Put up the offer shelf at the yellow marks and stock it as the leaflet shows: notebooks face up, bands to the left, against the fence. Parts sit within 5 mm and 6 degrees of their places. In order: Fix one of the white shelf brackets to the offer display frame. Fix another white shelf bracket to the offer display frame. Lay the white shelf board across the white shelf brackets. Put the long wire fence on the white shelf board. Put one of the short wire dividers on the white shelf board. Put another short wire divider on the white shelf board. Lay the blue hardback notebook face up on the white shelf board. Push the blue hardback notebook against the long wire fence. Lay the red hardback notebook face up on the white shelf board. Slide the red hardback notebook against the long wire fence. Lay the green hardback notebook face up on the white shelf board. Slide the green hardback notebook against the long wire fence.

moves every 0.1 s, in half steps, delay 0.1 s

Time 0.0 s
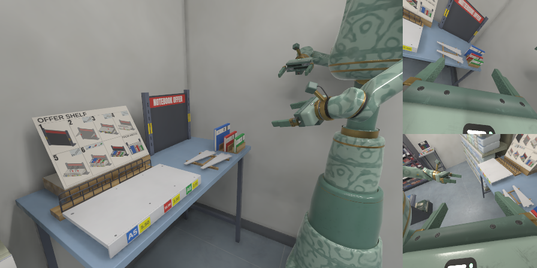C516 R611495485442546433427504568110e710482498 L574530419452524584573458554110e651465363

hold
B501501500
B504505501
B509510503
B514514504
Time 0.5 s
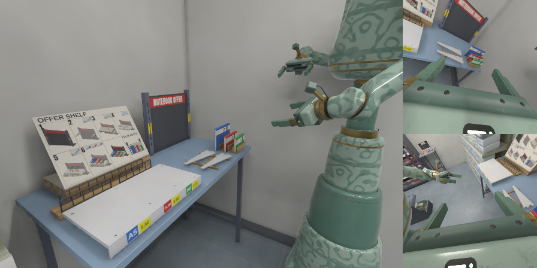C516 R610495485442546433426504568110e709482498 L573530419451524584573459554110e650465363

B518519505
B521523506
B525528507
B529532509
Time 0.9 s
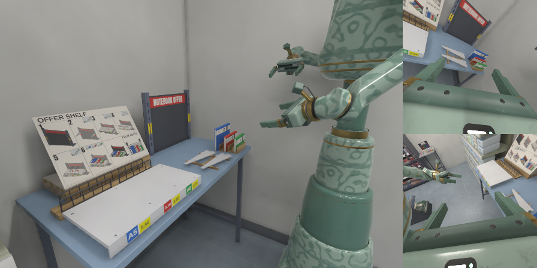C516 R597495483443546432425504566110e698482498 L561530416450524583572458555110e641465361

B532535510
B534536510
B537539510
B538542511
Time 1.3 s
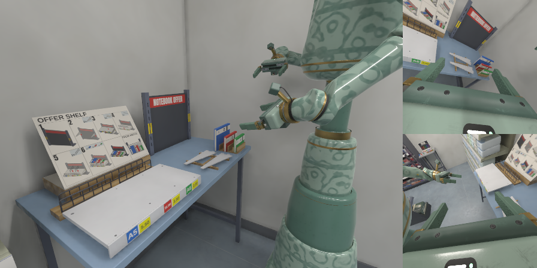C516 R575495478445546431423504564110e677482496 L542530411448524582571458557110e624465359

B538542511
B539542511
B539542511
B538542511
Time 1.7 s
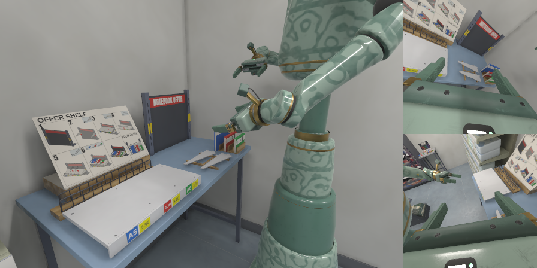C516 R550495473447546429421504562110e651482494 L519530404445524580569458560110e602465355

B537541511
B535538510
B534536509
B530533509
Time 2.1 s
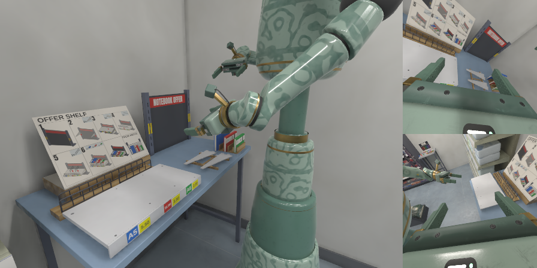C516 R526495467449546427419504559110e626482491 L497530397443524578567458562110e582465351

B527529508
B524525507
B520521505
B515516504
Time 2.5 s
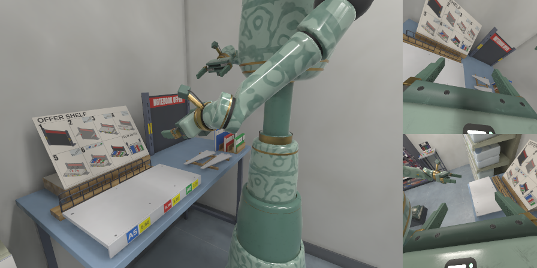C516 R509495462451547426418505557110e608482489 L482530392441524577565458563110e567465347

B510512503
B506507502
hold
hold
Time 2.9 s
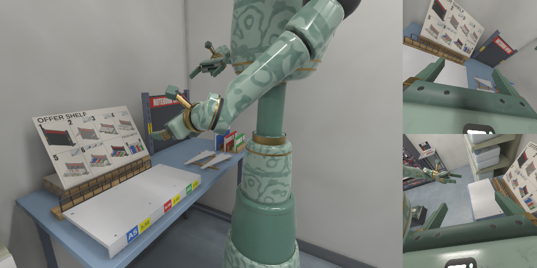C516 R504495460452547426418505557110e600482488 L476530390440524577565458564110e561465345

hold
hold
hold
R496488502494498499500
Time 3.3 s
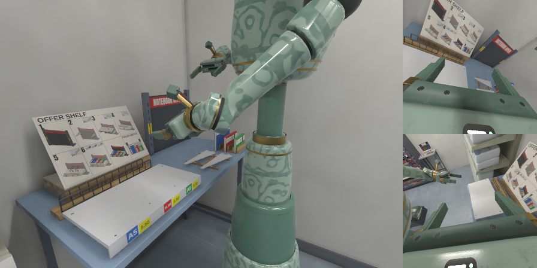C516 R504495461451546426418504557110e600482488 L477530390440524577565458564110e561465345

R493472509486494498500
R488448518473490497500
R483426524461486495500
R476408531453482494500e433490530
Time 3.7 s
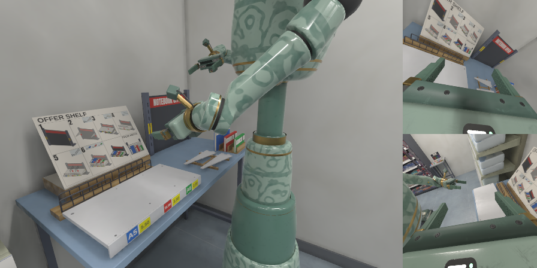C516 R502487463456536418415514551110e596482491 L477530390440524577565458564110e561465345

R472396536445480493500e423486526
R470398534440480491500e424482519
R470402534440482491500e427480511 L500498502
R468406536440484491500e430480501 L495498511503498496500
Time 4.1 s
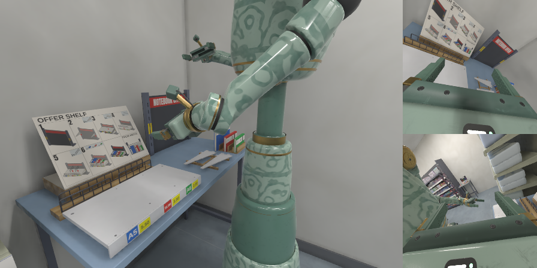C516 R496466470470502405411536529110e581479497 L477530390440524577565458564110e561465345

R466414534440486489495e432478490 L487496522509494491500
R462420533440486487500e437478481 L471494542516490484500
R463430531444488489500 L460492555521486477500
R476460519465494492500e473488495 L471494540516490482500
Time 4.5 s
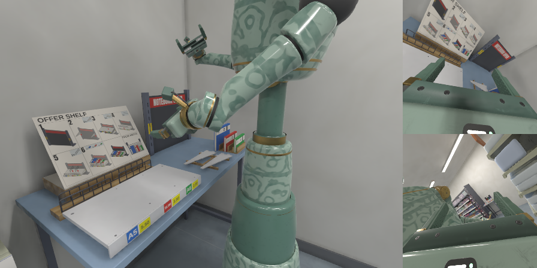C516 R489448478479463410413549500105e566474496 L473529397438523575557447563110e560467347

Re502496518 L490496515
R502498500498500500500e516502532
R498492502492500499490e510500533 L497496510504498498500
R480472515471496491500e487492508 L470492548518488482500
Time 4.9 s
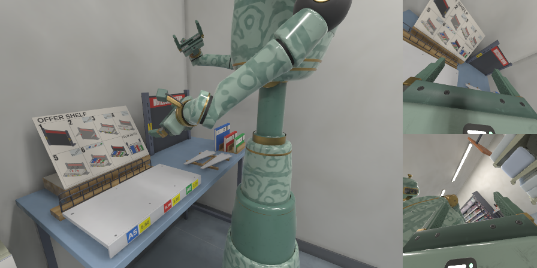C516 R487444480480453414414551492105e564473499 L470529400437523575552441562110e558469349

R461456527452492486490e467486476 L444488583530480466500
R452454532441490483500 L438486600535478459500
R457462525448492484500 L450486587532482462500
R477478513469496490500e488496487 L476490549517490478500
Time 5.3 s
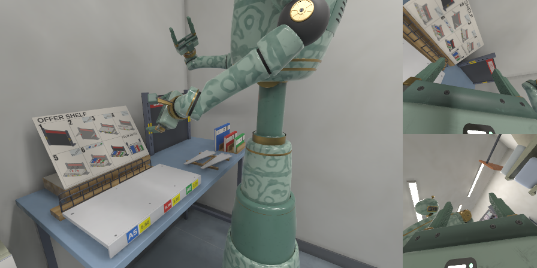C516 R479436485479429433421552469085e559470497 L459526418433522571527419551110e553473354

Re507500523
R504498500e515500538
Re513498543 L502498500500500500500
R491498505492500497490e505498526 L494496517505498491497
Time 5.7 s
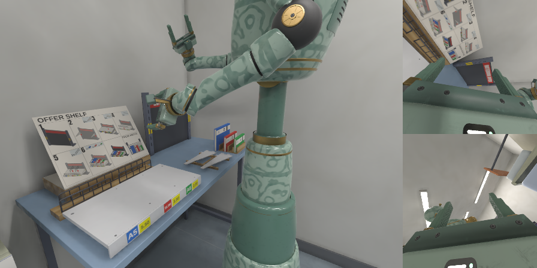C516 R477434486477424440422552464085e558469499 L458525421433523570521415548110e550474356

R472486516469496490500e488498487 L483490559517492474500
R464482519458494485500e482498468 L477484575522490467500
R477488509e493496491 L487490546513494478500
R492496503492500497500e502496518 L498496514
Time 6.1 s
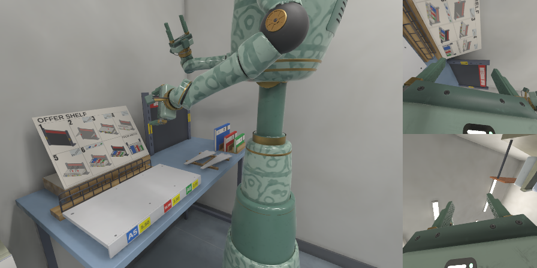C516 R472432489473415455427548452075e557469499 L454523433433526570504408538107e544476355

R502498502e506496530 L504498501500500500500
R495496505489500495490e502496518 L502494518503498494488
R473492513468496488500 L497484561515496474500
R452492520451494480489 L496474597525494457479
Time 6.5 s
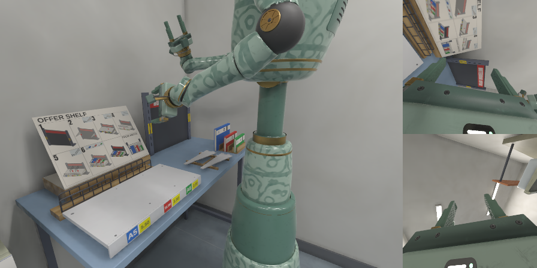C516 R471431490471413461428547448065e557468503 L455522436434528570498407535095e542476354

R444492523444494475500 L503470608526496448500
R447496527444496471488 L517468609522498447489e393498511
R453502530447496464500e518518466 L531466607517502445500e407498528
R462510533454496457494e533522490 L545464607516504446491e418498540
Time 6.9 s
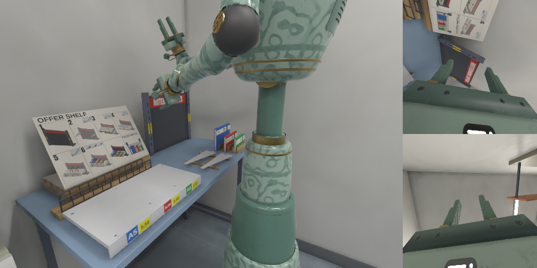C516 R459430495455411495438535430042e555469492 L457515460444538574462409518074e521476355

R467522530462494450500e546526498 L559462602508508447500e425496545
R471532530469494445500e554530495 L570462592500510448500e434496550
R481538526481492442500e554528497 L584464578492514449500e444496555
R491544525490490439500e555524505 L597462567484518450500e455496562
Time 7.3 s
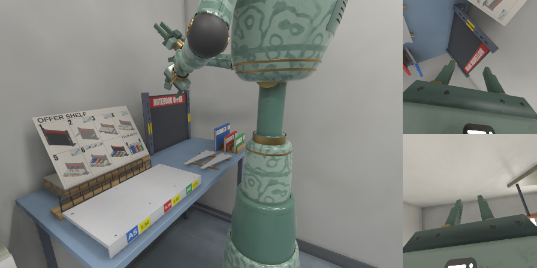C516 R452435501426434513454535419036e563474491 L470508480466553578431430518065e506476365

R503548526498488438500 L610462555478522452500
R509550527504488437500 L617466548471524457500
R513552525509486438500 L618470542463522462500
R515550522509486438500 L613474535456522469500
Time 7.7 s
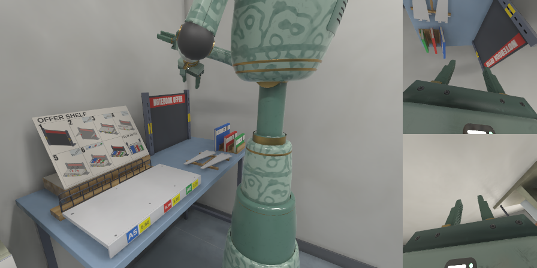C516 R452445506404473506481550416036e574477495 L493501490498573569417460539065e499476379

R516548518509488438500 L606482525449520478500
R520546516506488437500 L593490517448518488500
R522540513504490437500 L578494509451514496500
R524536511502492437500 L559496505460512499500
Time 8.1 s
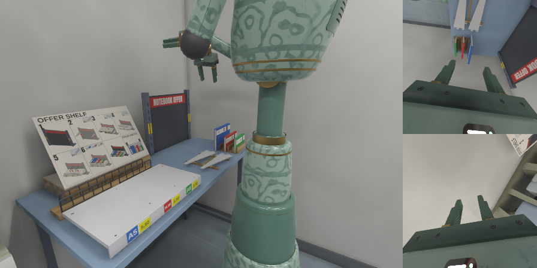C516 R456455510402517497512555418036e577475509 L514498495516591538420489559065e498473403

R523534509500494436500 L539496503472508499500
R525530505498496436500 L520496502484504500500
R527524503496498436500 L508498499492502501500
R528520501494500434500
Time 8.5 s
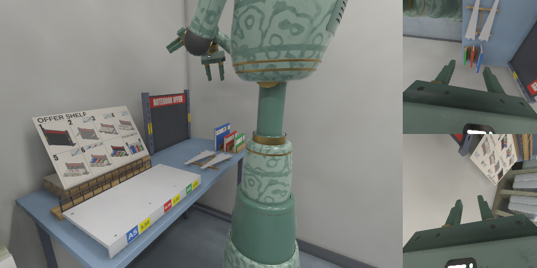C516 R462462512419558493538543418036e569468519 L522498495517597520423500564065e500469416

R528514499494502434500
R530510496494504436500
R530508494492506436500
R530506494492506436500
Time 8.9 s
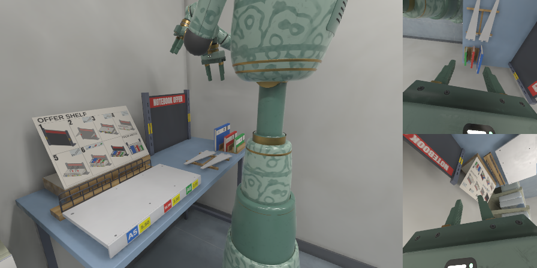C516 R468465512453588491550518415036e556456524 L522498495516597520423500564065e500468417

R531502492492504436500
R531500492493504440500e453404530
R530498494493506446500e461402529
R526496499494506454500e468412518
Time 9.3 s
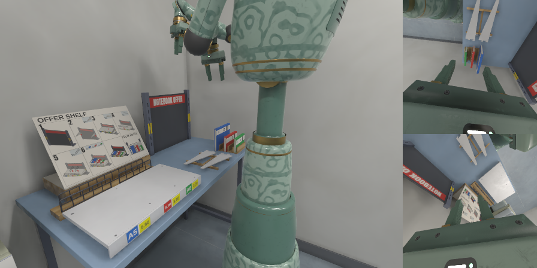C516 R474466511495599487549491413036e545439528 L521498495516597520423500564065e500468417

R518496498494504468500e476440505
R510498497496502482500e486466500 L502498500
hold
R502500500500500498500
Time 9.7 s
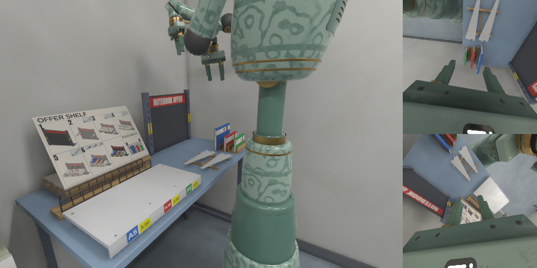C516 R478465511514598483543479412036e540426531 L522498495516597520423500564065e500468417

R500498500
hold
R500500498 L500500500
R500504498e500500504 L500504500e494504501
R500512500e501500508 L500512500e486508500
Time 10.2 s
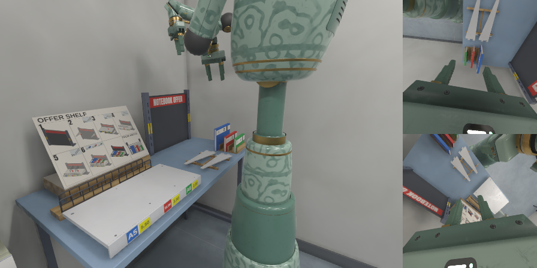C516 R478465511515597483543478412036e540425530 L522498495516597520423500564065e500468417

R502518500e501506508 L500518498e482512500
R502524500e501514508 L500524498e482516500
R500532500e501520506 L500532500e482524500
R500538500e501528506 L500538500e484530500
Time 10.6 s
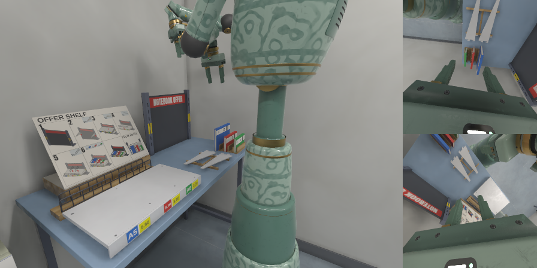C516 R478469511515598483543479412036e540427532 L522502495516597520424500564065e497471417

R502544500e501534506 L500544500e486534500
R502550500e500538504 L500550500e486536498
R500550498e500538502 L500550500e488536497
R500544498e500536502 L500544498e490536499
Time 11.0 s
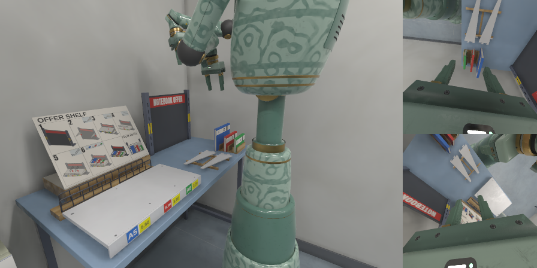C516 R478479511515597483543479412036e540434533 L522511495516597520424500564065e494477417

R500542500e500536504 L502542500e490536499
R502542500e500536504 L502542500e490538501
R502542500e500538504 L500542500e490540501
R500542500e500540502 L500542500e490540501
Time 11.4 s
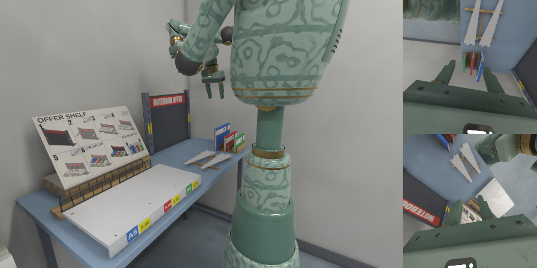C516 R478489511515597483543478412036e540442533 L522521495516597520424500564065e492485417

R500542500e498540502 L500544500e492540501
R500544500e500540502 L500544498e492538499
R502542500e500538502 L502540498e492536499
R502540500e500536502 L502538500e492536501
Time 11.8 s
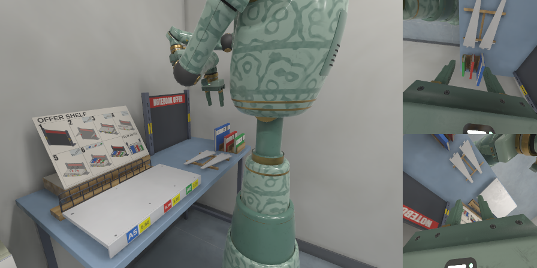C516 R477498511515597483543478412036e540450534 L521531495517597519424500565065e490494417

R502538500e499536504 L502540500e492538501
R500542500e498538502 L500542500e492538501
R500542498e498538502 L500542500e492538501
R500540498e498538502 L500540500e492536501
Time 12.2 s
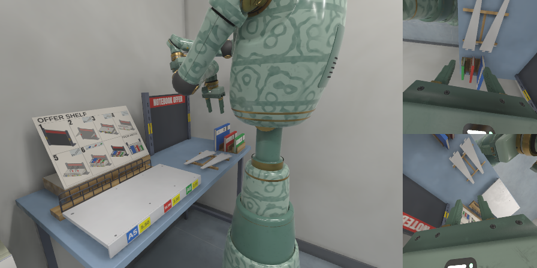C516 R478507511515597483543478412036e540458535 L522540495517597519424500565065e489502418

R500538500e499538504 L500538500e492536501
R502540500e499538504 L500540500e492538501
R502538500e499536504 L500538500e490538501
R500542498e499540504 L500542500e490538501
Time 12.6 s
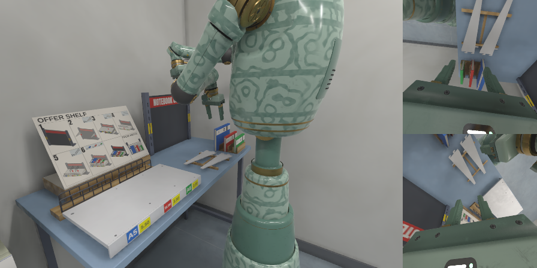C516 R478516511515598483543479412036e540466536 L522548495517597519424500565065e487509418

R500542498e499540504 L500542500e490538501
R500540500e499538504 L502540498e492538501
R502538500e499536506 L502538500e492536501
R502538500e499536506 L500538500e490536503
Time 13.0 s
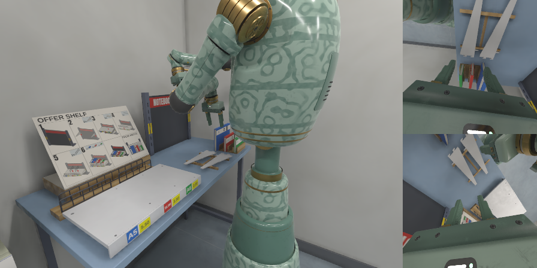C516 R477525511515597483543478412036e539475537 L522557495517597519424500565065e485517419

R502540500e497538506 L500540500e490538503
R500542500e497540506 L500542500e490540501
R500540500e497540506 L500540500e490538501
R500540500e497538506 L502540498e490538501
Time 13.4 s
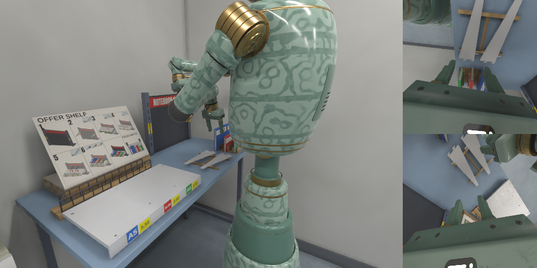C516 R478533511515597483543478412036e539483538 L522566495517597519424500565065e483526419

R500538498e497536506 L502538498e488538503
R502540498e497538508 L500540500e488538503
R502542500e497538508 L500540500e488538503
R500540500e497538508 L500540500e488536503
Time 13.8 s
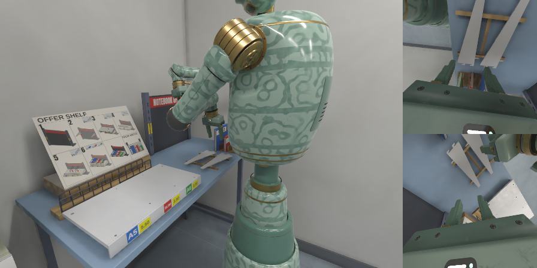C516 R478542511515598483543479412036e539491540 L522575495517597519424500565065e481534420

R500540500e497538508 L502540500e487536506
R500540500e495536511 L502540500e487536506
R502538500e495534511 L500538500e485534506
R502532500e495532511 L500534500e483532506
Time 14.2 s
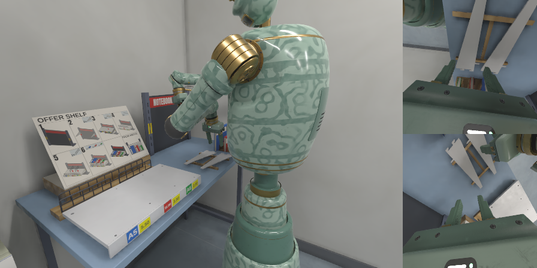C516 R477551511515598483543479412036e538499542 L522583495517597519424500565065e479541421

R502528498e495530511 L500528500e481530508
R502522498e495520509 L500520500e483520508
R500514500e497508504 L500514500e487508506
L502508500e490498503
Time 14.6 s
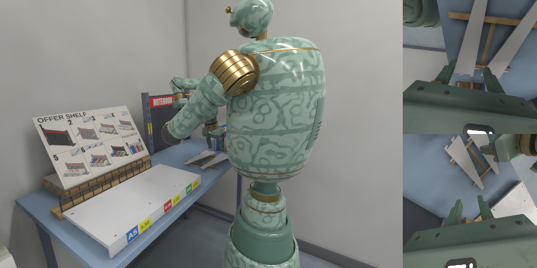C516 R478557511515597483543478412036e537505544 L521590495517597519424500565065e475547423

Le494496501
hold
L500500500
hold
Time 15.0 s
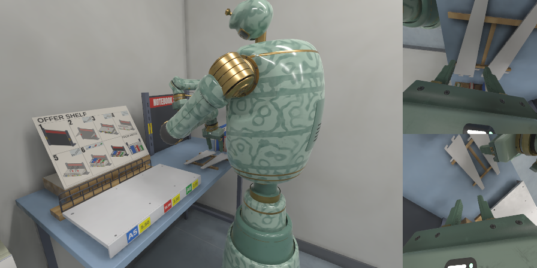C516 R478558511515597483543478412036e537505545 L522591495517597519424500565065e474547424

hold
L502506498502498500500
L503516496
L505534493
L505548493
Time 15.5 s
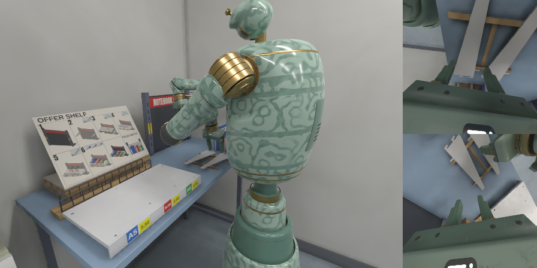C516 R478558511515597483543478412036e537505545 L522592495517597520423500564065e474548423

L505554493502500500500
L503550494
L501540496
L502532498
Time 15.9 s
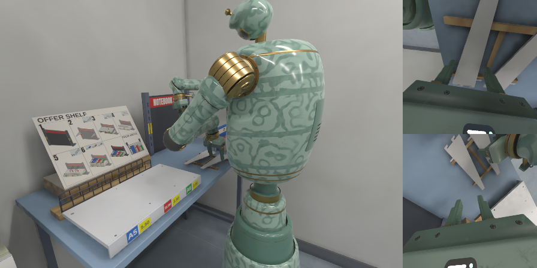C516 R478558511515597483543478412036e537505545 L523603494517596521423500564065e477553420

L500520500
hold
hold
L502498500500500500460
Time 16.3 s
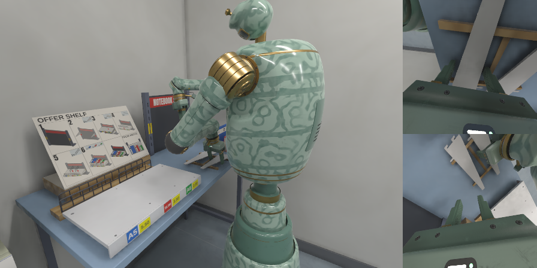C516 R478558511515597483543478412036e537505545 L523607494517596521423500564065e479554418

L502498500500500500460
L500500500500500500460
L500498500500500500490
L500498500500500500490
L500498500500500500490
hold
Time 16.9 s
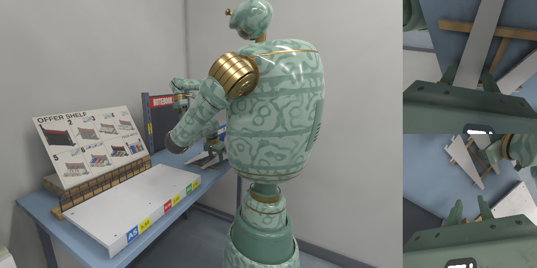C516 R478558511515597483543478412036e537505545 L523607494517596521423500564052e479554419

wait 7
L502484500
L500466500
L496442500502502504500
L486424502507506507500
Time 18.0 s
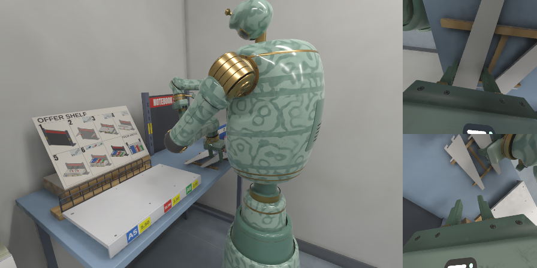C516 R478558511515597483543478412036e537505545 L523604494517596521423500564052e478553419

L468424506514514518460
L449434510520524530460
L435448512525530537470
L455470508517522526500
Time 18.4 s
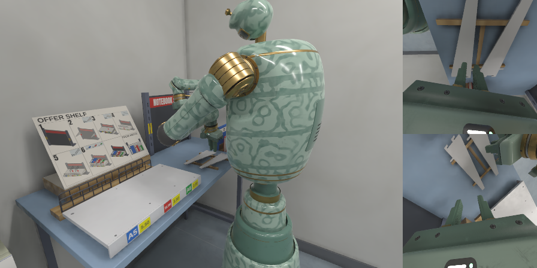C516 R478558511515597483543478412036e537505545 L516589495507595529431484571014e471546420

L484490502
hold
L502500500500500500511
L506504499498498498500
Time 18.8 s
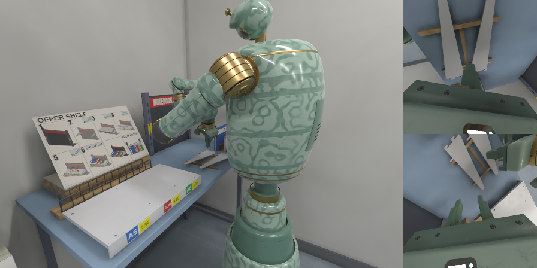C516 R478558511515597483543478412036e537505545 L511585496500593536441471575000e468544419

L512512497495494493534
L526526497488488485500
L544542495481484476525
L548550494479482474500
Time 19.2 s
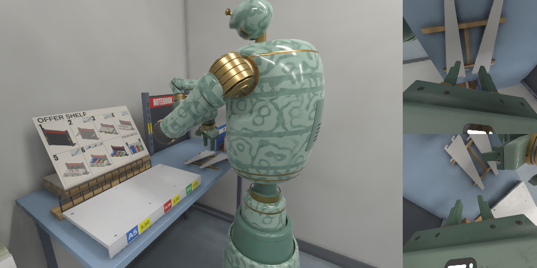C516 R477558511515597483543478412036e537505545 L513588496503595532436477573043e469545420

L542552495483482476500
L530552496488488483500
L516550498493494491500
L506542497
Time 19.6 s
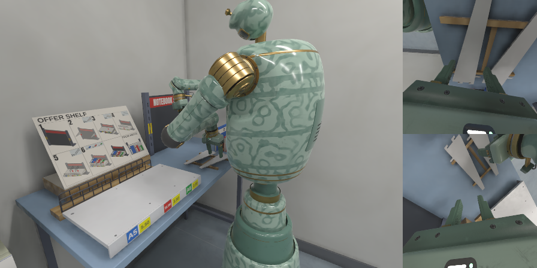C516 R478558511515597483543478412036e537505545 L522599495516597520426498567065e476550422

L502534498500500500460
L500522498502500500460
L500512498500500500460
L500512498498500502490
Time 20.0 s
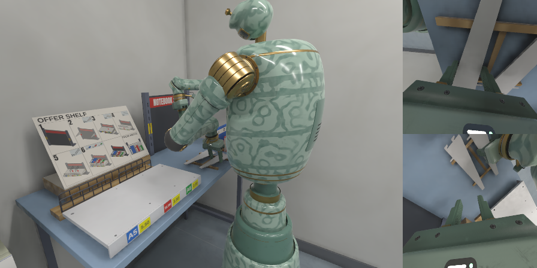C516 R478558511515597483543478412036e537505545 L522606495518596520425500566053e478553420

L500512498498500502490
L500512498498500502490
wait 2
L500498498498500500500
L500480498
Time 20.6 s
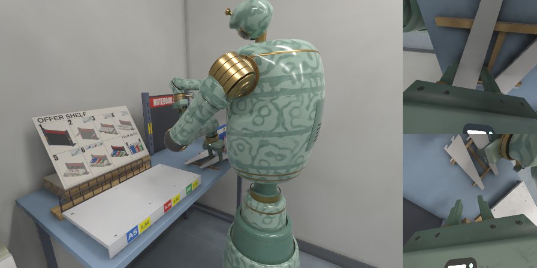C516 R478558511515597483543478412036e537505545 L522606495518596520425500566053e478553420

L494450501500502504500
L486424504507506509500
L471420508514514518500
L453428510520524528500
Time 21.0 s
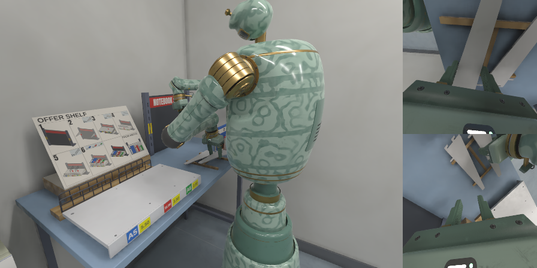C516 R478558511515597483543478412036e537505545 L521597495515597521427496568053e475549422

L437440514524530535500
L429454515529532541500e470484471
L427460515533532542500
L429464513533532542500
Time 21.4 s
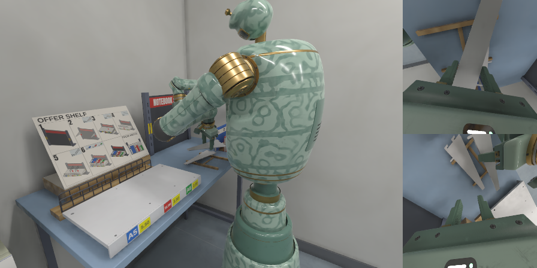C516 R477558511515597483543478412036e537505545 L509585498497593537446467578053e467542420

L429468513534532544500
L431472512536530544500
L429472511536530544500
L427472511536530544500
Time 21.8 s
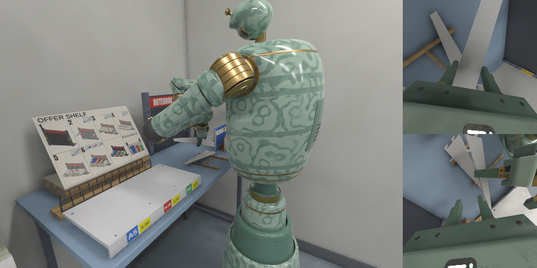C516 R477558511515597483543478412036e537505545 L494578501481577561479436574053e461541409

L423470513534530544500
L421470516532530544500
L425468515527528543500e477468457
L435472514523524538500
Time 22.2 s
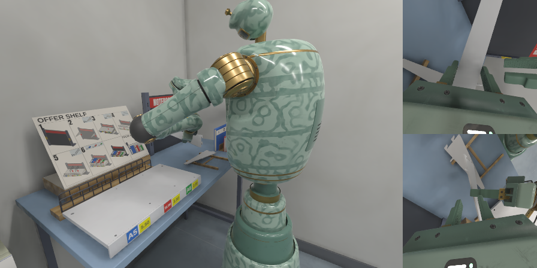C516 R477558511515597483543478412036e537505545 L478572505476552582518419556053e455536396

L455480510517518526500
L470488504510512517500
L488494499505504507500
L496496500
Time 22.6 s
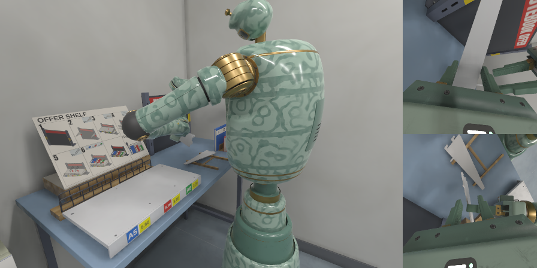C516 R477558511515597483543478412036e537505545 L467568507479536591542419542053e453532391

L500498500502500500500
hold
hold
R500512500
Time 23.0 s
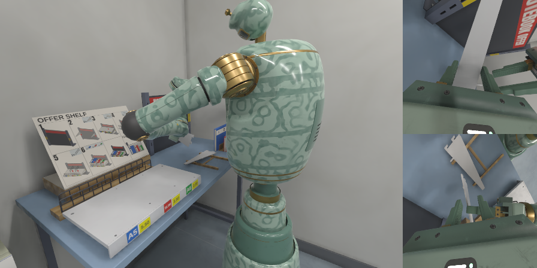C516 R477558511515597483543478412036e537505545 L466568507479535591543419541053e453532390

R500528502
R500548504 L502498500
R502562504498500502500
R504566498
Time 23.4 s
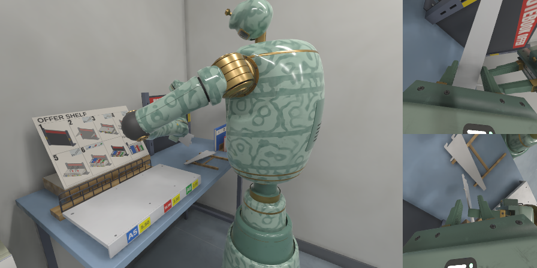C516 R477564511515597483543478412036e537509544 L466568507479535591543419541053e453532391

R507560493
R507546491
R505532493
R503516496
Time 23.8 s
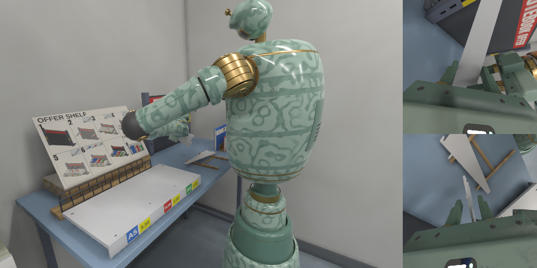C516 R478577510514597482543478413036e539517543 L467568507479535591542419541053e453532391

hold
R502500500
R502500500500500500464
hold
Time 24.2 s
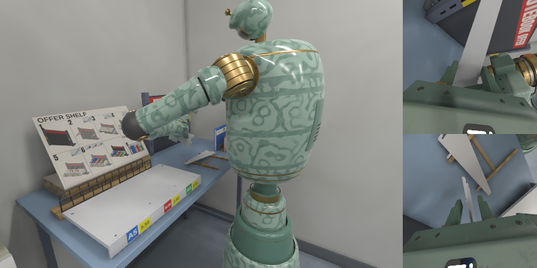C516 R479579510514597482543478413036e539518543 L467568507479535591543419541053e453532391

hold
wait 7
R502496500
hold
hold
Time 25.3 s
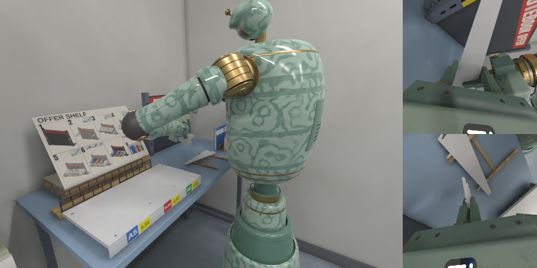C516 R479579510514597483543478413004e539518543 L467568507479535591542419541053e453532391

hold
L500500500500500500514
hold
L502498500
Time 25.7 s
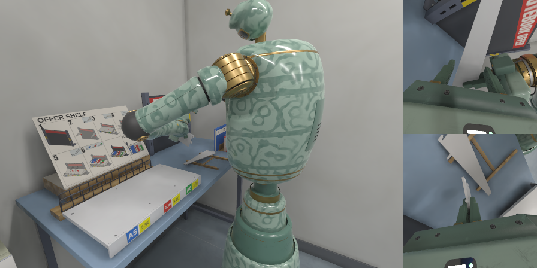C516 R479579510514597483543478413004e539518543 L466568507479535591542419541067e453532391

L502498498
L503496492
L506494483
L510488469
L516482450498498498500
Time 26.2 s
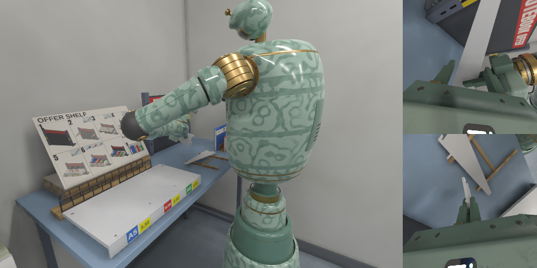C516 R479579510514597482543478413004e539518543 L467567506479535591542419541067e453532389

R505496505500496502500 L524486447495494491500
R510494515498490502500 L531498458490488481500
R521490536497480504500 L539512473484482472500
R534484562495466509500 L546524482477478462500
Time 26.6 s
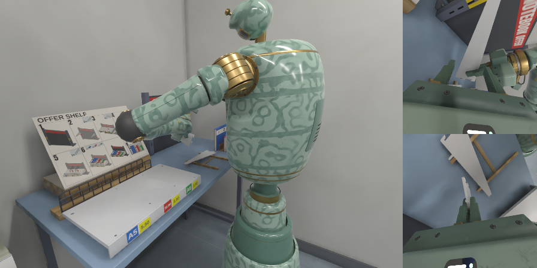C516 R480578511514597483546478414004e540518544 L471565495478540589535418546067e452531382

R546480583496454513500 L549528492473474459500
R552476594496446517500 L546530498471472459500e506510562
R552476596498442518500 L541530507471472457500
R548480595502440518500 L536530514469472458500
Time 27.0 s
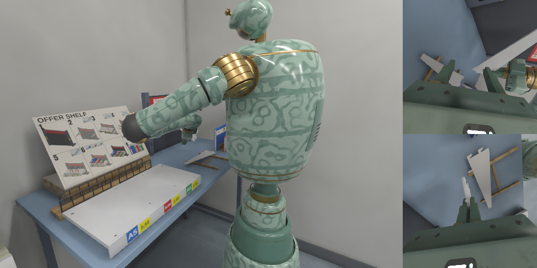C516 R489575527511598484573481434004e553518553 L480571493477562575502423564067e454534390

R541482592507440521500 L534530518467472460500
R537486584509444523500 L532528518467472460500
R534486578511444527500 L535528520467472460500
R529488573513444527500 L535528524469470459500
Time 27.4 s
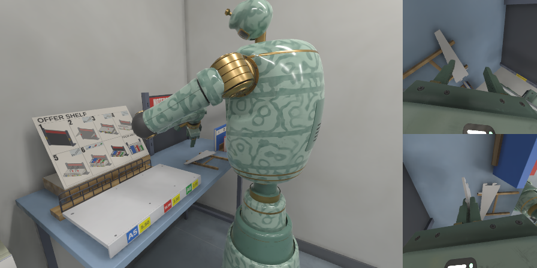C516 R498571547501600490596496471004e569519560 L487578496486583554467444576067e456534405

R525488570515446526500 L536530528471470461500
R520488568517446524500 L536532532471468461500
R517486570521446524500 L534530532474468465500
R513486571525446519500 L532526530478472468500
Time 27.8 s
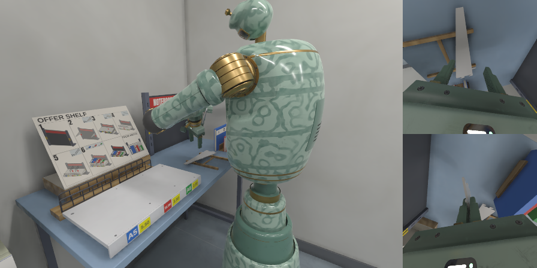C516 R503569562484599498598516513004e584522562 L495585502502595532438476575067e461534419

R509486571528448517500 L525522523483478476500
R501486572532450512500 L516514514490486485500
R497486571535450510500 L509506507495492493500
R492486569539452507500
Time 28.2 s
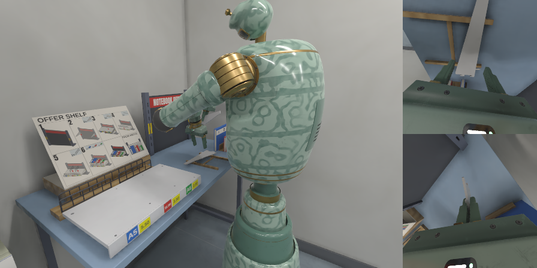C516 R505567578471595509583520553004e592522563 L500589508515597520424498565067e467535428

R488486568539456507500
R483490562535462506500
R474496552527472503500
R459504543514484502500
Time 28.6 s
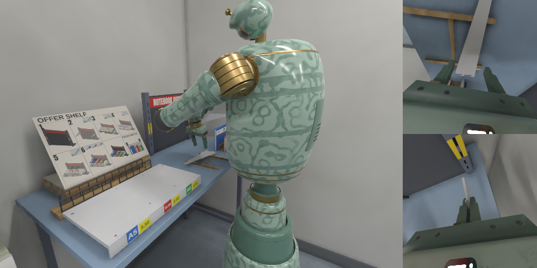C516 R502565593460589524559505580004e594523562 L501590508516597520423500564067e468535429

R456508534
R462508523
R477504511
R490500501
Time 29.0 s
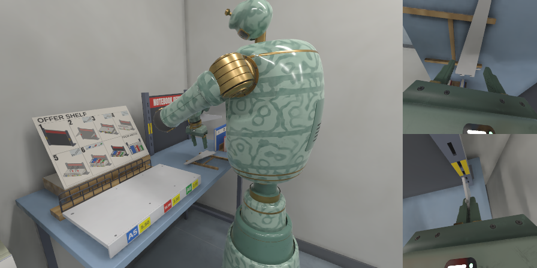C516 R494567601458587526553500585004e585525561 L501590508516597520423500564067e468535429

R498498498
R500496498500500500500
hold
R500498498
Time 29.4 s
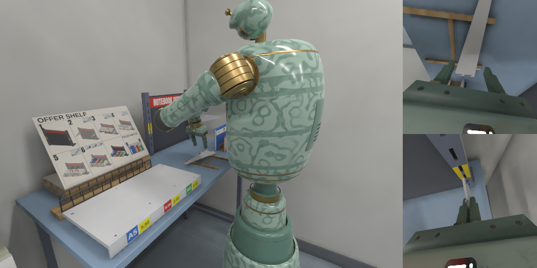C516 R493567601457586527553500585004e583525561 L501590508516597520423500564067e468535429

R498498498500500498500
R496498500
R496498500
R496498500
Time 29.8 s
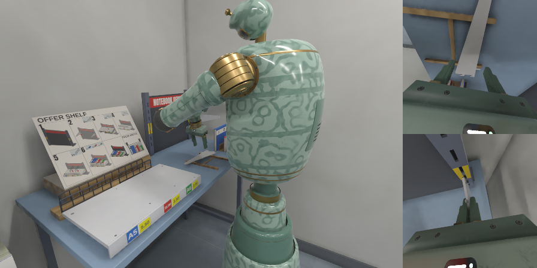C516 R492567602458587527553500585004e582525561 L501590508516597520423500564067e468535429

R494498501
R494498501500500498500
R494500501
R494500501502500498500
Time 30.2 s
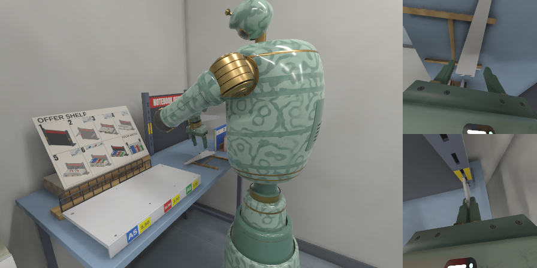C516 R491568602458587527553500585004e580526561 L501590508516597520423500564067e468535429

R496498500
R496498500
R496498500
R496498500
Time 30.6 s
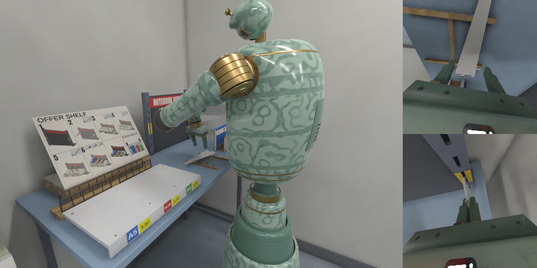C516 R489568603459587527553499585004e579526560 L501590508516597520423500564067e468535429

R494496503500502498500
R494496503
R494496503
R494498503
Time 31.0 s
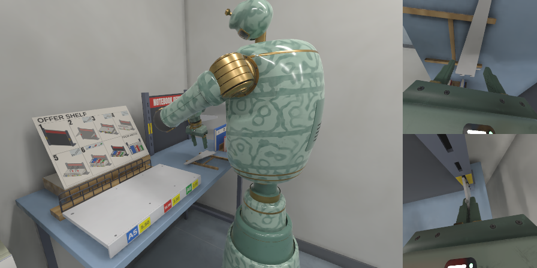C516 R488568604460587527554498584004e576525560 L501590508516597520423500564067e468535429

R494498503
R491498505
R487498508
R485500510
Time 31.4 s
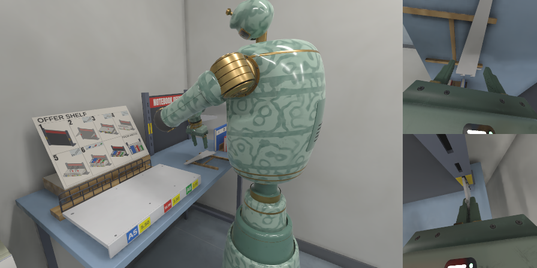C516 R488568604460587528554498584004e575525560 L501590508516597520423499564067e468535429

R498500500
hold
R498500500500500500500
hold
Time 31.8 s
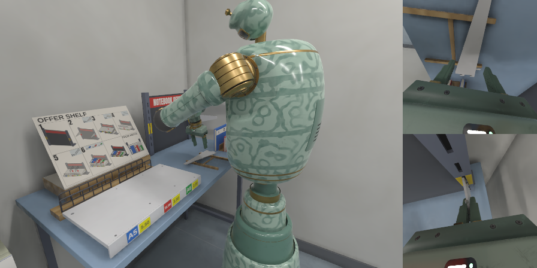C516 R488568604460587528554498584004e576525560 L501590508516597520423500564067e468535429

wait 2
R496498499
R496496497
R493496495
R492496497
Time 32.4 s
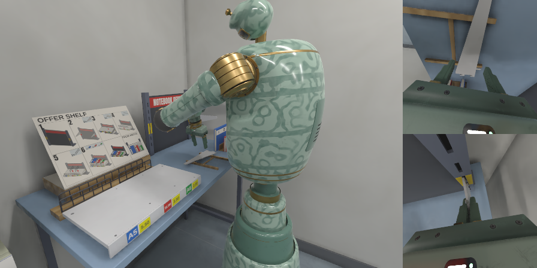C516 R488568604460587528554498584004e576525560 L501590508516597520423500564067e468535429

R490496499
R492496501
hold
R494496503
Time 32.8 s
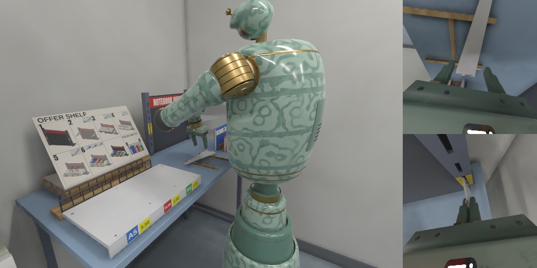C516 R488568604460587528554498584004e575525560 L501590508516597520423500564067e468535429

hold
R495496505
hold
R495496507
hold
R491496505
R489496505
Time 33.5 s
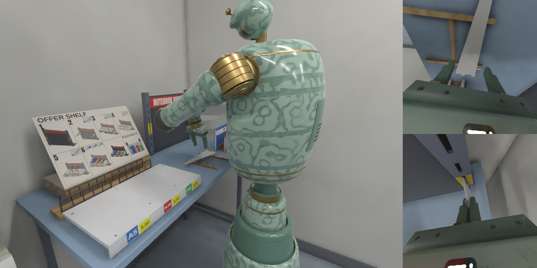C516 R488568604460588527553498585004e575525560 L501590508516597520423499564067e468535428

R487496506
R487496506
hold
R487496506
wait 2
R489496505
R492496503
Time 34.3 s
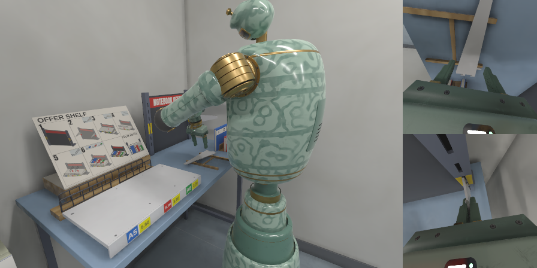C516 R488568604460588527553498585004e575525560 L501589508516597520423499564067e468535429

R498496502
hold
R495496505
R493496505
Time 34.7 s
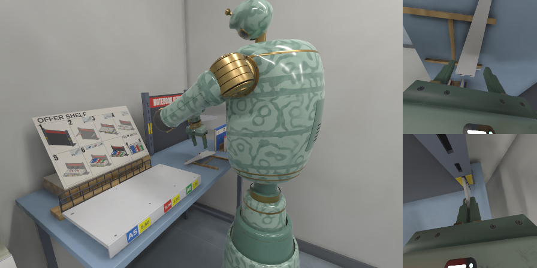C516 R488568604460588527553498585004e576525560 L501590508516597520423500564067e467535428

R492496503
R492496501
R492496501
R490496501
R490496499
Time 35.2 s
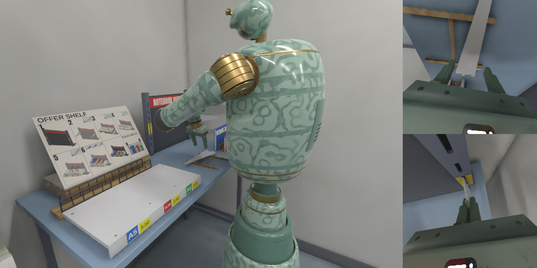C516 R488568604460588527554498584004e575525560 L501590508516597520423500564067e468535429

hold
R490496497
hold
R488496501
R488496503
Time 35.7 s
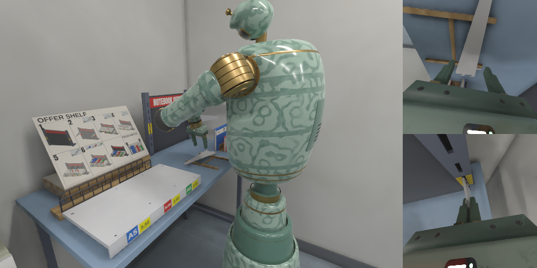C516 R488568604460588528554498584004e575525560 L501590508516597520423500564067e468535429

R487496506
hold
R487496506
hold
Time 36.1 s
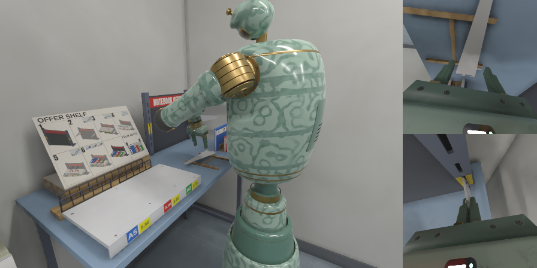C516 R488568604460588527553498585004e575525560 L501589508516597520423499564067e468535429

hold
R488496503
R490498501
R492502497
R493502495
R492502497
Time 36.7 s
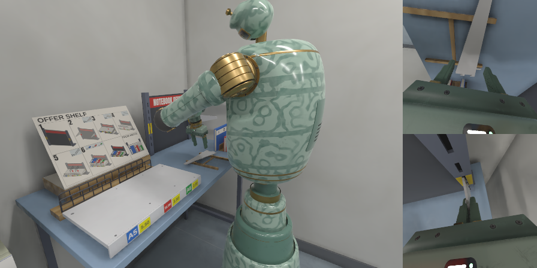C516 R488568604460587528554498584004e575526560 L501590508516597520423500564067e467535429

R490502499
hold
R492502501
R492502503
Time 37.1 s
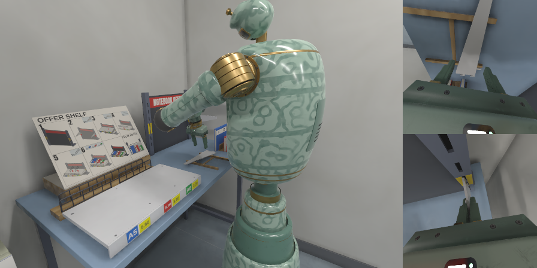C516 R488568604460587528554497584004e575526560 L501590508516597520423499564067e468535429

hold
R495502505
hold
R495502507
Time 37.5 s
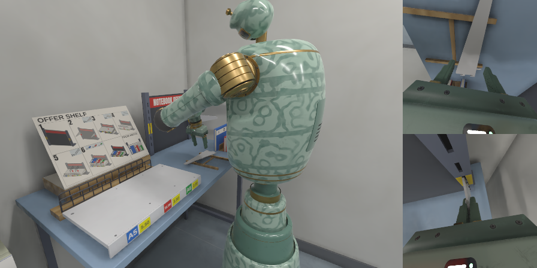C516 R488568604460587528553498585004e575526560 L501590508516597520423499564067e468535428

hold
R493502505
R489502505
R487502506
R487502506
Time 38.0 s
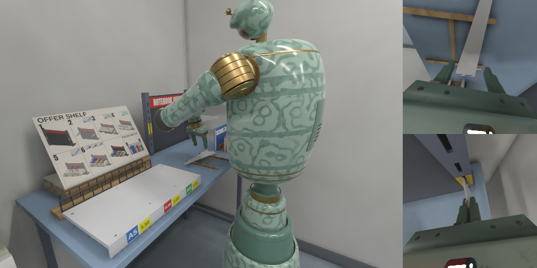C516 R488568604460587527553498585004e575526560 L501590508516597520423499564067e468535429

hold
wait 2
R493502505
R496502502
R498502502
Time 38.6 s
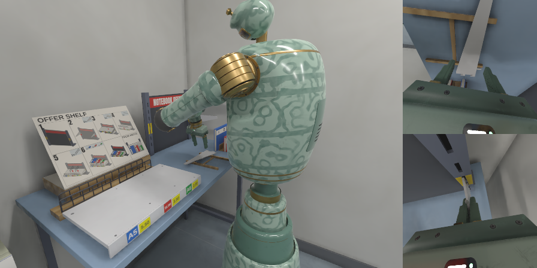C516 R488568604460587528553498585004e575526560 L501590508516597520423499564067e468535429

R497502504
R493502505
hold
R492500503
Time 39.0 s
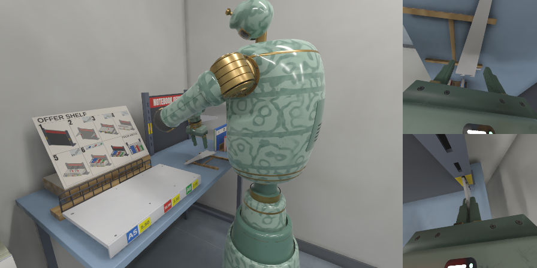C516 R488569604460587527553498585004e575526560 L501590508516597520423499564067e467535428

R492500501
R490500499
hold
R490500497
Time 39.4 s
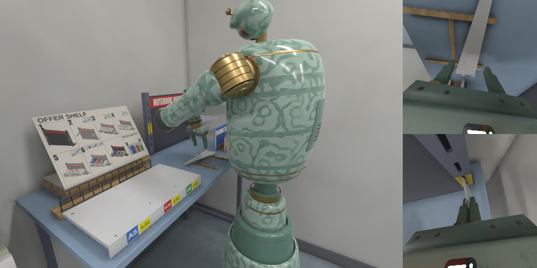C516 R488569604460587528554498584004e575526560 L501590508516597520423500564067e468535429

hold
R490502497
R488500499
R488500503
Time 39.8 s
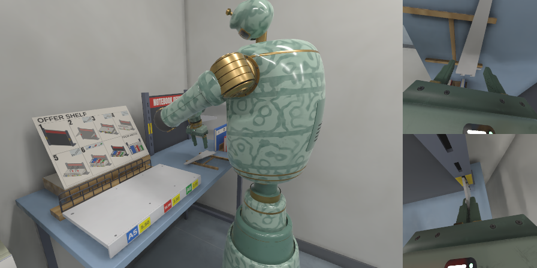C516 R488569604460587528554498584004e575526560 L501590508516597520423499564067e468535429

R487500506
hold
R487500506
hold
hold
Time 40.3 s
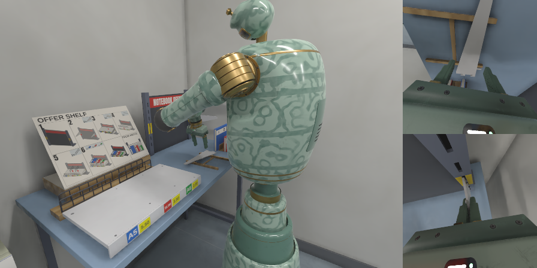C516 R488569604460587528553498585004e575526559 L501589508516597520423499564067e468535429

hold
R490500501
R492498497
R493496495
hold
R490496497
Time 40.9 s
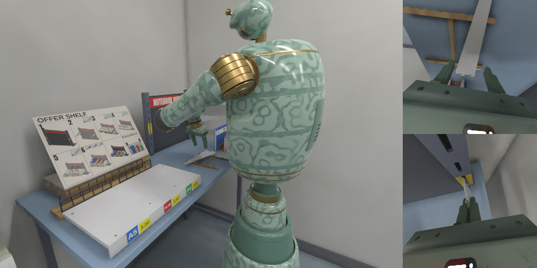C516 R488569604460587528554498584004e575526560 L501590508516597520423500564067e467535429

R490496499
R490496501
R492496503
hold
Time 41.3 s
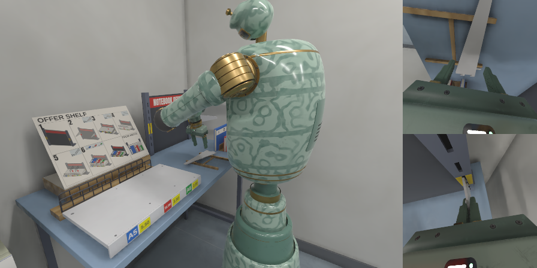C516 R488569604461588528554498584004e575526560 L501590508516597520423500564067e468535429

R495496505
hold
R495496507
hold
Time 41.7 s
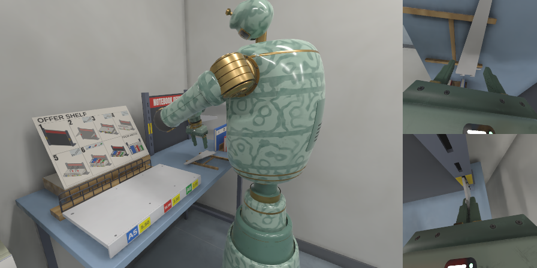C516 R488569604460588527553498585004e575526560 L501590508516597520423500564067e468535428

R491496505
R489496505
R487496506
R487496506
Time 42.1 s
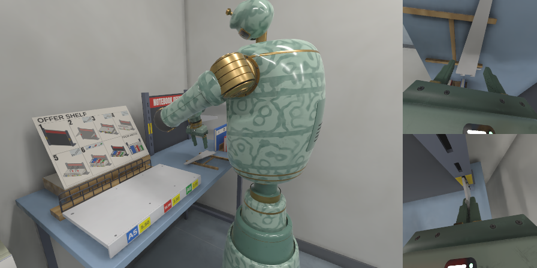C516 R488569604460588527553498585004e575526559 L501590508516597520423499564067e468535429

hold
R487496506
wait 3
R491496505
R496496502
R498496502
R497496504
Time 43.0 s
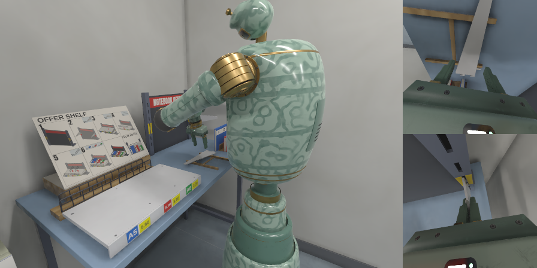C516 R488569604460588527553498585004e575526560 L501590508516597520423500564067e468535428

R493496505
hold
R492496503
R492496501
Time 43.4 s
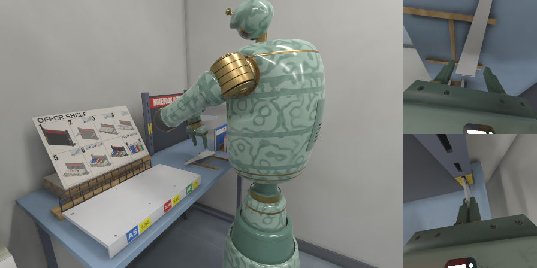C516 R488569604460588527553498585004e575526560 L501590508516597520423499564067e468535428

hold
R490496499
hold
R490496497
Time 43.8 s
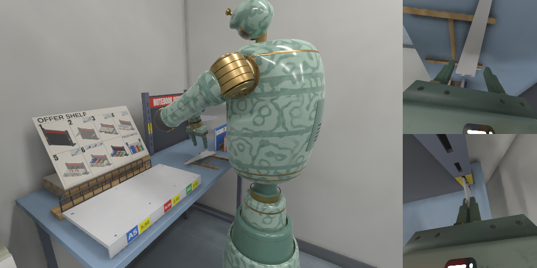C516 R488569604460588528554498584004e575526560 L501590508516597520423500564067e468535429

hold
R488496499
R488496503
R487496506
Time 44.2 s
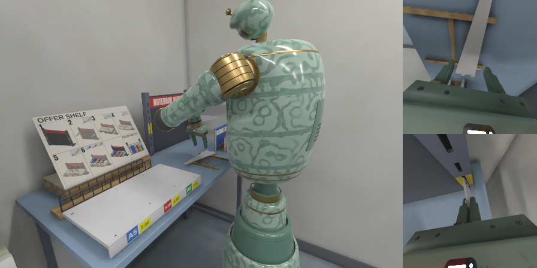C516 R488569604461588528554498584004e575526560 L501590508516597520423500564067e468535429

hold
R487496506
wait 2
R490496503
R494496501
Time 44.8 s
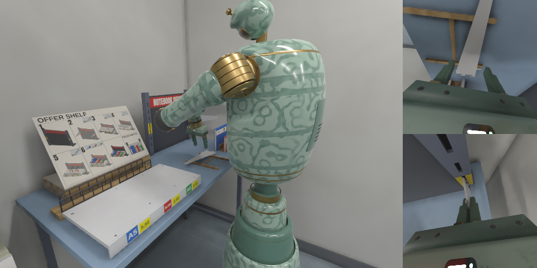C516 R488569604460588527553498585004e575526559 L501589508516597520423499564067e468535429

R496496500
R500496498
R503496496
R509496491
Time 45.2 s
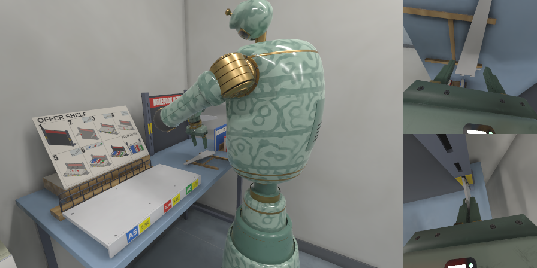C516 R488569604460588528554498584004e576526560 L501590508516597520423500564067e467535428

R513498488
R513496490
hold
R504498498
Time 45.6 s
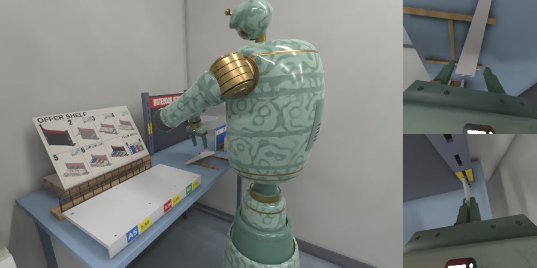C516 R490568602460587528554498584004e579526560 L501590508516597520423500564067e467535428

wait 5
R502496498
hold
hold
hold
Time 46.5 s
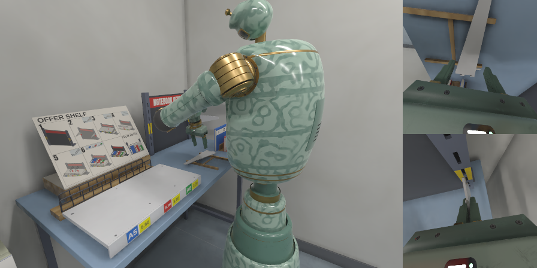C516 R490568602460587528554498584004e579526560 L501590508516597520423500564067e468535429

R502498500
hold
R500496502498500500500
R499496504
R496496502
R498496502498500502500
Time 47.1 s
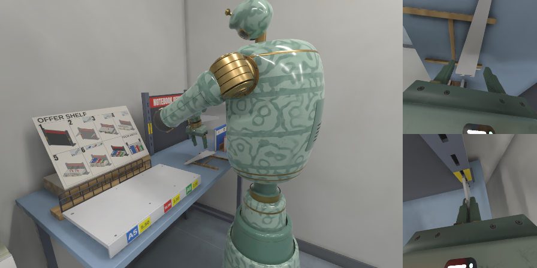C516 R490569603459587527554499584004e579526560 L501590508516597520423500564067e468535429

R498496502
R497496504500500500500
R492496503
R492496503
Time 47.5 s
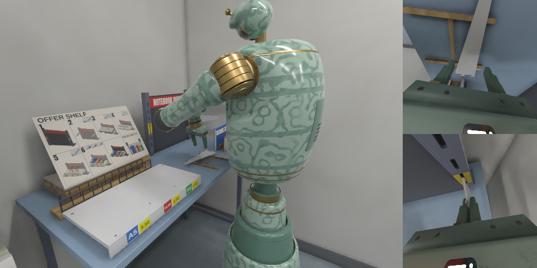C516 R489568604459587526553500584004e578526560 L501590508516597520423500564067e468535429

R494496501
R494496503
R492496503
R489498505
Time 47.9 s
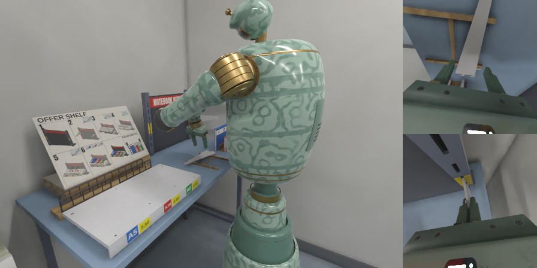C516 R488568604459588526553500585004e576526560 L501590508516597520423500564067e468535429

R487500508
R498500500500500500500
hold
R498500500
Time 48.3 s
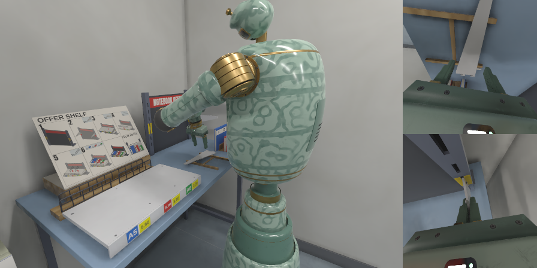C516 R488568604460588526554500584004e575525560 L501590508516597520423500564067e468535428

hold
hold
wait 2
R496496499
R496494497500500502500
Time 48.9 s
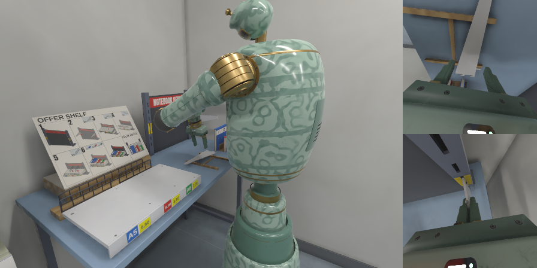C516 R488568604460588526553500585004e575525560 L501590508516597520423500564067e468535428

R494492497
R492494499
R496496499
R500496500
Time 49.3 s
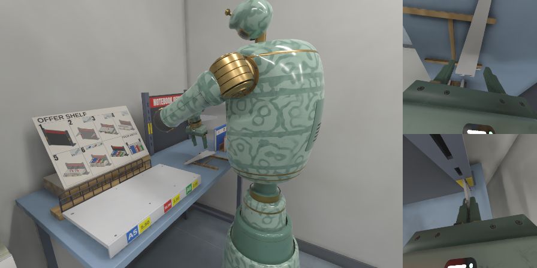C516 R487568604459587526554500584004e575525560 L501590508516597520423500564067e467535429

hold
R502496502
hold
R504498501
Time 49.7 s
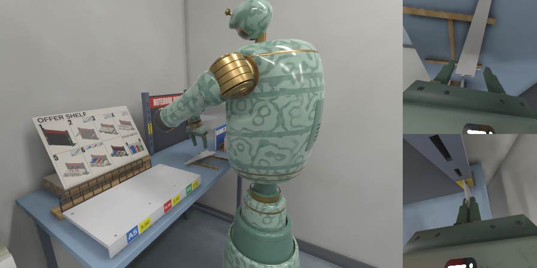C516 R487568605459587526553500585004e575525560 L501590508516597520423500564067e468535428

R504498501
hold
R502498502
R498498502
R498498500
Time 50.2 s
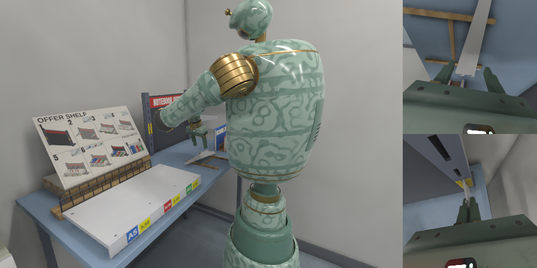C516 R487568605458587526553500585004e575525560 L501590508516597520423500564067e468535428

R498496498
R498496498
hold
hold
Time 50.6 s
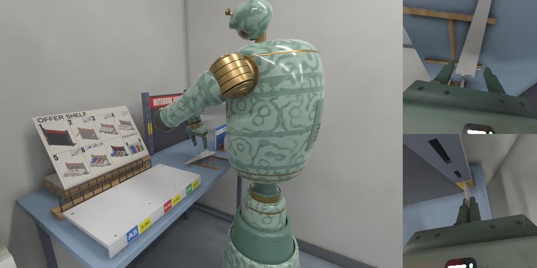C516 R486568605459587526554500584004e574525559 L501590508516597520423500564067e468535429

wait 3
R500498500
R498500500
R498504500
R498508500
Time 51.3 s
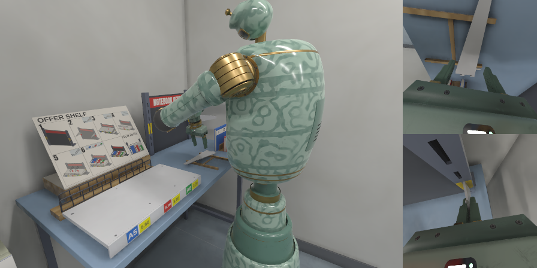C516 R486568605459587526553500585004e573525559 L501590508516597520423500564067e468535429

R498510500
R498510500
R498510500
R498510498
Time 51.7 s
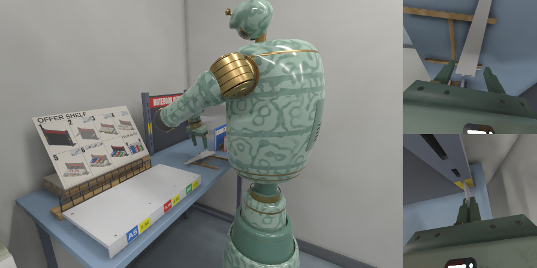C516 R486570605459587526553500584004e573526559 L501590508516597520423500564067e468535429

R498510498500500500500
R498508498500500498500
hold
hold
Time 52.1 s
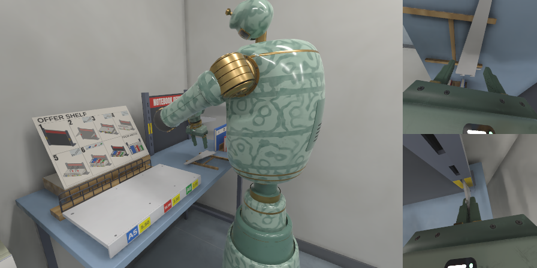C516 R486571605459587526554500584004e573526559 L501590508516597520423500564067e468535429

R500500500500500500500
hold
hold
hold
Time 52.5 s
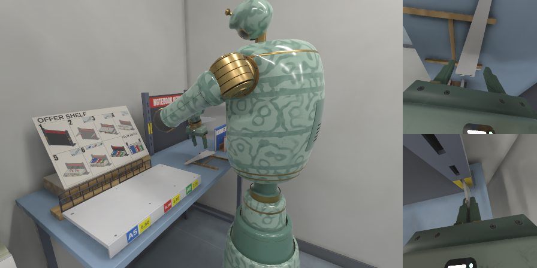C516 R486571605459587526554500584004e573526559 L501590508516597520423500564067e468535428

R500498500
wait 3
R500498500500500500526 L500502500
L502510500
R502500498 L502524500
R507496495 L502542498
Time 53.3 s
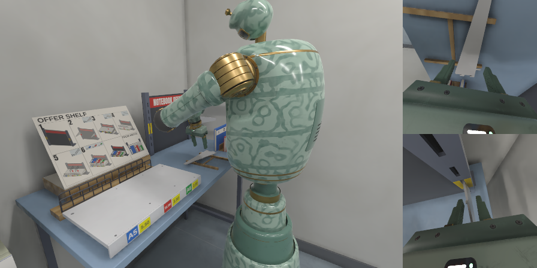C516 R486571605459587526554500584030e573526559 L501591508516597520423500564067e468536429

R513486492 L502556498
R521464487 L502556498502502500500
R526446483500498498500 L500550498
R525450487 L500538496
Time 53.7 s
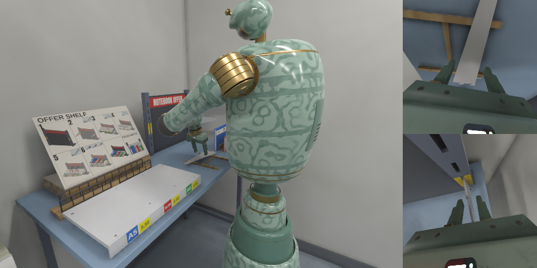C516 R488568604459587526554500584030e577526560 L501601508517597520424500565067e471541428

R517464490 L500528498
R509484495 L500514500
R504494498
hold
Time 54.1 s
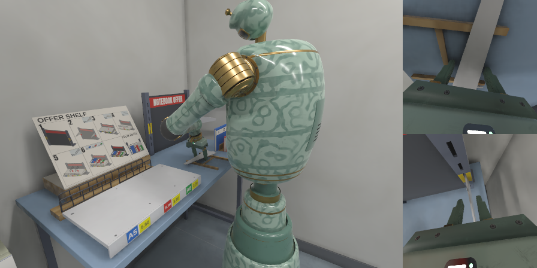C516 R492560602460588526553499585030e581523562 L501608508517596520424500565067e473544427

L500498498500498500460
L500498498500500500460
L502500500500500500460
L502500500500500500490
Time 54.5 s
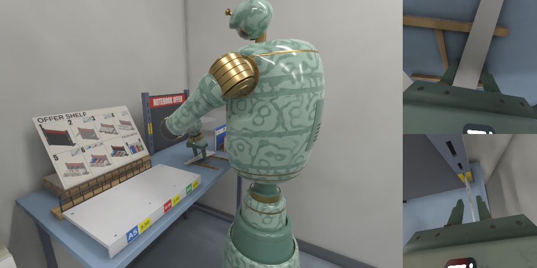C516 R492560602460588526553499585030e581523562 L501607508517596520424500565052e473544427

L502500500500500500490
L500500500500500500490
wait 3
R500498500
R498498500
hold
hold
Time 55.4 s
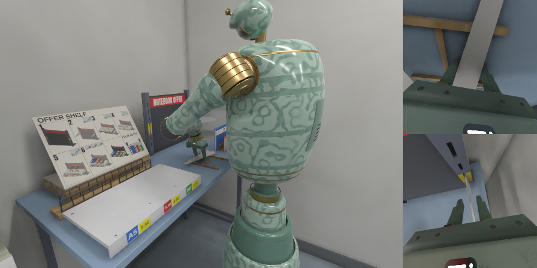C516 R492560602460588526553499585030e580523562 L501607508517596520424500564052e473544427

R500500500
hold
R500498498500502500500 L502498500
R499492492498506500500 L502488500
R498486486496512499500 L500474500
R495474472492524497500 L498450498502502502500
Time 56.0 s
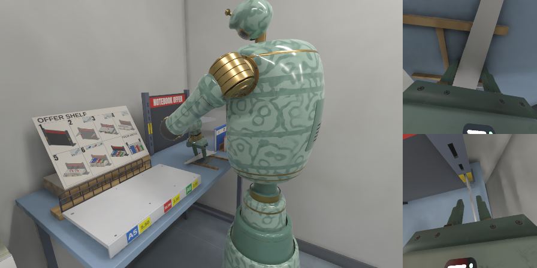C516 R491560601461588526556500583030e580523562 L501606508517597520423500564052e473543427

R489462461487536496500 L498430496507504505500
R486452449483546494500 L493432493514506512500
R485446441479554493500 L489442489521510522500
R485444439479556493500 L484460484528516531500
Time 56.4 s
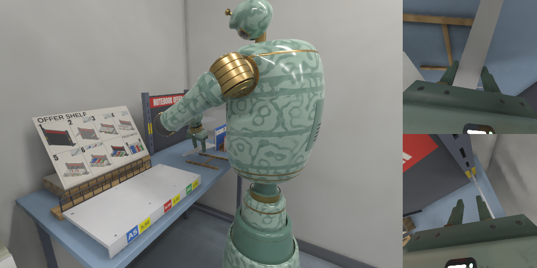C516 R489551592471592527577506564030e574519562 L500594507511596527426490566052e468539425

R484442437479558493500 L480472482533520536500
R484442435479558493500 L476476483533522540500
R484444435479558493500 L472474485533522540500
R484452431479556493500 L469472490531524542500
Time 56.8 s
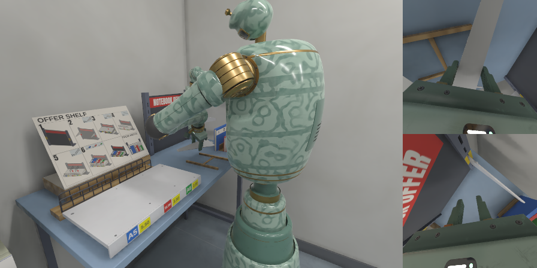C516 R485540579485597521596509525030e563510560 L495587504491587549444455569052e463539416

R483462428481556490503 L463470492527526543500
R480480418483558490500 L457468497524528545500
R477500408485558492500 L452466500524528545500
R475524398485558492500 L450464502522530546500
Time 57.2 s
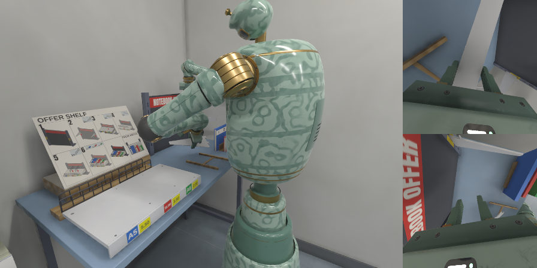C516 R481534563498599512598504482033e553499556 L486581503477570568476428566052e459538406

R477540396487556492503 L450464504522530546500
R479552392487558492500 L447460509522532546500
R483556393487556492500 L447462511519532542500
R491560394487556490500 L451464512517528538500e481464474
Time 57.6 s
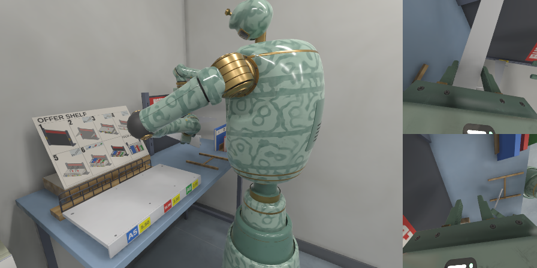C516 R476543541507600502582495444036e544497551 L475574504475549583516417554052e454533398

R497562396484556488500 L457470511514524533500
R500556405485550490500 L471478508511516523500
R504548421487542492500 L482488504506510513500
R503534443491530495500 L492492501
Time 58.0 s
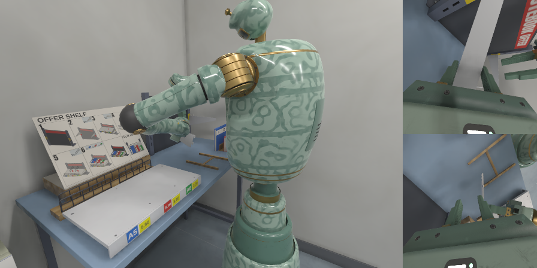C516 R475555520514598488554483418036e538501545 L468569507479536591541419542052e451527393

R504522463494520497500 L498494500502500502500
R502510484
L502498500
hold
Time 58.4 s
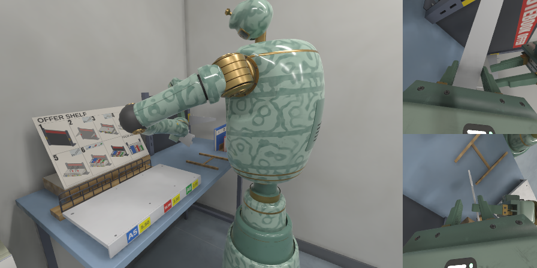C516 R475560514514598483543478413036e537504544 L467568507479535591543419541052e451527393

hold
R505508495498500500500
R511520489
R516538486
R516548484
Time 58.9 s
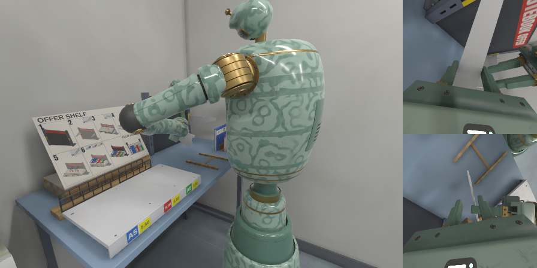C516 R476562513514597482544478413036e537505544 L467568507479535591543419541052e451527393

R516554484498502500500
R510552487
R509544489500500500500
R505532493
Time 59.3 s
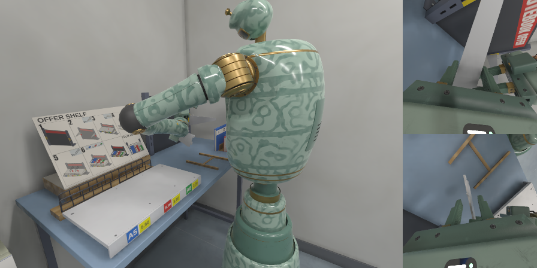C516 R479573510514597481543477413036e539512545 L467568507479535591543419541052e451527393

R503516496
hold
hold
R502498500500500500464
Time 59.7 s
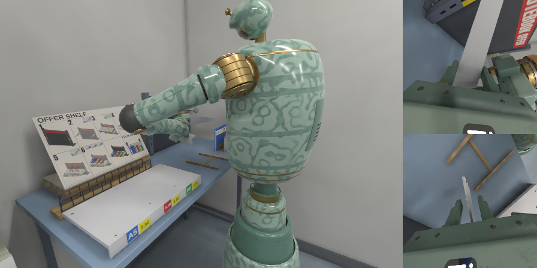C516 R480577509514597481543477413036e539515544 L467568507479535591543419541052e451527393

hold
hold
hold
hold
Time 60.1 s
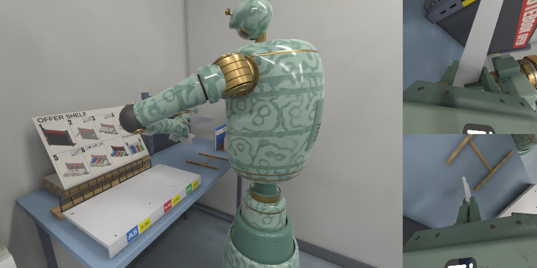C516 R480577509514597481543477413004e539515544 L467568507479535591542419541052e451527393

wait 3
L502498500500502500515
hold
hold
L500500498
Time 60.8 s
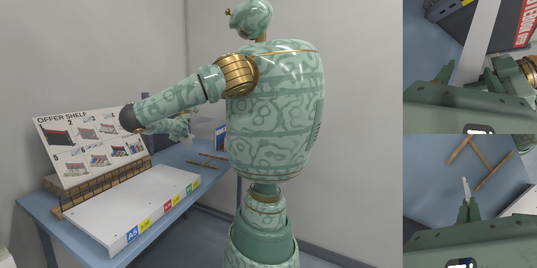C516 R480578509514597481543477413004e539515544 L467568507480536591543419541067e451527393

L501498492
L506492481
L507486461500498500500
L508480435500496498500
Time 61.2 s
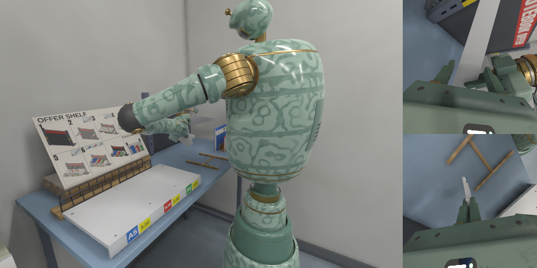C516 R480578509514597481543477413004e539515544 L467567504480535591543419541067e451526391

R498494498500496502500 L493486412495490491500
R496492499502492502500 L467502397490482481500e499470411
R492488497506482503500 L448514389487474475500e505464407
R488484497511468505500 L440520386484470472500e513460406
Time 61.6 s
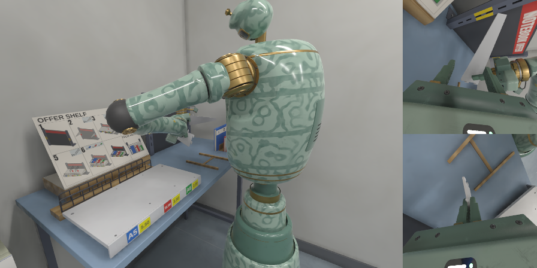C516 R479577509515597483547478414004e538515544 L463566485475542587531418549067e450522376

R483478496513456504500 L440522384484470472500e519456407
R479472494515448504500 L443522382482470472500
R475472497517442506500 L447522378482470472505
R476474499517440508500 L451520377483470474500
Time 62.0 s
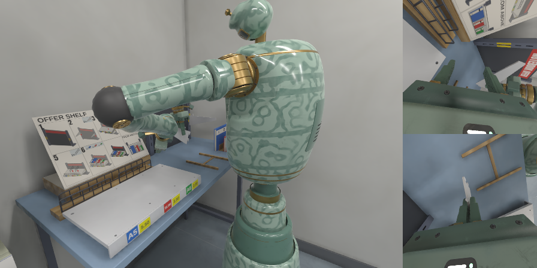C516 R475572508515599498574488434004e533512539 L450571461467558574502422562067e454514356

R476478499515442506500 L454520375483470474510
R474480499515442506500 L463518376483472476500
R474482499515442506500 L466518373481474476510
R474482501513442506500 L470518371481474476500
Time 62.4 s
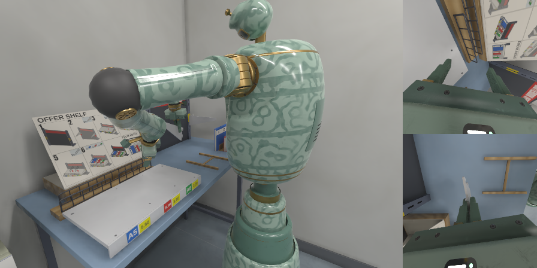C516 R469568508508599515596497471004e529510534 L441575435465573559475432569093e464505338

R474484501513440506500 L474518370481476476510
R472486501513440508500 L474518368483476476500
R470488502513442508500 L474518368483476474504
R470490504513442506500 L474520372482476472500
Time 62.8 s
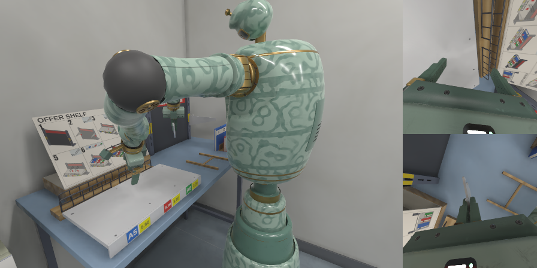C516 R463566508494596526599503515004e528511533 L435579408470585543452448571107e477501325

R466492504515440508500 L472520370484476470500
R465494506515442508500e504510503 L470522371484476468500e521500487
R463496507515444508500e511524505 L471522375486478465500
R461498509515444510500e513526506 L469520379485478463500
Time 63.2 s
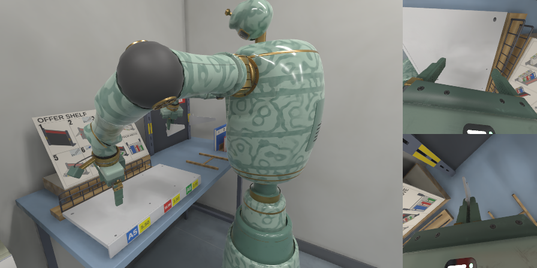C516 R456564510476592530583503556004e529514533 L429584381485595528431469566107e484499320

R461500511513448510500 L472520385486480465500
R461500511511456509500 L475518396488482469500
R460506515509468507500 L481514414491484475500
R453510524504482503500 L485508441494488483500
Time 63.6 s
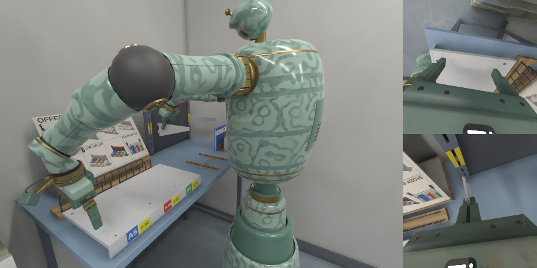C516 R447565512460587528558500582004e531518534 L423588358505598519418493557107e481499323

R455512528 L492504469495494491500
R464508522
R480504515500500502500
R493498505
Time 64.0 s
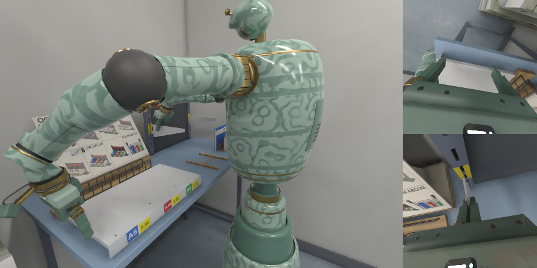C516 R438568517458587527553500585004e528519530 L421589352511598517416500554107e477500325

L502498498500500500500
hold
L500500500
hold
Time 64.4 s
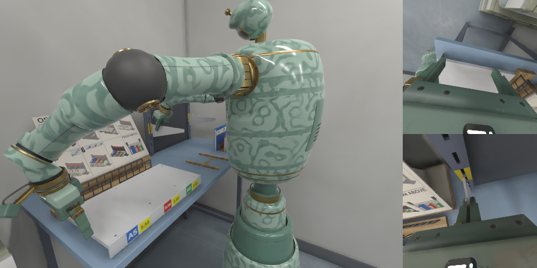C516 R437568517457586527553500585004e528519529 L421589352511598517416500554107e477500325

R500498502
R498496502498500498500
R496496502
R498496502500500498500
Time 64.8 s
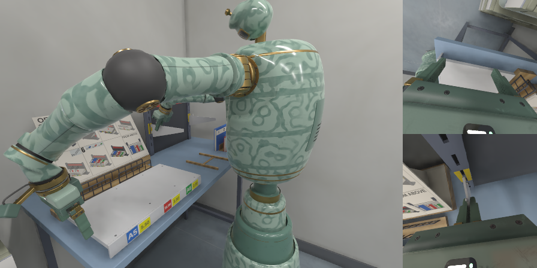C516 R437568518458587526553500585004e528519529 L421589352511598517416500554107e477500325

R498496502
R498496500
R494496503
R495496505
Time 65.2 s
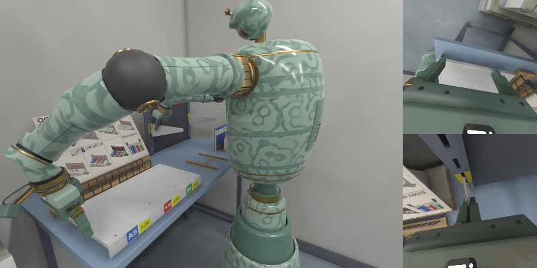C516 R436567518458587527553500585004e527518528 L421589352511598517416500554107e477500325

R495496505
R496498502
R494498503
R495498505
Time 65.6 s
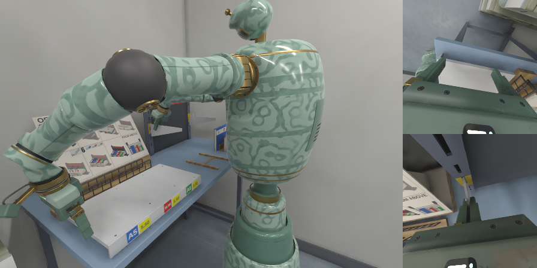C516 R435567520458587527553500585004e526518527 L421589352511598517416500554107e477500325

R493498505
R495500505
R498502500
R500506502
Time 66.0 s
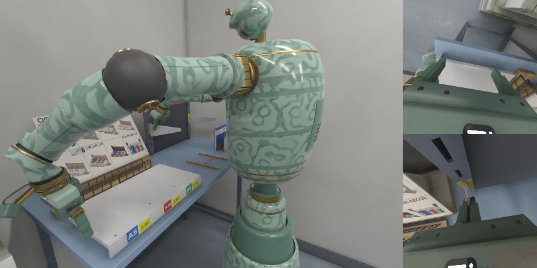C516 R433568520458587526553500585004e525518526 L421589352511598517416500554107e477500325

R500510502
R500510502
R500508500
R500508500500500498500
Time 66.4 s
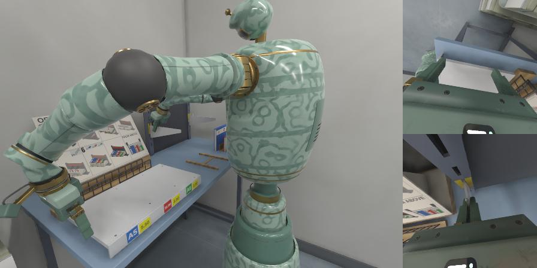C516 R433570520459587526553500585004e525518525 L421589352511598517416500554107e477500325

R500508502
R500510502498500496500
hold
hold
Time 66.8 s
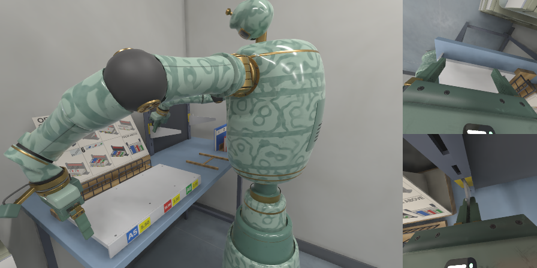C516 R433570520459587527553500585004e525519525 L422589352510598517416500554107e477500325

R498500502500500500500
hold
hold
hold
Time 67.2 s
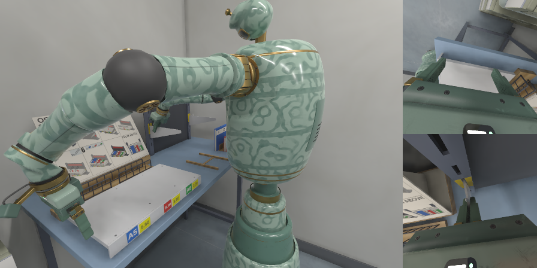C516 R433570520459587526553499585004e525519525 L421589352511598517416500554107e477500325

R500498500
hold
hold
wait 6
R500500500500500500526
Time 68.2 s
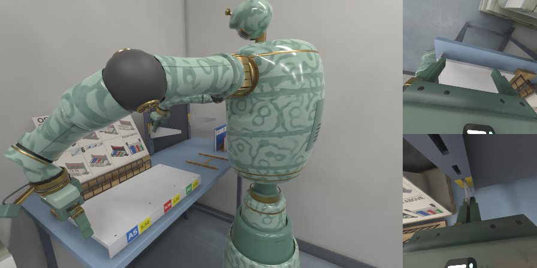C516 R433570520459587527553499585004e525519525 L421589352511598517416500554107e477500325

hold
hold
R502498500
R504496498
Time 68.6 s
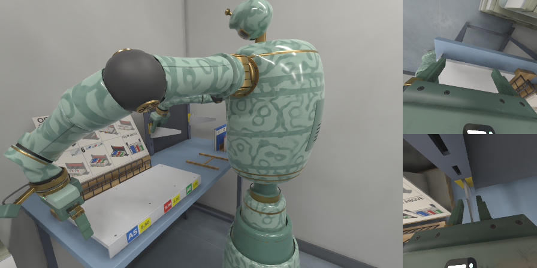C516 R433570520459587527553499585030e525519525 L421589352511598517416500554107e477500325

R508492497498500498500
R517478492
R528454484498502498500
R541442473493508495500
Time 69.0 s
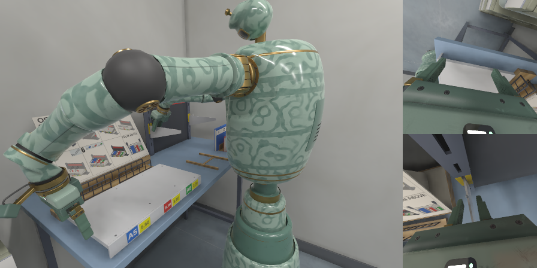C516 R435567519460588526554500584030e526518527 L421589352511598517416500554107e477500325

R555448459486518486500
R566460448479530476500
R575470440472538471500
R580482432470544471509
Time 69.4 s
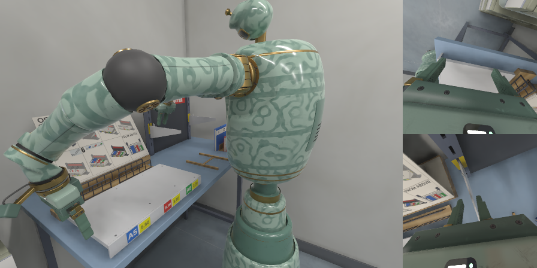C516 R447557510473594520567503575030e527514530 L421589352511598517416500554107e477500325

R581496424471550473500e494472501
R577512418475552477527
R570526415482556482500
R566540411486560488525
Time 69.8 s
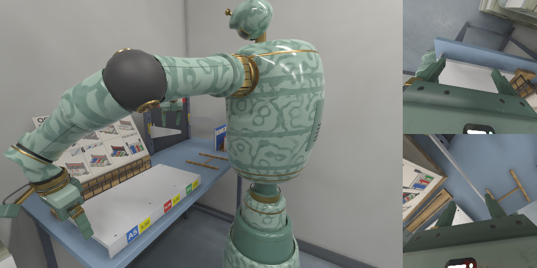C516 R463557494493600507589502546066e526509530 L421589352511598517416500554107e477500325

R563552410489562489500
R560558410489560493514
R553562409487560496500
R547568410486560500500
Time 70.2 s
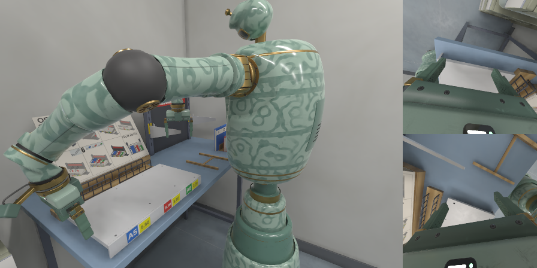C516 R476568475500600501600500503106e525511528 L421589352511598517416500554107e477500325

R542572412482560504500
R534570419479554507500e514568484
R529566428479548509500e518570486
R521550445485538508500e517554488
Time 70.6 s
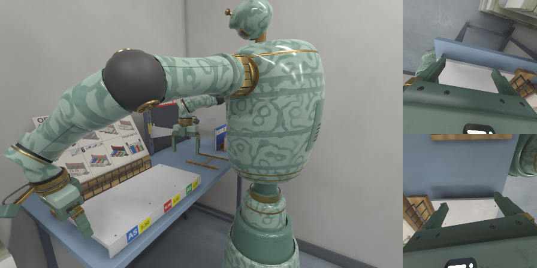C516 R484583457495599489592500461106e526522523 L421589352511598517416500554107e477500325

R513534462489526505500
R507520479492514503500
R503508492
hold
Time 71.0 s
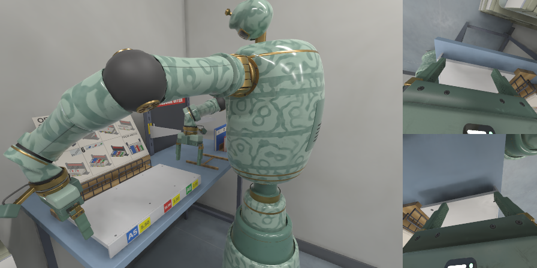C516 R486590450490598483584500446106e528530521 L421589352511598517416500554107e477500325

hold
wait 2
R502500502
hold
R500500502
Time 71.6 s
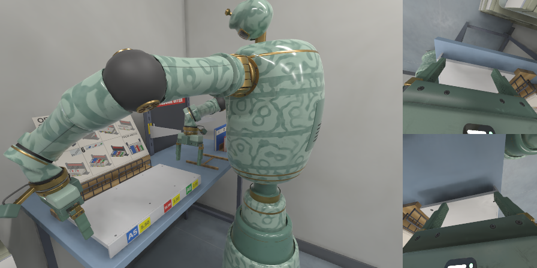C516 R486590450489598483585500447106e528531521 L421589352511598517416500554107e477500325

R500500502
hold
hold
R500512500 L504512500
R500528500 L508528499
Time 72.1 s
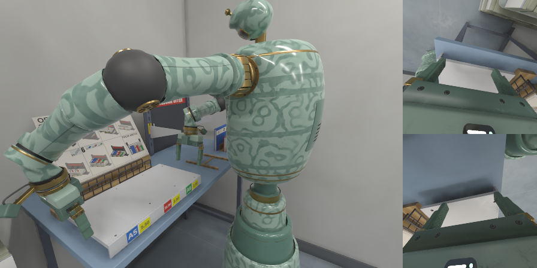C516 R486590450489598483585500447106e528531521 L421589352511598517416500554107e477500325

R500548500498500500500 L510548503502500498500
R498558500498500502500 L511560505
R496554497496500502500 L511556507504500498500
R493540489495500505500 L509542511506500497500
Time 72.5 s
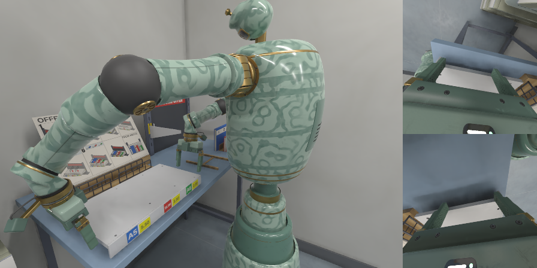C516 R486599450489598482585500447106e531536520 L423598353512598518416500554107e474502328

R492526483493502507500 L510528517507500495500
R490516481491500507500 L512518519507500495500
R490512483491500505500 L512512517507500495500
R490510483493500505500 L510508517508500497500
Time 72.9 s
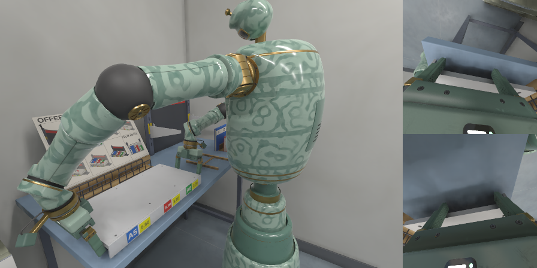C516 R484606447486596477585500447106e533541517 L425606355515596523416501554107e470505331

L508508519
hold
L508506517
hold
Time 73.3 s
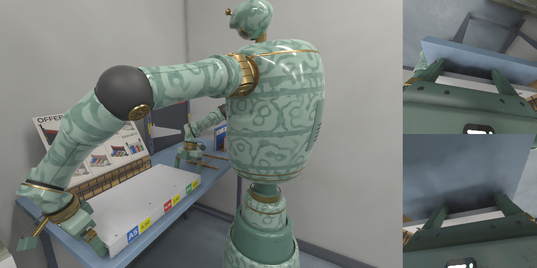C516 R483607447484596475585500447106e534543518 L426606356516596525415500553106e470505331

R494498485 L508504517
R494492485 L508498517
R494482483 L508488519
R494464483 L510470519
R496444484496502502500 L511452521504502498500
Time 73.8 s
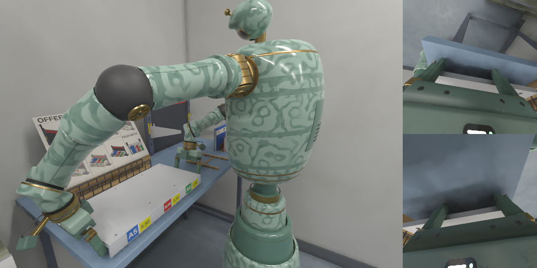C516 R483606447485596476585500447106e534542518 L426605355516596525415500553106e471505331

R501432490 L516438528
R503424496 L518430534
R511416505 L525424543
R520412514 L535420552506502497500
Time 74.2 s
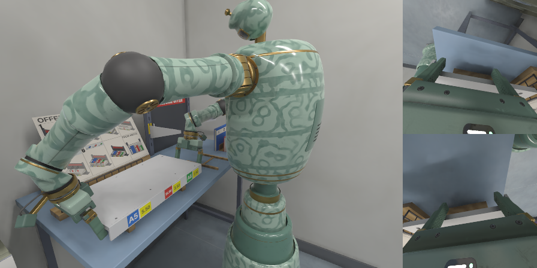C516 R485593449485596475585500447106e532536522 L427592357516596524415501553106e476501326

R527412523 L542416561
R530412529 L545414569
R529416537 L546420577506500497500e528496482
R528422545 L544426583
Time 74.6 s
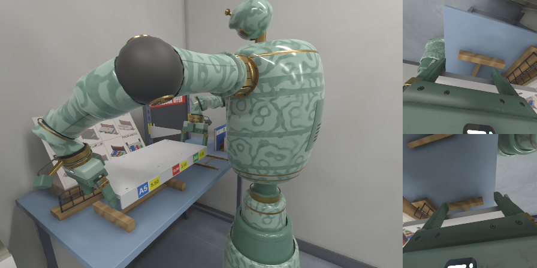C516 R492576457484596475584500446106e534526533 L434575366516596523416501554106e484497320

R523432556 L540432596
R520442564 L537442604
R515456573 L532456613
R509468577 L528466617
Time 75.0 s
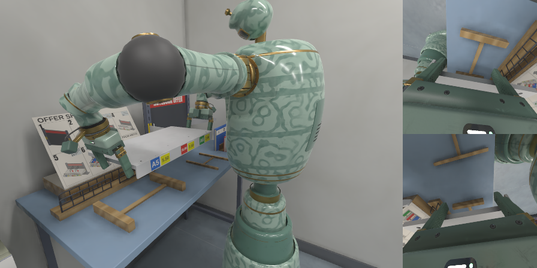C516 R498564473484596475584500446106e542516547 L440563381516596523416501554106e485497320

R506476584496498502500e568494546 L525474624
R504482582e567500538 L523480622
R504486582 L521484622
R504486580 L521484622
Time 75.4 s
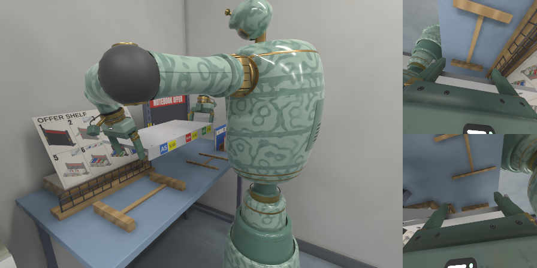C516 R500560494484595474585499447106e558513558 L443559402516596523415501553106e475498327

R504486580 L521482622
R504486582 L523480622506498499500
R504486580 L523480622e439500580
R504486580 L523480620e442496588
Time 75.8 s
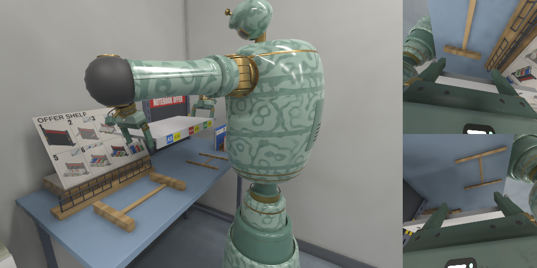C516 R502558516485595474585499447106e572511563 L445557423516596523415501553107e462500340

R504486578497498504500 L523480620e447494593
R502486578 L523482620
R503486576 L523482618
R505488576 L525484618
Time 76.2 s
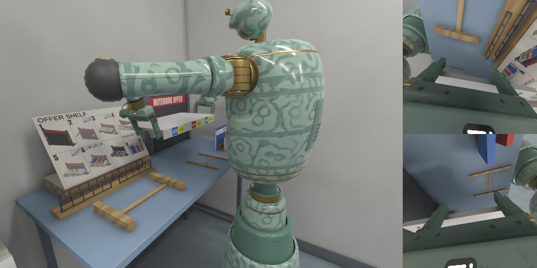C516 R504556537484595474585499447106e583509565 L447555445516596523415501553107e451499358

R507490574 L528486615504498500500
R509494571 L532490611
R512494569 L533492609
R514498563 L535494605
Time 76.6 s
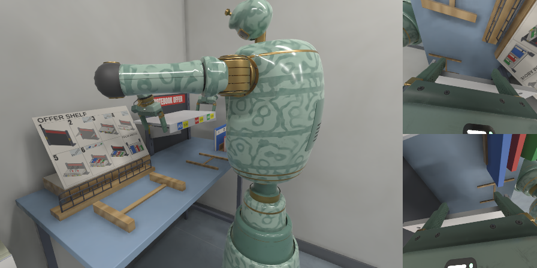C516 R508556558484595474584499446106e588508566 L451554465516596522415502553107e446499378

R516500563 L539496604
R516502563497496504500 L541498602
R515502559 L542498598
R515502553 L539498592
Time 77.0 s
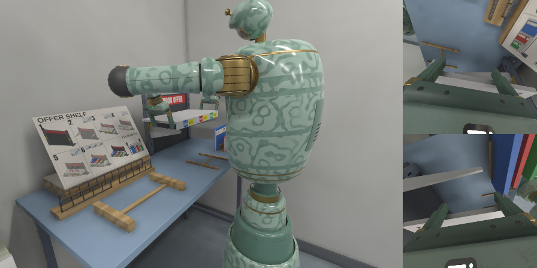C516 R514557576484595473584499446106e590508566 L456555483516596522416502554107e445500396

R511500541 L536498582
R506498530 L531496569
R497498512 L524494551
R492496499 L521492536
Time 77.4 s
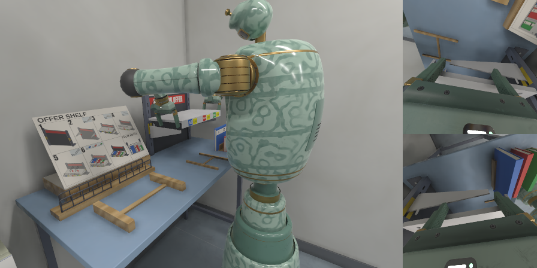C516 R519558588484595473584499446106e590508566 L461557496516596522416502554107e448501410

R488494487 L517490526
hold
L514490516
hold
L512492515
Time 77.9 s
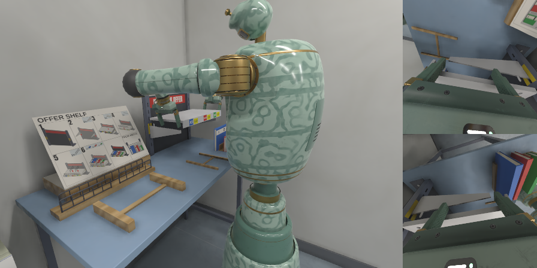C516 R520559590484595474584499446106e589508566 L462557498516596522416502554107e449501413

R479498478 L508496517
R475504481499494504500 L504500518506496501500
R470510484499494506500 L500508520
R466514484499494506500 L496514521508496503500
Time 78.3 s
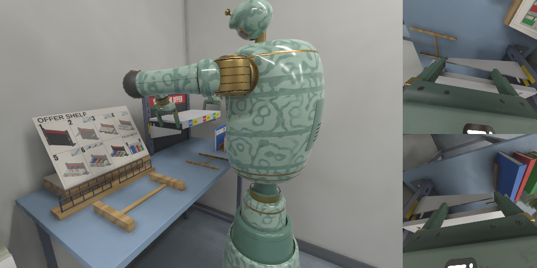C516 R518560591484595475584500446106e588509566 L460558498516596523416501554107e449502413

R470516484499494506500 L498516520e503508508
R477516481 L504510518
R481512478 L510508517
R483512478 L512510515
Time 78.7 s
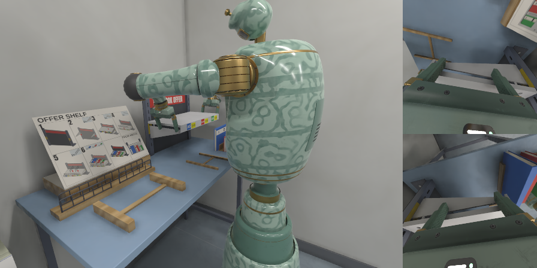C516 R516565592483595475584501446106e586511565 L458563499515596524416499554107e449504414

R485510478 L514508514
R485508478 L514506514
R485506478 L514502516
R485504478 L512500515
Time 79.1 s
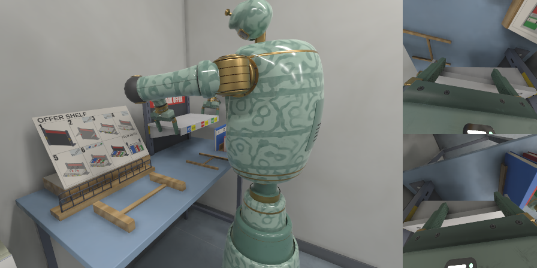C516 R515568592483595475584501446106e585513565 L458567499515596524416499554107e449506414

hold
R485496478
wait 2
R493496491 L509492509504496500500
R500496502 L504492501
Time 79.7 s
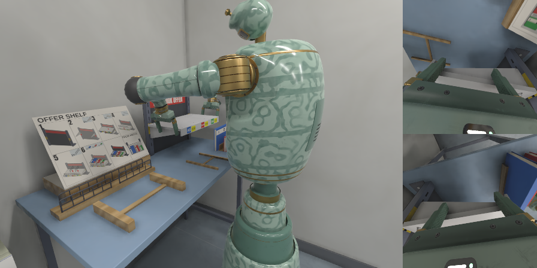C516 R515569592482595476584502446106e585513565 L458567499514596524416499554107e450507413

R505494509504496500500 L497492490
R510488515509498495500 L487490477
R512468513509498495500 L475492459
R509448509507500495496 L461494442
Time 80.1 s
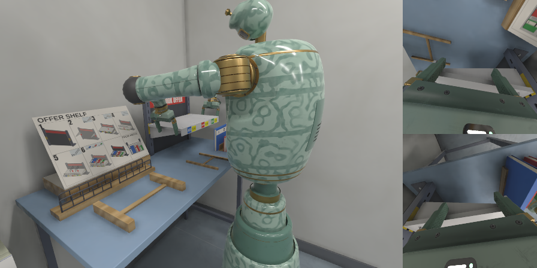C516 R516568594484596477585502448106e585513565 L457566497514596526415498553107e449507411

R509436493505498495500 L447504428502500498500
R511434472501496496489 L438514419504500498500
R513452440497492494500 L431520416503502496500
R517474411495490491487 L429524416503502496463
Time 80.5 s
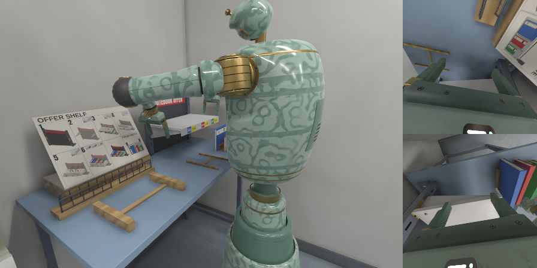C516 R518556593487597481586502449090e587507566 L447567483515595528415498552107e446508396

R521488391495488489500 L428528418504500498500
R522492380493486489486 L428532418504500498460
R523494376493486489500 L426532418504500498460e506512453
R523500378493486489486e512488501 L426532420504500498460e508510463
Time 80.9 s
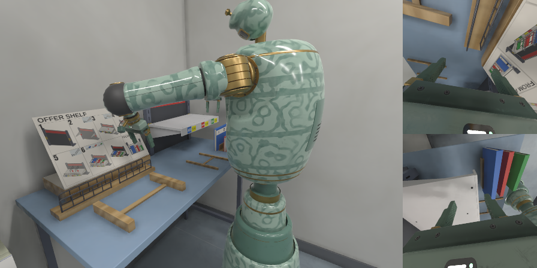C516 R522552571495597478590494456064e594505566 L431573466518594530415499553107e446512382

R525508376493486489500 L424534421506500497460e507514471
R524516380493488491500 L428534422506500497465
R523528378493490491500 L433532430504500498500
R522536382495492493500 L445524442504500498500
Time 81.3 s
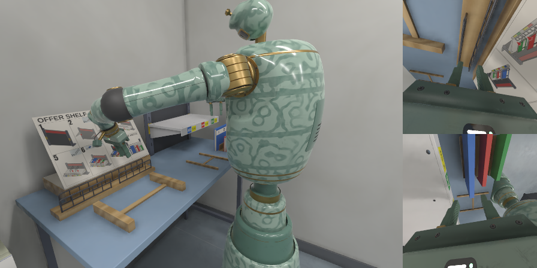C516 R527554546504597474593486465050e596504566 L415581450521592534416500554032e448515376

R523548388495494495500 L463518460
R523556390496494497500 L477510475
R521560395496496497500 L491504489
R520562399
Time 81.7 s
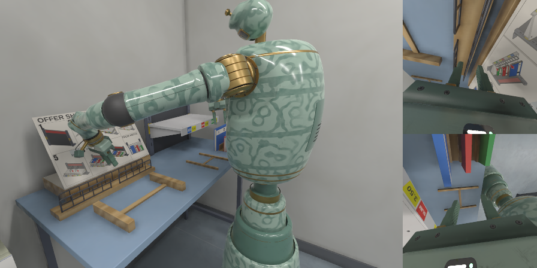C516 R531563522510596473594482470050e592510566 L406585440523591536416500554032e448518377

R519558409498498498500
R517550421498498498500
R511536444498498498500
R508520465
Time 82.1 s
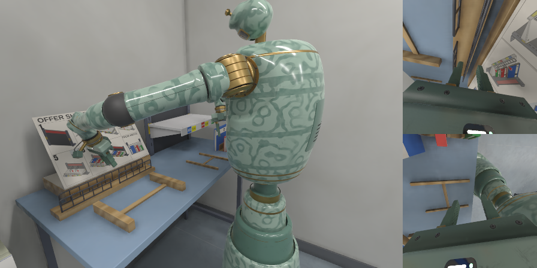C516 R535576503512595471594479472050e584519563 L405585440522591536416500554032e448518377

R504508483
hold
hold
L500508498
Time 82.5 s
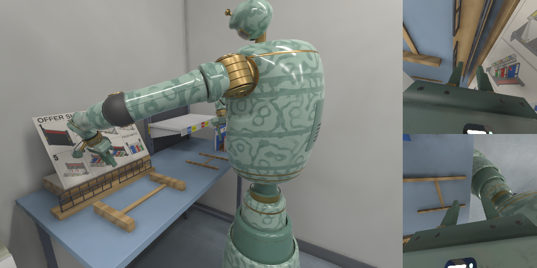C516 R536578498513595471594479472050e582522562 L405585440522591536416500554032e448518377

L500518496500500498500
L500532496
L500540496502502498500
L500546496
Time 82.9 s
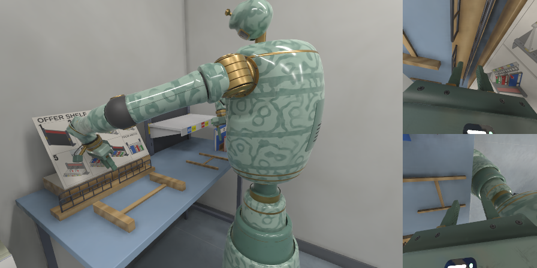C516 R536578498513595471594479472050e582522562 L405590440524590536416501554032e449520378

L500546496
L502536498
L500522500
L500512500
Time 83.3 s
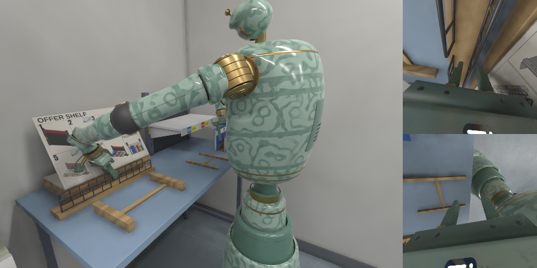C516 R536578498513595471594479472050e582522562 L405599439525590536416501554032e450525383

hold
hold
L500498500498500502468
hold
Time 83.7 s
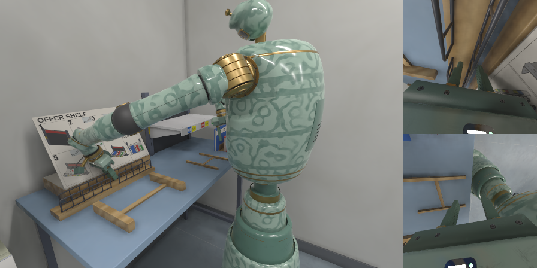C516 R536578498513595471594479472050e582522562 L405600439524590536416501554031e450526384

L502498498500500500500
L502498498
hold
hold
R507508493 L500488500
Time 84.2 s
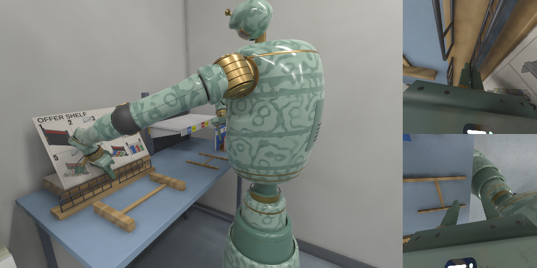C516 R536578498513595471594479472050e582522562 L405600439524590536416501554004e450526383

R516520486500498498500 L502474500
R531538476499496494500 L504452500
R546554464499494492500 L506436499e492464467
R559572453499494492500 L518422500e494456454
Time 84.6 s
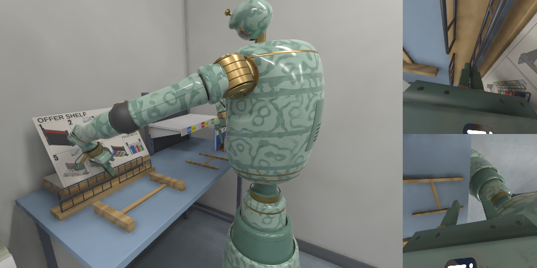C516 R539583496515594471594477474050e583525561 L405595439524590536416501554004e450523380

R564580448499494490500 L534416500e499456444
R566586450499494492500 L546406500e503452439
R563590456499496494500 L554402499502500498500
R560594464498496496500 L563402500
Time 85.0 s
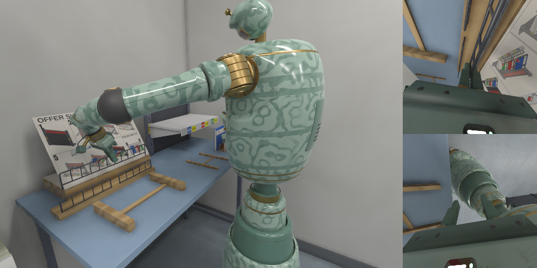C516 R552600485523593471593470479050e585537556 L411578439523591535416500554004e449514369

R559598469 L567402502
R553602475500498502500 L568406500500500498500
R548604484501500506500 L566408500
R545608492499500510500 L561418501
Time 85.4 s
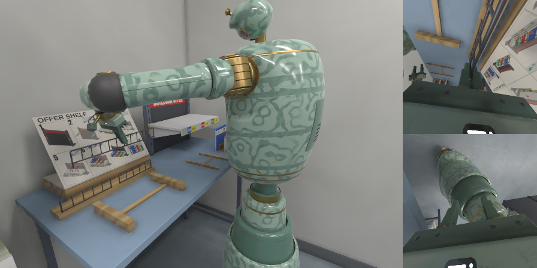C516 R564621478526592470593468481050e592548548 L424558439522591536415500553004e451505358

R542610499499502512500 L552432500
R539610503499502512500 L536452500
R537608506500502514500 L522468499
R533598506500502514500 L510484501
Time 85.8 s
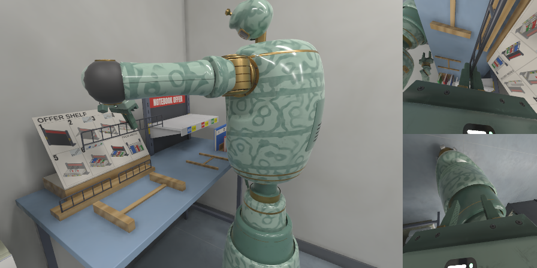C516 R574645477519593470595474481050e600554541 L435544438522591535415500553004e453500353

R529584505501502512500
R519560506501502508500
R511536505501502506500
R504516503
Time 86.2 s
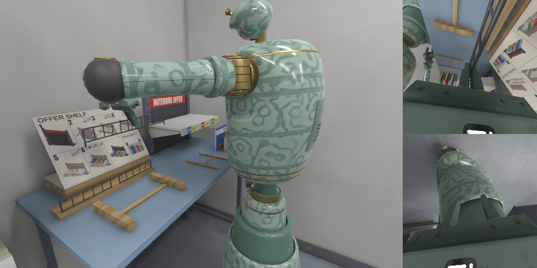C516 R580663477512594469596481480050e603559535 L436542438523591535415500553004e453499353

hold
hold
hold
B499499497
B496496487
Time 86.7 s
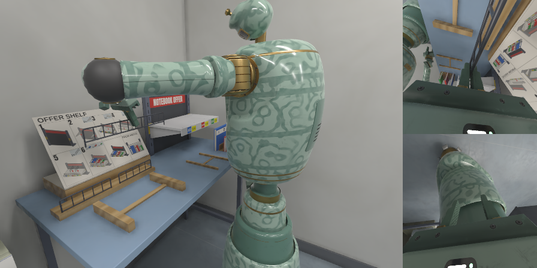C516 R580665478510595470596483480050e604560534 L436542438523591535415500553004e453499353

B492492473
L506496501500500502500 B487488460
L504496501 B483484448
B480482438
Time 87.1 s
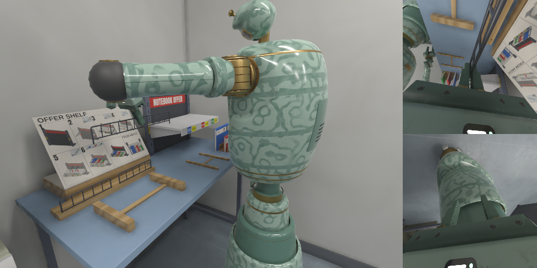C516 R588665478508595469595483473050e616560532 L442542449525591534420500560004e453499362

B477480430
B475479427
B474477424
B475478426
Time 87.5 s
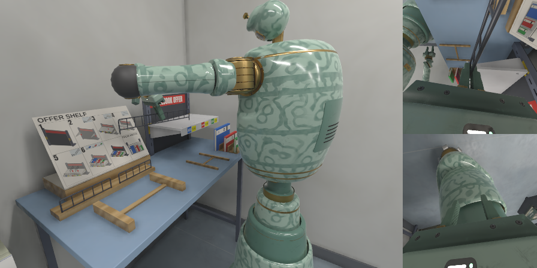C516 R610665474502595468587483454050e648560522 L460542475531591528433500574004e454499387

B477480430
B480482438
B483484448
B487488459
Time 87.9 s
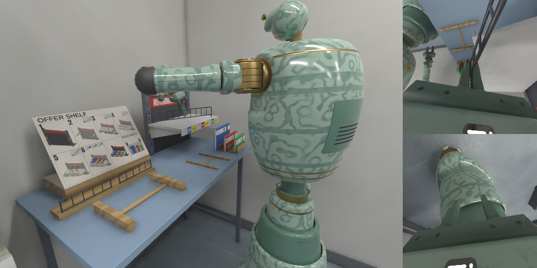C516 R631665466495595468576483438050e677560505 L485542497536591521450500586004e460499413

B491492473
B496496489
hold
hold
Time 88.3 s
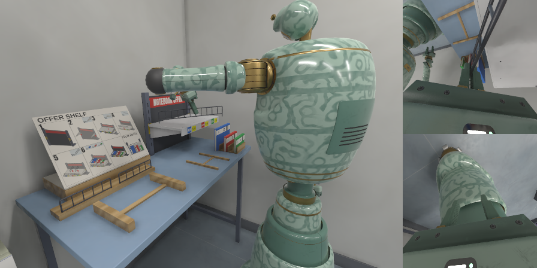C516 R639665461492595469571483431050e689560496 L496542504538591518457500590004e465499423

hold
hold
hold
hold
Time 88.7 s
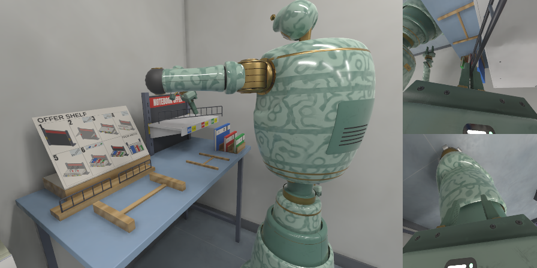C516 R639665461492595469571483431050e689560496 L496542504538591518457500590004e465499422

L503496510500496500500
L507494525500492500500
L512490549502484498500
L516488569502476498500
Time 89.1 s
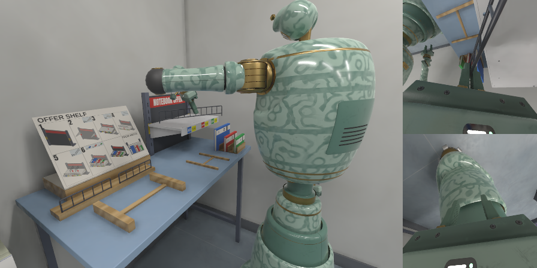C516 R639665461493595469571483431050e689560496 L496541507537591519454500589004e465499425

L521486590502466498500
L525490604502458500500
L523498606500454502500
L520506594498454502500
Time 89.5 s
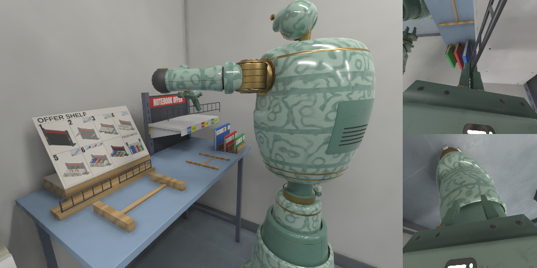C516 R639665461493595469571483431050e689560496 L501539525533590528435500576004e468499438

L515514573500462502500
L510518547500474502500
L505522524
L503522506500496500500
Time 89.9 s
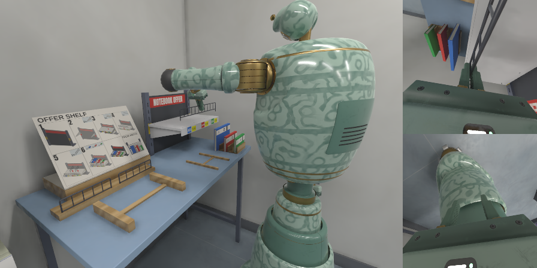C516 R639665461493595469571483431050e689560496 L504542541523591535417500556004e473498451

L500514498
L500504498
hold
hold
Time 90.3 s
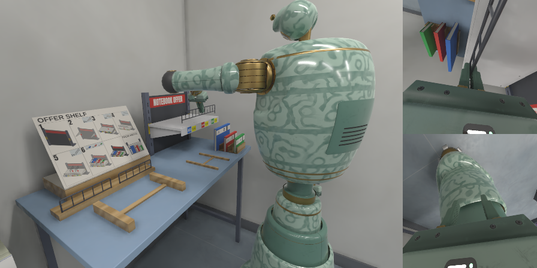C516 R639665461492595469571483431050e689560496 L504546542523591535416500554004e473500452

hold
hold
hold
L502500498
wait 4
L500500500
L500502498
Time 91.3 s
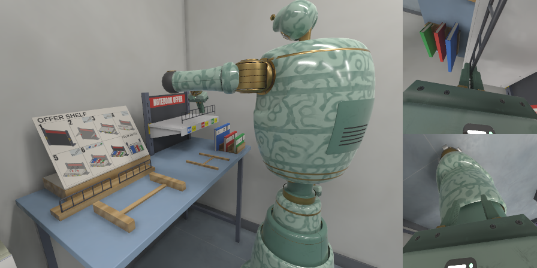C516 R639665461493595469571483431050e689560496 L505546542523591535416500554004e473500452

L500504498
L500504498
L500506498
L502506498500498500500
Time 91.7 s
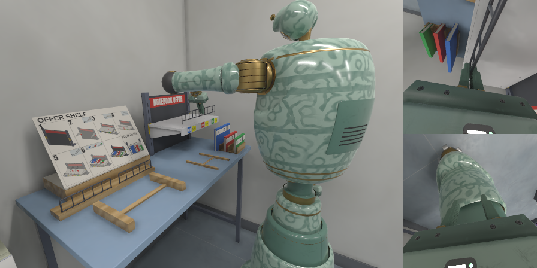C516 R639665461493595469571483431050e689560496 L505547541523591535416500554004e473501452

L502506498
L501504496
L500504496
L500504498
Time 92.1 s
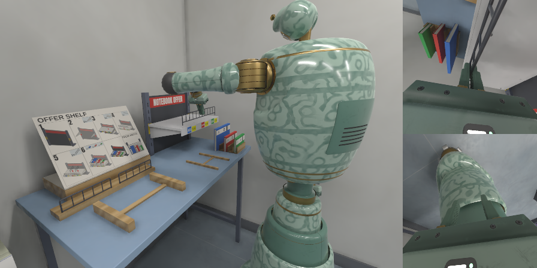C516 R639665461492595469571483431050e689560496 L505549541523591536415500553004e473502451

hold
L502504498
L502506498
L500508498
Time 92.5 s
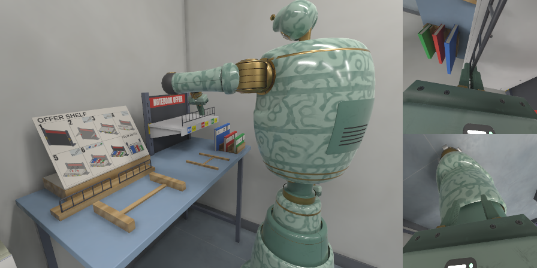C516 R639665461492595469571483431050e689560496 L505550541523591535415500553004e473502451

L500508500
L500508500
L502508500
L500508498
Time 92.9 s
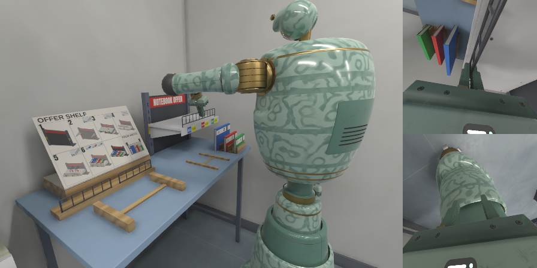C516 R639665461492595469571483431050e689560496 L505552541523591535415500553004e473503451

L500508498
L500510498
L500510498
L500508498
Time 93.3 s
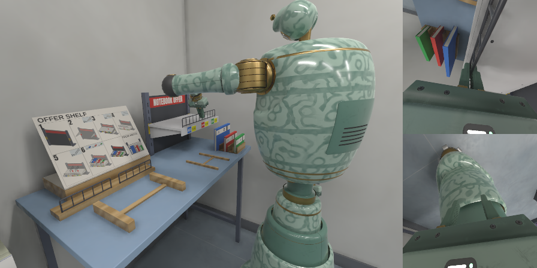C516 R639665461492595469571483431050e689560496 L505554541523591536415500553004e473504451

L500506498
L500506500e500498500
Le500498500
L500498500
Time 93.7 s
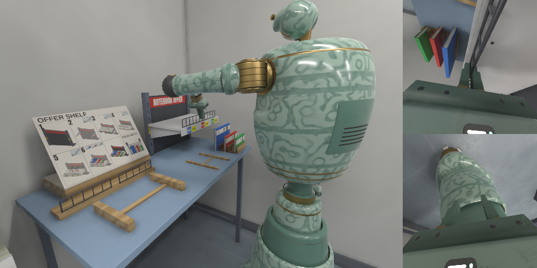C516 R639665461492595469571483431050e689560496 L505555541522591535415500553004e473504451

hold
hold
hold
hold
hold
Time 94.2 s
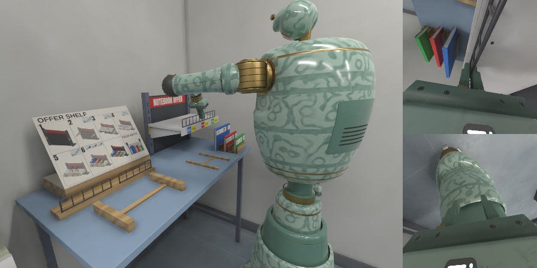C516 R639665461492595469571483431050e689560496 L505555541523591535415500553004e473504451

L502500500500500500534
hold
hold
hold
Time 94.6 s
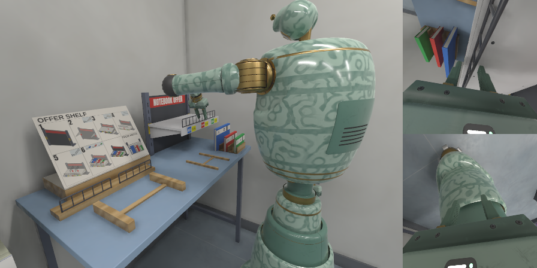C516 R639665461492595469571483431050e689560496 L505555541523591535415500553038e473504451

L500496498
L500486498
L500470500
L500446500
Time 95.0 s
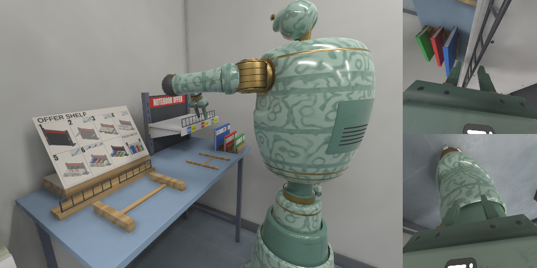C516 R639665461493595469571483431050e689560496 L505553541523591535415500553038e473504451

L498430496
L486432484495498505500
L470448467485498510500
L447468442474496519500
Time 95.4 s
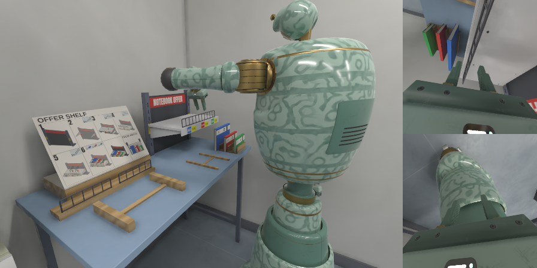C516 R639665461492595469571483431050e689560496 L502540539520592533415499553038e473497451

L426486422467494524500
L416502409465494526500
L416512404467496524497
L421524399470500522500
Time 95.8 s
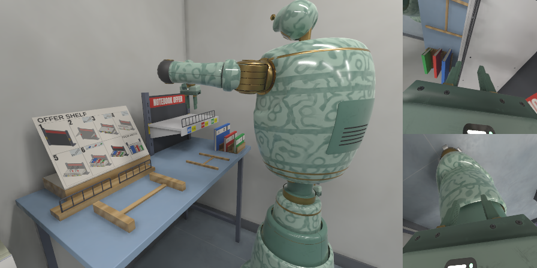C516 R639665461492595469571483431050e689560496 L487538523502599513413496550038e471490446

L429534400476502517500
L431538400478504515500
L431540400480504515500
L433540399480504515500
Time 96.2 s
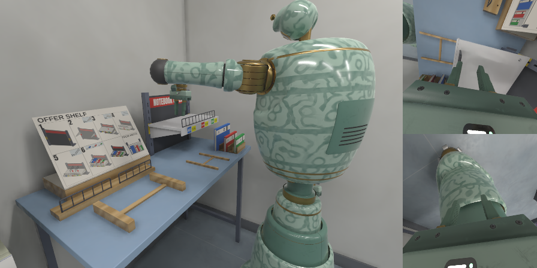C516 R639665461492595469571483431050e689560496 L471544502490599497415493552035e467491433

L434542401480504515497
L432544404479502513500
L430548406477502513500
L431552412477500513500
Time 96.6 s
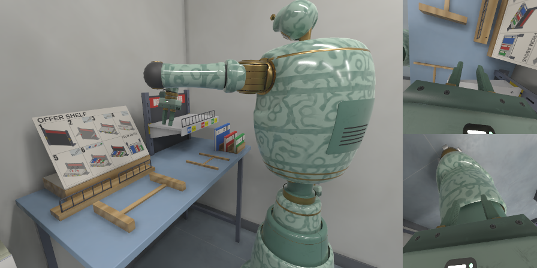C516 R639665461492595469571483431050e689560496 L457553482480597484417492555032e465495420

L429558416475500513500
L430560422473498513500
L428564424473498513500
L429566430473498511500
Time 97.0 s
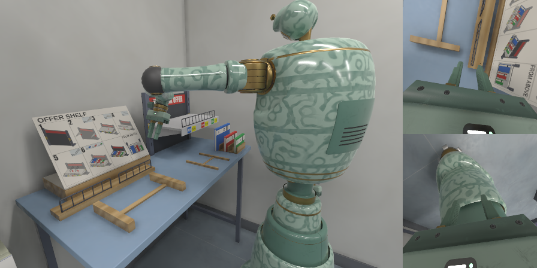C516 R639665461492595469571483431050e689560496 L442566465472590466417495556032e464499413

L429568432473496511500
L436562441475496511500e501520526
L448550452479498511500
L464532468487500508500
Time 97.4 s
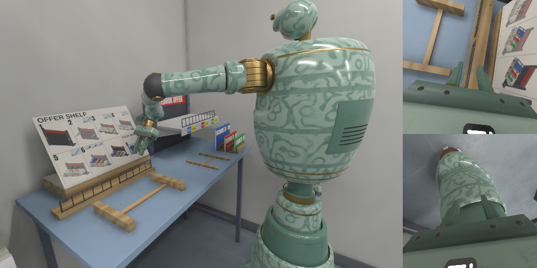C516 R639665461492595469571483431050e689560496 L427580452467580449416499554032e465504416

L479520480493500505500
L491508491496500502500
L498502498
hold
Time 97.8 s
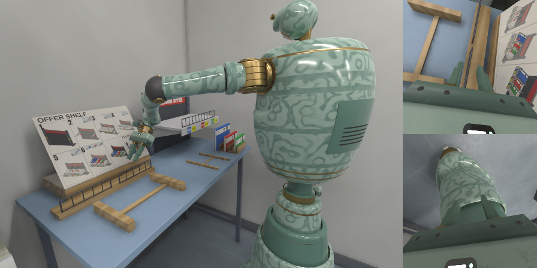C516 R639665461492595469571483431050e688560496 L423584448465576445416500554032e465507419

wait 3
L500500502
hold
hold
L500500500
L500508500
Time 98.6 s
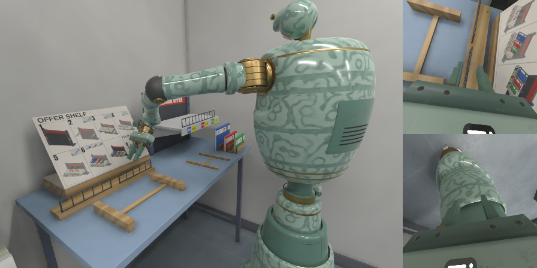C516 R639665461492595469571483431050e688560496 L423584448465576445416500554032e465507419

L498518498
L498532496498500502500
L498544496
L500550500
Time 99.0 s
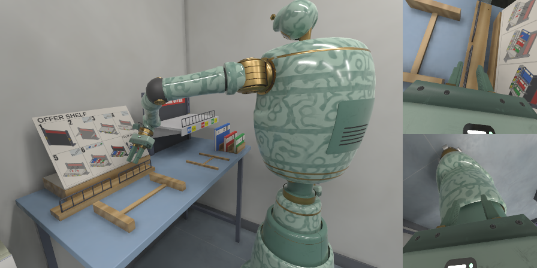C516 R639665461492595469571483431050e688560496 L423588448465575445416500554032e465509421

L500548500
L500536500
L500524500
L500512500
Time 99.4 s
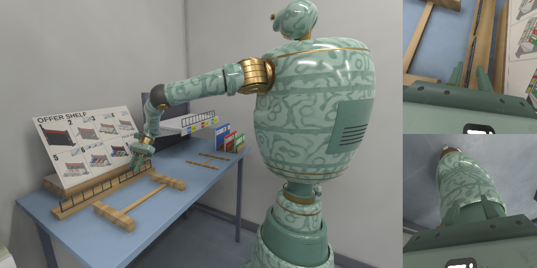C516 R639665461493595469571483431050e688560496 L423598448465575444416500554032e467514425

hold
hold
L500498498500500500468
hold
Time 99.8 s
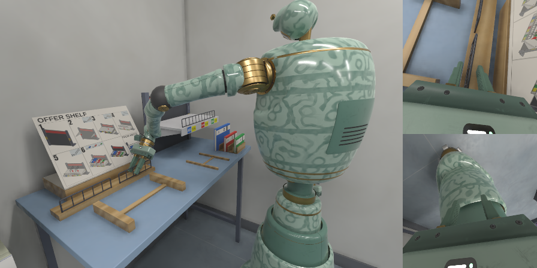C516 R639665461492595469571483431050e688560496 L423599448464575444416500554032e467515426

hold
hold
hold
hold
L500486500
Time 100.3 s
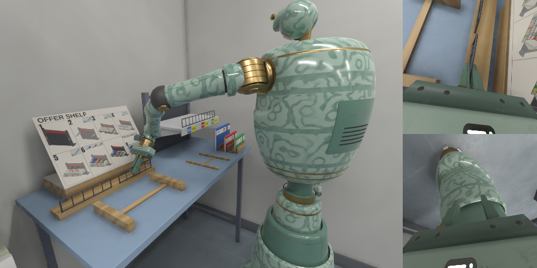C516 R639665461492595469571483431050e688560496 L423599448465575444416500554004e467515426

L500470502
L503450506502502500500
L506434513502504500500
L512424533502512500500
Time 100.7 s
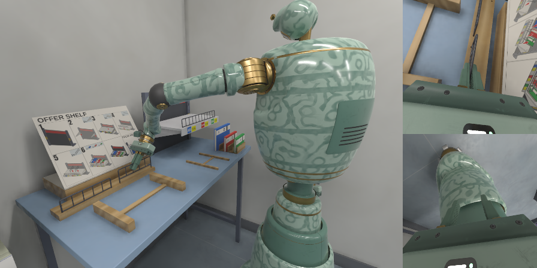C516 R639665461493595469571483431050e688560496 L423594448464576445416499554004e466511423

L519418554504522498500
L527414571503528496500e496462499
L530410577503530496500
L530410581503530496500
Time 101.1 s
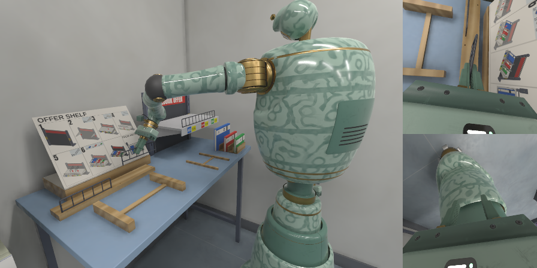C516 R639665461493595469571483431050e689560496 L426576459458578453425499566004e465504420

L532414583503532496500
L535418588504534498500
L539426592504534498500
L544434597502536498500
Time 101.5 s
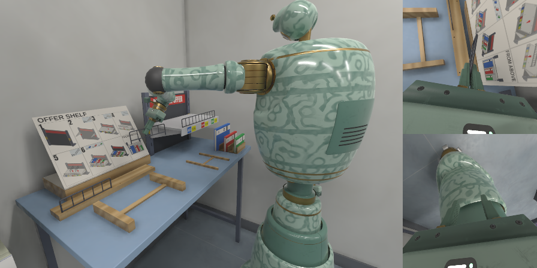C516 R639665461493595469571483431050e689560496 L433558476450580467443498582004e465498424

L547440601500538498500
L549448603500538500500
L551456605500538500500
L555462606498538500500
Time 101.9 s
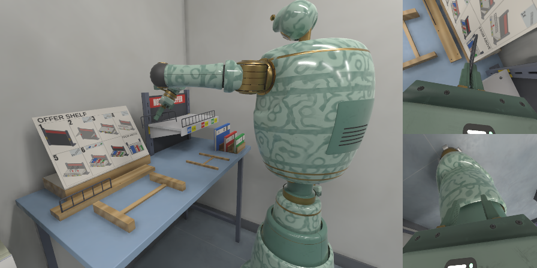C516 R639665461493595469571483431050e689560496 L443545497444581481467499594004e467494435

L557464606498538502500
L557466606498538502500
L558470608498538502500
L558476610500540502500
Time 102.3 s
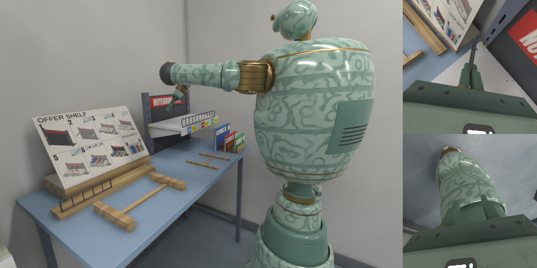C516 R639665461493595469571483431050e689560496 L455538520440580496494501600004e473492451

L558482612500540504500e547500569
L558490610502538504500
L560494612504538503500
L560502612504538503500
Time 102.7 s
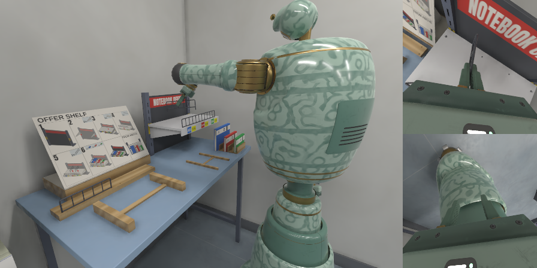C516 R639665461492595469571483431050e688559496 L468534544440579512522502598004e483492466

L558506610505536505500
L552512598507532505500
L544518583506528503500
L529534555504520503500
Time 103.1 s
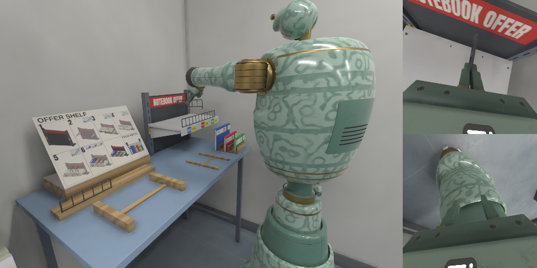C516 R639665461492595469571483431050e688560496 L481535566443577528546501589004e497496479

L514552529
L503552510502504502500
L498538500
L498518498
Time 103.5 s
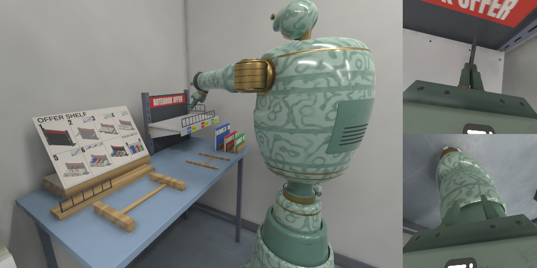C516 R639665461493595469571483431050e688560496 L485544574445576535554500584004e504501484

hold
L500500498
hold
hold
L500500498
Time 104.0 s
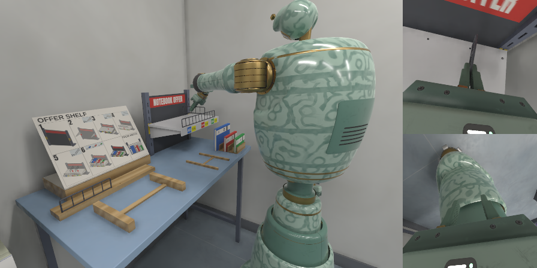C516 R639665461492595469571483431050e688560496 L485547574445576535554500584004e503502483

L498502498502500500500
L498504496
L496506497502498500500
L498504496502498502500
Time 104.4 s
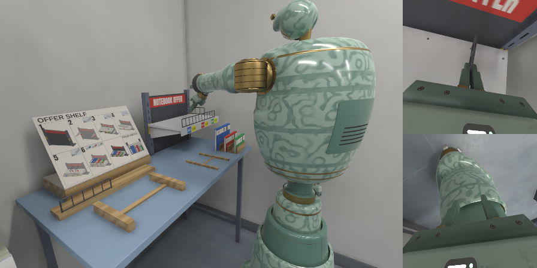C516 R639665461492595469571483431050e688560496 L485548574445575536554499584004e503502483

L500504498
L500504498502500500500
L500506498
L500508500
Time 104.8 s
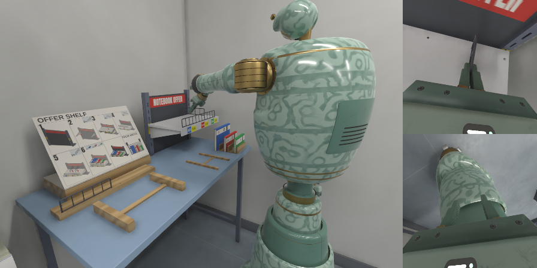C516 R639665461492595469571483431050e688560496 L484549574444575536553498585004e502503482

L500510500
L500510500
L500508498
L500508498
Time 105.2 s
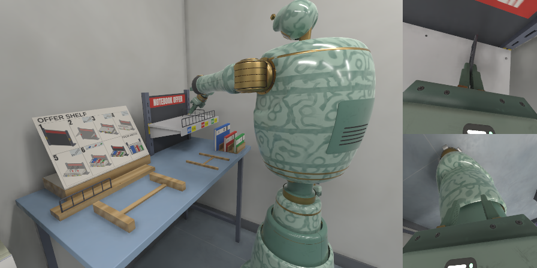C516 R639665461492595469571483431050e688560496 L484551574445575536553498585004e502504482

L500510500
L500510500
L500510500
L500508500
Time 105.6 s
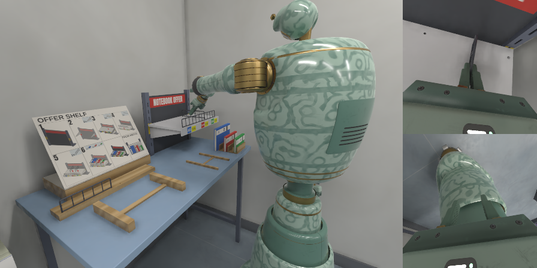C516 R639665461492595469571483431050e688560496 L484553574445575536553498585004e503506482

L500506498
L500506498
hold
hold
L500500500500500500500
hold
hold
hold
L500498500
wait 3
L500500500500500500534
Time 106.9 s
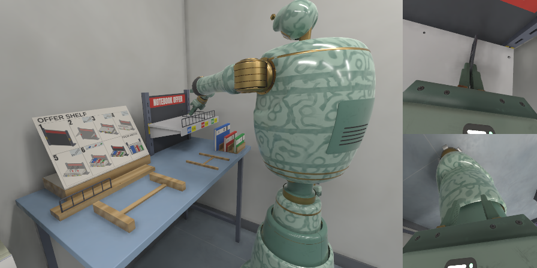C516 R639665461492595469571483431050e688560496 L484554574444575537553498585004e503506482

hold
hold
hold
L500496498
L500490498
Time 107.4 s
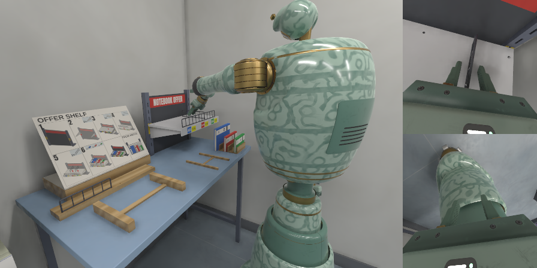C516 R639665461492595469571483431050e688560496 L484554574444575537553498585038e503506482

L500476498
L500450498
L497430494
L492434481498494500500
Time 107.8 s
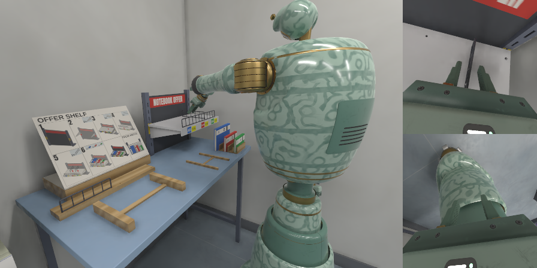C516 R639665461492595469571483431050e688560496 L484548574444574537553498585038e502504482

L479452462498488498500
L464476434498480498500
L451496409498474498500
L442504392498470496500e430494436
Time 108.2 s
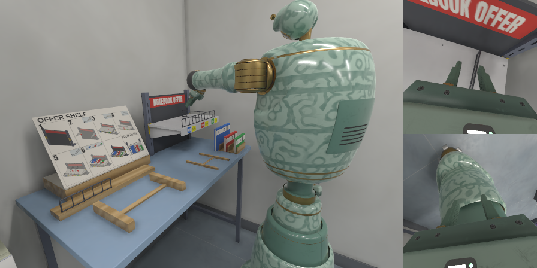C516 R639665461492595469571483431050e688560496 L480538566442575532546498589038e495499478

L442508388498468496500e435490433
L440510386498468498500
L440512388498468498500
L440516388498468498500
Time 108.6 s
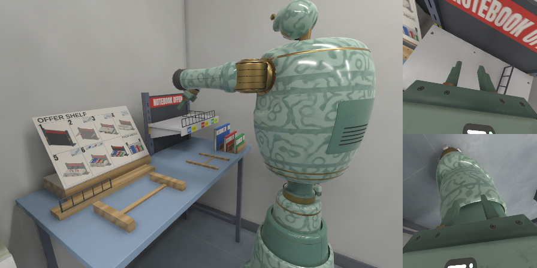C516 R639665461492595469571483431050e688560496 L468539543438576519527498596038e481498463

L442520390498470498500
L442524390498470498500
L442528390498472498497
L442534390498472498500
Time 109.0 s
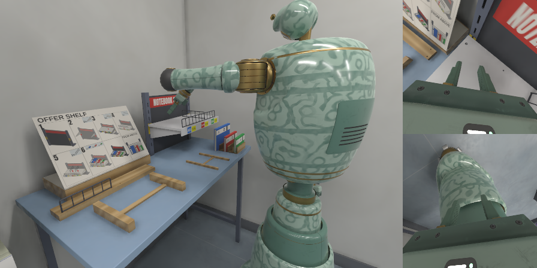C516 R639665461492595469571483431050e688560496 L455543521436577505505498600038e471498448

L442540392498472498500
L443542394498474500500
L445542396500476502500
L445542396500476502500
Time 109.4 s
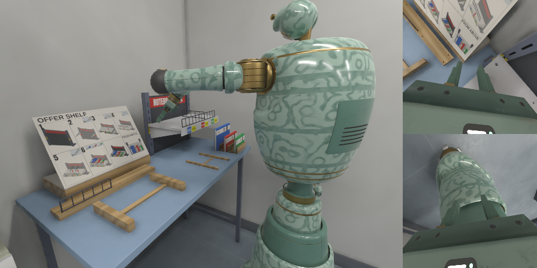C516 R639665461492595469571483431050e688560496 L442551498437577492486499599035e466500431

L445540396500476500497
L445538396498476500500
L447538396498476500500
L447538396500474500500
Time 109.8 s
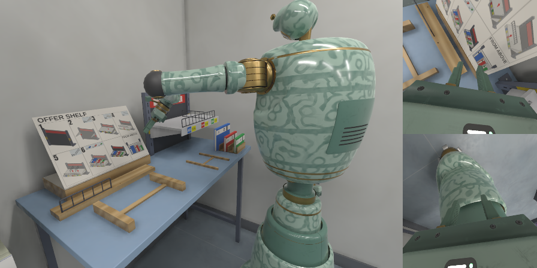C516 R639665461492595469571483431050e688560496 L430560476439577481469498595032e465502416

L447534396500474502500
L447534394500474502500
L449532395500474500500
L451532393498472500500
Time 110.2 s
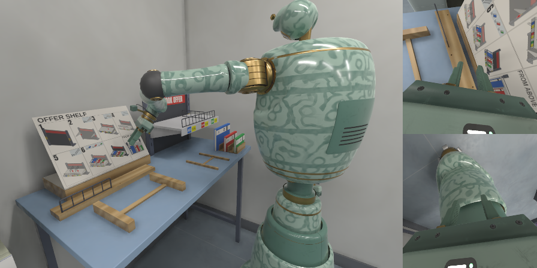C516 R639665461492595469571483431050e688560496 L419568454443576470452498587032e466503404

L451530393498472500500
L451530393500472500500
L453528393500472500500
L453528393498472500500
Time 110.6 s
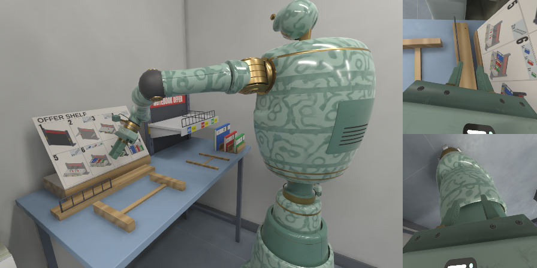C516 R639665461492595469571483431050e688560496 L408575432451576458434499575032e467503397

L453528395498472500500
L458524406500474502500
L467518425500478502500
L475512447500486500500
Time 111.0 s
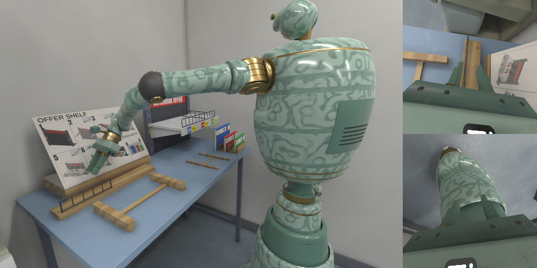C516 R639665461492595469571483431050e688560496 L397581410461576448420500560032e467504397

L486508467500492500500
L494504487
hold
hold
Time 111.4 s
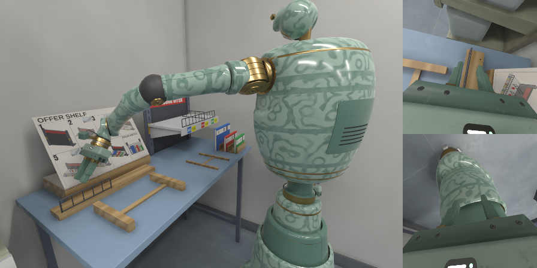C516 R639665461492595469571483431050e688560496 L394584402465576445416500554032e467506399

hold
L502506502498500500500
L502518502
L502532502496500502500e497510525
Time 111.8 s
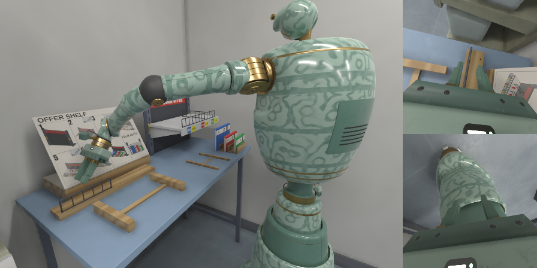C516 R639665461492595469571483431050e688560496 L394585402465576445416500554032e467506399

L504542501496500502500
L502546502
L502546500498500500500
L500536502
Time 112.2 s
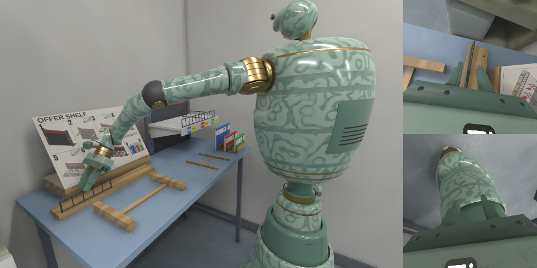C516 R639665461492595469571483431050e688560496 L394594402464574443416500554032e466510405

L500524502
L500510500
hold
hold
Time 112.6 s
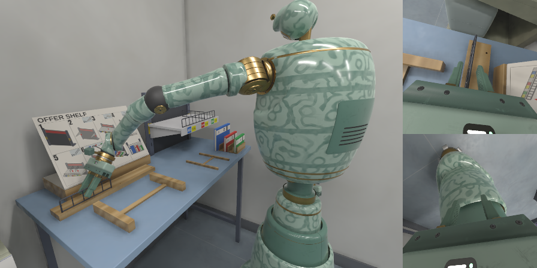C516 R639665461492595469571483431050e688560496 L394599402464574443416501554032e467515409

L500500500500500500468
hold
hold
L502498500
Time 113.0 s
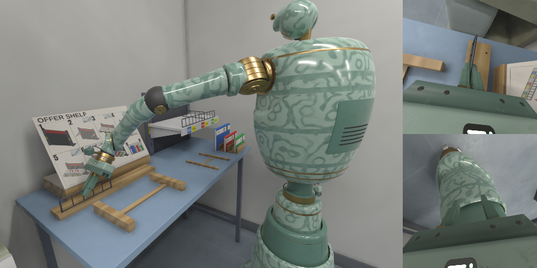C516 R639665461493595469571483431050e688560496 L394599402464574443416501554004e467515409

hold
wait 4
L500498498
hold
hold
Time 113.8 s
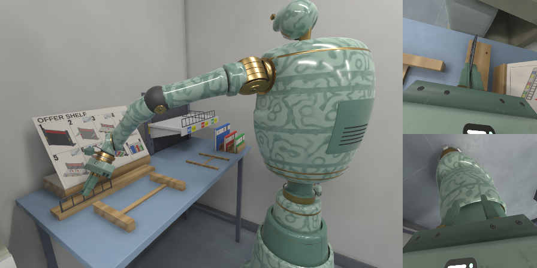C516 R639665461493595469571483431050e688560496 L394599402464574443416501554004e467515409

hold
L502486500
L502470500
L505450505
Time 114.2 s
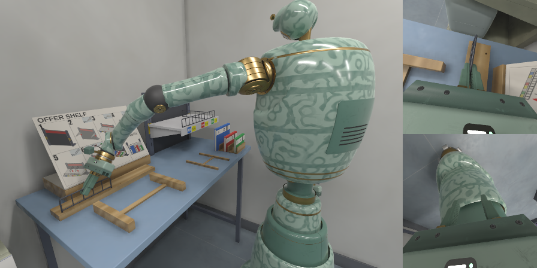C516 R639665461493595469571483431050e688560496 L394597402464574443416501554004e467514408

L510438517500504500500
L521436542500512500500
L535438568500520498500
L541440586500524498500
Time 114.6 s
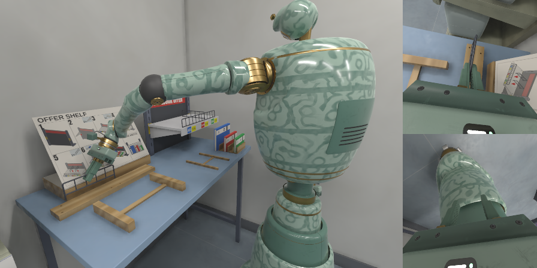C516 R639665461493595469571483431050e688560496 L397584408460574445419500559004e467506400

L546440595498526500500
L546442597498526500500
L546442597498528500500
L547444601498528500500
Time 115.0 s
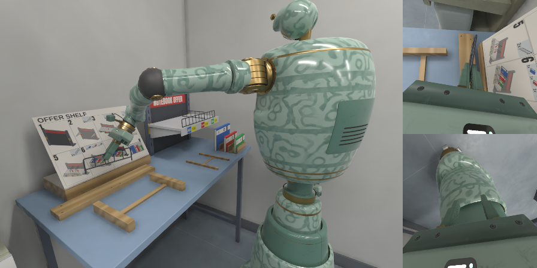C516 R639665461493595469571483431050e688560496 L407571428450573454432500574004e467502395

L549444605498530498500
L549448605498528498500
L549450607498530498500
L549454607498530498500
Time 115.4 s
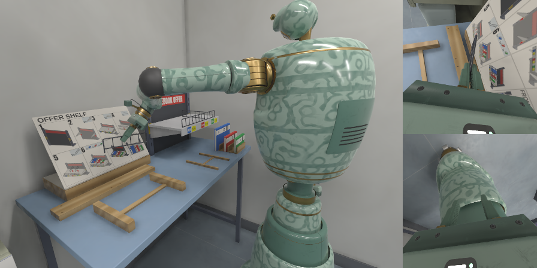C516 R639665461493595469571483431050e688560496 L417559449441573464450501586004e466501399

L549454607498530498500e491492560
L549456607498530500500
L549454607498530500500
L549456607498530498500
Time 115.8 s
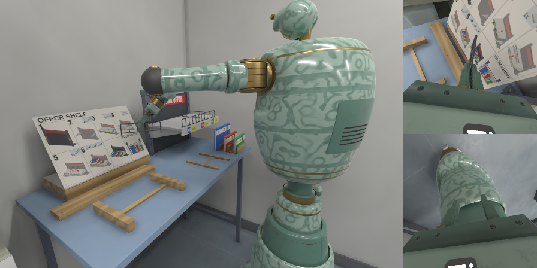C516 R639665461493595469571483431050e688560496 L428550472435572477470503595004e465500411

L549456605498528498500
L552456609498530498500
L552460609500532500500
L554468610502536498500
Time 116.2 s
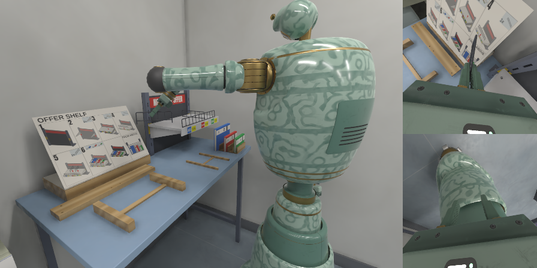C516 R639665461493595469571483431050e688560496 L439540495432573490492506599004e465498426

L556474612502538498500
L558482612502540498500e520494568
L560488612504540498500
L562492615505544495500
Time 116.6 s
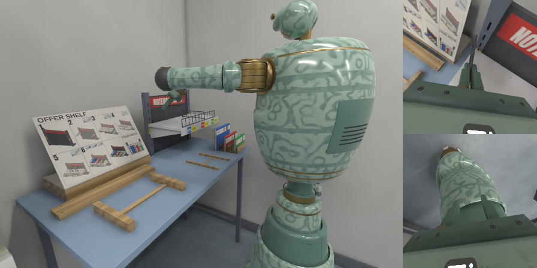C516 R639665461493595469571483431050e688559496 L451535519433574509519505598004e469497441

L562500611505544493500
L557506600505540495500
L548512583506532497500
L531532553504522498500
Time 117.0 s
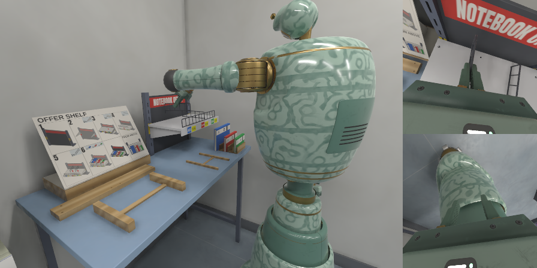C516 R639665461493595469571483431050e688559496 L464536541442576529547502588004e475499454

L515550526504512498500
L503550510502506500500
L500536500
L500518498
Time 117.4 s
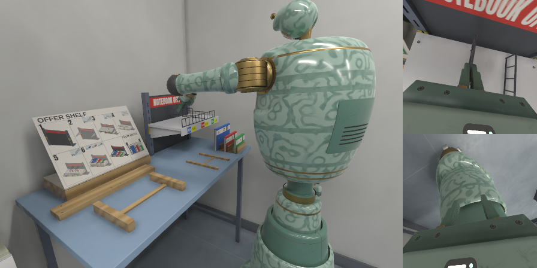C516 R639665461493595469571483431050e688559496 L467545547445576535554500584004e477504458

L500506498
hold
hold
hold
hold
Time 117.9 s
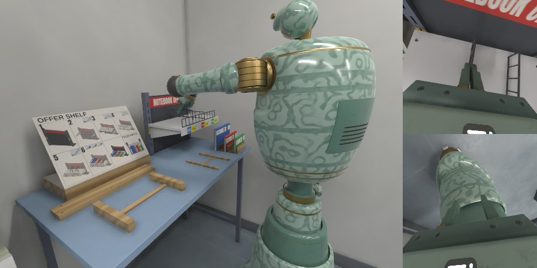C516 R639665461493595469571483431050e688559496 L467547547445576535554500584004e477505457

hold
L502498498502500502500
hold
L502500498502498502500
L504500498502498502500
L504500498502500502500
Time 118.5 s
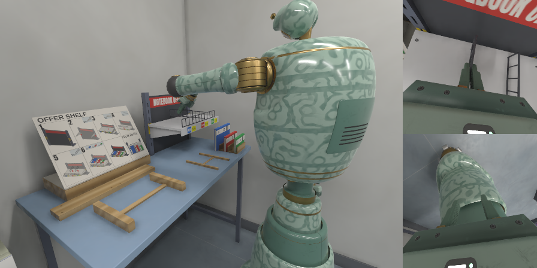C516 R639665461492595469571483431050e688559496 L467547546444575536553499584004e477505457

L502500498502500502500
L502500498502500502500
L502502498
L502506500500500502500
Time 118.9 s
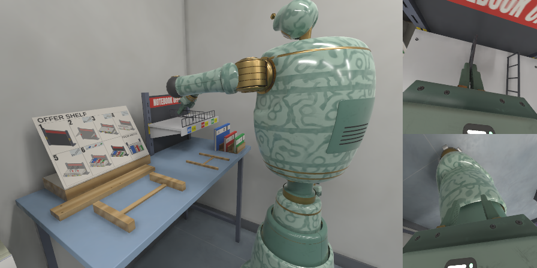C516 R639665461492595469571483431050e688559496 L468547546443574537553499585004e477505456

L502508500
L502508500
L500508498
L500508498
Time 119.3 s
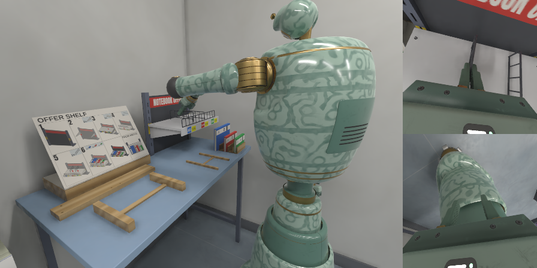C516 R639665461492595469571483431050e688559496 L468548546443573537553499585004e477506457

L500508500
L500510500
L500510500
L500510500
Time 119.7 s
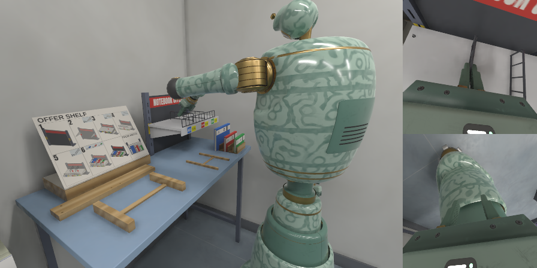C516 R639665461492595469571483431050e688559496 L468551546443573537553499585004e477507457

L500510498
L500508498
hold
L500504500
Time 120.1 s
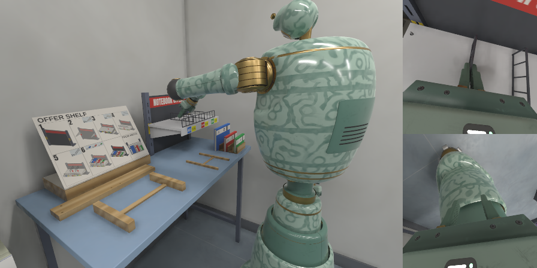C516 R639665461492595469571483431050e688559496 L468552546442573537553499585004e477508456

hold
hold
L500500500500500500500
hold
hold
hold
L500498500
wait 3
L500500500500500500534
hold
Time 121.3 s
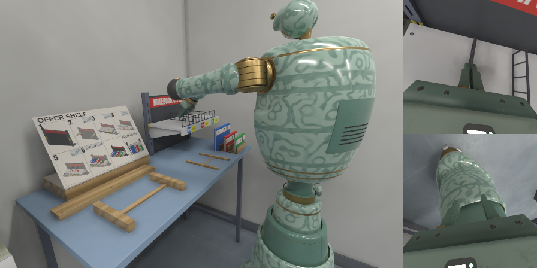C516 R639665461492595469571483431050e688559496 L468552546442573537553499585006e477508457

hold
hold
L500496498
L500488498
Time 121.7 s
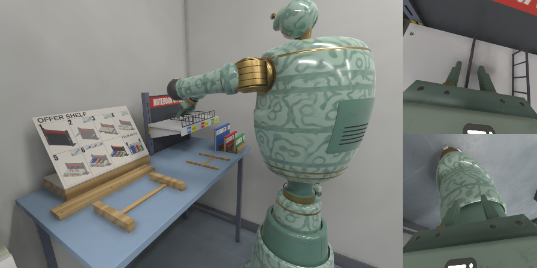C516 R639665461492595469571483431050e688559496 L468553546442573537553499585038e477508457

L500472500500500498500
L502446500
L506426499501498496500
L524428495503490490500
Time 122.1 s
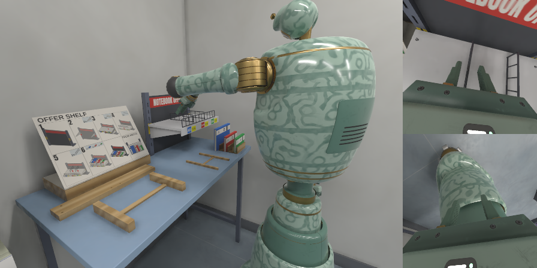C516 R639665461493595469571483431050e688559496 L468544546443573537553499585038e477506457

L545444490506482479500
L571462487510474467500
L589476485513468456500
L593484485512466452500
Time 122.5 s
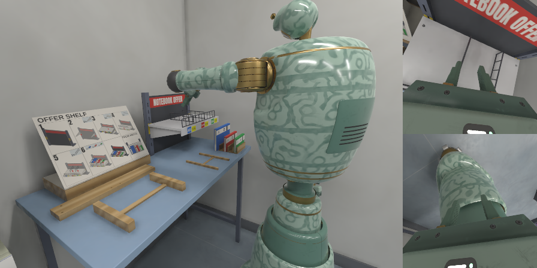C516 R639665461492595469571483431050e688559496 L479534544452581534539485591038e477500458

L595492484510464448503
L589502485508462447500
L583514488506462447500
L577522491504464447500
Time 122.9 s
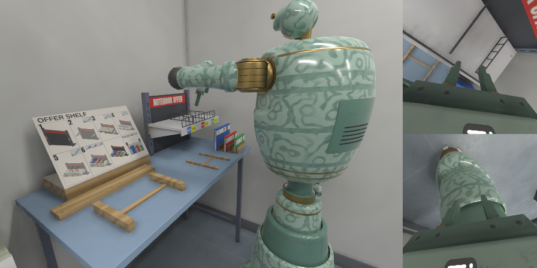C516 R639665461492595469571483431050e688559496 L498533540476592531506470595041e478496460

L574530493504464447504
L570534495504462447500
L566538500504462449500
L562546509504460451500
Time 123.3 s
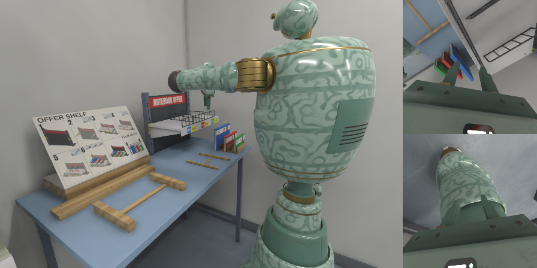C516 R639665461492595469571483431050e688559496 L513539539503595530469472591045e478500460

L559556517504456453500
L557564525505452455500
L554570530505452459500e510552499
L544568529504456465500
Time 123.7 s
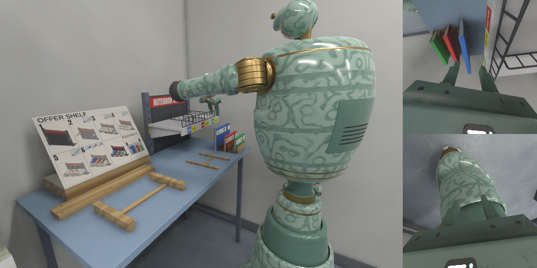C516 R639665461492595469571483431050e688559496 L525551543523590537435486574045e479510459

L537560526504462469500
L526542519504472479500
L516526512503482488500
L507512505501492494500
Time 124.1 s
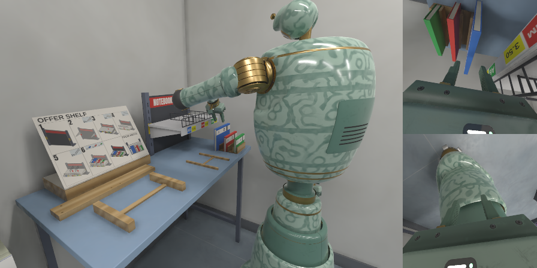C516 R639665461492595469571483431050e688559496 L532561548529584545417499556045e482519459

hold
hold
hold
hold
L504508503
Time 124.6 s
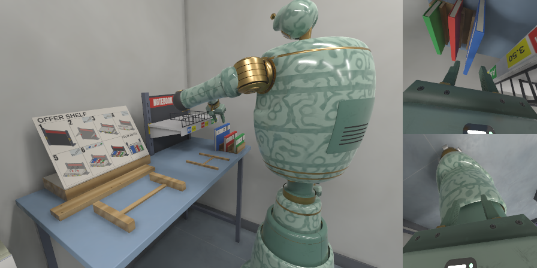C516 R639665461492595469571483431050e688559496 L533563548530584546416500554045e482520459

L509520511
L515536520
L516550528
L520556530
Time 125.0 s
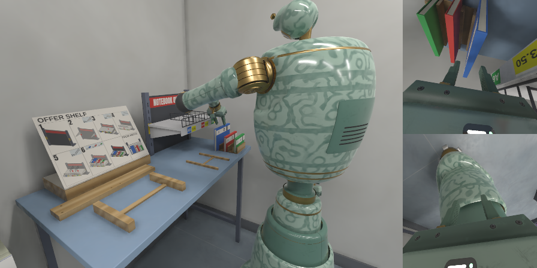C516 R639665461492595469571483431050e688559496 L535568552530584546416500554045e485522461

L518554530
L515542522
L510528515
L505514505
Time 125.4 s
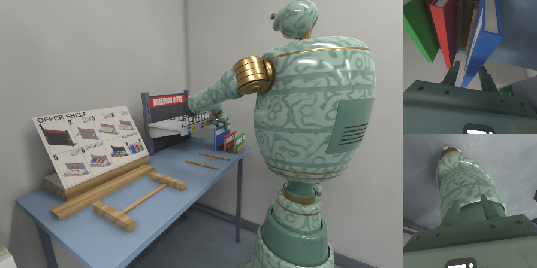C516 R639665461492595469571483431050e688559496 L539578557530584546416500554045e491528466

hold
hold
L500498500500500502460
L500498500500500502460
L500498500500500500460
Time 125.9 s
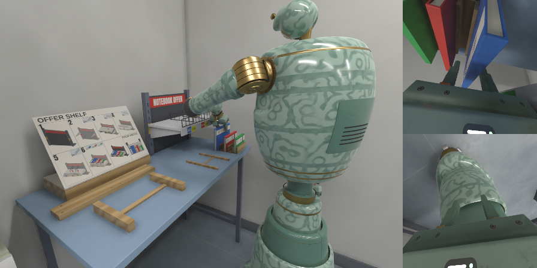C516 R639665461492595469571483431050e688559496 L539579558530584546416500554045e493529466

L500500498500500498484
hold
hold
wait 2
L500488500
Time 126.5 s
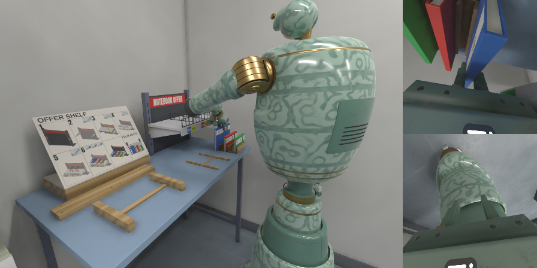C516 R639665461492595469571483431050e688559496 L539579558530584546416500554017e493529466

L500470500
L502440500
L500420498502498498500
L493402491503494490500
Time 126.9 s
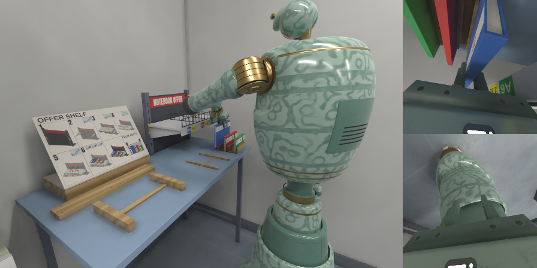C516 R639665461492595469571483431050e688559496 L539572558529584546416500554017e491526467

L483394480503486477500
L472392465506478465500
L460390456507472455500
L452394452508468453500
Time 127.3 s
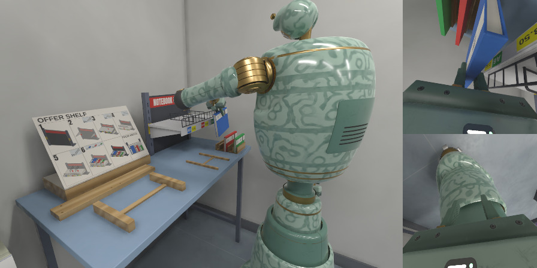C516 R639665461492595469571483431050e688559496 L534550552539576552411515543017e483519461

L444400452506466453500
L434406452505462455500
L422414453503458457500
L410424453501454460500
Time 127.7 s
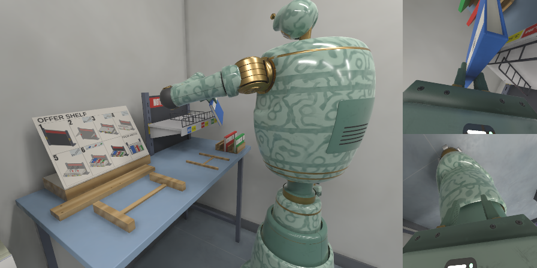C516 R639665461492595469571483431050e688559496 L521530542545560566412544520017e472515443

L403434451500454464500
L397446452500452466500
L394458455498452468500
L398474458499456472500
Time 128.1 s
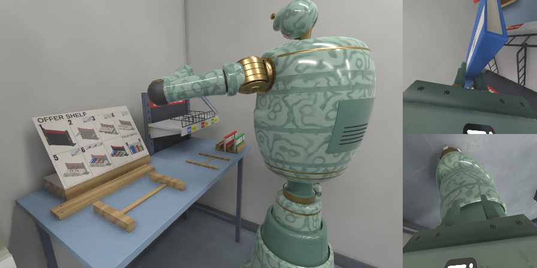C516 R639665461492595469571483431050e688559496 L500518533534550580425566491017e466509422

L405490461501458476500
L411506465501460478500
L415514466502462480500
L414524468500464484500
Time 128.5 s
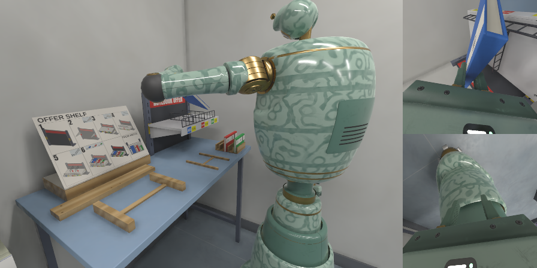C516 R639665461492595469571483431050e688559496 L480517525517546587445578470017e465505407

L417530468500466486500
L422530469500466486500
L428528471502468486500
L445522477503476490500
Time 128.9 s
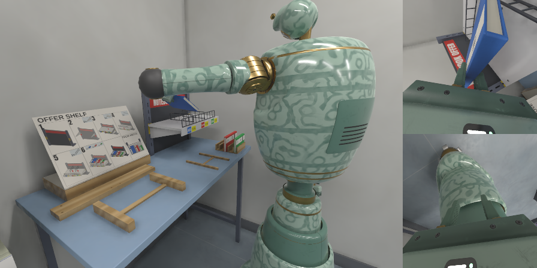C516 R639665461493595469571483431050e688559496 L462524519499545590463583458017e467501398

L464514484501486494500
L485504494500492496500
hold
L502496500
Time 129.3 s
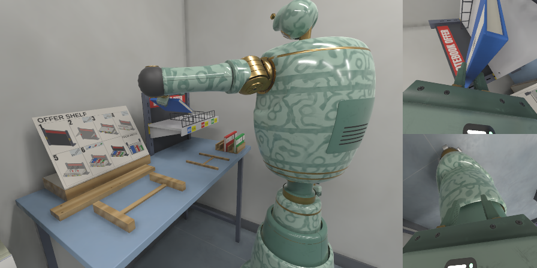C516 R639665461493595469571483431050e688559496 L456527517492545589472585455017e467500395

hold
L500498500
L499508504502502500500
L497520506504502501500
L497536506
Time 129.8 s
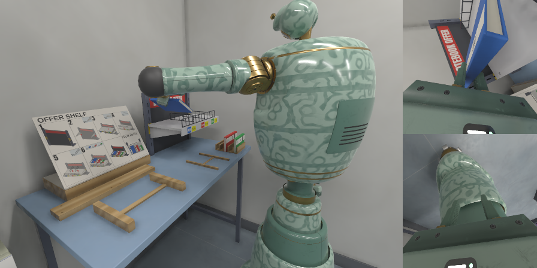C516 R639665461493595469571483431050e688559496 L456527517492545589471585455017e467501396

L499546504
L500550502
L500548500
L500536498
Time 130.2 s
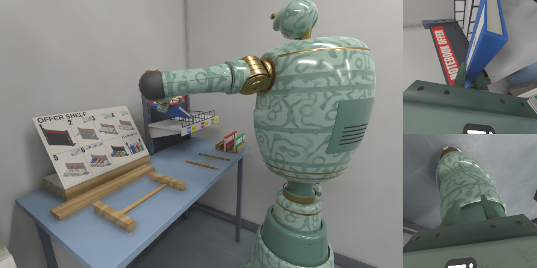C516 R639665461493595469571483431050e688559496 L455537518492543590471585456017e467503397

L502526498498502500510
L502516498492502503505
L502512498487502506506
L502506498485504506500
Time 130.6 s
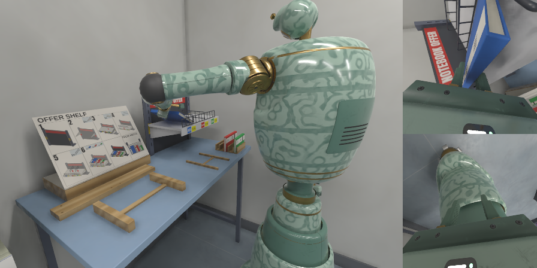C516 R639665461493595469571483431050e688559496 L455543518492545589470584455022e467505398

L502508498483504506511
L502510500483504506500e496494517
L502508500483504506511e496498519
L502508500483504506500
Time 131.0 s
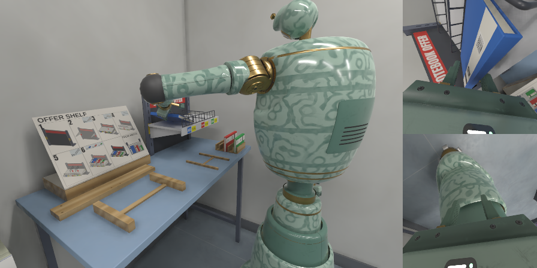C516 R639665461493595469571483431050e688559496 L455546518492555583464576446045e466505401

L504512498483504506511
L502510500483504506500
L502510502483502506512
L504512501483502506500
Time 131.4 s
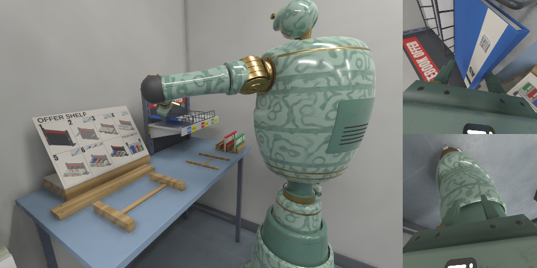C516 R639665461493595469571483431050e688559496 L455548518492565575459567438068e466506404

L504512501483504506506
L504510501483502508500
L504508501483500510500
L504506501485500510500
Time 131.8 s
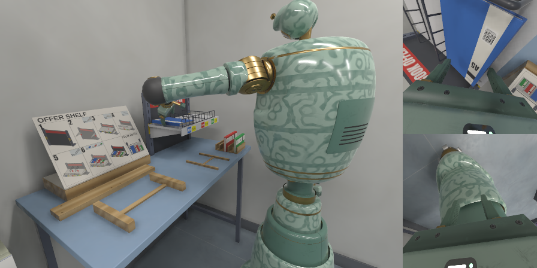C516 R639665461493595469571483431050e688559496 L456551518490574567455556431086e466508409

L502506502485500508500
L500506502487500508500
L502504502487500508500
L502504502489500507500
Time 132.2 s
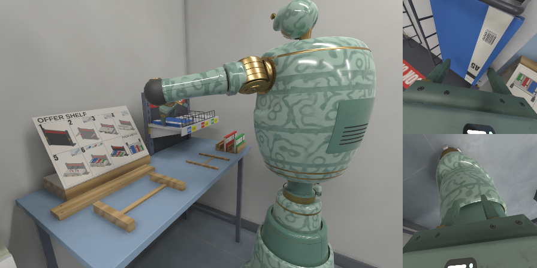C516 R639665461493595469571483431050e688559496 L456552519485579559451546425086e465509414

L502500502491500507500
L500490500
L502476500498500502492
L504462503496500502500
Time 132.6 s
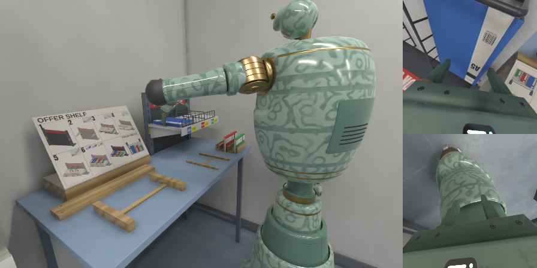C516 R639665461493595469571483431050e688559496 L456552519481582553449538423086e465509417

L509458509491502507478
L516470518482504516500
L521488526475506525491
L523510527471508528500
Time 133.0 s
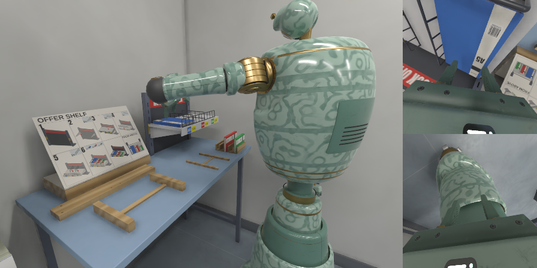C516 R639665461493595469571483431050e688559496 L458544521476584548446529421055e465507423

L521524526473506527500
L516528518480504521500
L509524511488502514500
L504514503
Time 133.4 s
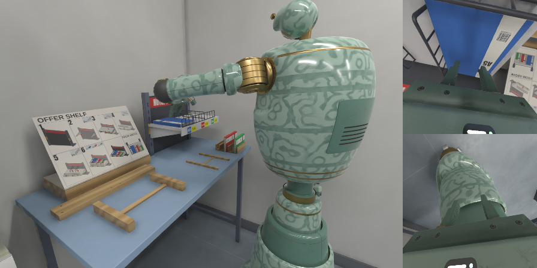C516 R639665461493595469571483431050e688559496 L462548526462586534439504421046e468509437

hold
hold
L500500500
L500502500
L498508500498500500500
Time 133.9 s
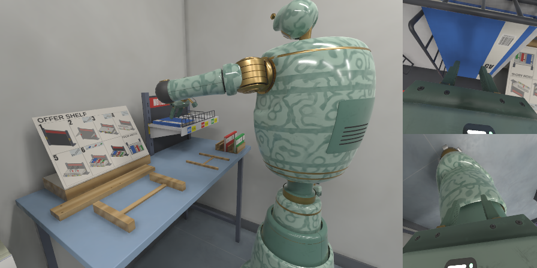C516 R639665461492595469571483431050e688559496 L463550527460586532439501421046e469509438

L496514500496500500500
L496518502
L500516500
L503510496
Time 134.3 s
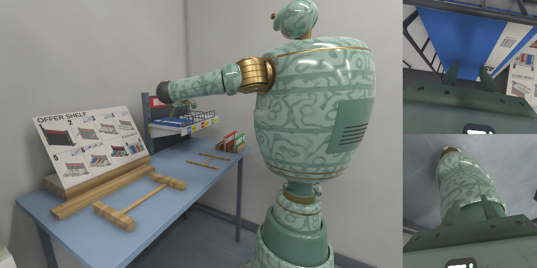C516 R639665461492595469571483431050e688559496 L462553527459586530439499421046e469510439

L505508489
L506508487
L506508487
L503502492
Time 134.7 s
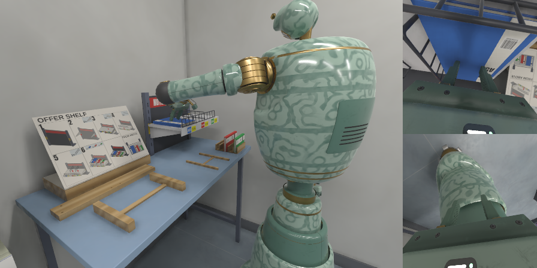C516 R639665461492595469571483431050e688559496 L463553526459586531439500421046e469511438

L501494496
L500486498
L502482500500500500500
L502488500
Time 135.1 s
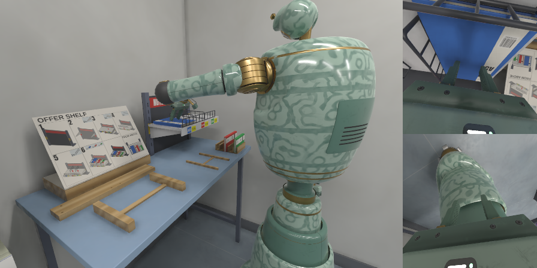C516 R639665461493595469571483431050e688559496 L463552525459586531439499421046e469510437

hold
hold
L500486500
L500470500
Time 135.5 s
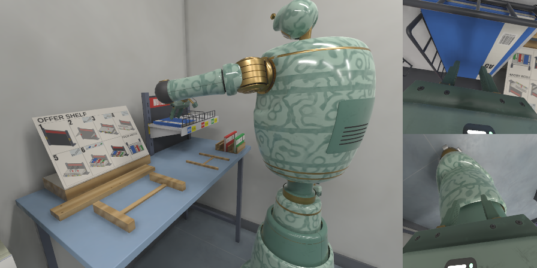C516 R639665461493595469571483431050e688559496 L463551525459586531439499421046e469509438

L504448500
L508432499498504498500
L522434497489514495500
L540448495481524494500
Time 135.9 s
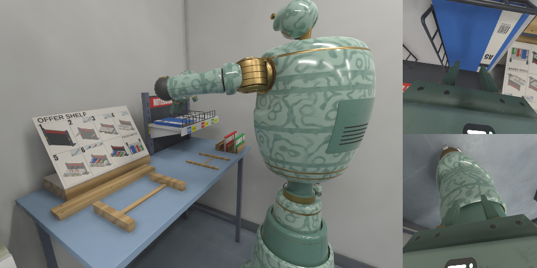C516 R639665461493595469571483431050e688559496 L464541525460586531438499422046e468505438

L558462495475534493500
L569468491469542492500
L575470491465546490500
L577470489465548490500
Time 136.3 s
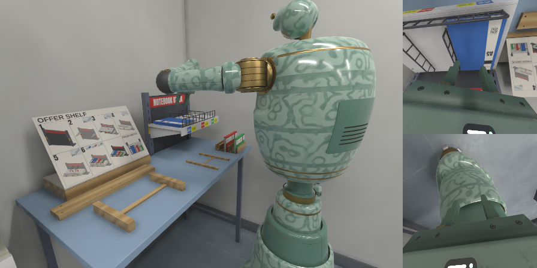C516 R639665461493595469571483431050e688559496 L475532524470593523421490439046e470499444

L579472488465550490500
L579474488467550490500
L583486490472552489500
L588500491482554486500
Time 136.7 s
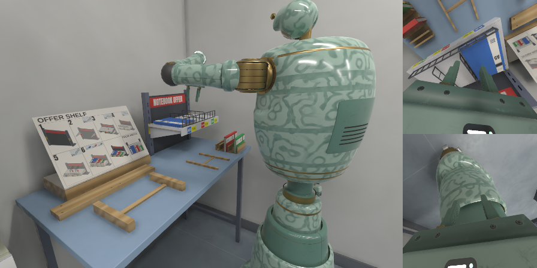C516 R639665461493595469571483431050e688559496 L491526521482598508405484475046e474491452

L592518491492556483500
L592532493502556480500
L592548495511552476500
L590560495519550474500
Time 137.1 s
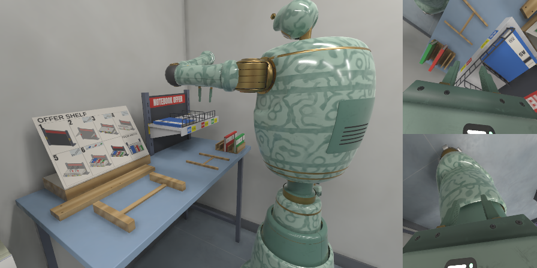C516 R639665461492595469571483431050e688559496 L510529519495600506401494516046e476495457

L582572498527546473500e506622479
L577584501533540474500e514638466
L561598503537530475500e521646445
L543606507539520477500e529644424
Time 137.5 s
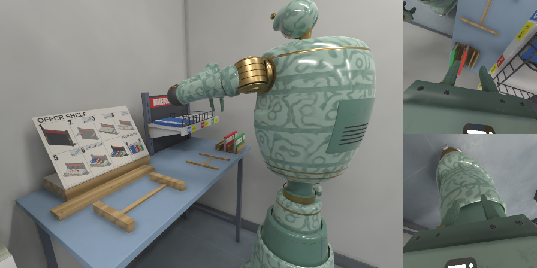C516 R639665461493595469571483431050e688559496 L528543519518596521413506549046e478518453

L526612511542508479500e539636405
L510614513542498483500e547620393
L501602512538492485500e548596399
L499586510533492488500e546570416
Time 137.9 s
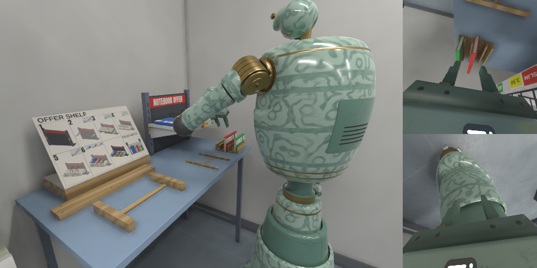C516 R639665461493595469571483431050e688559496 L535566521535583544418504557046e485546436

L497562506523494493500
L496538502514496496500
L498520500508496499500
hold
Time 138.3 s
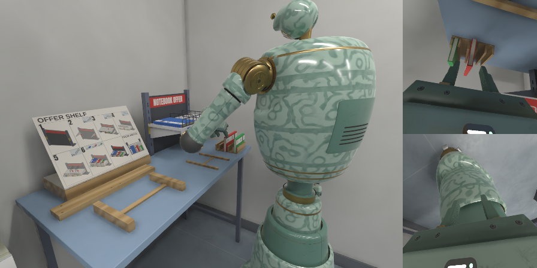C516 R639665461493595469571483431050e688559496 L535579523539571558416501555046e492556423

L500500500
hold
hold
hold
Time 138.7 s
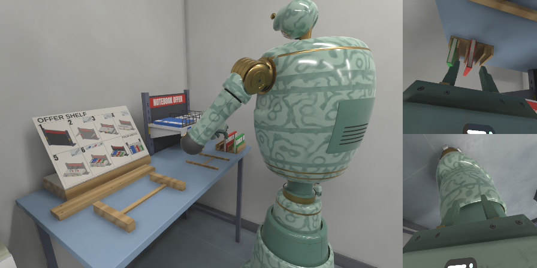C516 R639665461492595469571483431050e688559496 L534580523538570560416500554046e493557422

L505506507
L510516519
L516528532
L521538542
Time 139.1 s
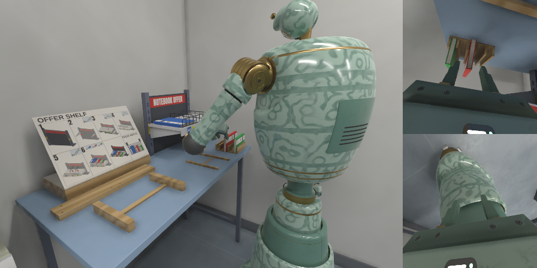C516 R639665461492595469571483431050e688559496 L536583526538570560416500554046e494558423

L525546543
L527546539
L520536530
L513526521
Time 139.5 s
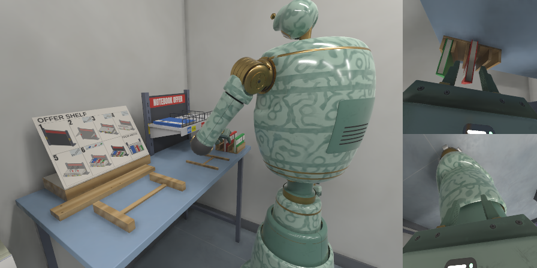C516 R639665461492595469571483431050e688559496 L541592535538570560416500554046e502561431

L505512509
hold
hold
L500500498500500500460
L500500500500500500460
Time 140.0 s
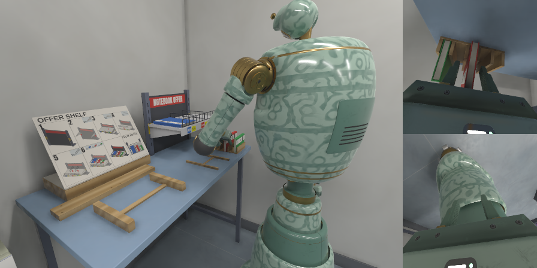C516 R639665461492595469571483431050e688559496 L542594537538570560416500554046e504562433

L500498500500500500460
L500498500500500500483
hold
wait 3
L500486500
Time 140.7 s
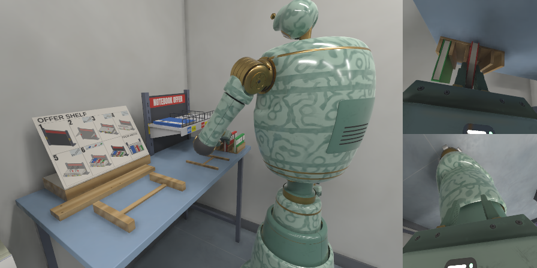C516 R639665461492595469571483431050e688559496 L542594537538570560416500554016e504562433

L500470500
L500442500
L500420500500498496500e486486514
L497404506500492486500
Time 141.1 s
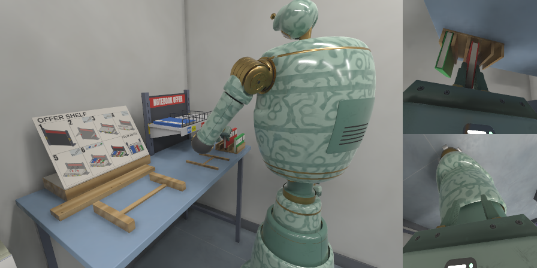C516 R639665461492595469571483431050e688559496 L542586536538571560415500553016e502561434

L493402511503484475500
L488400518504474463500
L484404518504468453500
L480406521504466449500
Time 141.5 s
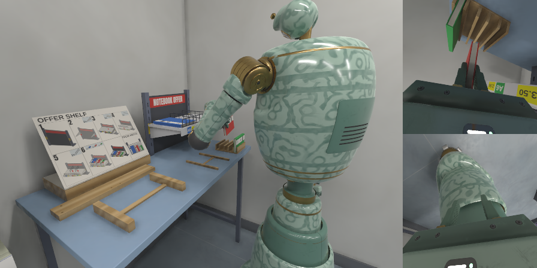C516 R639665461493595469571483431050e688559496 L540566539542562566410518541016e499558437

L476410521504464449500e508506503
L472416522504464449500e515510504
L470426520504464451500e517510504
L464436519502462451500e519512504
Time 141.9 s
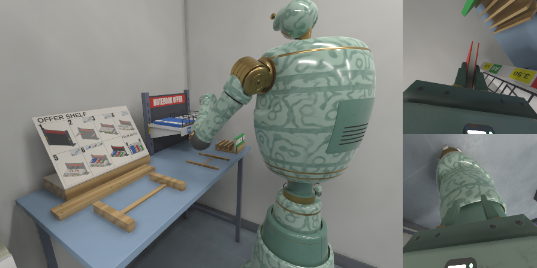C516 R639665461492595469571483431050e688559496 L535547544543544579416551517016e500558438

L460444517500462452500e523514505
L456452516500462450500
L454460516500462452500
L451464514498462452500
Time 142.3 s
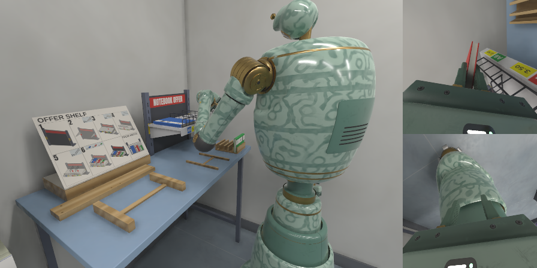C516 R639665461492595469571483431050e688559496 L525536547533531589438578495016e504561439

L449468514498462452500
L447470513496460452500
L445472509494460454500
L440472507494460454500e538502534
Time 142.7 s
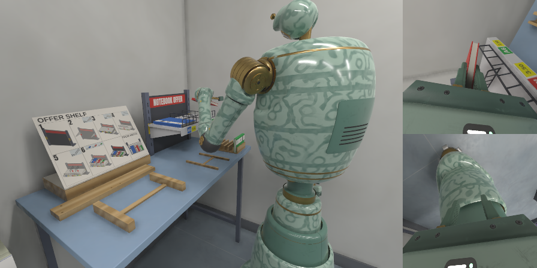C516 R639665461493595469571483431050e688559496 L514530550516526595474594479016e511563443

L436474506494460454500e535496538
L434476502492462455500e525490541
L433478498492462455500
L437480498493466459500
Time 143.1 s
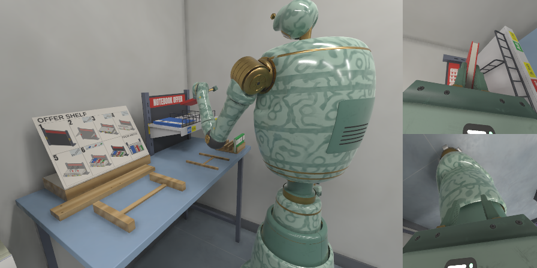C516 R639665461492595469571483431050e688559496 L500525551498530596515595471016e517562450

L447482498492472467500
L462486499493478477500
L478492499498486486500
L490496497499494494500
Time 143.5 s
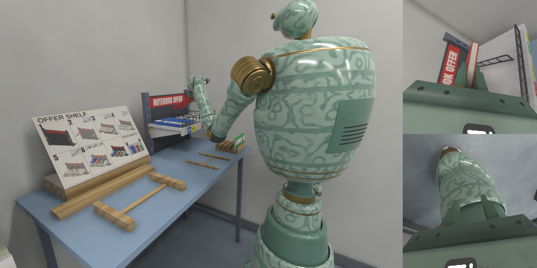C516 R639665461493595469571483431050e688559496 L490522551487537592542586471016e519558459

hold
hold
L502498500502500502500
hold
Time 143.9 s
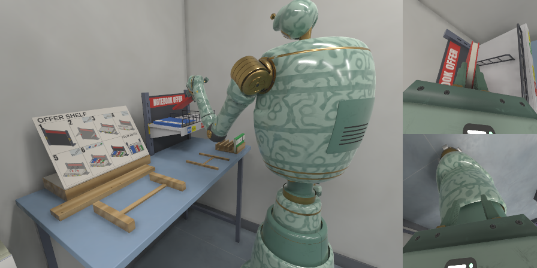C516 R639665461492595469571483431050e688559496 L489522551487537592544585472016e519557460

hold
L493504505
L487514512502500502500
L487530512
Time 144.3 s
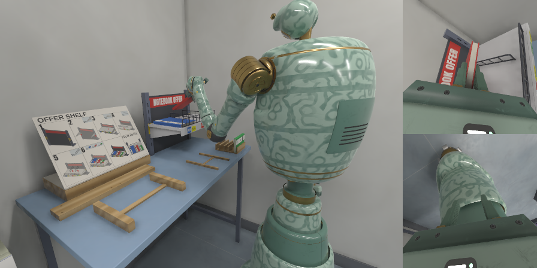C516 R639665461492595469571483431050e688559496 L488523552486537592543586472016e519557459

L489544509
L495550505
L498548500
L502538498502500500500
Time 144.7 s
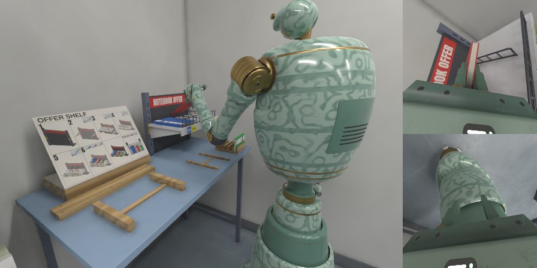C516 R639665461492595469571483431050e688559496 L486532554486536592543586473016e520560456

L502528498500500500510
L500520498496496497505
L500514498491492495506
L500512498487490494500
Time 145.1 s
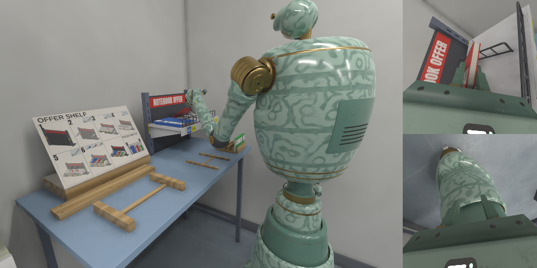C516 R639665461492595469571483431050e688559496 L486538554485538591545585472022e522562453

L500512498487492494511
L500514498487492494500
L498516496487490494511
L498514498487490494500
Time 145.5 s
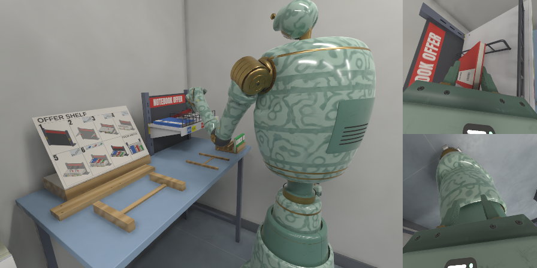C516 R639665461493595469571483431050e688559496 L486542553481547586551580468055e524561456

L498514498487492494512
L498514498489492493500
L498516498489490493511
L498516498487490494500
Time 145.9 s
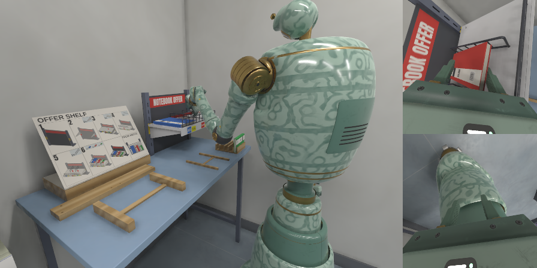C516 R639665461492595469571483431050e688559496 L485545553478555581557574464079e526559459

L496516499487492494507
L500512498488496487500
L503510496488498483500
L505506495488500481500
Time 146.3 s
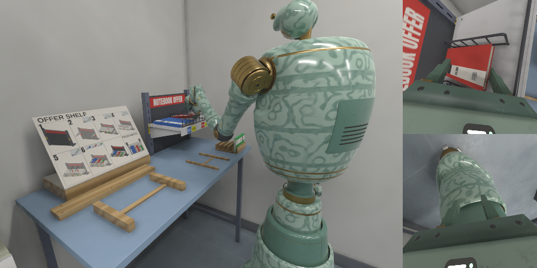C516 R639665461492595469571483431050e688559496 L485548553479564574564566461086e528557463

L506506497488500481500
L504504498490500483500
L504504498490500485500
L504504498492500487500
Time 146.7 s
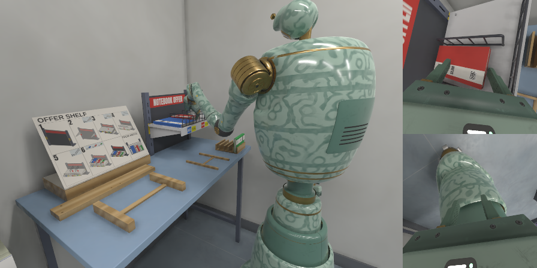C516 R639665461492595469571483431050e688559496 L486550552488572568572554456086e529553468

L506500497493500489500
L502488498495500493500e495486511
L498472500498500496467
L493462507495498495500
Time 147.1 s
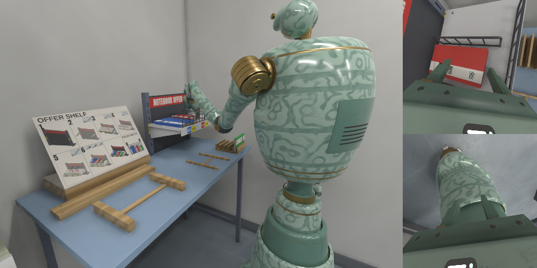C516 R639665461492595469571483431050e688559496 L486549552493576565575547453086e529550471

L486462518489498491460
L479484529482498486460
L476510533480496484500
L481526523484496488500
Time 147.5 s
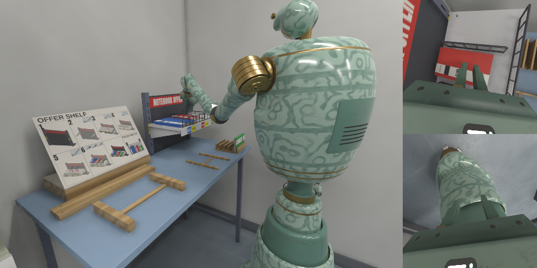C516 R639665461492595469571483431050e688559496 L483544557499582557579536450014e525540478

L487526512491498493500
L495516505
hold
hold
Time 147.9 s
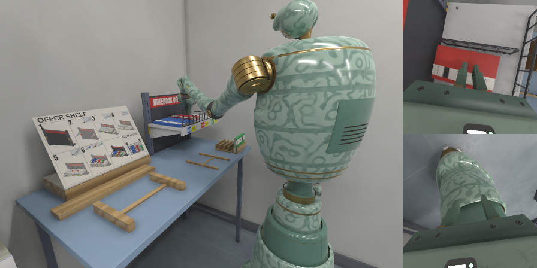C516 R639665461492595469571483431050e688559496 L481548559502585552581529449014e520534480

hold
L502506498502502500500
L504512498502502498500
L504516498502502498500
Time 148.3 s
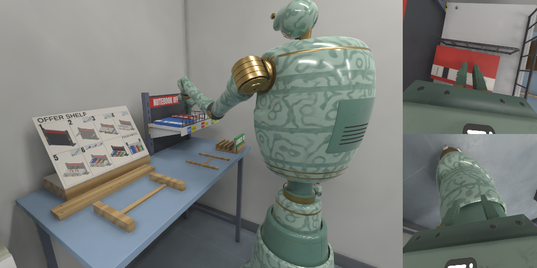C516 R639665461492595469571483431050e688559496 L481549559503585553581529449014e520535480

L504516500502502498500
L502516500
L502512498
L505508495
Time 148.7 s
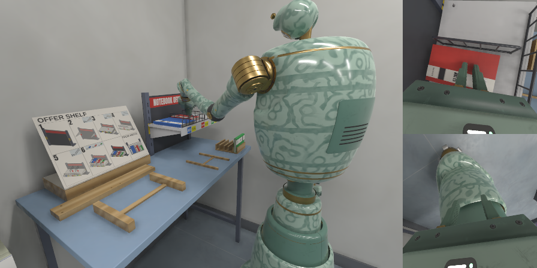C516 R639665461492595469571483431050e688559496 L482552559504584554581529449013e520537479

L509510493498500500500
L517510488
L520508485
L524508481496498500500
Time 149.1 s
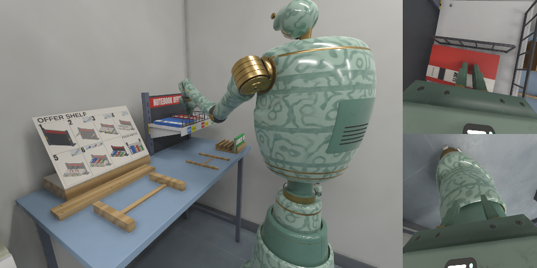C516 R639665461492595469571483431050e688559496 L484552557504584554581529449013e522538479

L526508481
L526508483e523522491
L524508483498500500500
L518508486
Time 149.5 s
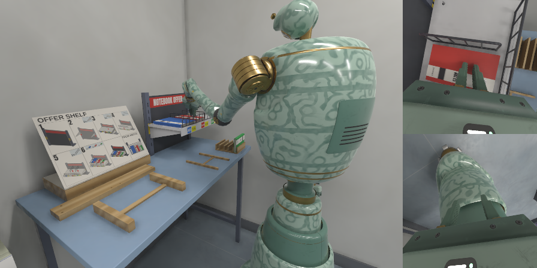C516 R639665461492595469571483431050e688559496 L489552554503584553581529450013e528542478

L515508490498498500500
L509502495
L504494498
L500486500
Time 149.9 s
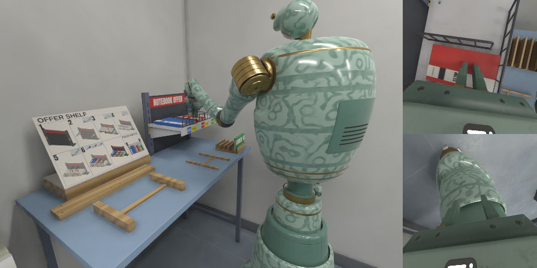C516 R639665461492595469571483431050e688559496 L491552552502585553582529450013e531544477

L500482498
L500486498
hold
L500500500
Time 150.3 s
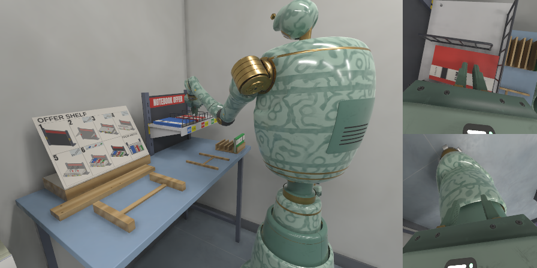C516 R639665461492595469571483431050e688559496 L491549552502585553582529450014e532542478

hold
hold
hold
L500486500
L500470500
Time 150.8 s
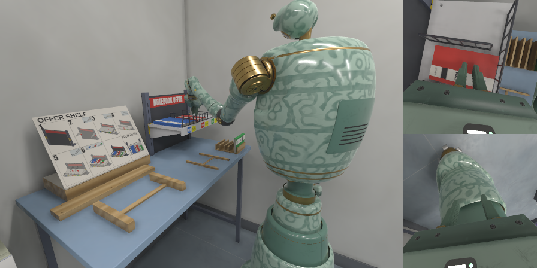C516 R639665461492595469571483431050e688559496 L491549552502585553582529450014e532542478

L502448500500502502500
L504434500500504504500
L512440497501510512500
L519462494505516522500e510502499
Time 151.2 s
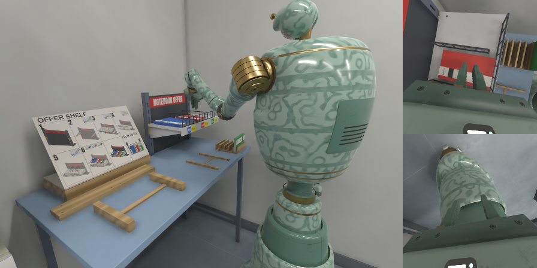C516 R639665461492595469571483431050e688559496 L492538552502585553580531449014e533536483

L527482493508524533500e508534481
L533494490511532541500e506550467
L537500491512534545500e501556460
L539498491512536547500e492556455
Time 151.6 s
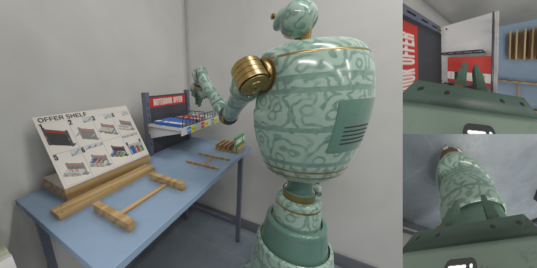C516 R639665461493595469571483431050e688559496 L498535550491580559558553438014e535541480

L541500489512538547500e484554452
L541498489512538547500e476550449
L543500489512538547500e469546445
L543504487512538545500e463540444
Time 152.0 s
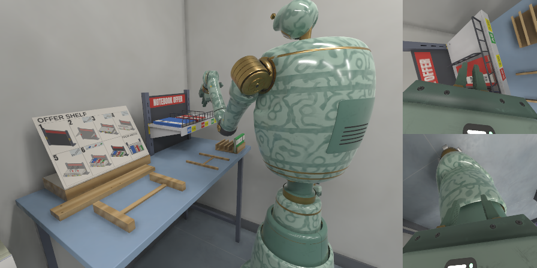C516 R639665461492595469571483431050e688559496 L507534548481569570518572433014e532553469

L544508484509540543500e456536439
L546512480509542543508
L548518478509544541500
L547524474507544539509
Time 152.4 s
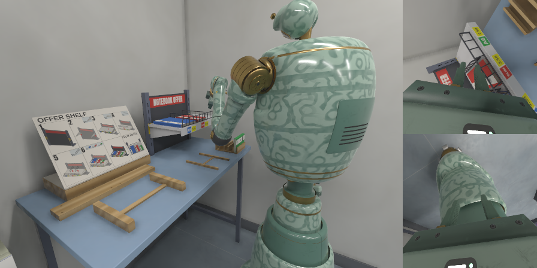C516 R639665461493595469571483431050e688559496 L517536544482557580474576440022e524560457

L547530470505546540500
L548534468505548540507
L548540466505548538500
L548542464502548536508
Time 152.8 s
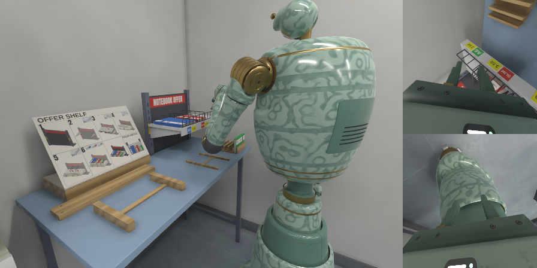C516 R639665461492595469571483431050e688559496 L528543538495550586435564459037e513564442

L546546464500550536500
L542550465500550536500
L538554467498550534500
L537556469496550535500
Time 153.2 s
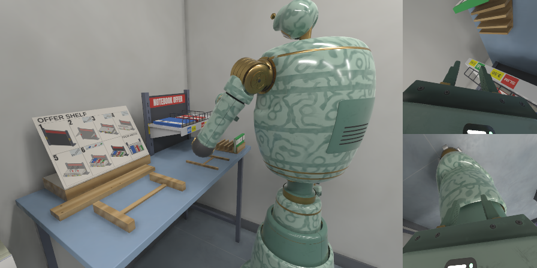C516 R639665461492595469571483431050e688559496 L538553530512550586410543488045e503563429

L531558472496550533500
L527562475494552533500
L521564475492550531500
L517564478492550531500
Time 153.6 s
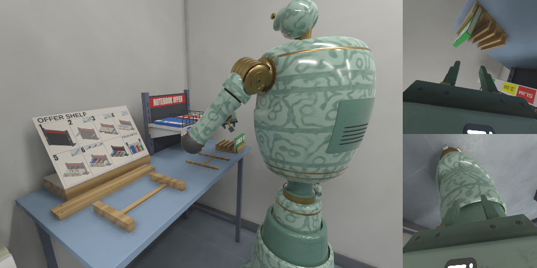C516 R639665461492595469571483431050e688559496 L545566524529558576404519522045e493557424

L517560478493546529500
L514550482493538523500
L510538487494528517500
L505522491497518510500
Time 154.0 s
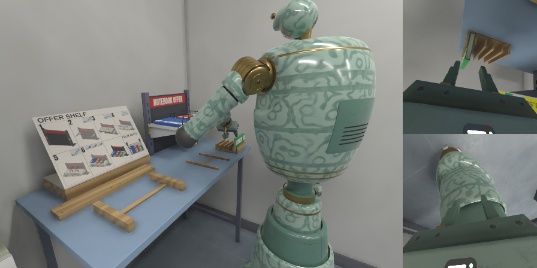C516 R639665461492595469571483431050e688559496 L548578520538568562413503550045e488552426

hold
hold
L500500500
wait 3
L505506505500500502500
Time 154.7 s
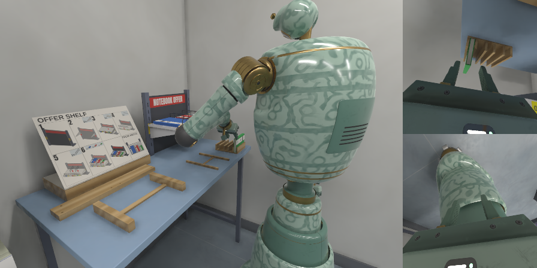C516 R639665461492595469571483431050e688559496 L549580519539570560416500554045e487551426

L512516515
L522528528
L527540537498498500500
L527546539
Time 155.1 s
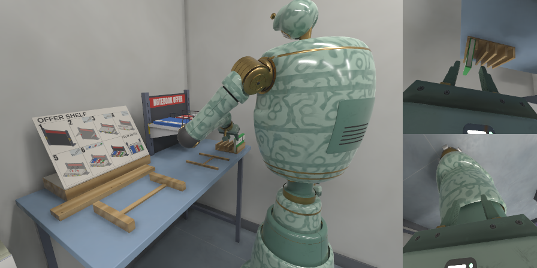C516 R639665461493595469571483431050e688559496 L551584523539570560416500554045e490553429

L525546537
L520536528
L512524519
L505512509
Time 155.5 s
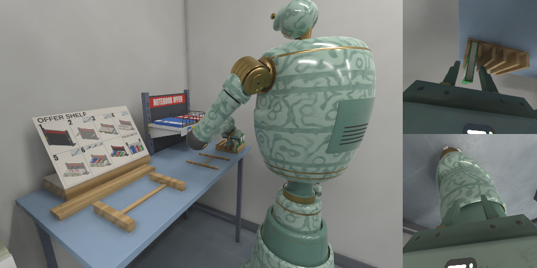C516 R639665461493595469571483431050e688559496 L556593531538571559416500554045e498557436

hold
hold
L500498500500500502460
L500500500500500502460
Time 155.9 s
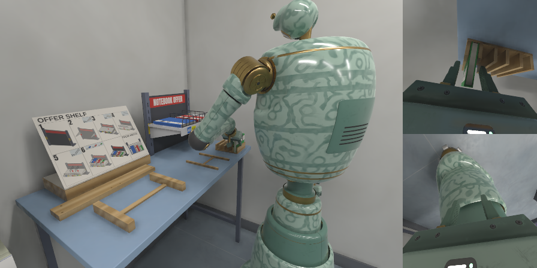C516 R639665461492595469571483431050e688559496 L557594532538571559416500554045e499558437

L502500500500500500460
L500500498500500500484
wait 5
L498502500
hold
hold
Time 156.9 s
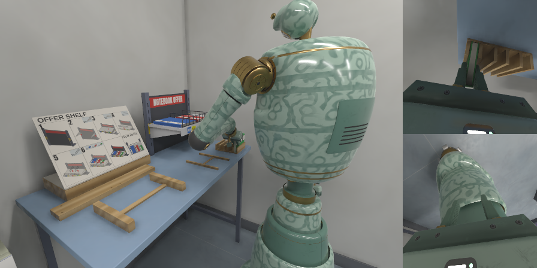C516 R639665461492595469571483431050e688559496 L557594532538571559416500554016e499558437

L500488500
L500470500
L500440502502500498500
L498418502501498496500
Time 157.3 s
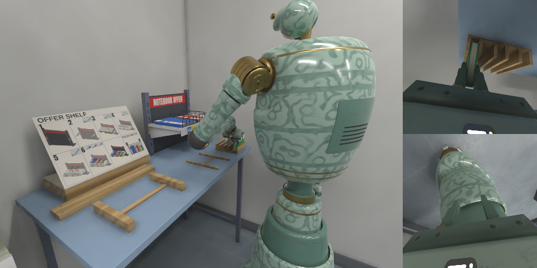C516 R639665461492595469571483431050e688559496 L557590532537571559416499554016e499557437

L491406511500488486500
L483406522499478474500
L474410531500470464500
L468414536499462456500
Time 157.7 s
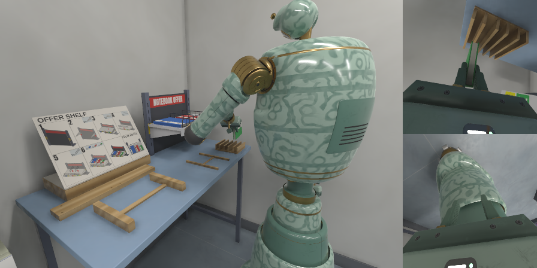C516 R639665461492595469571483431050e688559496 L554571535540567563411511544016e495553440

L464420539498460452500
L464422539498458452500
L461426541498458452500
L459432541498460452500
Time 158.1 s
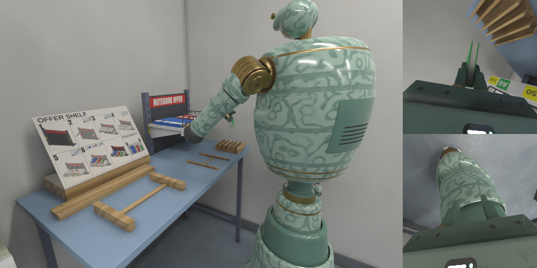C516 R639665461492595469571483431050e688559496 L547555543540554574411543516016e494552442

L457438542496460450500
L457444542494460452500
L455448544494462452500
L453452544496462452500
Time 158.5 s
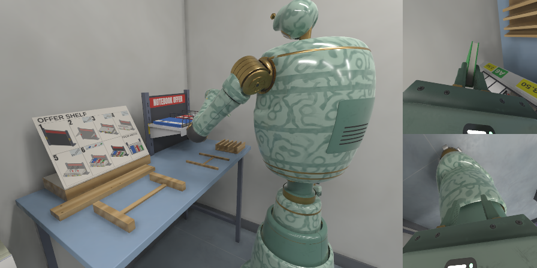C516 R639665461492595469571483431050e688559496 L537542552535544583432573490016e497552446

L451452544496460450500
L453454542494460450500
L451458542494460450500
L451464540494460452500
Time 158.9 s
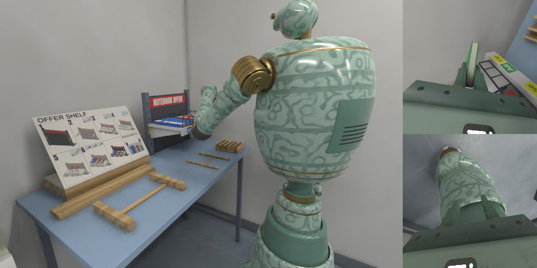C516 R639665461493595469571483431050e688559496 L527533562525538589469590470016e502552452

L448470537492458455500
L448474535493456457500
L446478535493454459500
L445482531493454461500
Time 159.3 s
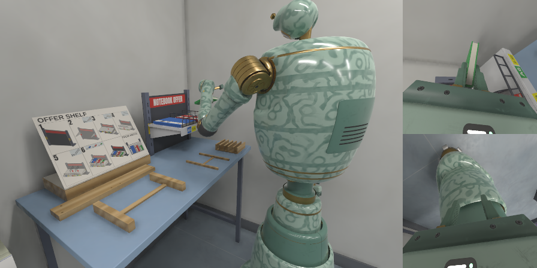C516 R639665461493595469571483431050e688559496 L516527570510538592512592462016e508550461

L451486526494458465500
L457488523494462468500
L470492516497472478500
L483494508498482486500
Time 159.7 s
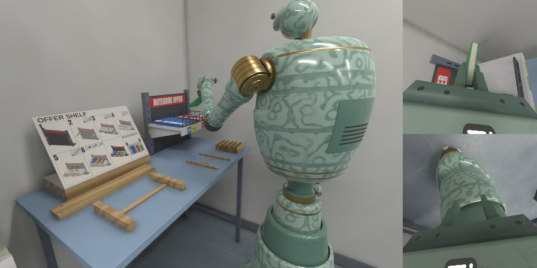C516 R639665461493595469571483431050e688559496 L505524576493542590546582465016e515547469

L492496501
hold
L500498500
hold
hold
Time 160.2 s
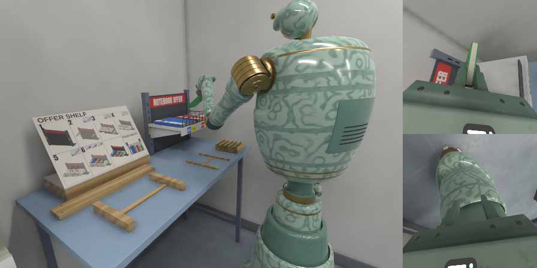C516 R639665461492595469571483431050e688559496 L504524577490543590551580467016e517545471

L497506506502500502500
L494516513504502501500
L494532513506502501500
L493544509
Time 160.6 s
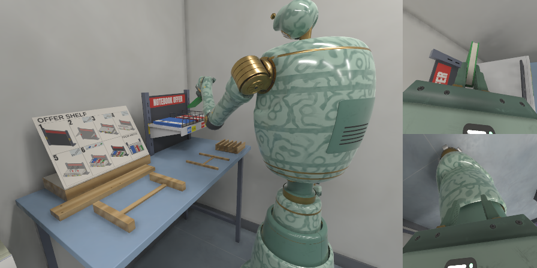C516 R639665461492595469571483431050e688559496 L503525579490542590550580468016e517545471

L496552502502500502500
L500548500
L500538498
L500526498500500500510
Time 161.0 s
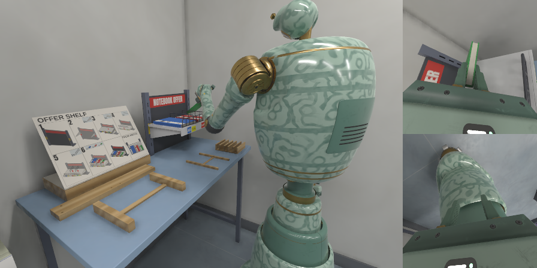C516 R639665461492595469571483431050e688559496 L502536580491540591550581469016e517549467

L500518498496498499505
L500514498494494497507
L500510498492492497500
L500512496490492497516
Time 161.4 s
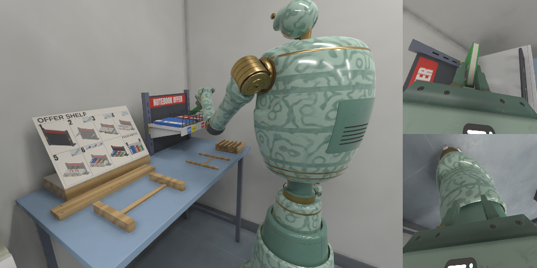C516 R639665461492595469571483431050e688559496 L502540580489542590551580469029e518550467

L500510496490492497500
L500512498490492497511
L500512498490490497500
L500512498490490497512
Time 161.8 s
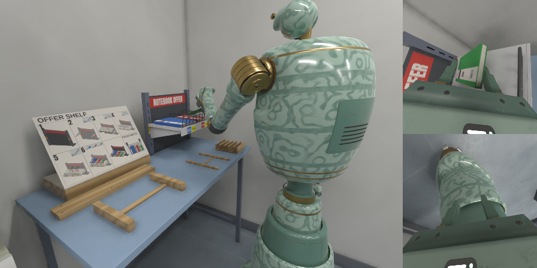C516 R639665461493595469571483431050e688559496 L502543579485549586555576466056e521550469

L500512498490492497500
L498512498490492497511
L498512496489492495500
L498514496489492495507
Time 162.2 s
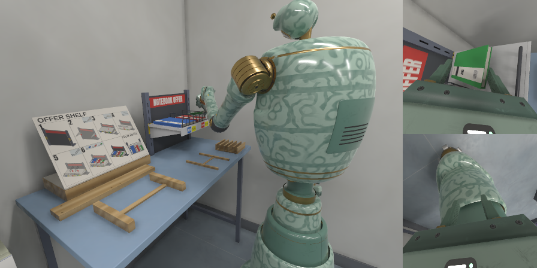C516 R639665461492595469571483431050e688559496 L502546579481556581559572464079e523548471

L500512498489496491500
L504506498490498485500
L505508495490500481500e497484512
L505508495488500481500e496484513
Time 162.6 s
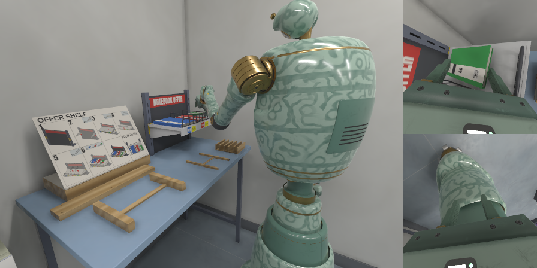C516 R639665461493595469571483431050e688559496 L501548579482563575565565461085e525546474

L503508496488500483500
L506506497490500483500
L506506497492500485500
L506502497493500489500
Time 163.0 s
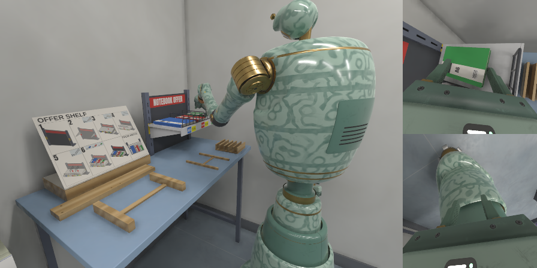C516 R639665461492595469571483431050e688559496 L502550578491571570572553456085e524542477

L504492498
L502480500498500498490
L498466502500500498500
L493458509500500498460
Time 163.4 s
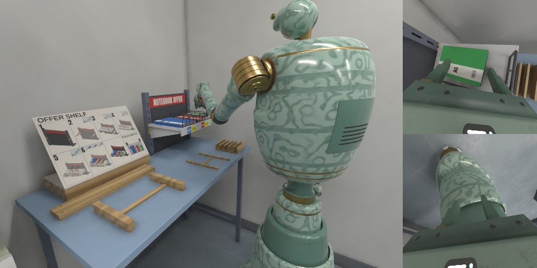C516 R639665461492595469571483431050e688559496 L503549578495574567575548454084e525540479

L483466522497500494460
L476484535495500493468
L474506535495500493500
L479522529497500492500
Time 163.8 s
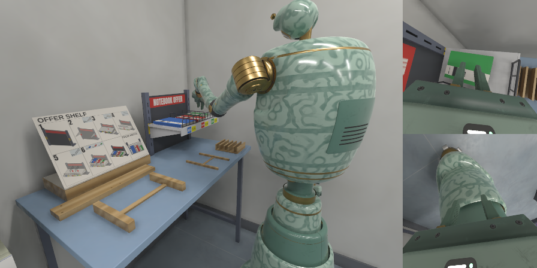C516 R639665461492595469571483431050e688559496 L500543583498575566577544453014e522530483

L486526518
L491520509500500498500
L494510503
L498504500
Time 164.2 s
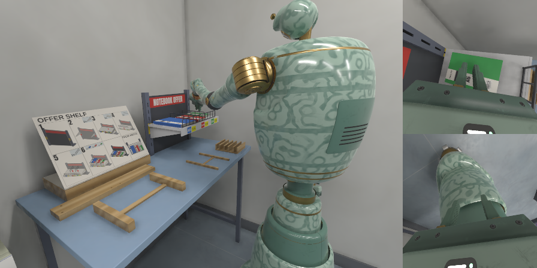C516 R639665461492595469571483431050e688559496 L497547587501577564578540452014e519523485

hold
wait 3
L502498500
hold
hold
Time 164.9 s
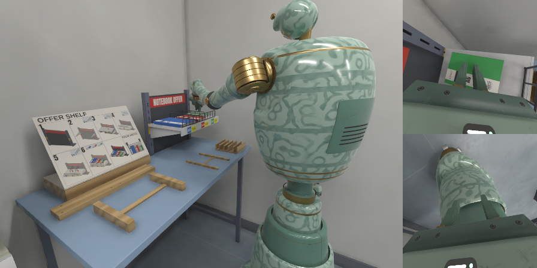C516 R639665461492595469571483431050e688559496 L497548588501577564578540452014e519523485

L500498500
hold
hold
L502504498498502498500
L501510496498506496500
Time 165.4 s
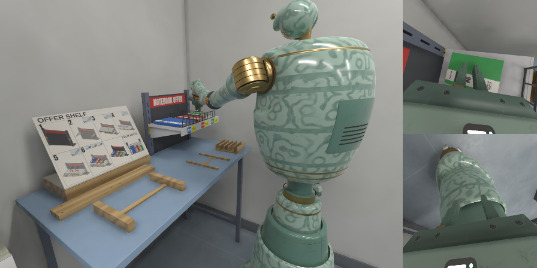C516 R639665461492595469571483431050e688559496 L497548588501577564578540452014e519523486

L501514496498506496500
L502514498498504498500
L502514498498504498500
L502510498
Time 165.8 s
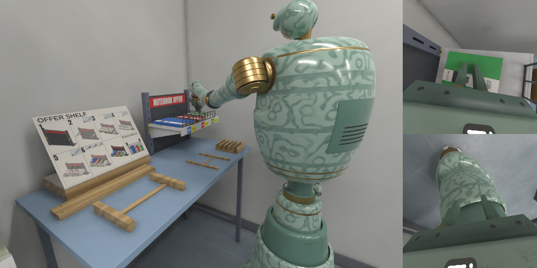C516 R639665461493595469571483431050e688559496 L497551587504578562577537448014e518522486

L505508495500500500500
L509508491
L517508488498498500500
L522506485
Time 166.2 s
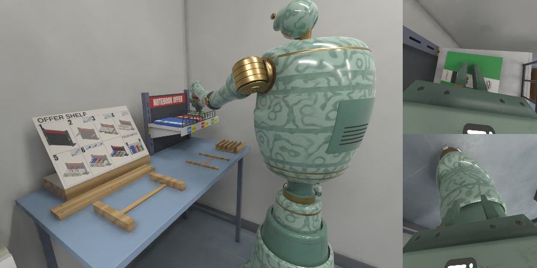C516 R639665461492595469571483431050e688559496 L498551586505578563577537448014e519524485

L526506483500496500500
L526506483
L526506483
L524506483498498500500
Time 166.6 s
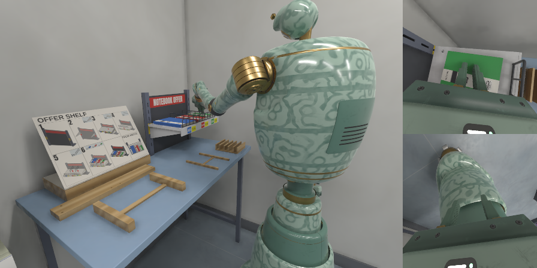C516 R639665461492595469571483431050e688559496 L503551583504577563578537450014e523531483

L520506485
L517504490498498500500e505514491
L509498495e500506496
L502492498e500498500
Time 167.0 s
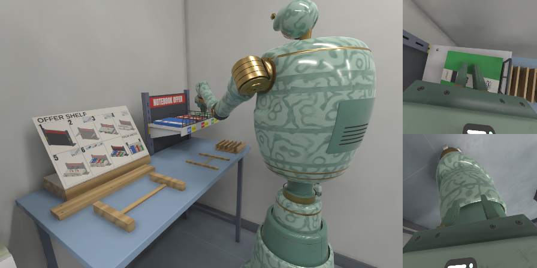C516 R639665461492595469571483431050e688559496 L507551580502578563579538451014e525536481

L502484500
L502480500
hold
L500494498
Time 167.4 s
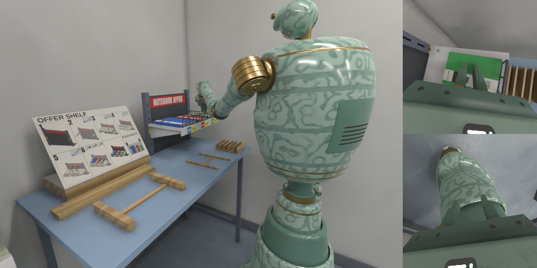C516 R639665461492595469571483431050e688559496 L507549580502578563579537451014e526535482

hold
hold
L500488500
L500472500
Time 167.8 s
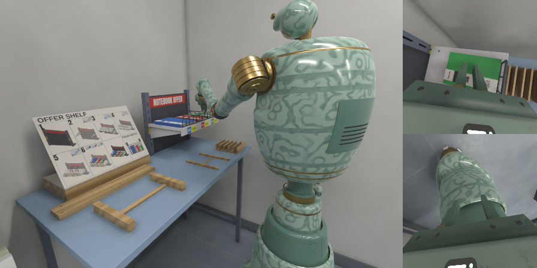C516 R639665461492595469571483431050e688559496 L507548580502578563579537451014e526534482

L500450500
L502434498502502502510
L503434494507508509500
L504450487510514519513
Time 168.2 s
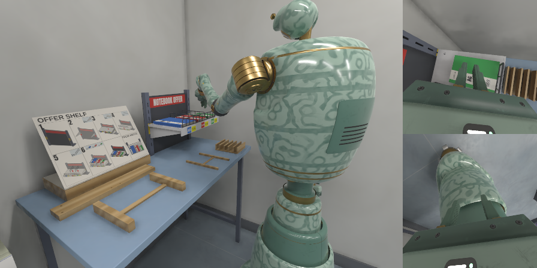C516 R639665461492595469571483431050e688559496 L507539580502577563578538451024e526530484

L504464481516520530500
L507472477521524538518
L511476472523528541500e485554463
L512476470521532544515
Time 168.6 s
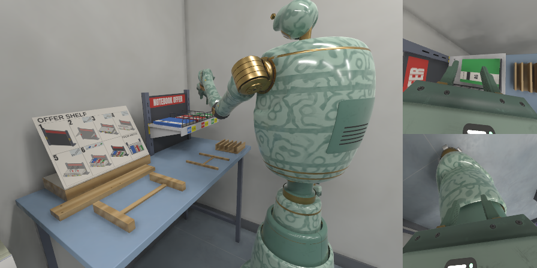C516 R639665461492595469571483431050e688559496 L508530576496569572562558447055e527536481

L514478466519534544500
L516480464518534546510
L519484459512536545500
L521488455506536546500
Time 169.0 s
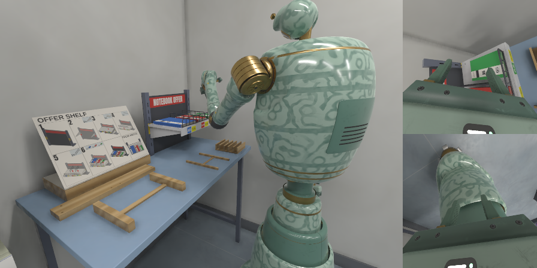C516 R639665461492595469571483431050e688559496 L511525569494556583525581447080e522546473

L524494451500538546500
L526500446495538545500e464512466
L527506442489538546500e462506470
L529510438485536544500
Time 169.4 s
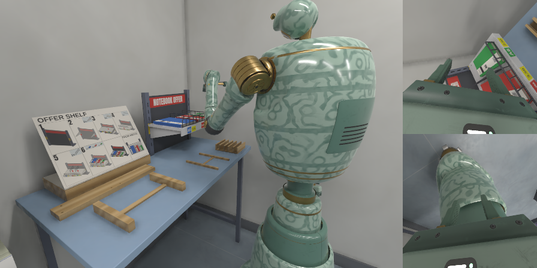C516 R639665461492595469571483431050e688559496 L516524558498553585482583448080e515550465

L529510438481534545500
L527510438481534545500
L523510445483530540500
L520510453484526534500
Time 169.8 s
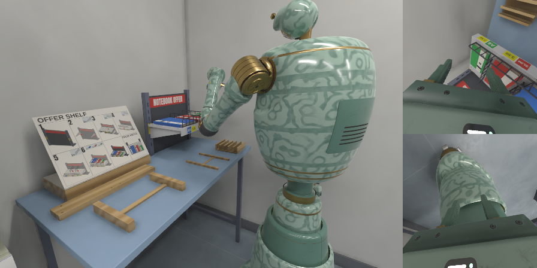C516 R639665461492595469571483431050e688559496 L522526545499561579444565449080e509550461

L514506468489518524500
L508504481494512515500
L503502492
L501500496496502502500
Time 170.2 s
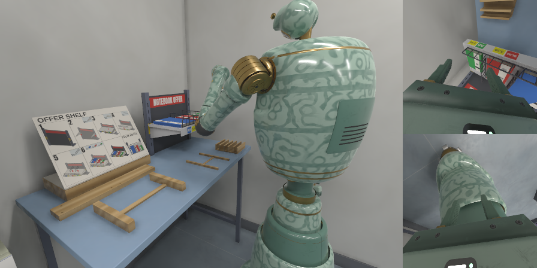C516 R639665461492595469571483431050e688559496 L525527538497566575426549454080e506549460

L500500498498500500500
L500500500
hold
hold
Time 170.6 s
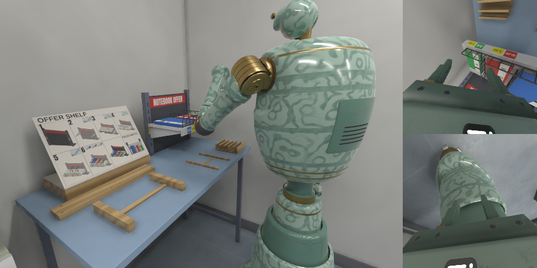C516 R639665461492595469571483431050e688559496 L525527538497567574425547454080e505549460

hold
hold
hold
hold
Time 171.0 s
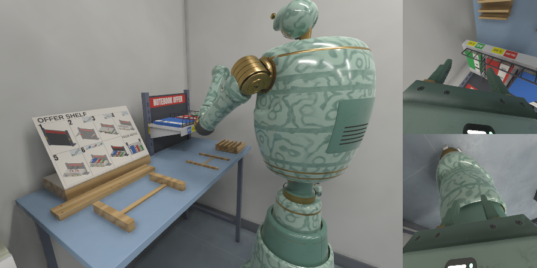C516 R639665461492595469571483431050e688559496 L525527538497567574425547454080e505549460

hold
hold
hold
hold
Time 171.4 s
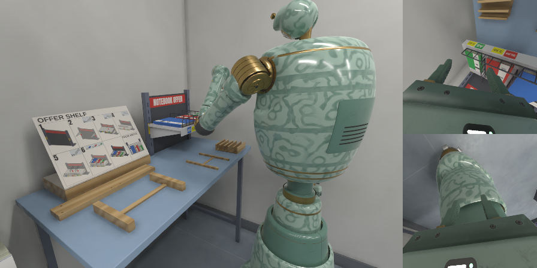C516 R639665461492595469571483431050e688559496 L525527538497567574425547454080e505549460

done
